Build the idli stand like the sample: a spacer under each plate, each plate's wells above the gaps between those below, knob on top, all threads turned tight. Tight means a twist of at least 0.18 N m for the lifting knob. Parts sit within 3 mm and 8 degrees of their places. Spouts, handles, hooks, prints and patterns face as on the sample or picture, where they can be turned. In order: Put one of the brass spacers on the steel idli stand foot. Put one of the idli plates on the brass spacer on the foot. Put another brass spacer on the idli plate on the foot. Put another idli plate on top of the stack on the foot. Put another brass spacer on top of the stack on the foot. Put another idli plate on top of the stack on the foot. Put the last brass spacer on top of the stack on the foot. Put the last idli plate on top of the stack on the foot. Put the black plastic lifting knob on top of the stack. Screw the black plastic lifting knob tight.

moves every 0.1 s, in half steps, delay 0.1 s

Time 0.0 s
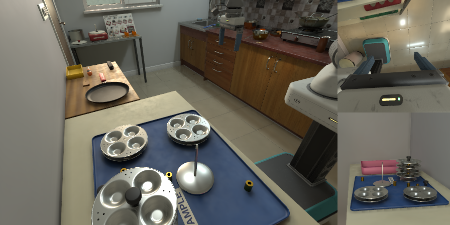C535 R568562469500600500464500593110e640458430

hold
B503500500
B510500500
B519500500
B529500500
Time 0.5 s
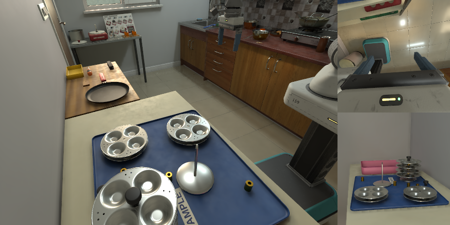C535 R566561468500600499464500593110e638458429

B537500500
B543500500
B547500500
B549500500
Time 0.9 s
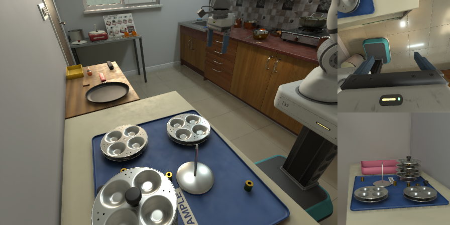C535 R550562463500600499464501593110e624458424

B549500500
B547500500
B542500500
B535500500
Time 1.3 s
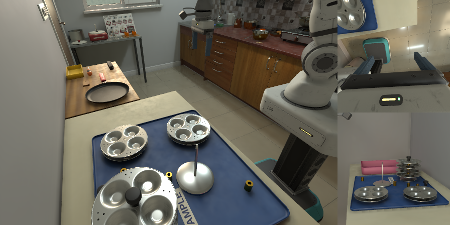C535 R532562456500600500464501593110e605458417

B527500500
B517500500
hold
hold
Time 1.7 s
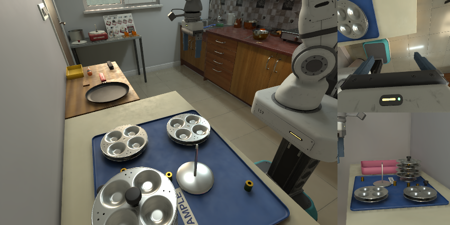C535 R522562452500600500464501593110e595458413

hold
hold
hold
hold
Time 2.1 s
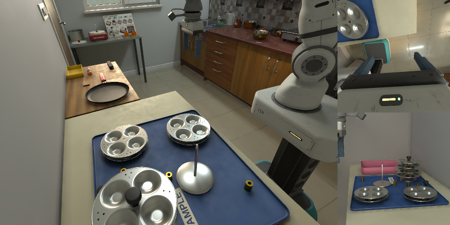C535 R523562452500600500464501593110e594458413

R495506482500504498489
R488512461499508494470
R482520434500514490500
R477526416500518486460
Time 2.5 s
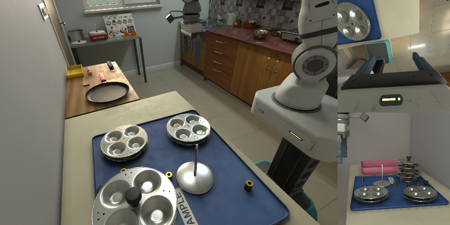C535 R521563447503600499468502595098e593458412

R474532405500520484500
R469532400498520484467
R470534397498520486500
R470534397498520486478
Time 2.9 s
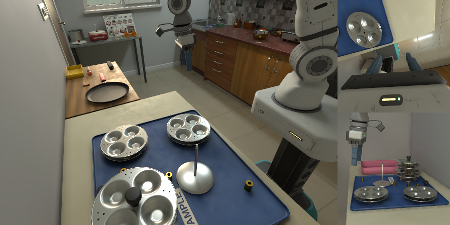C535 R516569430513599498480504598066e585460409

R470536397500520486500
R470536397498518486494
R470536397498518486500
R471536399498520486500
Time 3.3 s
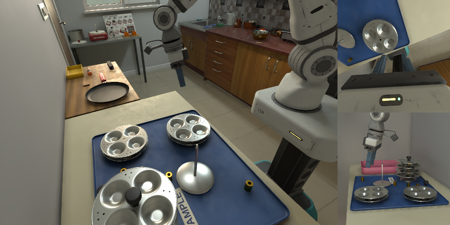C535 R510577405524597495497506600042e573465404

R471538399498520486500
R471540399498518486500
R471540399498518486500
R470540397498520486500
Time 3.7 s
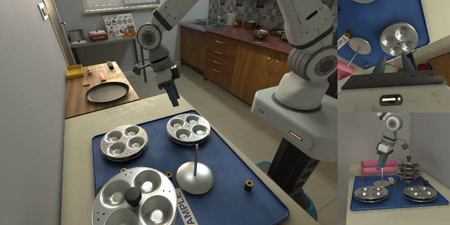C535 R504586384534594491511505599042e560473396

R470540397498520486500
R471540399498520486500
R471542399498520486500
R471542401498520486500
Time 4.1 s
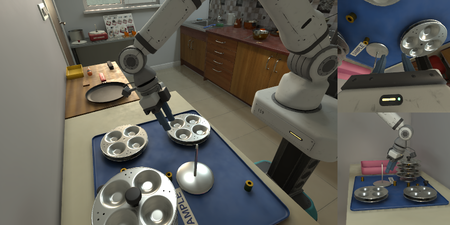C535 R498594362542590486525503597042e548484387

R472540407498520486500
R475538417498518488500
R482532436499514490500
R491526455499508494500
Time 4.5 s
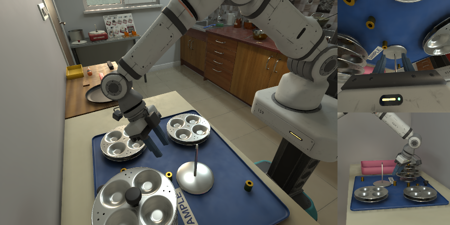C535 R493603344548585480538501592042e539497378

R502526471500506498500
R512528484
R511520492
R504506497498500500500
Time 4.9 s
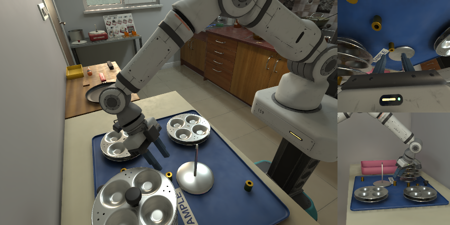C535 R493608338549584478541500591042e536503374

R500500500
hold
R502502500
R505514495
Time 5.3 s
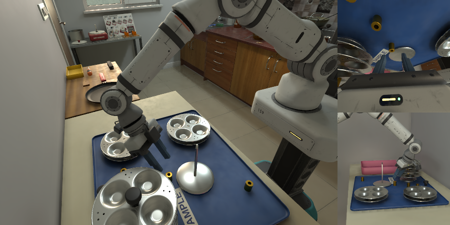C535 R494609338549584477541500591042e536503374

R510528488
R514536486
R514534488
R515528492
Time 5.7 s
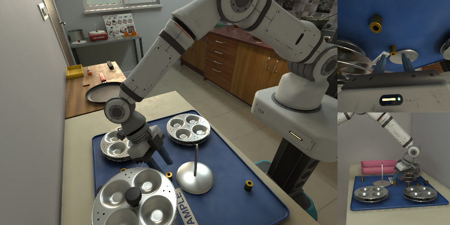C535 R496615336549584477541500591042e535505372

R513522492
R507514495
hold
hold
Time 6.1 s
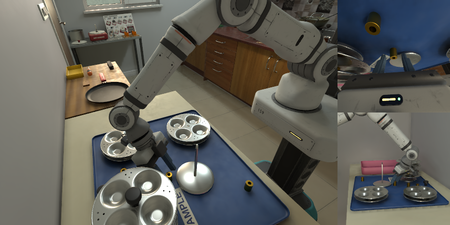C535 R498619334549584477541500591042e535507371

R500498500500500500460
R500498500500500500460
R500500500500500500460
R500500500500500500467
hold
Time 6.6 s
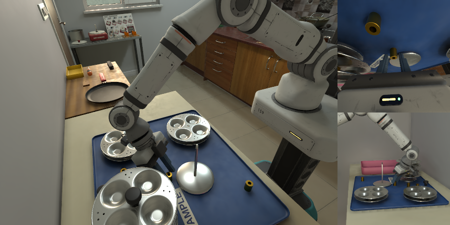C535 R498619334549584477541500591024e535507371

hold
hold
hold
R502480500
R502462502
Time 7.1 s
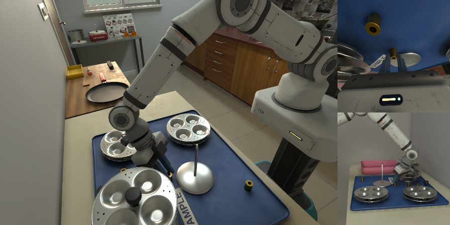C535 R498619334549584477541500591018e535507371

R504450501
R508448501500498498500
R516442502500496498500
R527432504500496500500
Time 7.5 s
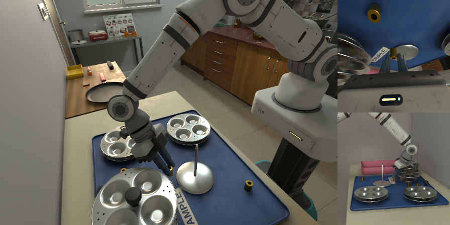C535 R498610334549584477541500591018e538501372

R533418505500496500500
R539408506500496500500
R541404506500494500500
R541406506
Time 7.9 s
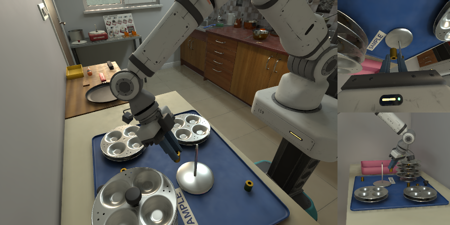C535 R505593335550584479539500592018e547489374

R544420508502494498500
R546438507502494498500
R541466504500494498500
R533492503
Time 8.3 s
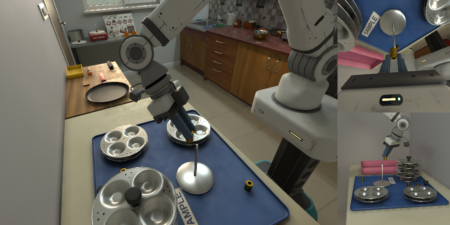C535 R514577337551584481535500594018e558478376

R517514504
R504524501
R500518500
hold
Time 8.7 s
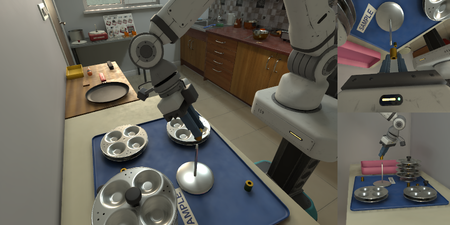C535 R518578337552584482533500594018e560476376

hold
hold
hold
R497498494
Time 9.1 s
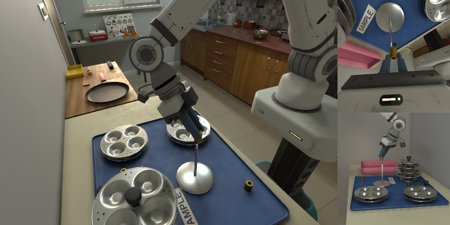C535 R518579337552584482533500594018e560476376

R496498488
R497500490
R499500496
hold
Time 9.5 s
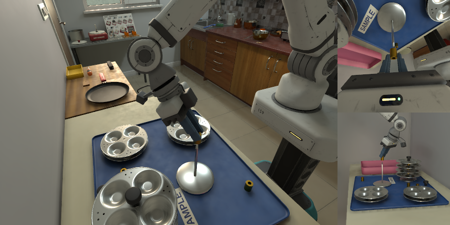C535 R518579336552584482533500594018e559477376

hold
R502510500
R502518502
R500524502
R500524502
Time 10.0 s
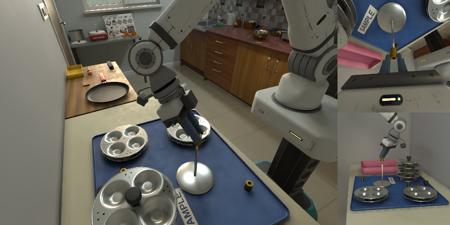C535 R518581336552584482533500594018e559478375

R500524502
R500524500
R500530500
R500540500
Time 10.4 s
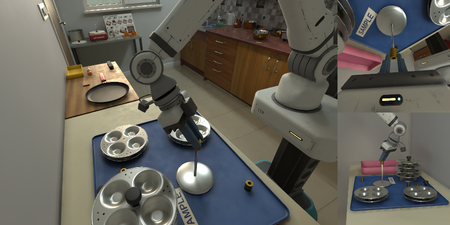C535 R518586336552584482533500594018e556480375

R500556500
R500570498
R500578498
R500576500
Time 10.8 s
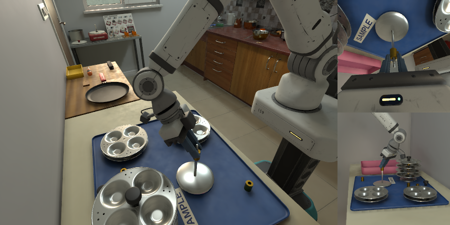C535 R518597336552584482533500594018e551485372

R500570500
R500560500
R500544498
R500526498
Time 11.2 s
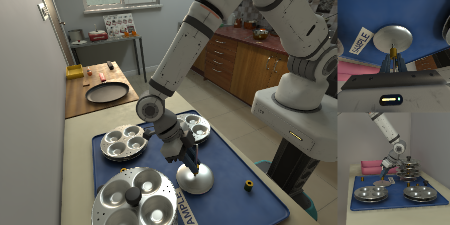C535 R518612336552584482533500594018e545493370

R500512498
hold
hold
R500500498500500500518
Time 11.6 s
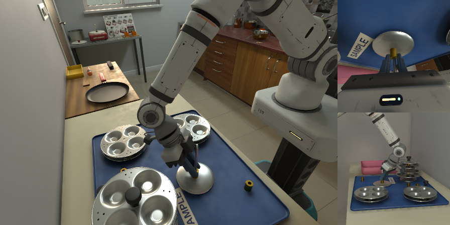C535 R518615336552584482533500594018e543495369

hold
hold
hold
hold
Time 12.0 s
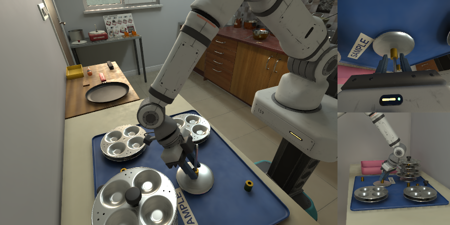C535 R518616335552584482533500594036e543495369

hold
R496490503500498500500
R485474508502498502500
R479458509505496503500
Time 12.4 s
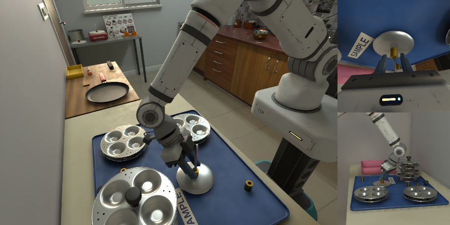C535 R518615336552584482533500594036e544495369

R483446509509494503500
R496436503513492504504
R514428496515490506500
R529418492519488507506
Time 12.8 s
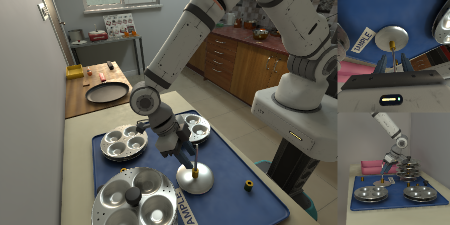C535 R514604337550586489529495595038e548490370

R535408491526484508500
R539404492532480509505
R542408496536476511500
R542426500541472514503
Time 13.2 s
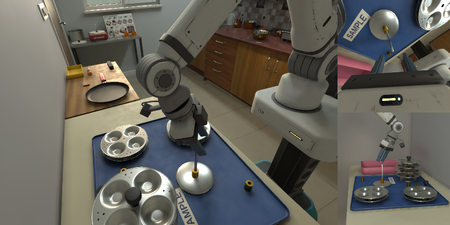C535 R522584335543589514517477596049e561479367

R539452504543470514500
R534486509543472514500
R527520516543472514500
R520552523545472516500
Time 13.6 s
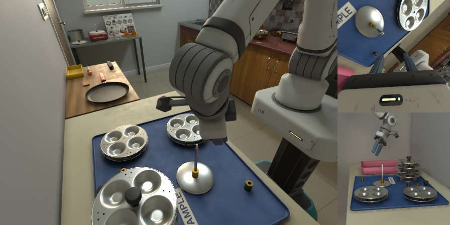C535 R530576337528584547502450587052e572474361

R513574530545470516500
R505578536543470514500
R500570540543472514500
R493556548543472516500
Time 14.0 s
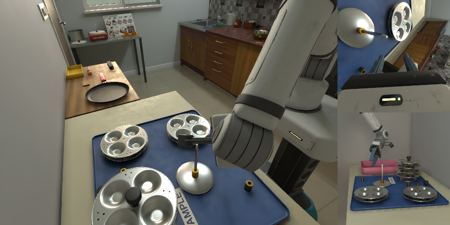C535 R532590343506566575493425566052e571482348

R488544552543470516500
R482530555541470516500
R478520556541472514500
R477512552536476513500
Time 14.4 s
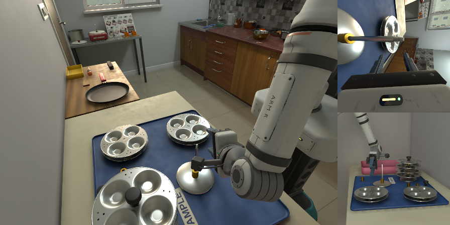C535 R529599355482539590491408538052e568493338

R480506541528482510500
R485506533517488506500
R489516524
R494518517502498502500
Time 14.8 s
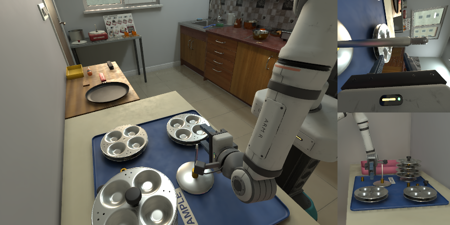C535 R525601363470521593493402520052e564501334

hold
hold
hold
hold
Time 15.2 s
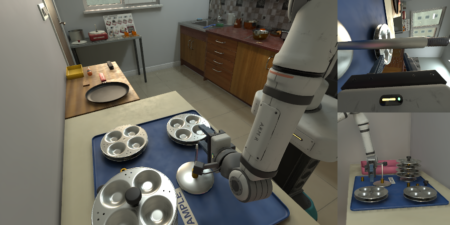C535 R525603364469521593494402520052e563503334

R499512506
R496524513500502500500
R494530515500502498500
R494526515
R494520517
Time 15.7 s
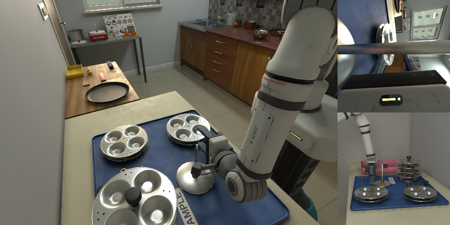C535 R524606366470521593494402520052e560506334

R495514519
R495510519
R495504519
R494502517
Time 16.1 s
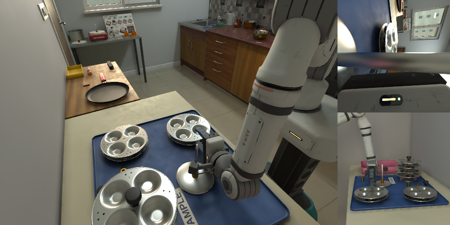C535 R523610370470521593493402520052e558508334

R494502515
R496502513
R498500512
R499500508500502500503
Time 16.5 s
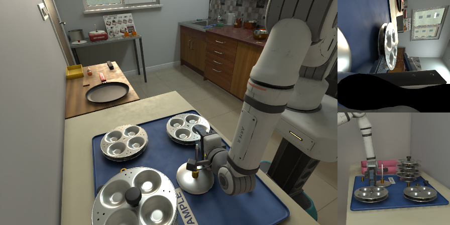C535 R522611373470521593493402520052e556508336

hold
R500502500500500500500
hold
R500502500500500500460
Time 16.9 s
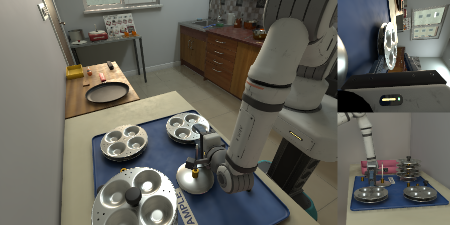C535 R522610374471521593494402520054e555508337

R500502500500500500460
R500502500500500500460
R500500500500500500460
R500500500498500500460
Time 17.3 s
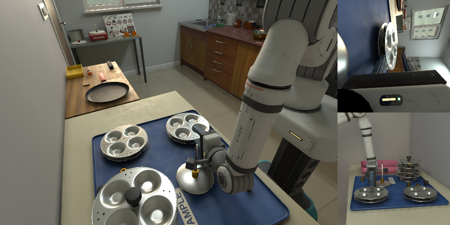C535 R522611374471520593494402519040e555508336

hold
R500500500500500500500
hold
hold
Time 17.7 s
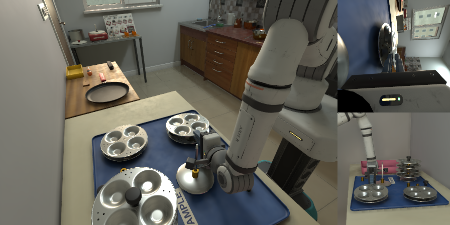C535 R521611374471521593494402520008e555508336

hold
R500500500
hold
hold
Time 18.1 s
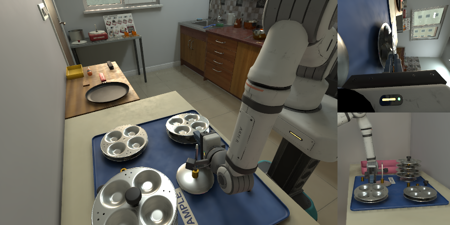C535 R521611374470520593494402519003e555509336

R500482500498496500500
R500464498498492500500
R502458490500488502500
R505462479505486503500
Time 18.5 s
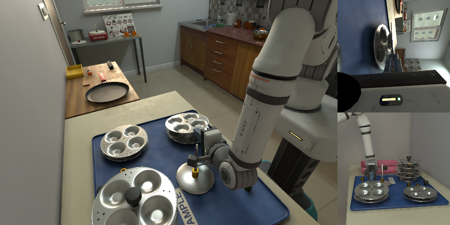C535 R521606374467521592493402520003e557505337

R508458460507478505500
R514448445507470507500
R518438435509464507500
R520434428509462507500
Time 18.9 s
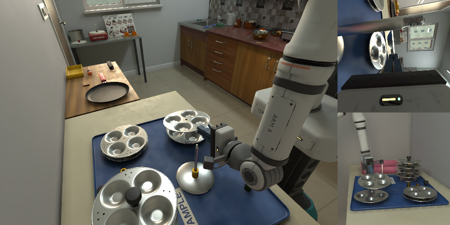C535 R524597365450516585493401515003e566498335

R519430426509462509500
R521428424507464509500
R523436424507464509500
R521450426509462507500
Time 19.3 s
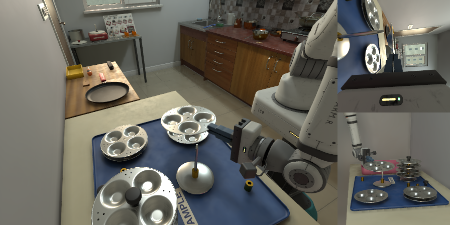C535 R527584351430509571495400509003e581489333

R521470426509462509500
R520486428509464509500
R517498439507468507500
R513506454505476505500
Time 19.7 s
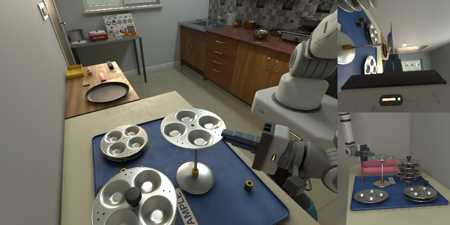C535 R532577334412501547500400501003e592486330

R508516474503486504500
R502524490502494502500
R500518498
hold
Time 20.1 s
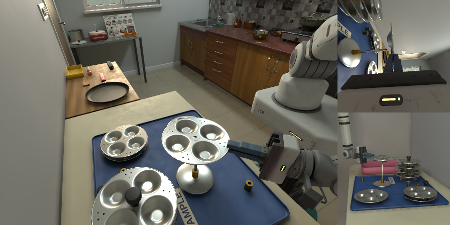C535 R534581329408499539501400499003e594490326

hold
hold
R504508501
R509518503
R510524502
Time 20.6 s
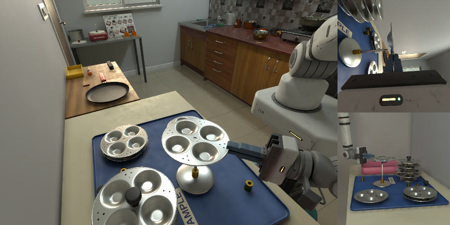C535 R534582329408499539501400499003e594491325

R506522501500502500500
R502518502
R502518502
R500518500
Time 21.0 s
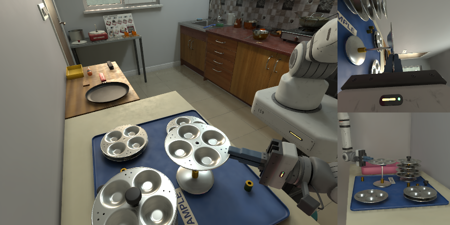C535 R535586329408499540501400499003e594495322

R500518500
R500524500
R500530500
R500542500
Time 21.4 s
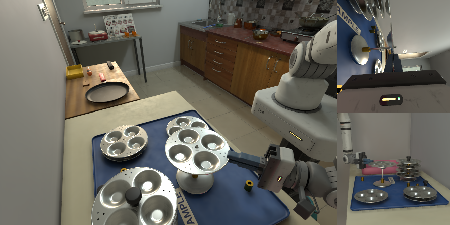C535 R535591329408499540501400499003e593499319

R500550500
R500548500497500496500
R500542500497500490500
R500538502494500485500
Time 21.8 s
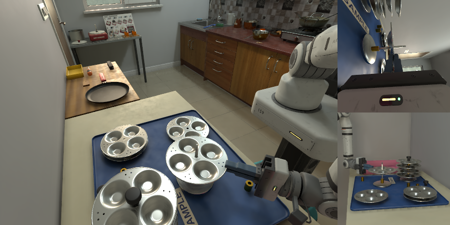C535 R535599329408499540501400499003e592507315

R500540502491500481500
R500532500494500485500
R500522500497500492500
hold
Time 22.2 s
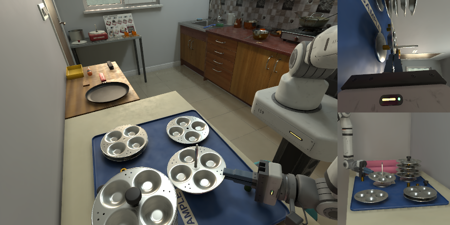C535 R535608329409512540489401505003e591508315

hold
hold
hold
hold
R500500500500500500534
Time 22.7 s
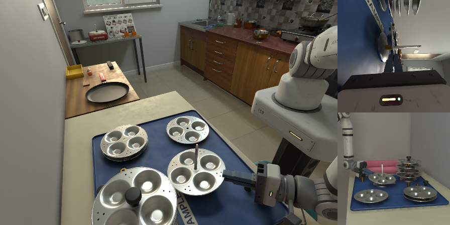C535 R535610329409514539487401505003e591508314

hold
hold
hold
hold
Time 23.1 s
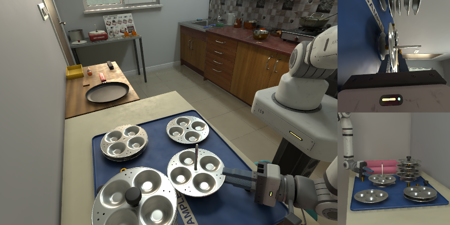C535 R535610329409514539487401506027e591508314

hold
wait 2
R512498496
R529492490500500498500
R538486484501498494500
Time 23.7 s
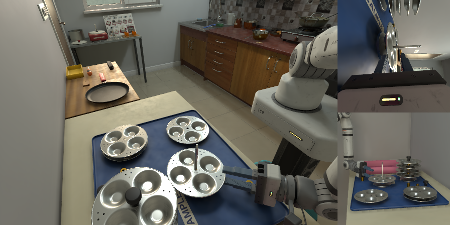C535 R536610329409514539487401505037e592508314

R536482484502498490500
R526482488505498481503
R519488491510496470500
R515494492514492459504
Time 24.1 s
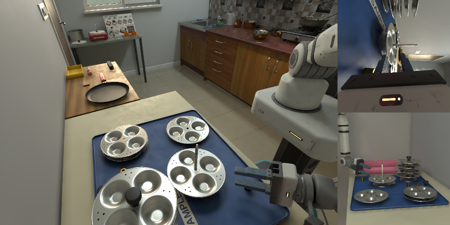C535 R543607326410521539479402503037e598502316

R515496492518492447500
R519496493519492438500
R521498493519490437500
R523502492519490437500
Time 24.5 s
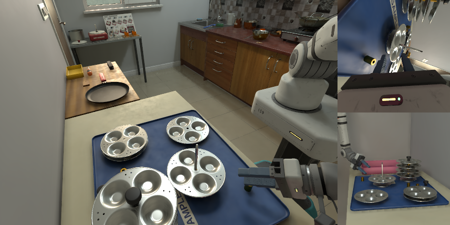C535 R547605324420547538446417490041e599488326

R525504490521490436500
R525504492521490436500
R525504492519490438500
R523506494517490441500
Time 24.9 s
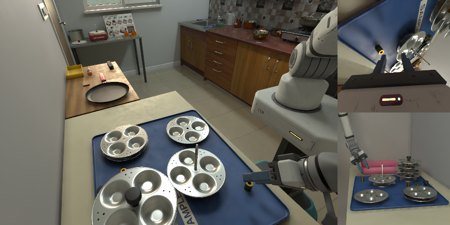C535 R551606323442570541419446477041e597479336

R523508494518490443500
R520510497515492451500
R512510500511494466500
R505516507506496483500
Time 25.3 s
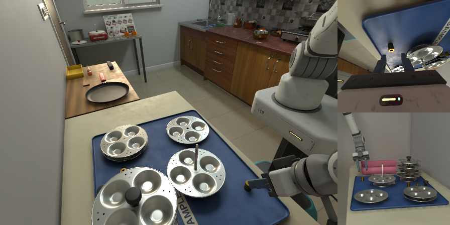C535 R557608321474583549406491466041e591479338

R498524516503498493500
R496522517502500498500
R497512509
hold
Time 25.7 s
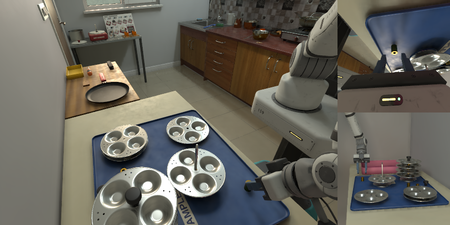C535 R557612324481584551406500465041e588482337

hold
hold
R497514505
R493526509
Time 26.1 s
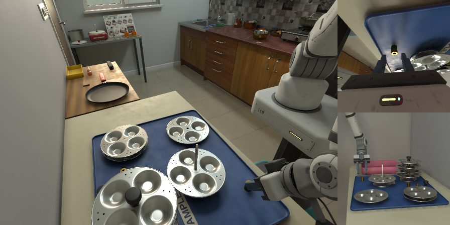C535 R557612324481584551406500465041e588482336

R490534514
R492532515
R494528515
R496520511
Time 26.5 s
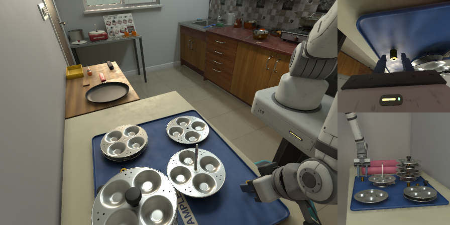C535 R555619327481584551406500465041e585486334

R497512507
hold
hold
R500498500500500500460
hold
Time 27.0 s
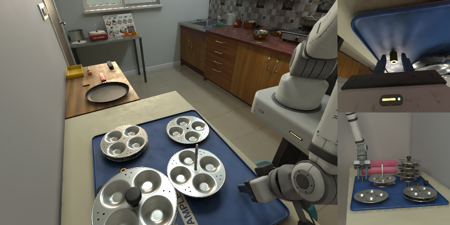C535 R554621328481584551406500465041e584487333

hold
hold
hold
hold
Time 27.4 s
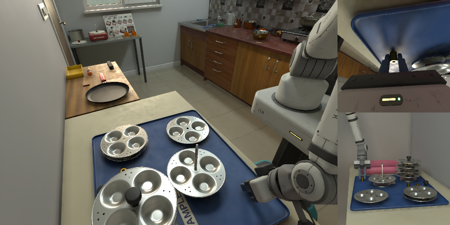C535 R554621328481584551406500465019e584487333

hold
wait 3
R500480500
R500462500500502500500
R498454502500504500500
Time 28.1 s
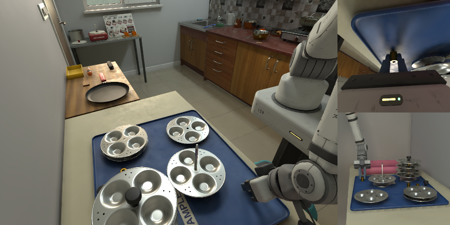C535 R554620328481584551406500465018e584486334

R492456503500506500500
R479454505500510500500
R465450509500514500500
R449442514500520500500
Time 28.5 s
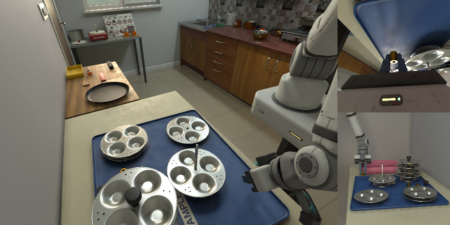C535 R552611328483584552405500469018e585481340

R438432517502524500500
R430426519500526500500
R428428519500528500500
R426430519502528500500
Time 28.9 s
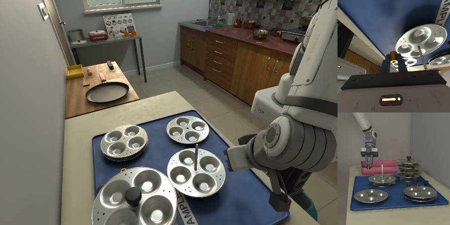C535 R540597331492584553401500485018e581476349

R426434517502528500500
R430440517500526500500
R438450515500524502500
R453466511500520502500
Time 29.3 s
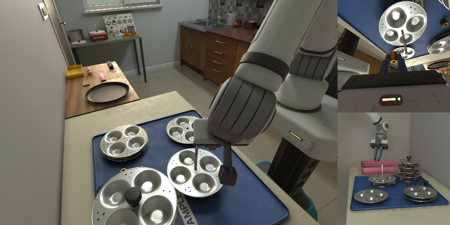C535 R527585334502584554400501503018e574476355

R469482507502514500500
R484502504
R494518503500502500500
R500518500
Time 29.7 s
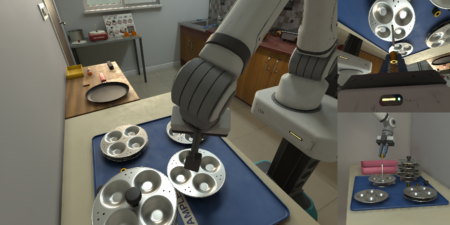C535 R517579337509584554401501516018e570478356

hold
hold
hold
R501508504
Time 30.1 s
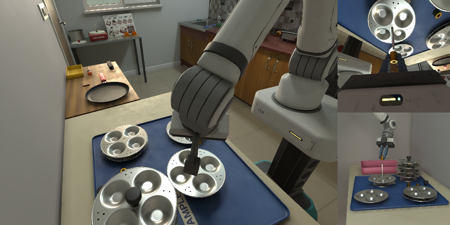C535 R517581337509584554401500516018e569478356

R499518506
R499524504
R500524502
R502524500
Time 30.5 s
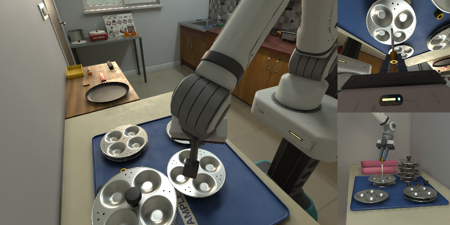C535 R517585337509584554401500516018e568479355

R500526500
R500532500
R500542500
R500558500
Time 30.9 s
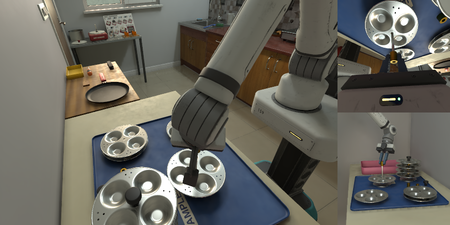C535 R517591338509584554401500516018e566482354

R500570500
R500572500
R500562500
R500544500
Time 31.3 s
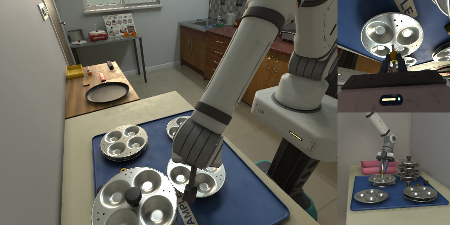C535 R517606338509584554401500516018e561488350

R500526500
R500512500
hold
hold
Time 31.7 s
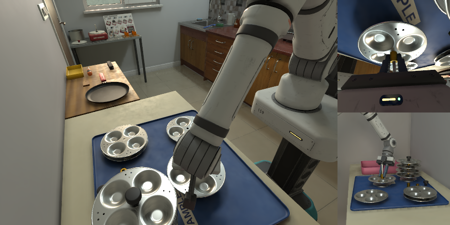C535 R517611338509584554401500516018e559492348

R500500500500500500518
hold
hold
hold
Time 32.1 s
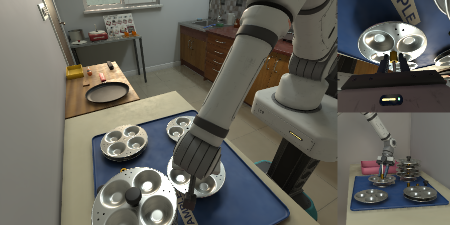C535 R517611338509584554401500516027e559492347

R500496498
R498480488498500500500
R497464478498502498505
R497456480495504497500
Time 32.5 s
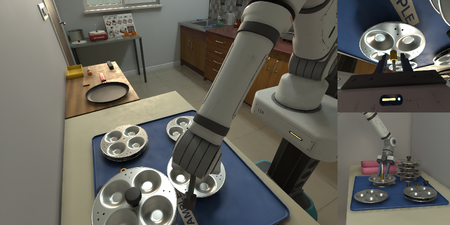C535 R517608336509584553401500516040e560492348

R497456490493506495516
R494456515489510492500
R493458537484514488532
R489454562479518481500
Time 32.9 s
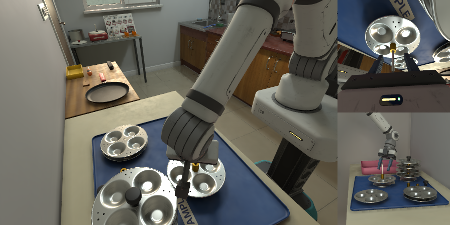C535 R516600335515586549402505521057e561487351

R485452577472522478535
R481458592468528474500
R480472598468530474525
R478490598468528473500
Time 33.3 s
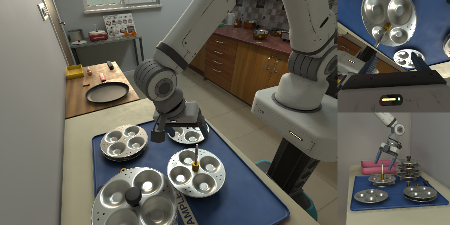C535 R512590353537590524411528535097e558481368

R478508598468528474500
R476526599468528474500
R476534597470526476500
R476538595470526476500
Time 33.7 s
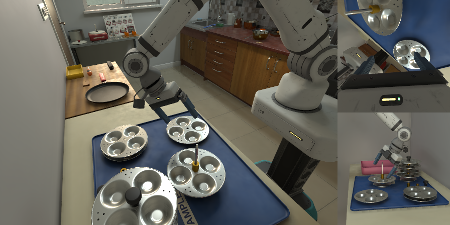C535 R508592371554584497424550542109e548484386

R476534593468526476500
R476530597468528474500
R474524597468528473500
R475518589468526474500
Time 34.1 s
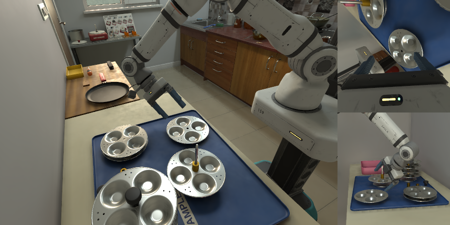C535 R502599393565567464446574540109e536497405

R477512576472524478500
R484508557479520483500
R492506540486514488500
R500512516493506495500
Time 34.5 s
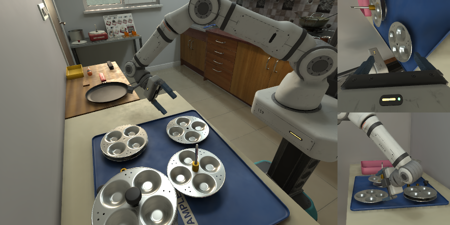C535 R498602408566548442464588532109e530514422

R508520499496502499500
R507516493
hold
hold
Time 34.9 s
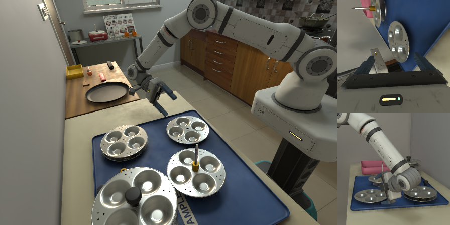C535 R498605408565545440466589530109e529518425

hold
R509506491502500500500
R515514482
R517516477
R515514480500502500500
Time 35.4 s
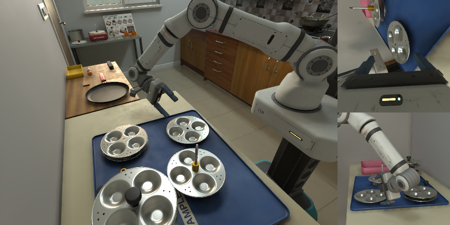C535 R500606407566546440466589531109e529517424

R515510482
R518508483
R516504485
R512504488
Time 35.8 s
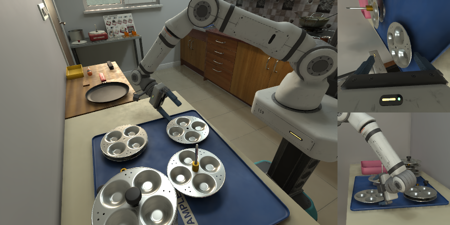C535 R503609402565546439467589531109e529515422

R510502488
R509502491
R507502495
hold
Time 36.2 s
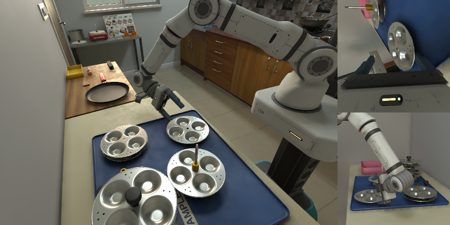C535 R506609400565546439467589531109e530514421

hold
hold
R500500500500500498460
R500500500500500498460
R500500500500500500460
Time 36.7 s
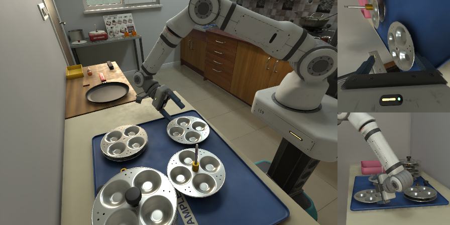C535 R506610400565546439467589531107e530514421

R500500500500500500460
R500498500500500500460
R500500500500500500460
R500498500500500500460
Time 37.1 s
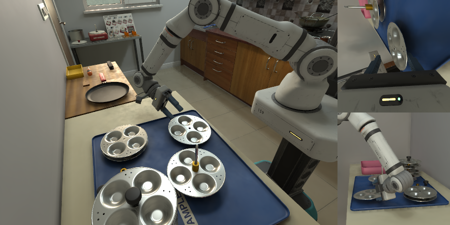C535 R506610400565545439467589531071e529514421

R502500500500500500460
R500500500500500500460
R500500500500500500460
R500498500500500500465
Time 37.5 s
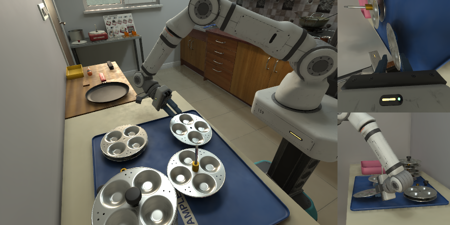C535 R506610400565545439467589531031e529514421

hold
hold
hold
hold
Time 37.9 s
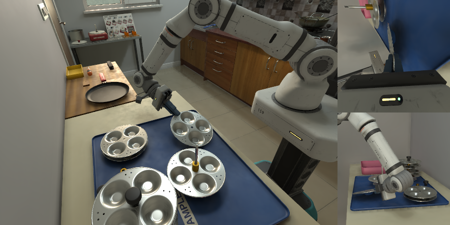C535 R506609400565545439467589531004e530514421

hold
hold
hold
R500480498502502502500
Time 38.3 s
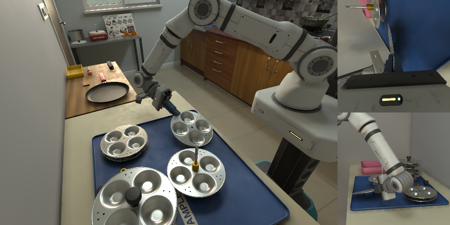C535 R506609400566544439468590530003e529515421

R499456496500506500500
R502432486496510499500
R506416475491514497500
R510402462489518494500
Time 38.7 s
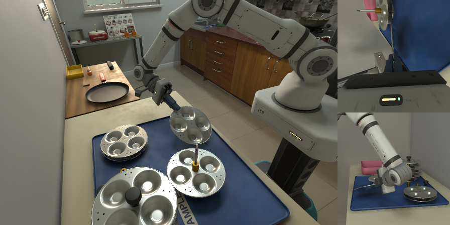C535 R506599398563543435470590530002e532509421

R513394452487520492500
R515398439482524491500
R516410429480528491500
R518434420478530491500
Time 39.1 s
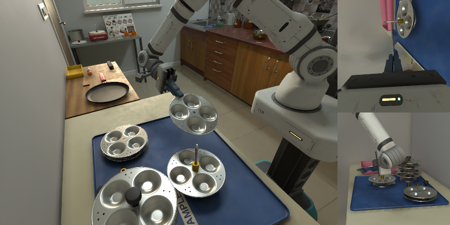C535 R509579387553533422479594525002e541494418

R518460416478530489500
R517490414478532489500
R517510414478532489500
R518522420478532489500
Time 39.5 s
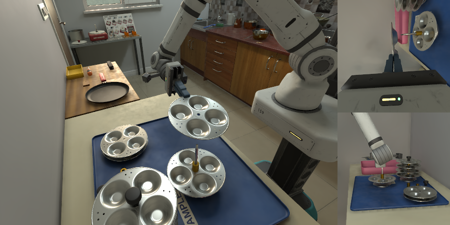C535 R513572369535517408490598514002e546486414

R514526431478532489500
R509524450480528491500
R503522469485522494500
R502524486491514495500
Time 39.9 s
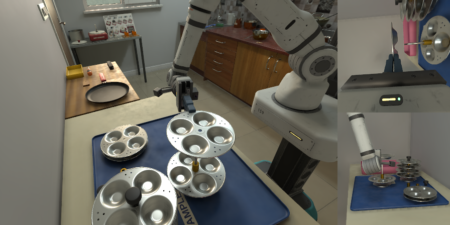C535 R515576356515502401499600501002e543489410

R501526496
hold
R500506502
hold
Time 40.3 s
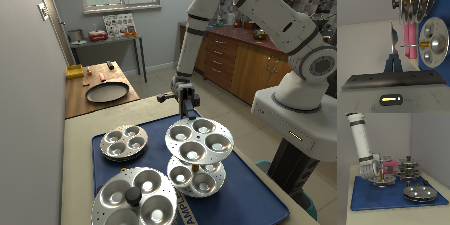C535 R515580355510499401500600499002e540493410

R500500500498500500500
R500500500
R498510500
R496520501498498500500
R496524499
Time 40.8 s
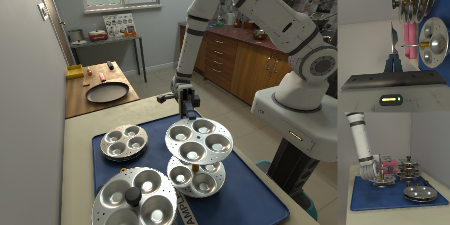C535 R515581355511499401500600499002e539494410

R498520498
R500518500
R500516502
R500518500
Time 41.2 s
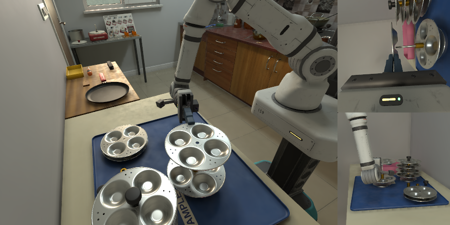C535 R515586355511498401500600498002e536498410

R500518500
R500520500498500500500
R500524500
R500538500
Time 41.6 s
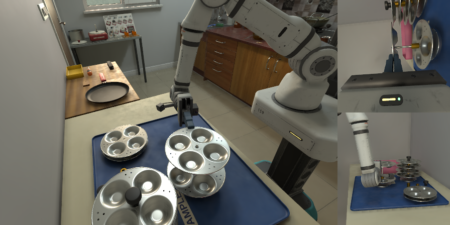C535 R515590355511498401500600498002e534502411

R500550500
R500552500500500500500
R500548500
R500536500502500500500
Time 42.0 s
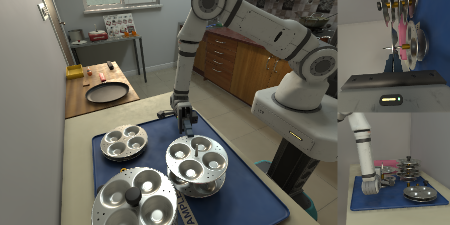C535 R514600355512498401500600498002e530510411

R500524500
hold
R502502500500500500500
hold
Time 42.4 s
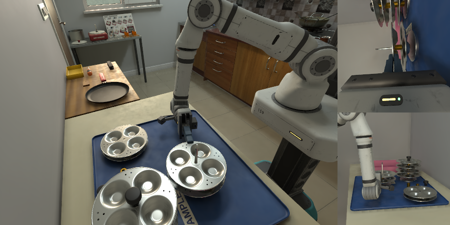C535 R514605355512499401500600499002e527514411

hold
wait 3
R498496500
hold
R500498500
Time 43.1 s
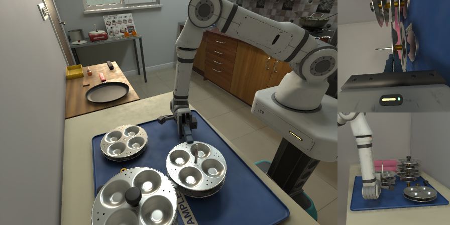C535 R514605355512500401500600500002e528514411

hold
hold
R500500500500500500516
hold
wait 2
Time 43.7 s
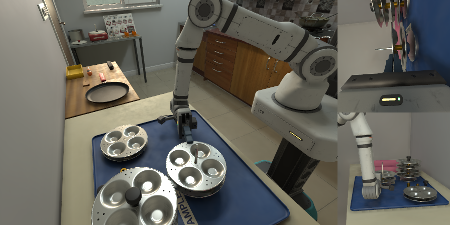C535 R514605355512500401500600500005e528514411

hold
hold
R500498512
R498498529
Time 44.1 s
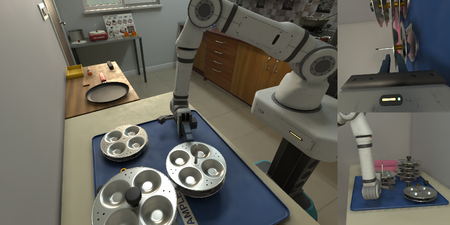C535 R514605355512500401500600500018e528514411

R494494541504502497500
R492488540507504493500
R488484526510506488506
R479490507514506484500
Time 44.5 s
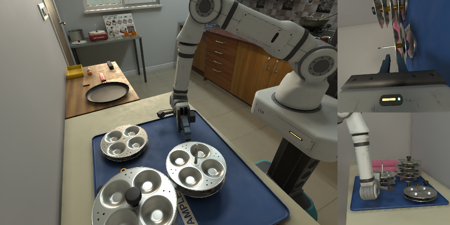C535 R513604363510503400503600503018e529512417

R464496491521510479514
R449498481528516470500
R434498478535520462507
R423500475540522456500
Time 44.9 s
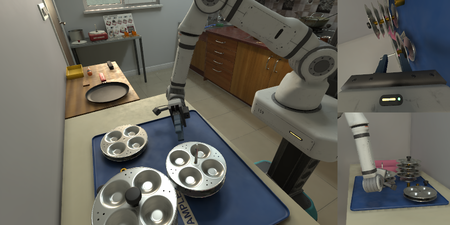C535 R504603361503518402523596518036e533505415

R417502474542524453503
R417504474543524453500
R419506476542524453500
R422506477540524456500
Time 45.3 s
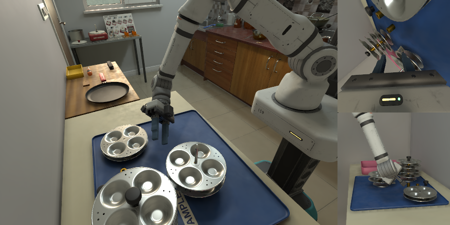C535 R487603355499547412556573538042e537497406

R426508479538524458500
R432508480536522460500
R437510481536520460500
R439510483534520460500
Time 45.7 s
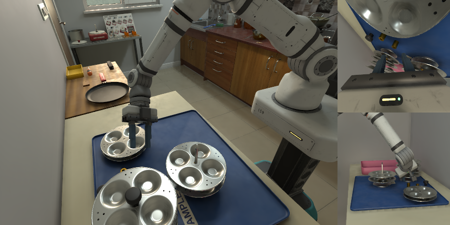C535 R473605351504569427580541544042e536497397

R443510484533520465500
R452510487531518467500
R462508488524516474500
R476510489517512481500
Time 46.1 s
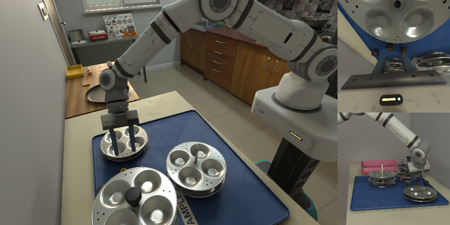C535 R461607348515582444592509539042e531507390

R490516487508506489500
R500524484503502495500
R502522486
R503510491
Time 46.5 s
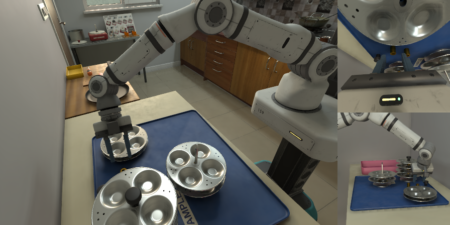C535 R459611345519584449594500535042e528514387

hold
hold
hold
R503514491
R504526483
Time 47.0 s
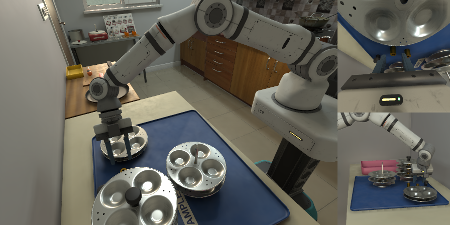C535 R459612344519584448594501535042e527515386

R505536477
R505534477
R507528481
R506522485
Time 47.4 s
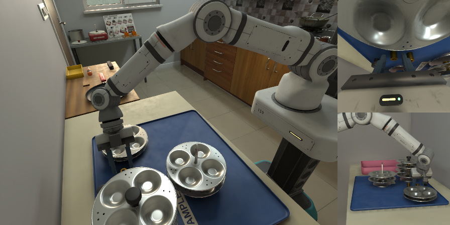C535 R460619339519584448594500535042e526519384

R503512491
hold
hold
R500498502500500500460
R500500502500500500460
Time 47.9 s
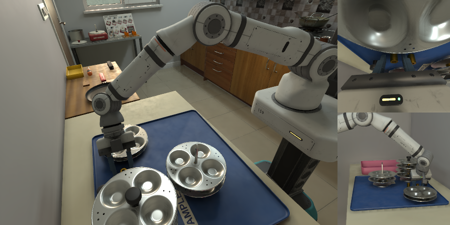C535 R461622338519584448594501535042e526520383

R500500500500500500460
R502500500500500500463
hold
hold
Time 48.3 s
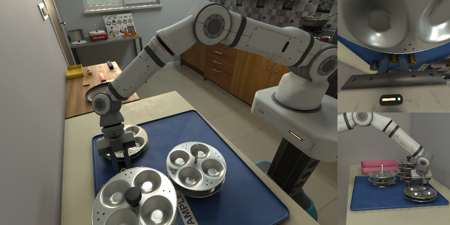C535 R461622338519584448594500535019e526520383

hold
hold
R500478500
R500460500500502500500
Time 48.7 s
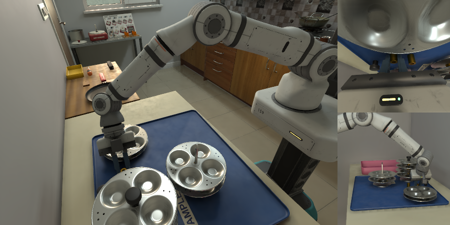C535 R461622338519584448594500535018e526520383

R504452499
R512458500
R526458498500502500500
R546456497500504500500
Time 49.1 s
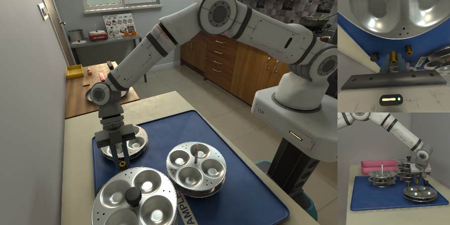C535 R462613338518584448594501534018e528514383

R566448496500506500500
R578442496500506500500
R587438497502506498500
R590440497502508498500
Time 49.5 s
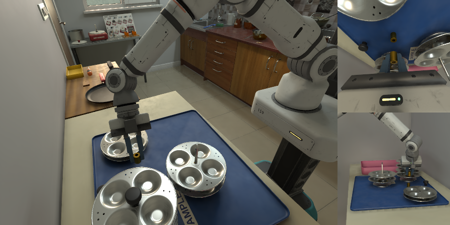C535 R476601337516584448595501530018e538497383

R590442495500508500500
R592442494500506500500
R592444496500506498500
R592448496500508498500
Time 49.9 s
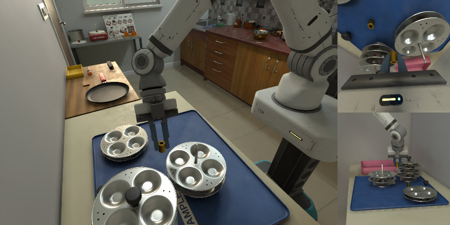C535 R496589336513584447597501525018e554479384

R589454497500508498500
R580458496500506500500
R562470497500504500500
R542484498
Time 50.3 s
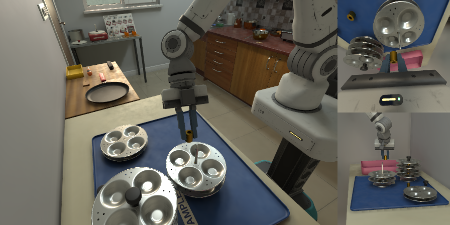C535 R513580335510584447598501519018e571467386

R520504499500502498500
R508518499
R502516500
hold
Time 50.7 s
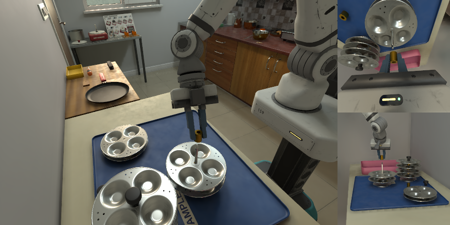C535 R517581335510584446598500518018e575465386

R500500500
hold
hold
hold
R498510500
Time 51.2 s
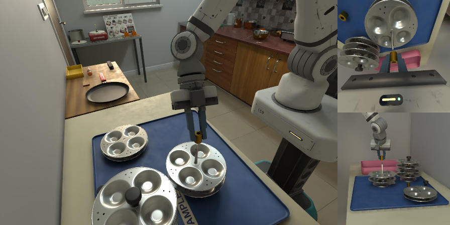C535 R517581335510584446598500518018e574465386

R498520500
R498524500
R498524500
R500524500
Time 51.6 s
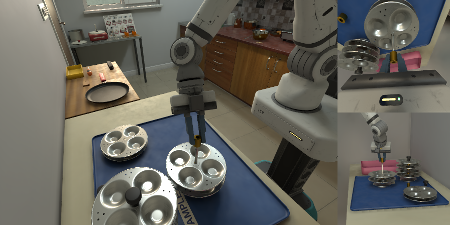C535 R517585335510584446598500518018e572467385

R500526500
R500534500
R500544500
R500554500
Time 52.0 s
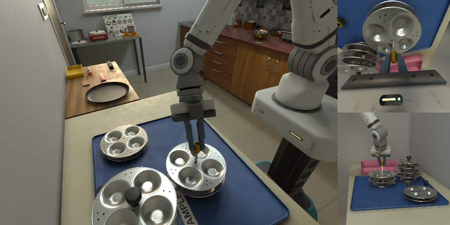C535 R517592335510584446598500518018e568469384

R500558500
R500546500
R500528500
R500512500
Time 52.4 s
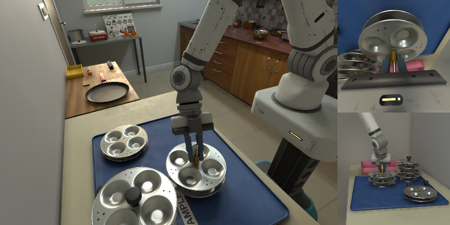C535 R517603335510584446598500518018e560475382

hold
hold
R500502500500500500518
hold
hold
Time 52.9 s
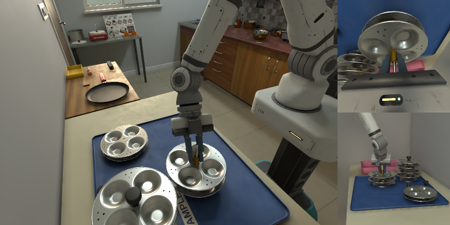C535 R517603335510584446598500518018e559475382

hold
hold
hold
R499490506
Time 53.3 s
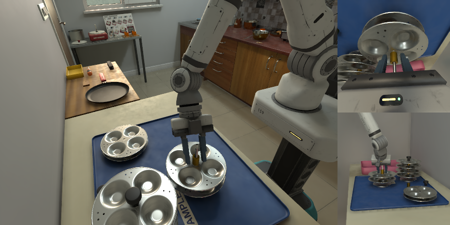C535 R517604335510584446598500518036e559475382

R496472517501500504500
R496462527501500506500
R492462529499500508500
R484474531498500514506
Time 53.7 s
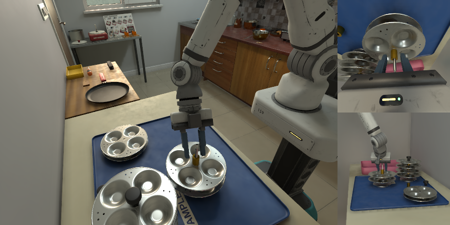C535 R516599338508584447598502518036e563472384

R475488536498498525500
R468496545497498533513
R460500555496500541500
R454500559497500545503
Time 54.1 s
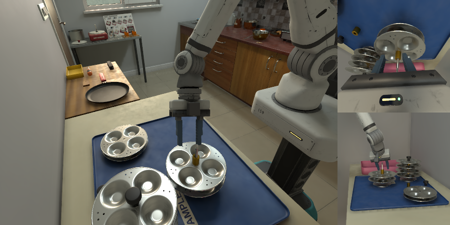C535 R511595346495583445596518519049e566469389

R457502561497498545500
R457502561497498545500
R455504563497498545500
R452504568497498549500
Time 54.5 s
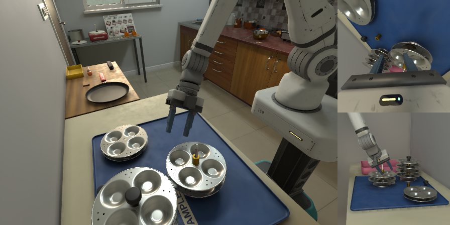C535 R502596358469576442586548518052e565469396

R445506575496498553500
R440508584497500559503
R438510588495500563500
R442510586495498561500
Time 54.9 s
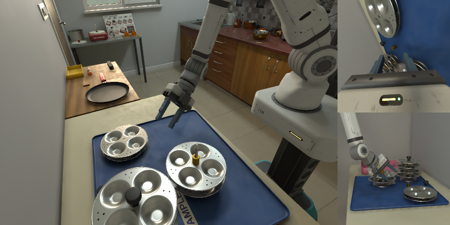C535 R492597372448561440566573517052e556476406

R449510576496498557500
R461508561497500549500
R472508543497500537500
R479510523499500522500
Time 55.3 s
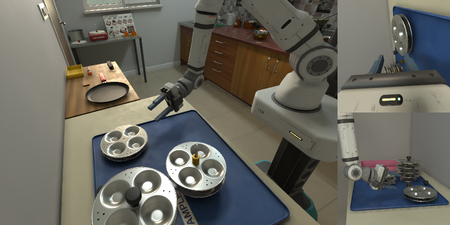C535 R480599390427529438526595514055e544491421

R485518506500500510500
R489518496
R493512495
hold
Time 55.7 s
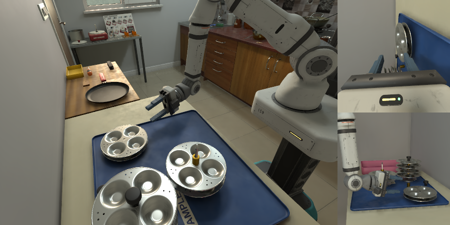C535 R477603393425521438516598514055e539499424

hold
hold
R495510493
R488520486
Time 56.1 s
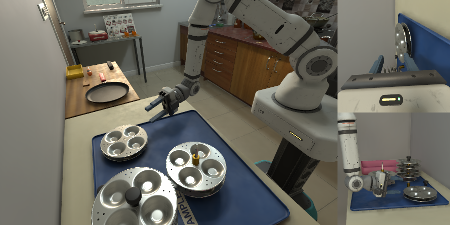C535 R476603392425521438516598514055e539499424

R483526482
R483524484
R485520484
R485514484
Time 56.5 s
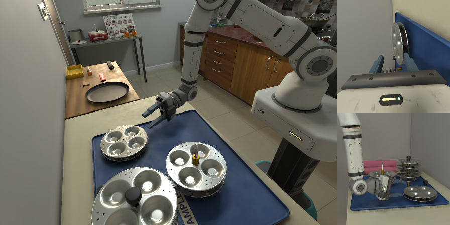C535 R473608389425521437516598514055e535504422

R486508486
R486504486
R484502488
R486502490
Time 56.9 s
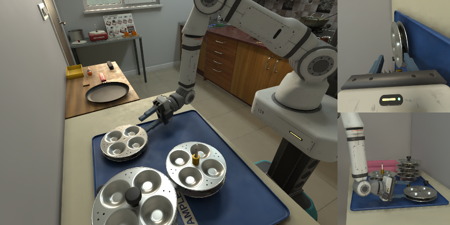C535 R470610386425521437516598514055e533506419

R489502492
R491500491498500500500
R493500495
R498500498
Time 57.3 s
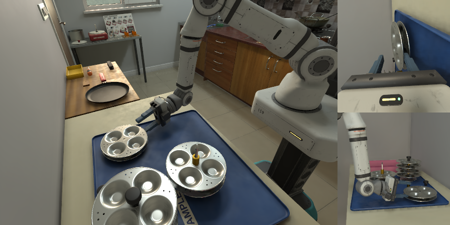C535 R467610384425521437516598513055e532507417

hold
R502500500500500500460
R500500500500500500460
R500500500500500500460
R500498500500500500460
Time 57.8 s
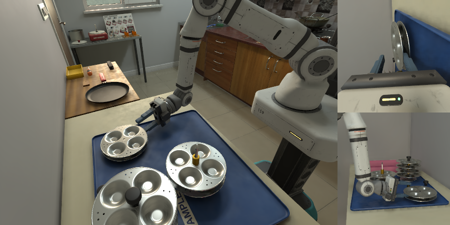C535 R467610384425520437516598513046e532507417

R500498500500500500460
R500500500500500500467
hold
hold
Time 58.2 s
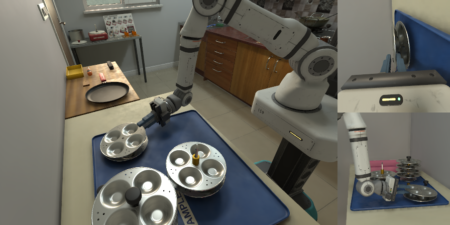C535 R467611384425521437516598513010e532507417

hold
hold
hold
hold
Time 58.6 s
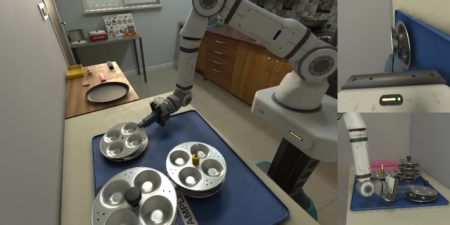C535 R467610384425520437515598512003e532507417

R502482500502498500500
R504464499502494500500
R513458494498490500500
R524464486494488503500
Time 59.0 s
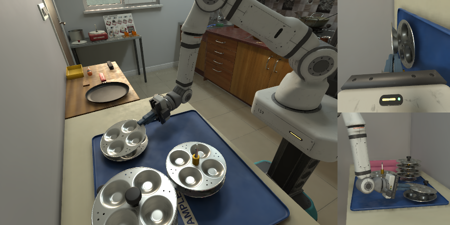C535 R468607384426521436516598514002e534504417

R543462473493482505500
R559450461493474505500
R574440454491468505500
R584434451491466505500
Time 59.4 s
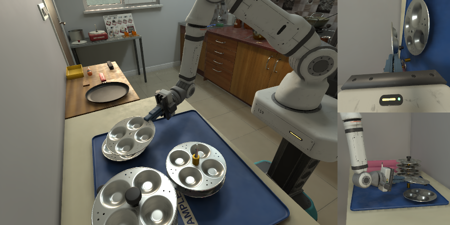C535 R478597377437516424511599511002e537498417

R587430448491466505500
R587428448491466505500
R589436448489464506500
R593448448489462506500
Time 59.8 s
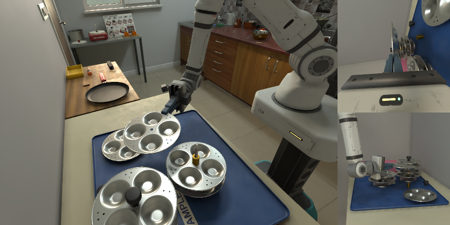C535 R496583367456509410506600507002e545489415

R591466448489462506500
R586482453489466506500
R569498461491472505500
R550508472492478503500
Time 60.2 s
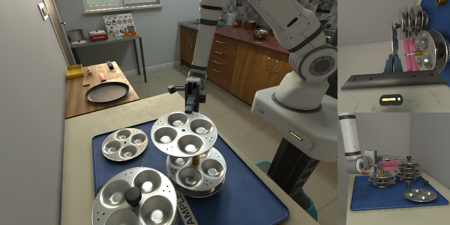C535 R514577357480501402501600501002e547485412

R528518486496486503500
R511524494
R504516497
hold
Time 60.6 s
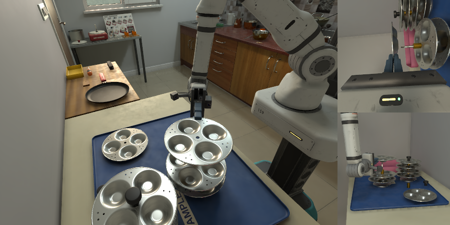C535 R519581354488499401500600499002e543489410

R500498500498500500500
hold
hold
R500510502
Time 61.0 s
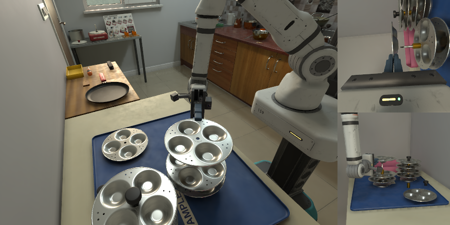C535 R519581354488498401500600498002e542490410

R501520504498500500500
R499524504
R499522504498502500500
R500518502
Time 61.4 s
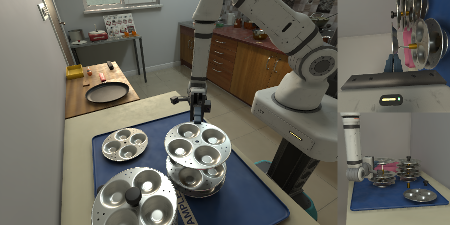C535 R519585354488498401499600498002e540493411

R500518500
R500516500
R500518500
R500520500
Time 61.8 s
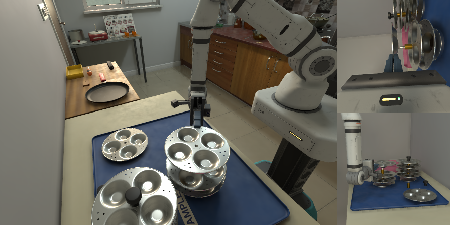C535 R519589355487498401499600498002e537497412

R500524500
R500530500
R500530502
R500526500
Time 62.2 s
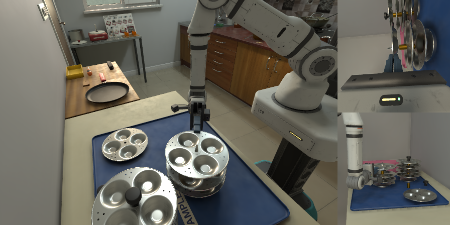C535 R519595355488498401499600498002e534502412

R500518500
R500510500
hold
hold
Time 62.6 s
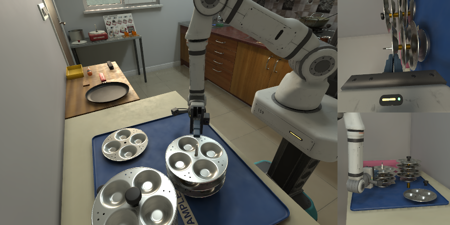C535 R519598354488498401499600498002e532506412

hold
R500500502500500500513
hold
hold
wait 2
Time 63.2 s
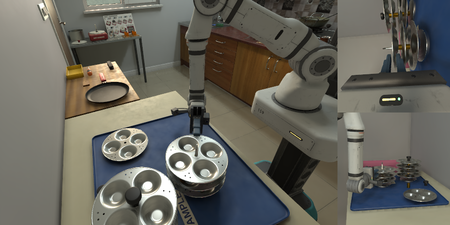C535 R519598355488498401499600498015e532506413

hold
R501498510
R504498528
R504494542501500496500
R503486544505502491500
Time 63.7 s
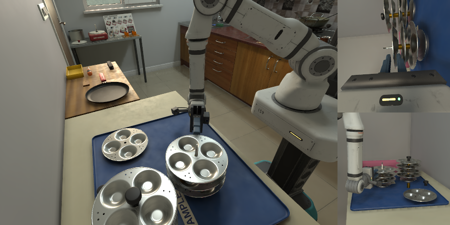C535 R519598357487498401499600498015e532506415

R496478529510504488506
R487472510512504484500
R473466492517506477515
R457460484522510468500
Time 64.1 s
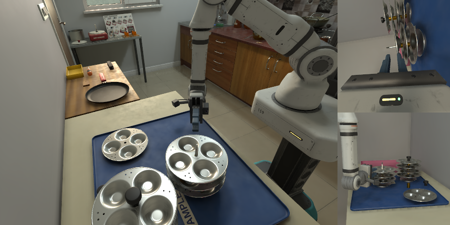C535 R519595363486503401506600502018e538499419

R446460480529512461508
R436470477534514454500
R429492474537516448504
R427516473539518448500
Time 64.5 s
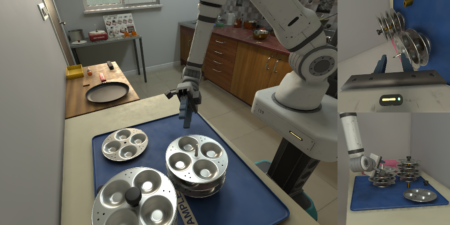C535 R508587359482528406535591521038e549482410

R425538475537518448500
R428556476535516448500
R432562478535516450500
R438556479534516454500
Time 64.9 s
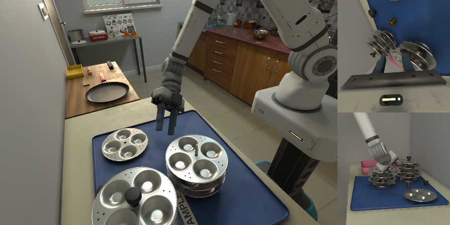C535 R492594354489558419568564536042e550481401

R445544482532514457500
R449538483530514457500
R451532485530514459500
R457526486527514464500
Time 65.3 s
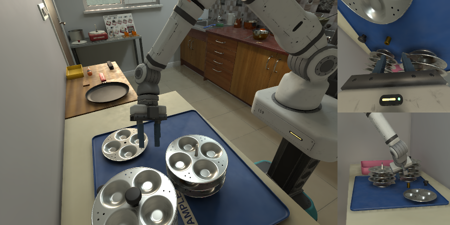C535 R480604350504576435587529540042e541491393

R466520489522512470500
R478516489515508480500
R490518487508504489500
R502522484503502495500
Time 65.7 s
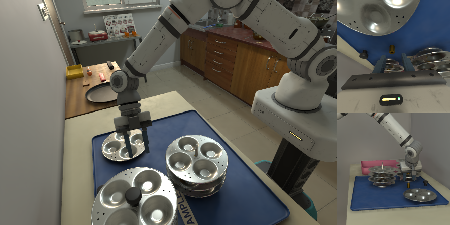C535 R473609347517583448593503536042e535501388

R506522485
hold
R500502500500500500500
hold
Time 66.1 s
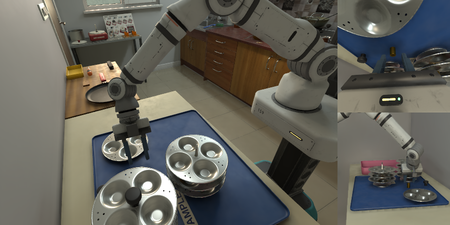C535 R473613344519584449594500535042e533503386

hold
R502512490
R505526479
R504534475
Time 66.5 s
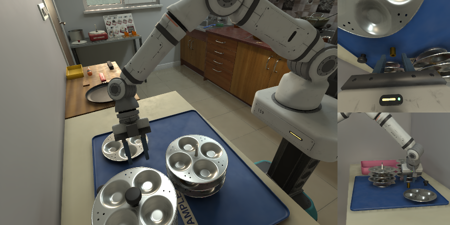C535 R473613344519584449594500535042e533504386

R504532475
R505526481
R506522485
R503512491
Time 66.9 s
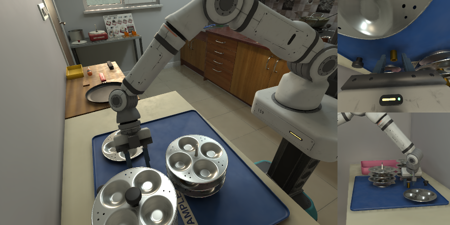C535 R474620339519584449594500535042e531508382

hold
hold
R500498502500500500460
R500498500500500500460
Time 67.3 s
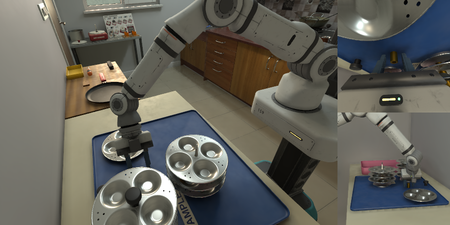C535 R475622338519584449594500535042e531509382

R500500500500500500460
R500500500500500500463
hold
hold
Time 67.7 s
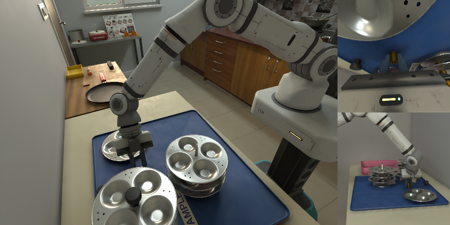C535 R475622338519584449594500535019e531509382

hold
hold
R502480500
R502460500
R506448499500498500500
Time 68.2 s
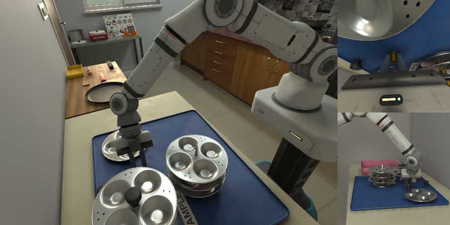C535 R475621338519584449594500535018e531508382

R512446500
R522440499500496500500
R536432499500496500500
R552424496500494500500
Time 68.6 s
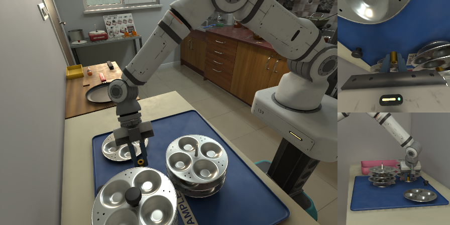C535 R477609338519584449593500536018e536500382

R562420495500492498500
R574424495500490498500
R582434496500490500500
R590444495500490500500
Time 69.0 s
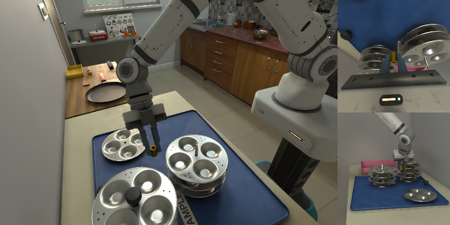C535 R489593337522584450591500541018e547486383

R594452494500490498500
R588458495500490498500
R576462495500490498500
R556470496502492500500
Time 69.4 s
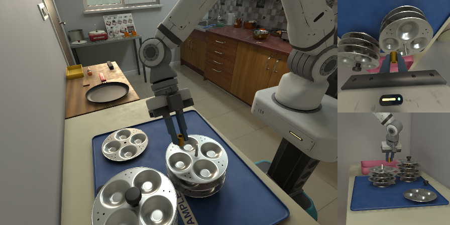C535 R508583336525584452588500547018e562473383

R536484499
R520504499500498498500
R508518499
R500516500
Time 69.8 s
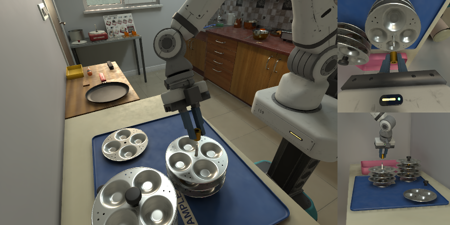C535 R517579335527584453586500550018e568469384

hold
hold
hold
R502510500
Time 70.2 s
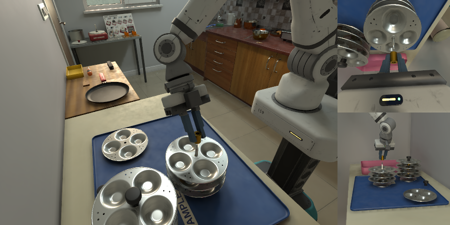C535 R517581335528584453586500550018e567470383

R502518502
R502524502
R500524502
R500522500
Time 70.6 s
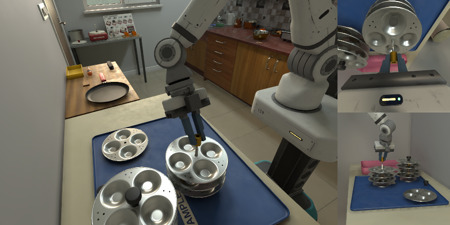C535 R517585335528584453586499551018e566471383

R500522500
R500522500
R500524500
R500524500
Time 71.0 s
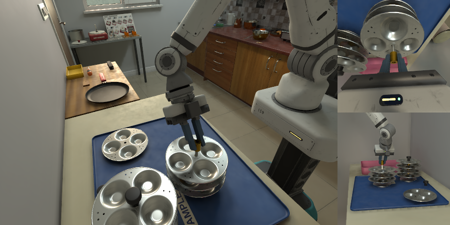C535 R517590335528584453586499550018e563473382

R500524500
R500522500
R500518500
R500510500500500502500
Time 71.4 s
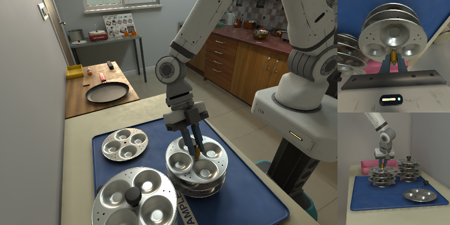C535 R517595335528584453586499551018e560475381

hold
hold
R500502500500498500518
hold
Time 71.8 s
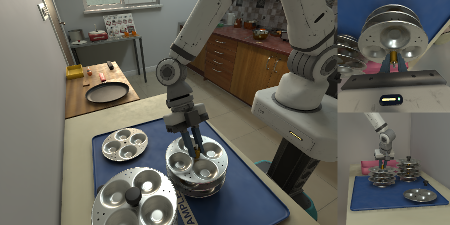C535 R517596335527584453586500550018e559475381

R500502500500500500500
hold
hold
hold
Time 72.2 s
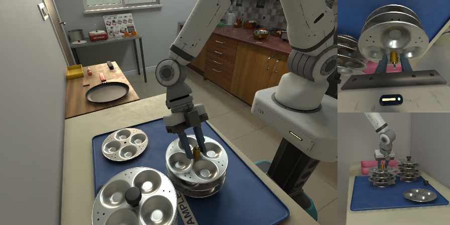C535 R517596335528584453586500551036e559476381

R500496502
R496482511500500502500
R489466520499500504500
R483462525497500507503
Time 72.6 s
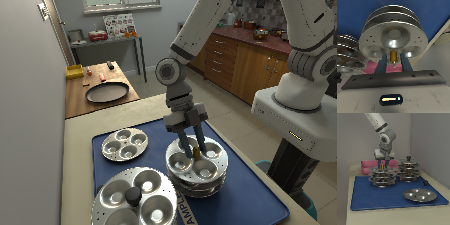C535 R517595336527584453586500551036e560475382

R482468527497500509514
R476484532494500515500
R471500539489502524518
R458508555485502537500
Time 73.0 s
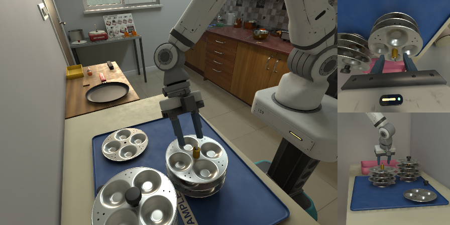C535 R513588342521584451586508551050e563471386

R447508567483502545516
R443506575481502549500
R441506578481502549504
R440504582481502549500
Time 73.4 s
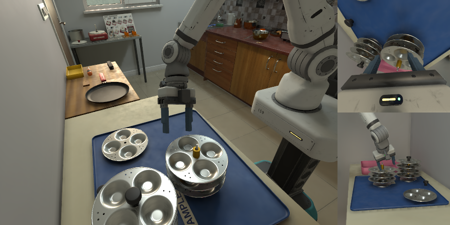C535 R503590355496580440580539546075e564470395

R440504584481502551500
R436508588480502554500
R436514588480502556500
R436526588478504556500
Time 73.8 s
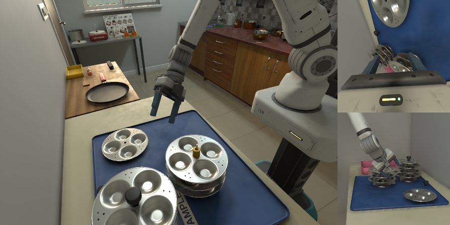C535 R492591370471567431563567538078e558475407

R440536584480504554500
R447542575481502549500
R457544563484502543500
R469538547489502532500
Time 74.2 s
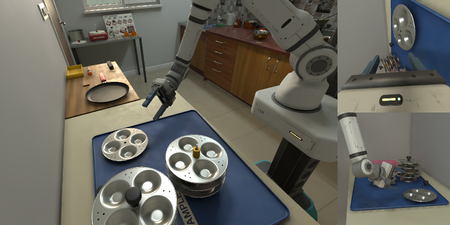C535 R477598390447536423529593523078e545491424

R478530532491502524500
R483526511496500513500
R487526496499500504500
R493516491
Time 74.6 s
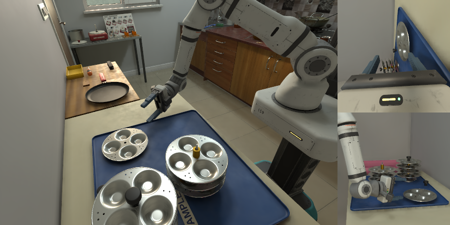C535 R472605397441521422512598517078e537505431

hold
hold
hold
R495508491
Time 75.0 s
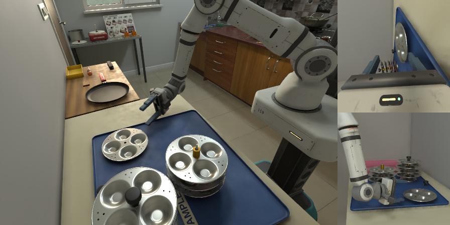C535 R471607396441521422512598517078e536507431

R489514483
R487518478500502500500
R487514480
R487510482
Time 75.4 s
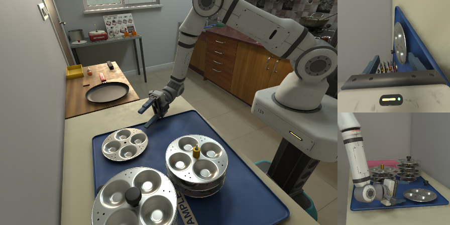C535 R469610393441521422512598517078e534510429

R487506484
R488504486
R490502485
R490502485
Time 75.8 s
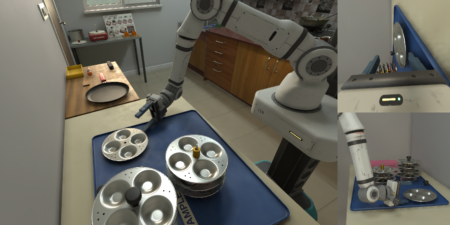C535 R466612389441521422512598517078e532511426

R490500487
R492500489
R493502491
hold
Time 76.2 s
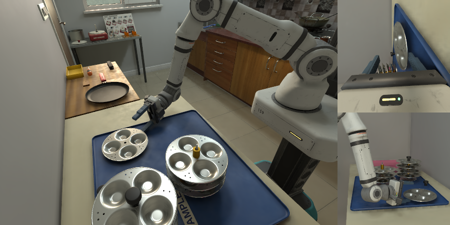C535 R464612387441521422512598517078e531512424

hold
R500500500500500500460
R500500500500500500460
R500500500500500500460
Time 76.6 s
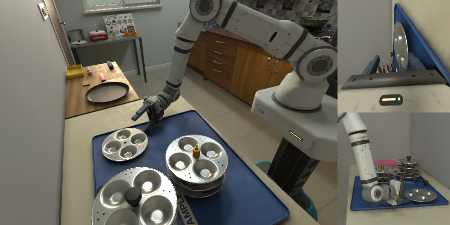C535 R464612386441521422512598517078e531512424

R500500500500500500460
R500500500500500500460
R500500500500500500460
R500498500500500500460
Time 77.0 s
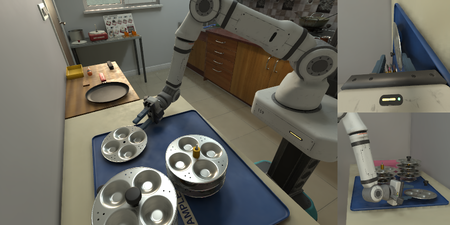C535 R464612386441521422512598517040e531512424

hold
hold
hold
hold
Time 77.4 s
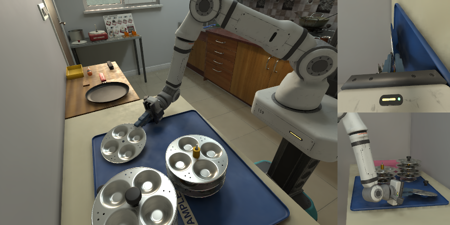C535 R464612386441521422512598517004e531512423

hold
hold
hold
R502480500498498500500
R506464497498494500500
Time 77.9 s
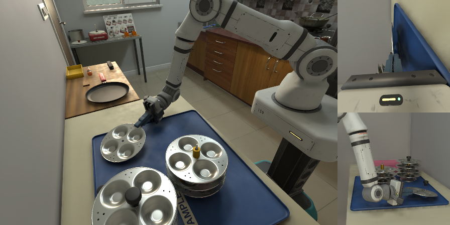C535 R464612386441521422513598517002e531512423

R513458492496490503500
R524464484494486503500
R542460471492480503500
R561450459492474503500
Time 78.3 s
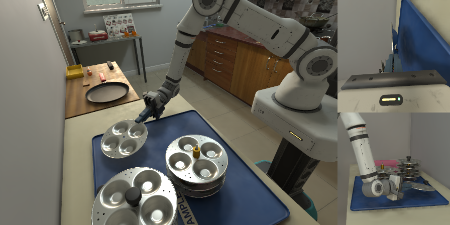C535 R466605384446519418511598516002e533507423

R573438451490470503500
R581432447488466502500
R583428447488466502500
R585428447490466503500
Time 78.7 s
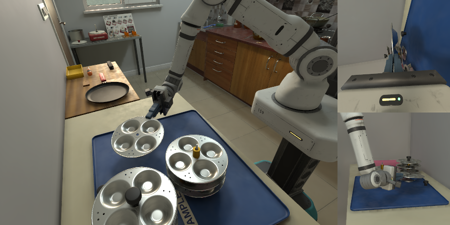C535 R481593375464513408507599511002e538499420

R587434444488466504500
R590446442488464504500
R589464444488464504500
R585480449488464504500
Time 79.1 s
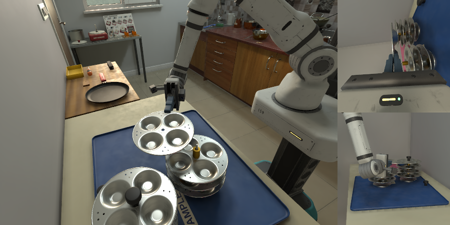C535 R499580363487506401502600506002e543491415

R569496459490470501500
R548506471492478501500
R528518484494488501500
R513524494
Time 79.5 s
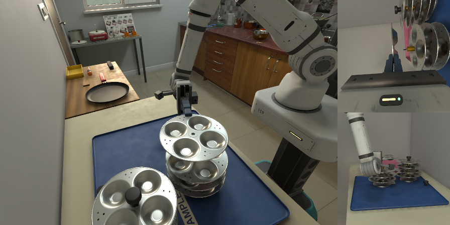C535 R513578355508500400500600500002e542491409

R502516500498498500500
R500504500
R500500500500500500500
hold
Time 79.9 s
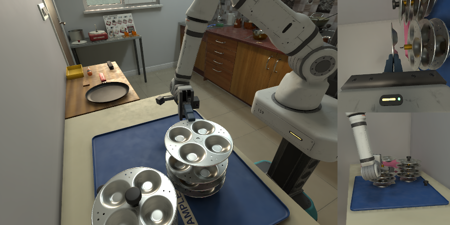C535 R515581354511498401500600498002e539494409

R500500500
R500510502
R499520506
R497524507
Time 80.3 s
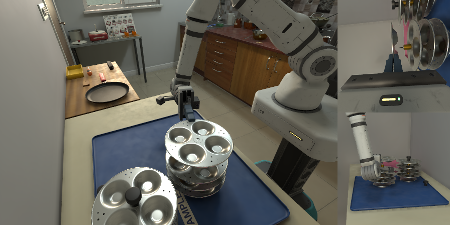C535 R515582354511499401500600499002e539495409

R499520504
R502518500
R500518500
R500518500
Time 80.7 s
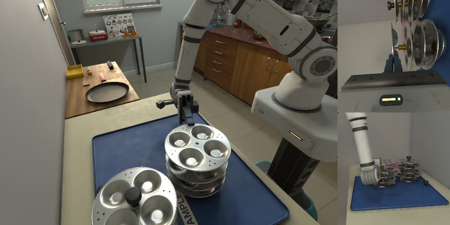C535 R514587355511499401500600499002e536499410

R500518500
hold
hold
hold
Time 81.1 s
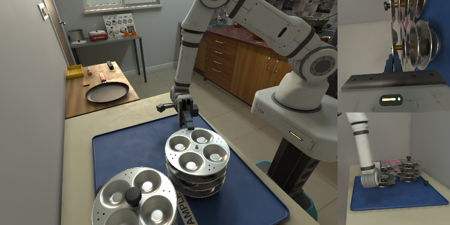C535 R514591355511499401500600499002e534502410

R500500502502500500514
hold
hold
hold
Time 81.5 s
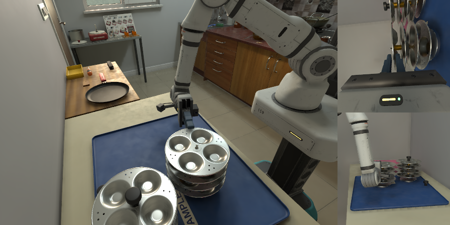C535 R514590355511500401500600500015e534501410

R500500502
R499498520
R498496539500498502500
R495490545505494505500
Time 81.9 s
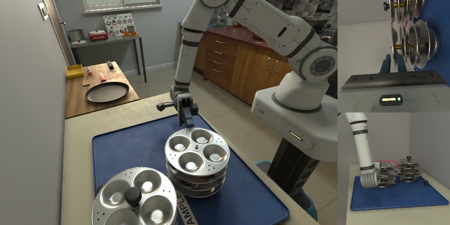C535 R514590358511500401500600500016e535501411

R493484535508490511507
R487484510513486516500
R478488489515482520515
R463490471520476527500
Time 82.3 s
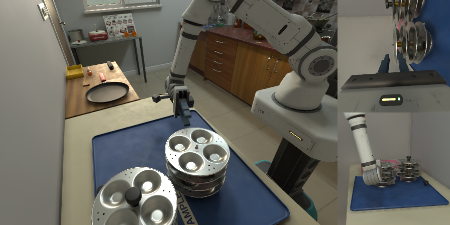C535 R513588363517506402493600504023e537498415

R452490463525468535511
R443496458530464538500
R439502455533464542506
R435510455531464542500
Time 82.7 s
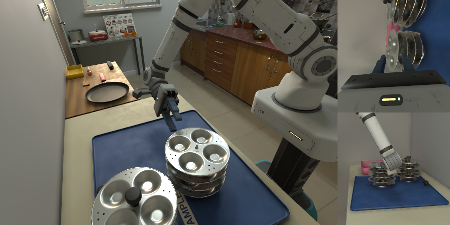C535 R502586355536532412464591519047e539494405

R433516456531462542500
R428528454533462542500
R426534454533462544500
R426538454533462544500
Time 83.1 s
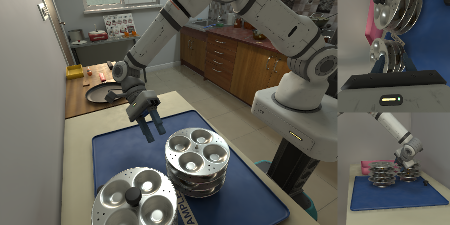C535 R487591345543562434432570523048e537497393

R423540457531462542500
R423540457531464542500
R423538457533464544500
R425534459533462544500
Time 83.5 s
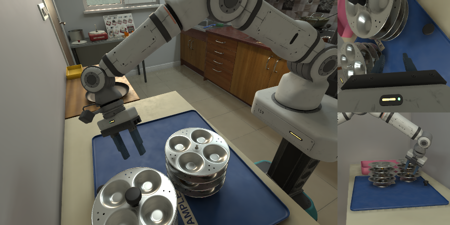C535 R473598337536584459412545515048e533506380

R425532461531462542500
R428530464530464540500
R436524467528468538500
R451520473521476529500
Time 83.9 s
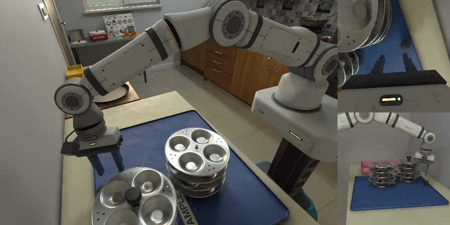C535 R457605329516598487401516496048e531517367

R467518483515482520500
R481524493510490511500
R491528497505496505500
R498522500
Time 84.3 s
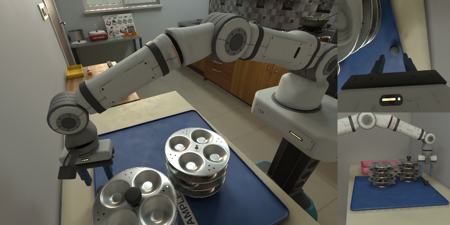C535 R449610324501600500402501482048e531525361

hold
hold
hold
R500512498498500500500
R501524496
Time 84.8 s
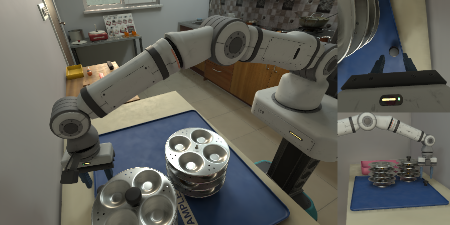C535 R449612324500600500402500482048e531526361

R501530496
R499528496500498502500
R500524498
R500518498
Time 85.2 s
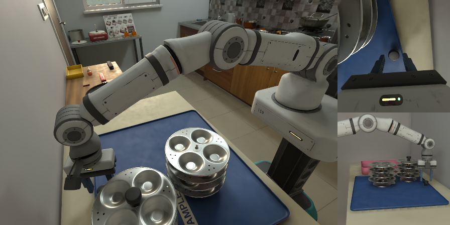C535 R449617323500600500402500482048e530529360

R500510498
hold
hold
R502500502500500500460
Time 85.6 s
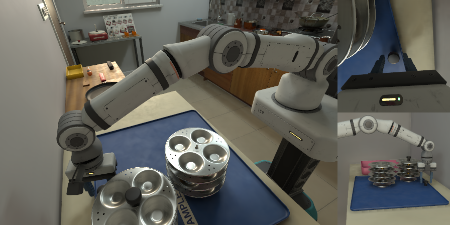C535 R449620323499600500402499481048e530530360

R500500502500500500460
R500498500500500500460
R500498500500500500463
hold
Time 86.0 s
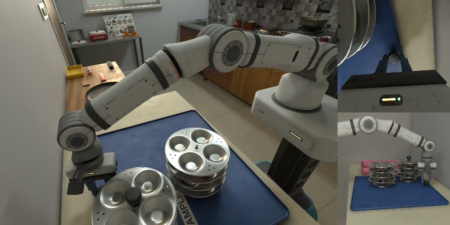C535 R449620323499600500402499481032e530530360

hold
hold
hold
R502480500500496500500
R502460502500492500500
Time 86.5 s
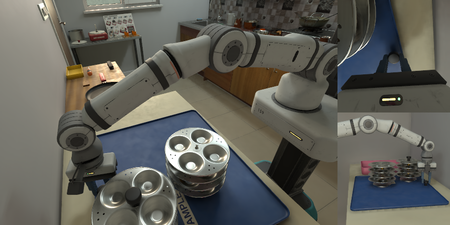C535 R449620323499600500402499481030e530530360

R509446503500488500500
R519444503500484500500
R533434505500476500500
R546424507500470500500
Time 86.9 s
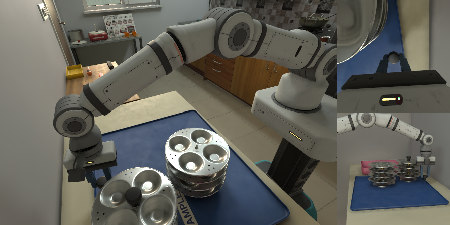C535 R452609324499600500404499471030e532522361

R556418512500462498500
R565418513500458498500
R573424515502454500500
R581432516502450500500
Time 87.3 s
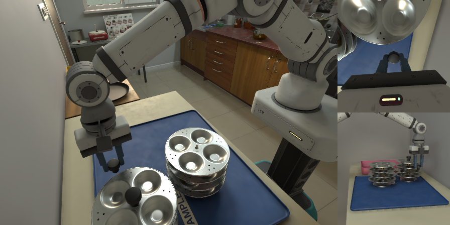C535 R464592326499600499416499446030e541502363

R590446517500444500500
R596462518500440498500
R602476519502438498500
R604486519502436500500
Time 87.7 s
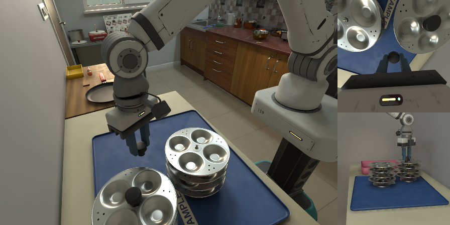C535 R483582330499600499445499417030e556483368

R604486519500434500500
R602482519500436500500
R592478519502440498500
R579478514502448498500
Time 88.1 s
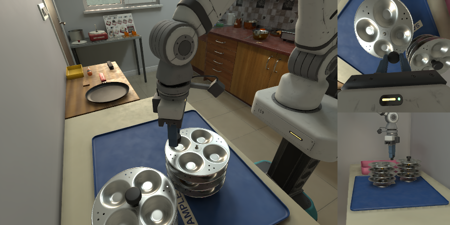C535 R504579334499600499488499401030e571470373

R560480511502458498500
R544484508500470500500
R525498504500482500500
R512508502500490500500
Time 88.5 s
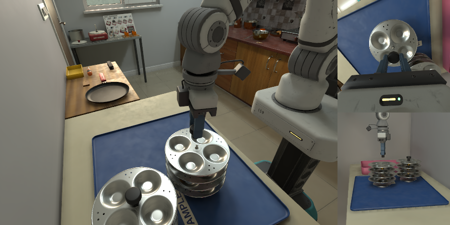C535 R516575336499600500516500401030e581464377

R504510501
hold
hold
hold
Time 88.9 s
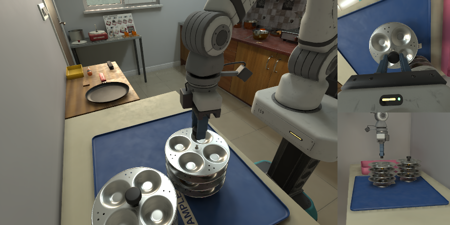C535 R517577336500600500519500402030e582463377

R498508498500490500500
R498518498500478498500
R498526500500474498500
R498526500500478498500
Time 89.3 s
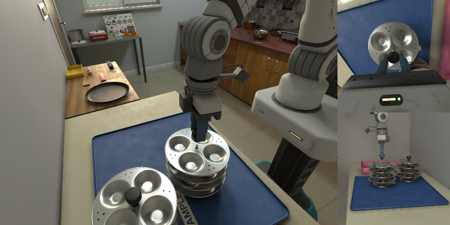C535 R517579336500600500529499404030e581464376

R498522500500486500500
R500520500
R500518500
R500516500
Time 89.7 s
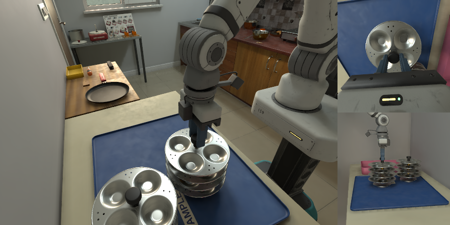C535 R516584336501600500536499407030e578466375

hold
R500506500
hold
hold
R500506500502546500500
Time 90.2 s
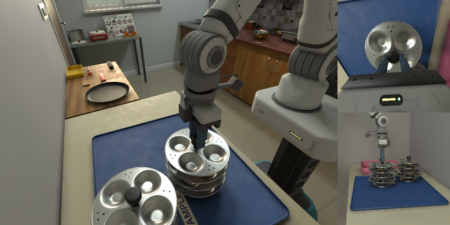C535 R517585336501600500536499407030e577466374

R500506500502594500500
R500506500500616500500
R500506500500618500500
R500506498502620500500
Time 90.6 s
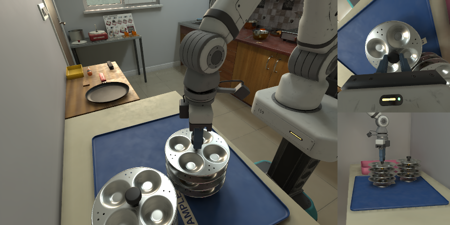C535 R517585336501600500485500401030e577466374

R500506498502620500500
R500506498500620500500
R500506498500618498500
R500506498500618498500
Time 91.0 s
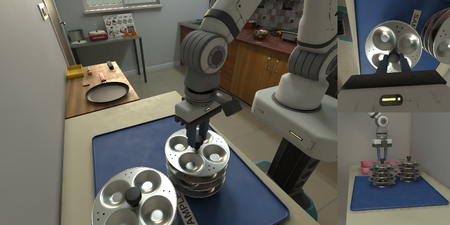C535 R517585337500600500416500446030e578466374

R500506498500620500500
R499506496500620500500
R499506496500620498500
R498506498500618498500
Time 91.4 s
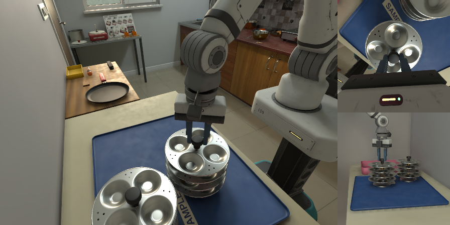C535 R517585337500600500404500528030e578466374

R497506496500618500500
R498506498500620500500
R498506498498620500500
R498506498500620500500
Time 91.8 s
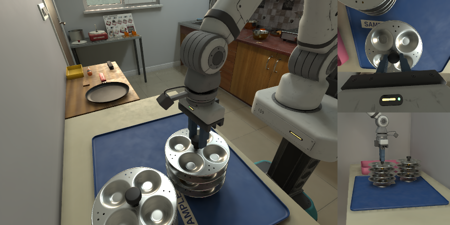C535 R517585336501600500448500585030e577466374

R498506498500618500500
R498506498500618500500
R498506498500620500500
R498506500500620502500
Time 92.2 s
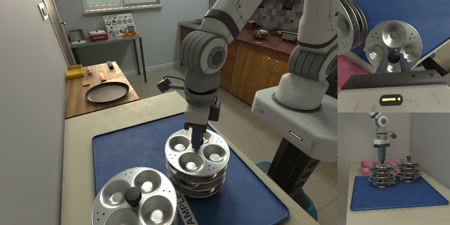C535 R517585336501600500539499592030e577466374

R498506500500620502500
R498506500500618500500
R498504500500618500500
R498504500500620500500
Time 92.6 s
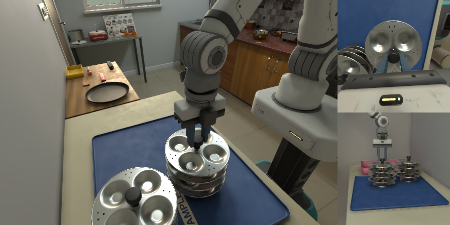C535 R517585336501600500591499541030e577466374

R498504500500620500500
R498504500500620500500
R500504500500612500500
R500504500500572500500
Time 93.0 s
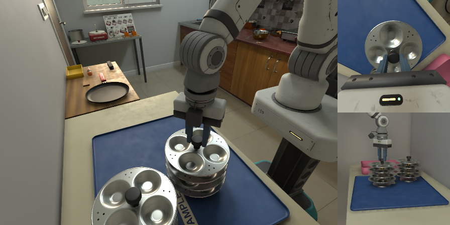C535 R517585336501600500586499449030e577466374

hold
R500504500500506500500
hold
hold
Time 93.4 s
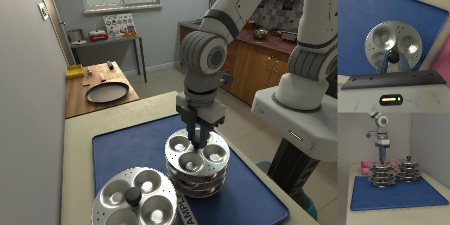C535 R517585336501600500566499425030e577466374

R500504500500500500510
hold
R500504500
hold
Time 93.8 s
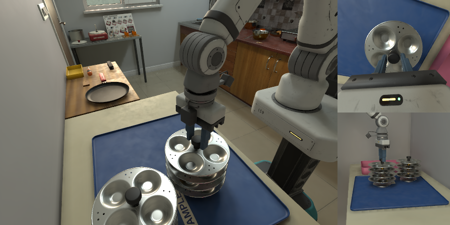C535 R517585336501600500566499425040e577466374

R500498500500492500500
R500498500500454500500
R502498500500410500500
R502498500500388500500
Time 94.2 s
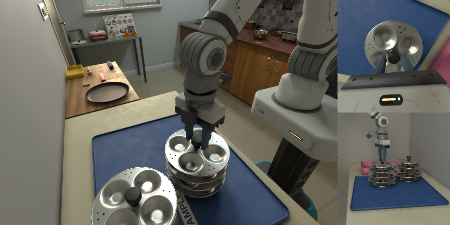C535 R517585336501600500575499434040e577466374

R500498500500384500500
R500498500500382500500
R500498500500382500500
R500498500500382500500
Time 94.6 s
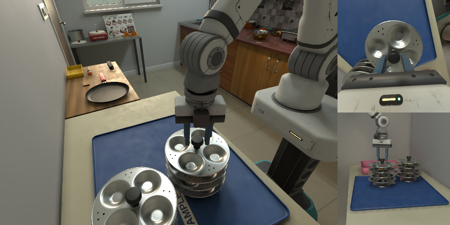C535 R517585336501600500599499511040e577466374

R500498500500384500500
R500498500500384500500
R500500500500382500500
R500500500500382500500
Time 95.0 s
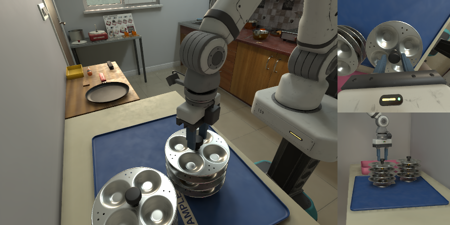C535 R517585336500600500558500581040e578466374

R500500502500382500500
R500500502500384500500
R500500500500384500500
R500500500500382500500
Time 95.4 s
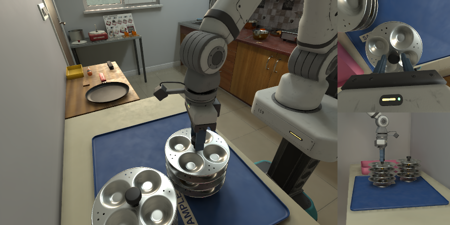C535 R517585336500600500477500597040e578466374

R502500500500382500500
R502498500500382500500
R500498500500382500500
R500500500500382500500
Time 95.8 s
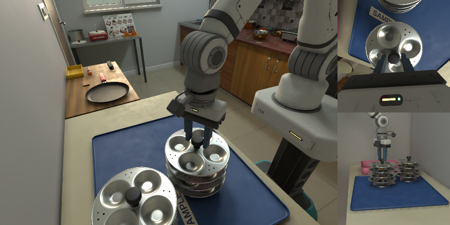C535 R517585336501600500412501547040e578466374

R500500500500384500500
R500500500500384500500
R500500500500382500500
R500500500500382500500
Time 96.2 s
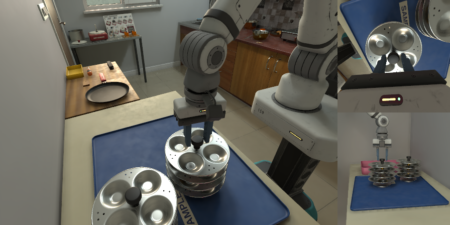C535 R517585336501600500406501466040e577466374

R500500500500382500500
R500500500500384500500
R500500500500384500500
R500500500498382500500
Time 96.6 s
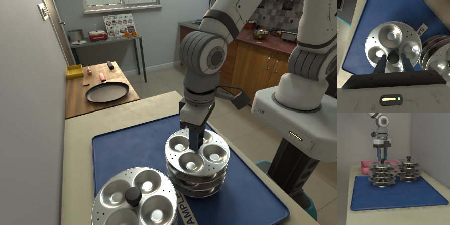C535 R517585336501600500464501407040e577466374

R500500500498390500460
R500498502500430500500
R500498500500472500500
hold
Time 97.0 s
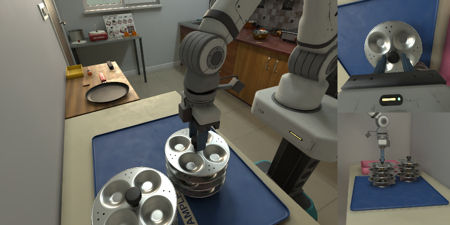C535 R517585336501600500531500405040e577466374

hold
hold
R500500500500510500500
R500502500500548500500
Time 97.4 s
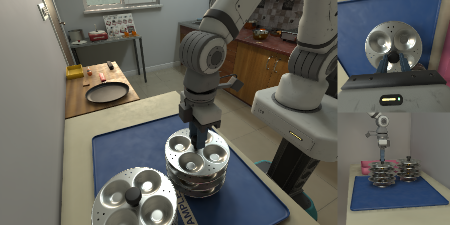C535 R517585336501600500536500407030e577466374

R502502500500590500500
R502504498500612500500
R502506498500618500500
R502506498500618500500
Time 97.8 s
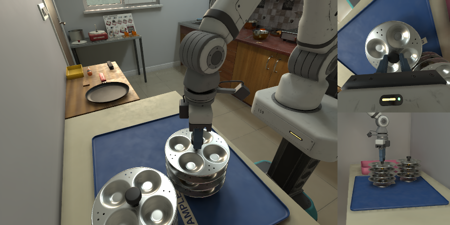C535 R517585336501600500494500400030e577466374

R502508498500618500500
R502508498500618500500
R500508498500618500500
R499508496500618500500
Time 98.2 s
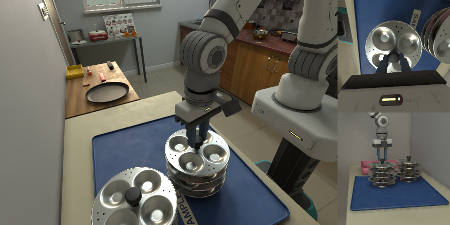C535 R517585336500600500415500447030e577466374

R499508496500618500500
R499508496500618500500
R499508496500618500500
R499508496500618500500
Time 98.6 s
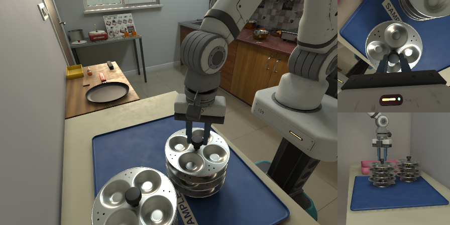C535 R517585336500600500404500529030e577466374

R497506496500618500500
R497506496500618500500
R498506498500618500500
R498506498500618500500
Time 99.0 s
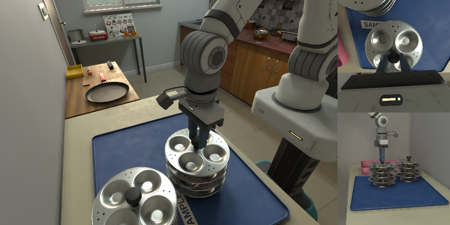C535 R517585336501600500458500591030e577466374

R498506498500618500500
R498506498500616500500
R498506498500618500500
R498506498500618500500
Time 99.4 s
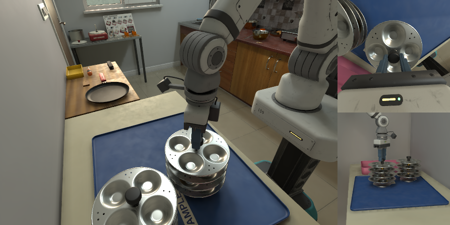C535 R517585336501600500531500595030e577466374

R498506500500618500500
R498506500500618500500
R498506500502618500500
R498506500502618500500
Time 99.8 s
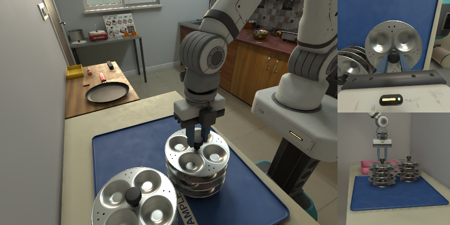C535 R517585336501600500592499540030e577466374

R500506500502618500500
R500506500500618500500
R500506500500610500500
R500506500500570500500
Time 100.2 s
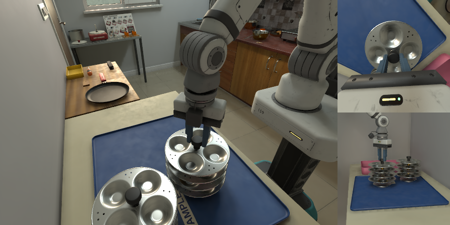C535 R517585336501600500586499449030e577466374

R500506500500528500500
hold
hold
R500506500500500500510
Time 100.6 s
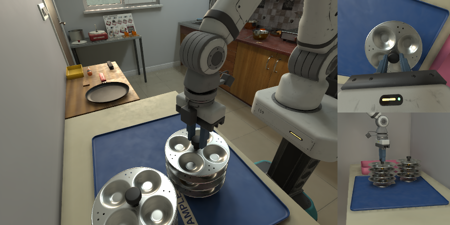C535 R517585336501600500565499424030e577466374

hold
hold
R500502500500498500500
R502498500500490500500
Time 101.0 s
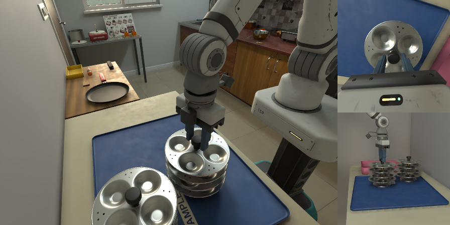C535 R517586336501600500565499424040e577467374

R500498500500452500500
R500498500500410500500
R500498500500388500500
R500496500500384500500
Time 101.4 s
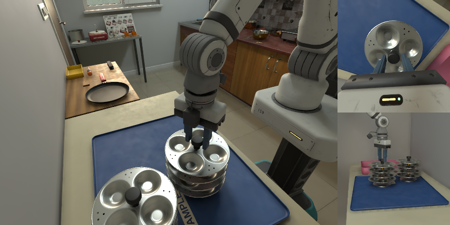C535 R517586336501600500586499450040e577466374

R500496500500382500500
R500498500500382500500
R502500500500382500500
R502500500500384500500
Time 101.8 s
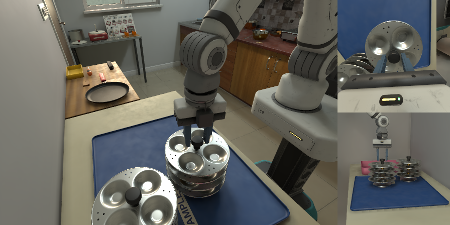C535 R517585336501600500595499531040e577466374

R500498500500384500500
R500498500500382500500
R500500500500382498500
R500500502500382498500
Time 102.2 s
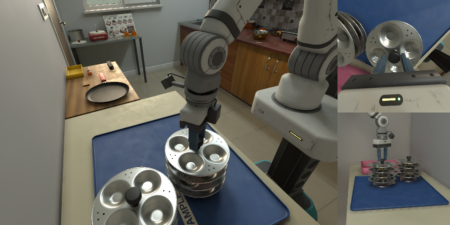C535 R517585336500600500540500592040e578466374

R500500502500382500500
R500500500500382500500
R500500500500382500500
R500500500500384500500
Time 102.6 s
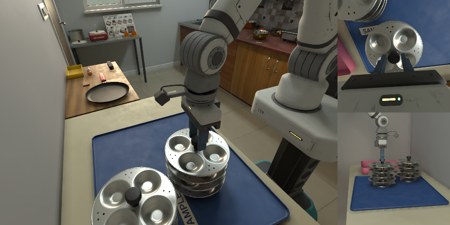C535 R517585336501600500457500590040e577466374

R500500500500384500500
R500500500500382500500
R500500500500382500500
R500500500500382500500
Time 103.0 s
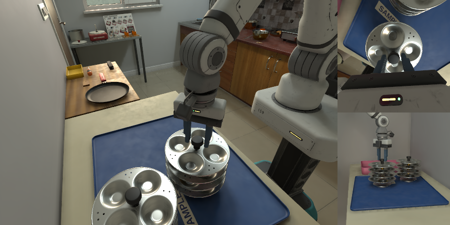C535 R517585336501600500404501528040e577466374

R502498500500382500500
R500500500500382500500
R500500500500384500500
R500500500500384500500
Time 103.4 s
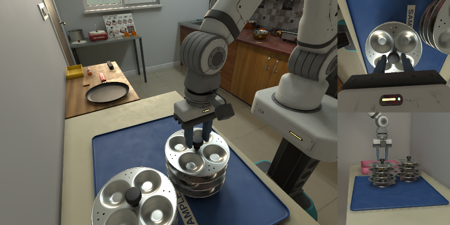C535 R517585336501600500416501446040e577466374

R500498500500382500500
R500500502500382500500
R500500502500382498500
R500500500500390498460
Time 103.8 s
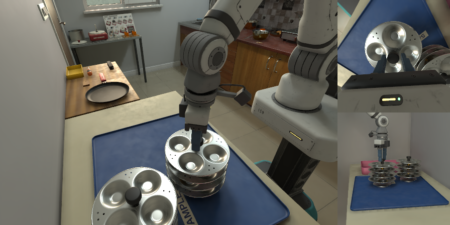C535 R517585336500600500485500401040e577466374

R500500498498430500500
hold
R502500500500496500500
R502500500500508500500
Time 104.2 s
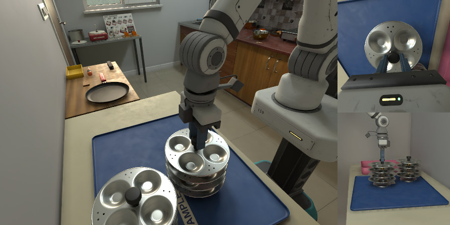C535 R517585336501600500536500407031e577466374

R502500500500548500500
R502502500500590500500
R502502500500612500500
R502504498500618500500
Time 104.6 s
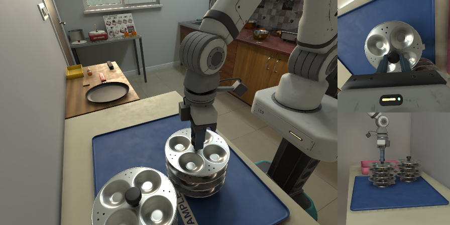C535 R517585336501600500506500400030e577466374

R502506498500620500500
R502506498500620500500
R502506498500620500500
R502506498500620500500
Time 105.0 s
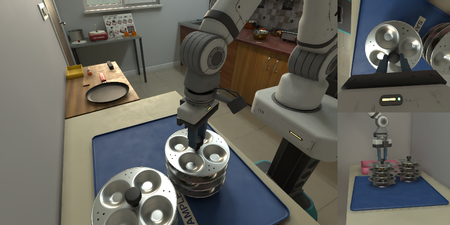C535 R517585336500600500437500422030e577466374

R501506496500620498500
R499506496500620498500
R499506496500620498500
R499506496500618500500
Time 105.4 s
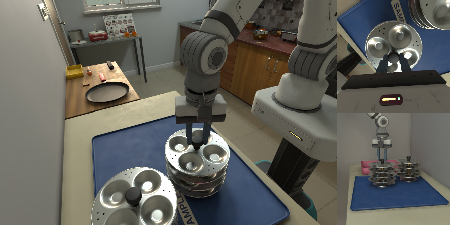C535 R517585336500600500400500507030e577466374

R499506496500618500500
R499506496500620498500
R497506496500620500500
R497506496500620500500
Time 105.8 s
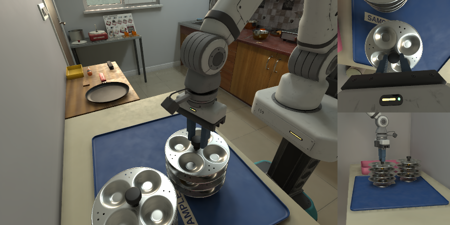C535 R517585336501600500439500579030e577466374

R498506498500620500500
R498506498500620500500
R498506498500620500500
R498506498500618500500
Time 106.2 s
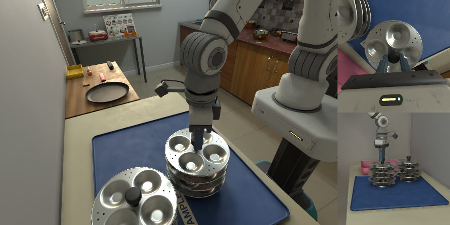C535 R517585336501600500519500598030e577466374

R498506498500618500500
R498506500500620500500
R498506500500620500500
R498506500500620500500
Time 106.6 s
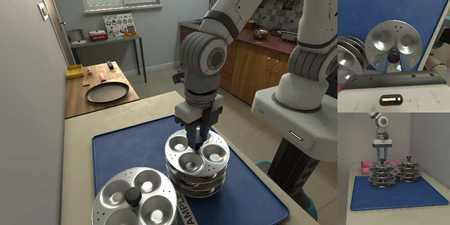C535 R517585336501600500586499551030e577466374

R500506500500620500500
R500506500502620500500
R500506500502620500500
R500506500500612500500
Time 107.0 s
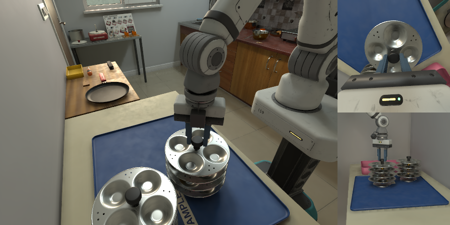C535 R517585336501600500595499469030e577466374

R500506500500572500500
hold
R502504500500506500500
hold
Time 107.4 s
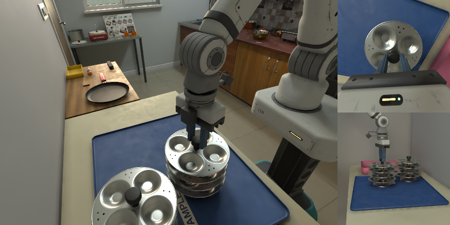C535 R517585336501600500567499426030e577466374

hold
R502504500500502500510
R502504500500502500509
hold
R500504500500500500500
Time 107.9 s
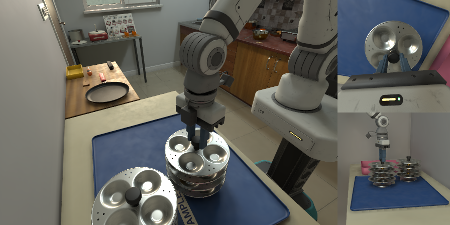C535 R517585336501600500566499425034e577466374

R500500500500492500500
R500498500500454500500
R500498500500410500500
R500498500500388500500
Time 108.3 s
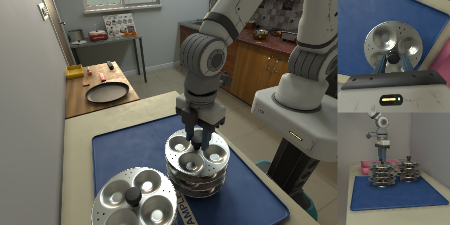C535 R517586336501600500575499434039e577467374

R500498500500384500500
R500496500500382500500
R500496500500382500500
R500498500500382500500
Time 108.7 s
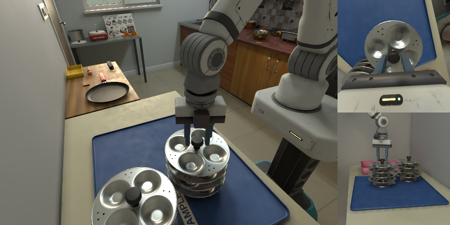C535 R517586336501600500600499500039e577466374

R500500500500384500500
R500500500500384500500
R500500502500382500500
R500500502500382498500
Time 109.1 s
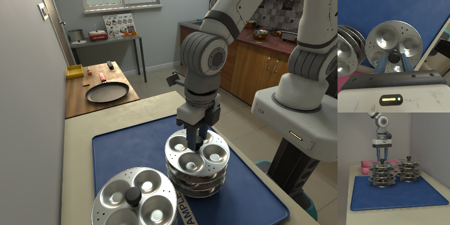C535 R517585336500600500558500581039e577466374

R500500500500382498500
R500500500500384500500
R502500500500384500500
R502500500500382500500
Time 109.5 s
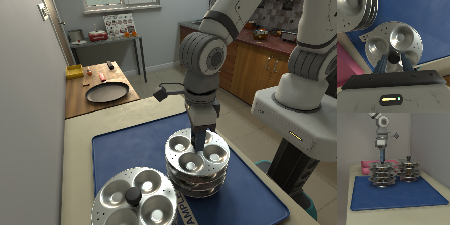C535 R517585336501600500477500597039e577466374

R500500500500382500500
R500500500500382500500
R500498500500384500500
R500498500500384500500
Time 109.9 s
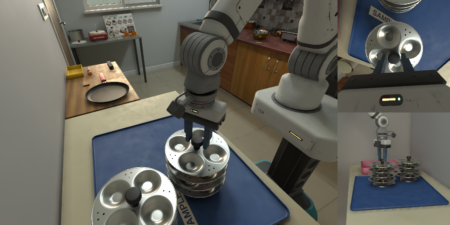C535 R517585336501600500412500547039e577466374

R500500500500382500500
R500500500500382500500
R500500500500382500500
R500500500500384500500
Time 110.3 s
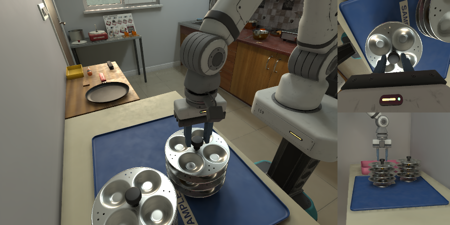C535 R517585336501600500406501465039e577466374

R500500500500384500500
R500500500500382500500
R500500500500382500500
R500500500500382500500
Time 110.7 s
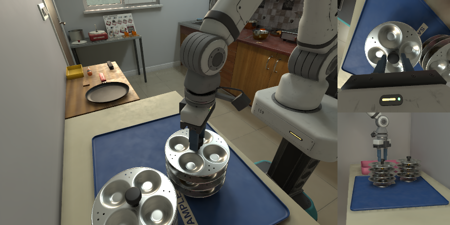C535 R517585336500600500464500407039e577466374

R500500502500390498460
R500500502500430498500
hold
R502498498498496500500
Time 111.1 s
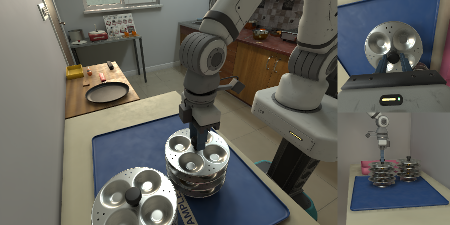C535 R517585336501600500534500406032e577466374

R502500498498508500500
R502502498500548500500
R502506498500590500500
R502508498500614500500
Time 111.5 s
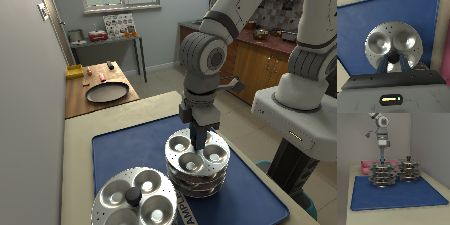C535 R517585336501600500523500403031e577466374

R502512498500618500500
R502514498500620500500
R502518498500620500500
R502518498500620500500
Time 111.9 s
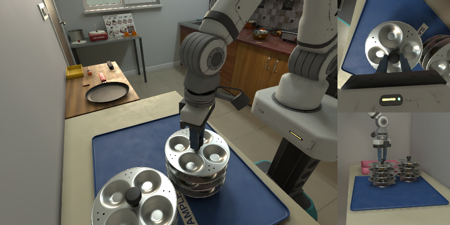C535 R517585336501600500445500417031e577466374

R502518498500618500500
R502518498500618500500
R500518498500620500500
R500518498500620500500
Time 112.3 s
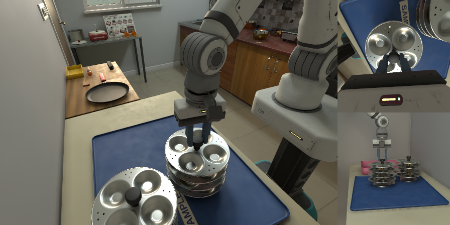C535 R517585336501600500401501486031e577466374

R500518498500620500500
R500518498500620500500
R500518498500620500500
R500518498500620500500
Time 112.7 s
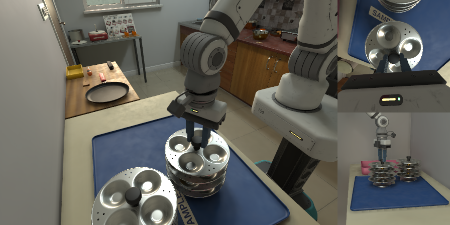C535 R517585336500600500424500565031e577466374

R500518498500618500500
R500518498500618498500
R500518498500620498500
R500518498500620500500
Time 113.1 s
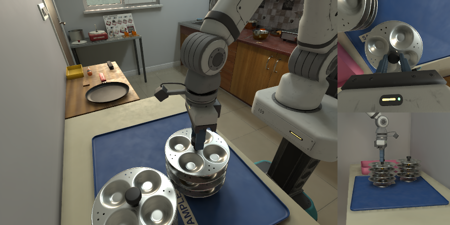C535 R517586336500600500498500600031e577466374

R500518498500620500500
R500518498500620498500
R500518500500620498500
R500518500500618500500
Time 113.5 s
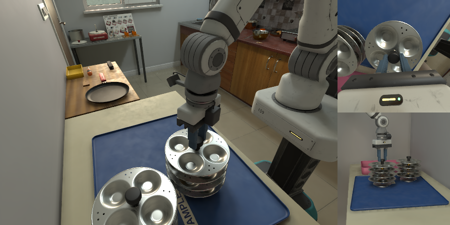C535 R517586336500600500574500567031e577467374

R500518500500618500500
R500518500500620500500
R500516500500620500500
R500516500500620500500
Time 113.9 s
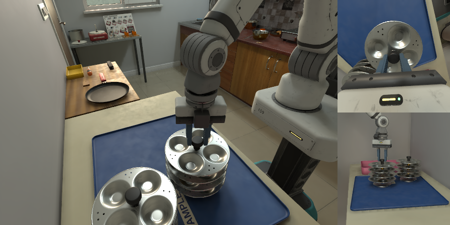C535 R517586336500600500599500489031e577467374

R500516500500612500500
R500516500500572500500
R502516500500530500500
hold
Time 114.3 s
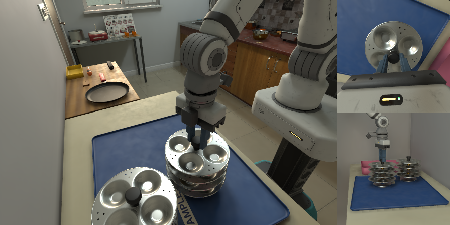C535 R517586336500600500568500426031e577467374

hold
R502516500500500498510
R502516500500500498509
R500514498
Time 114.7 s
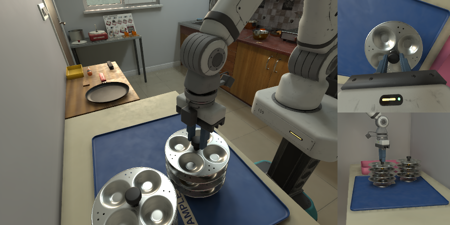C535 R517586336501600500566500425033e577467374

hold
R500498500500494502500
R500496500500454500500
R500494500500410500500
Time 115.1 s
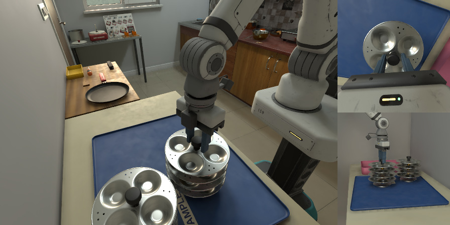C535 R517588336501600500567500426040e576467373

R500492500500388500500
R500492500500384500500
R500494500500382500500
R500494500498382500500
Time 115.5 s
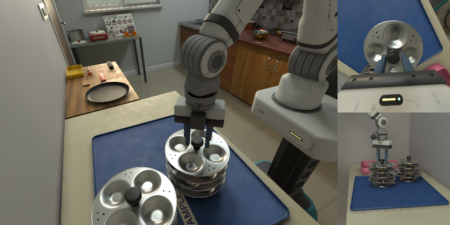C535 R517586336501600500599499489040e577467373

R500496500498382500500
R500498500500382500500
R500500500500382500500
R500500500500382500500
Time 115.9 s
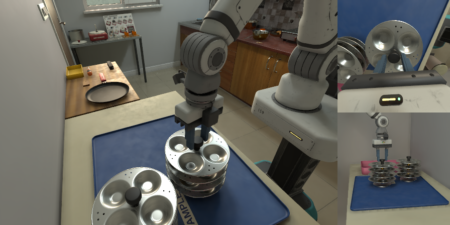C535 R517585336500600500574500567040e577466374

R500500500500384500500
R500500500500384500500
R500500500500382500500
R500500502500382500500
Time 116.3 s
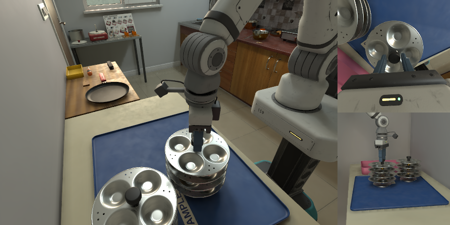C535 R517585336501600500499500600040e577466374

R500500500500382500500
R500500500500382500500
R500500500500382500500
R500500500500382500500
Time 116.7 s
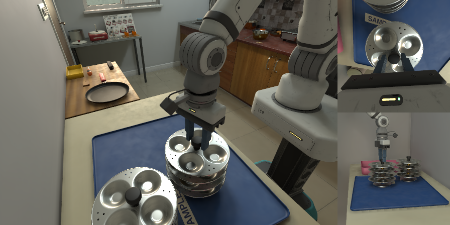C535 R517585336501600500424501565040e577466374

R500500500500382500500
R502500500500384500500
R502500500500384500500
R500500500500382500500
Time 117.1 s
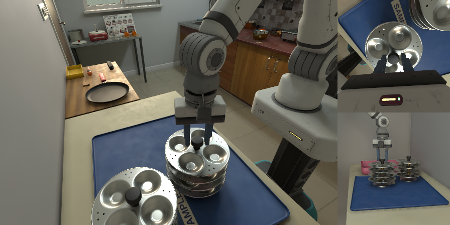C535 R517585336501600500400501496040e577467374

R500500500500382500500
R500500502498382500500
R500500502498382500500
R500498500500382500500
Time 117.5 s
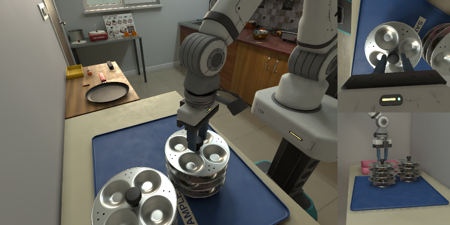C535 R517586336501600500445501416040e577467374

R500500498500382500500
R500500500500390500460
R500500502500430500500
hold
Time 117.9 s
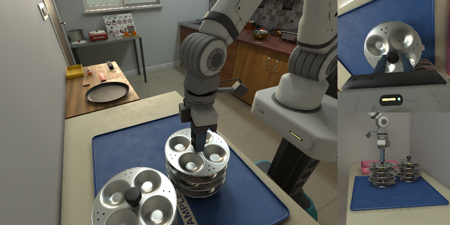C535 R517586336501600500516500401040e577467374

hold
R502500498498500500500
hold
R502500498500508500500
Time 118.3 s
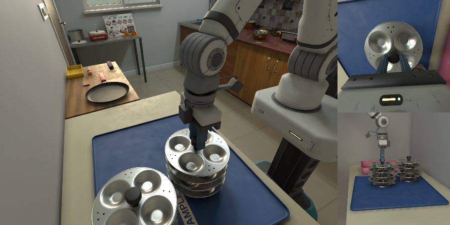C535 R517585336501600500537500407031e577466374

R500502498500548500500
R502506498500590500500
R502508498500612500500
R502512498500618500500
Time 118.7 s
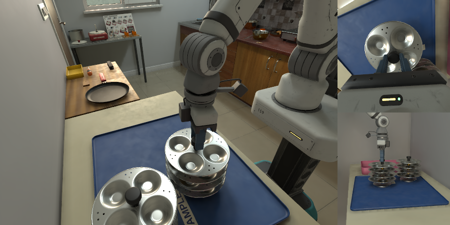C535 R517586336501600500506500400030e577467374

R502514498500618500500
R502518498500618500500
R502518498500618500500
R502518498500620500500
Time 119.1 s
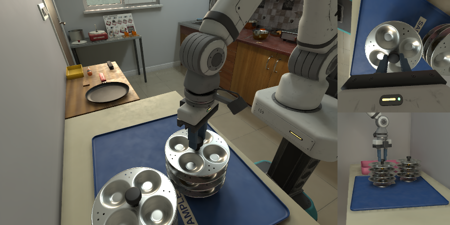C535 R517586336501600500438501421030e577467374

R500518498500620500500
R500518498500618500500
R499518496500618500500
R499518496500618500500
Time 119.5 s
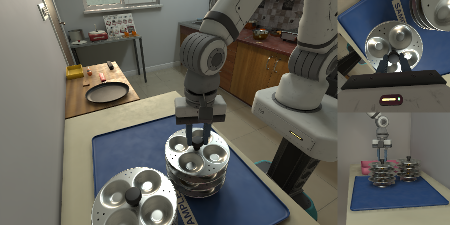C535 R517586336501600500400501505030e577467374

R500518498500618500500
R500518498500610500500
R500518498500572500500
R500518498500530500500
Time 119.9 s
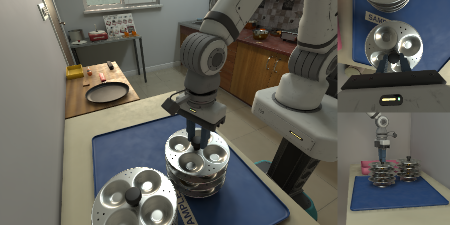C535 R517586336501600500435501576030e577467374

hold
hold
R500518498500546500500
R500518498500590500500
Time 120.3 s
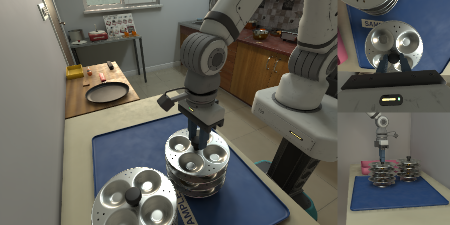C535 R517586336501600500445501584030e577467374

R500518498500610500500
R500518498500610500500
R500518498500612498500
R498518498500612498500
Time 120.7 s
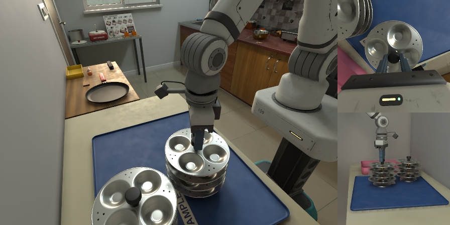C535 R517586336500600500511500599030e577467374

R500518498500612500500
R500518500500612500500
R500518500500612498500
R500518500500604498500
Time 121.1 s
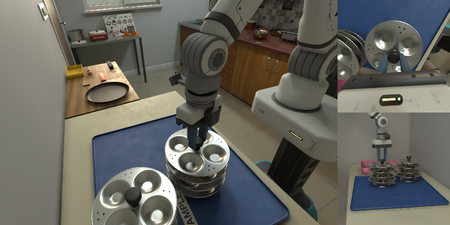C535 R517586336500600500579500561030e577467374

R500518500500568500500
hold
hold
hold
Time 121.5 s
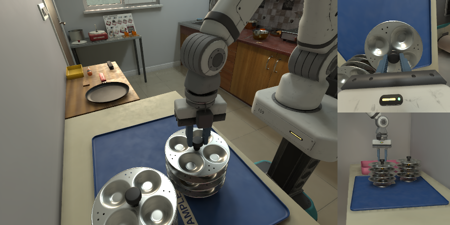C535 R517586336500600500599500517030e577467374

R500518500500540498500
R500518500500578498500
R500518500500594500500
R500518500500594498500
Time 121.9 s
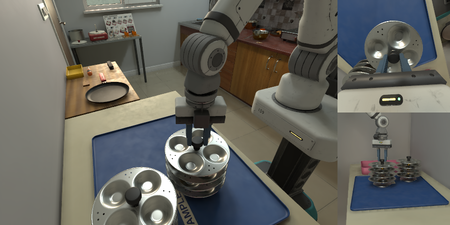C535 R517586336500600500600500491030e577467374

R502518500500596498500
R502518500500590498500
R502518500500558498500
R502518500500524498500
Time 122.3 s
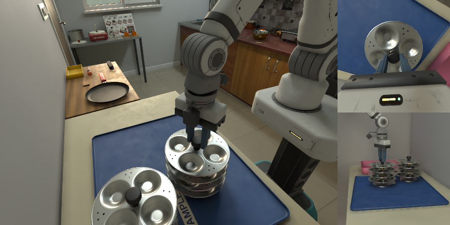C535 R517586336500600500573500432030e577467374

hold
hold
R502518500500502498510
R502518500500502498509
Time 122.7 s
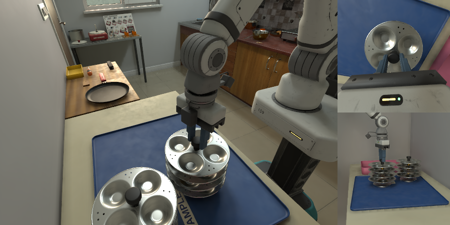C535 R517586336500600500566500425030e577467374

hold
R500500500500500500500
R500496500500492500500
R500496498500452500500
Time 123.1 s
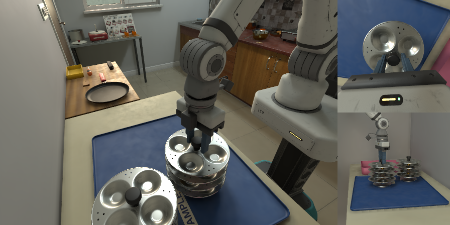C535 R517588336501600500566499425039e576467373

R500494500500410500500
R500492500500386500500
R500492500500382500500
R500494500500382500500
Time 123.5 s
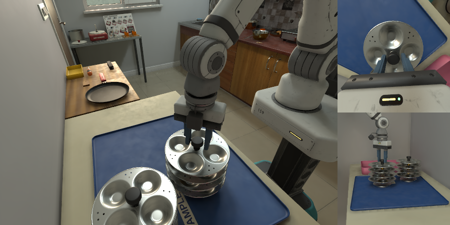C535 R517587336501600500595499469039e577467373

R500494500498382500500
R500496500498380500500
R500498500500380500500
R500500500500382500500
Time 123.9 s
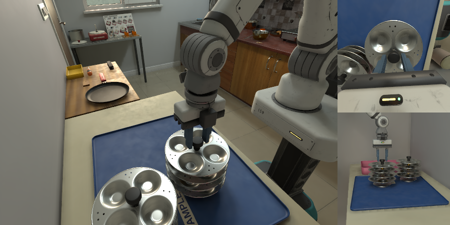C535 R517586336500600500586500552039e577466374

R500500500500382500500
R500500502500382500500
R500500500500380500500
R500500500500380500500
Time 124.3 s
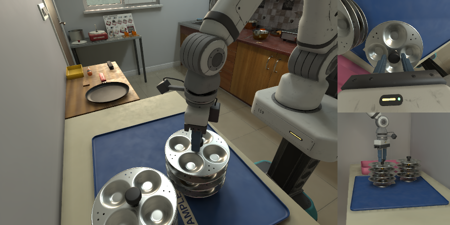C535 R517586336501600500517500599039e577466374

R500500500500382500500
R500500500500382500500
R500500500500380500500
R500500500500380500500
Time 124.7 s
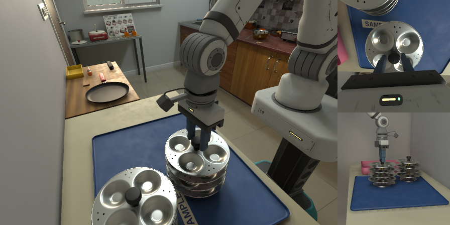C535 R517586336501600500445501584039e577466374

R500500500500390500460
R500500500500430500500
R500500502500472500500
R500500502
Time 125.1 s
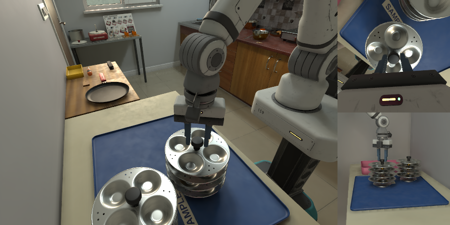C535 R517586336501600500401501516032e577467374

R500500502500506500500
R500504502500540500500
R500506502500574500500
R500510502500594500500
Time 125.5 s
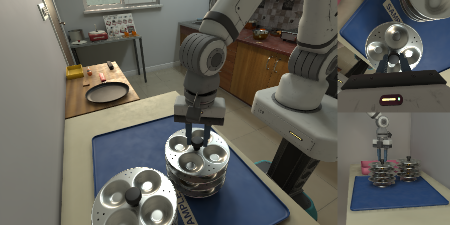C535 R517586336501600500403501523030e577467374

R502512502502598500500
R502516502502598500500
R502518500502592500500
R502518500502560500500
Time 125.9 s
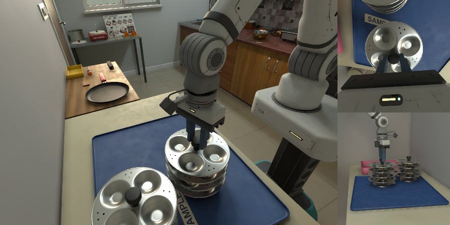C535 R517586336501600499432501573030e577467374

R502518500502526498500
hold
hold
R502518500500550500500
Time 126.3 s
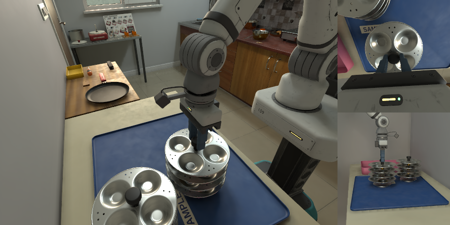C535 R516586336500600500460500592030e577467374

R502518502500588500500
R502518502500570498500
R502518502502530498500
hold
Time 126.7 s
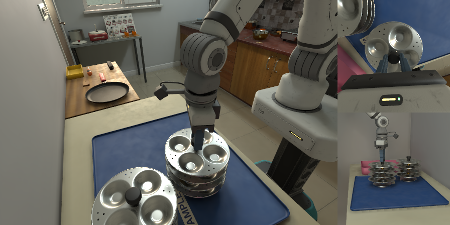C535 R517586336500600499498501600031e577467374

hold
R502508500
R500502500500506498518
R500500500
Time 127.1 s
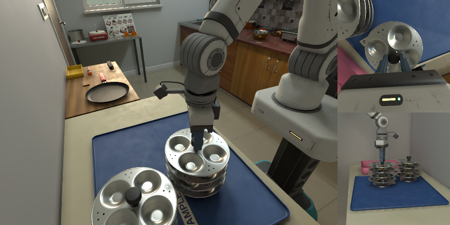C535 R516586336500600500500500600031e577467374

R500498500502504500500
hold
hold
hold
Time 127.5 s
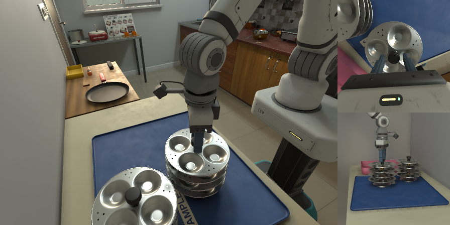C535 R516585336501600500502500600048e577467374

R500498500
R500482500
R502460500
R511438506
R522426513
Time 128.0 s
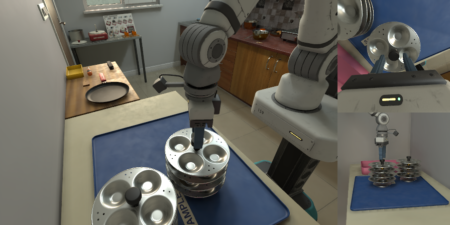C535 R517580336501600500502500600048e579465375

R538430523
R549444531
R547462529
R534474521
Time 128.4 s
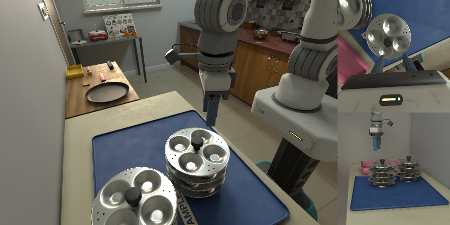C535 R525567341500600500502500600048e591459382

R516488510
hold
hold
R500500500
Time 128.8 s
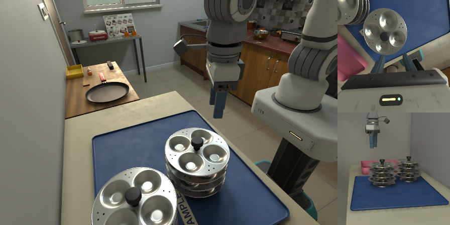C535 R528564343501600500502500600048e596457385

hold
hold
hold
hold
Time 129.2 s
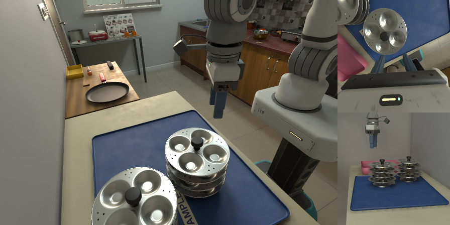C535 R528564343501600500502500600048e596457385

hold
hold
hold
hold
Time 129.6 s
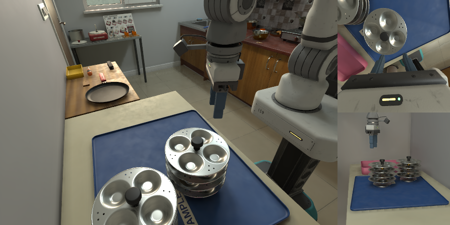C535 R528564343501600500502500600048e596457385

done
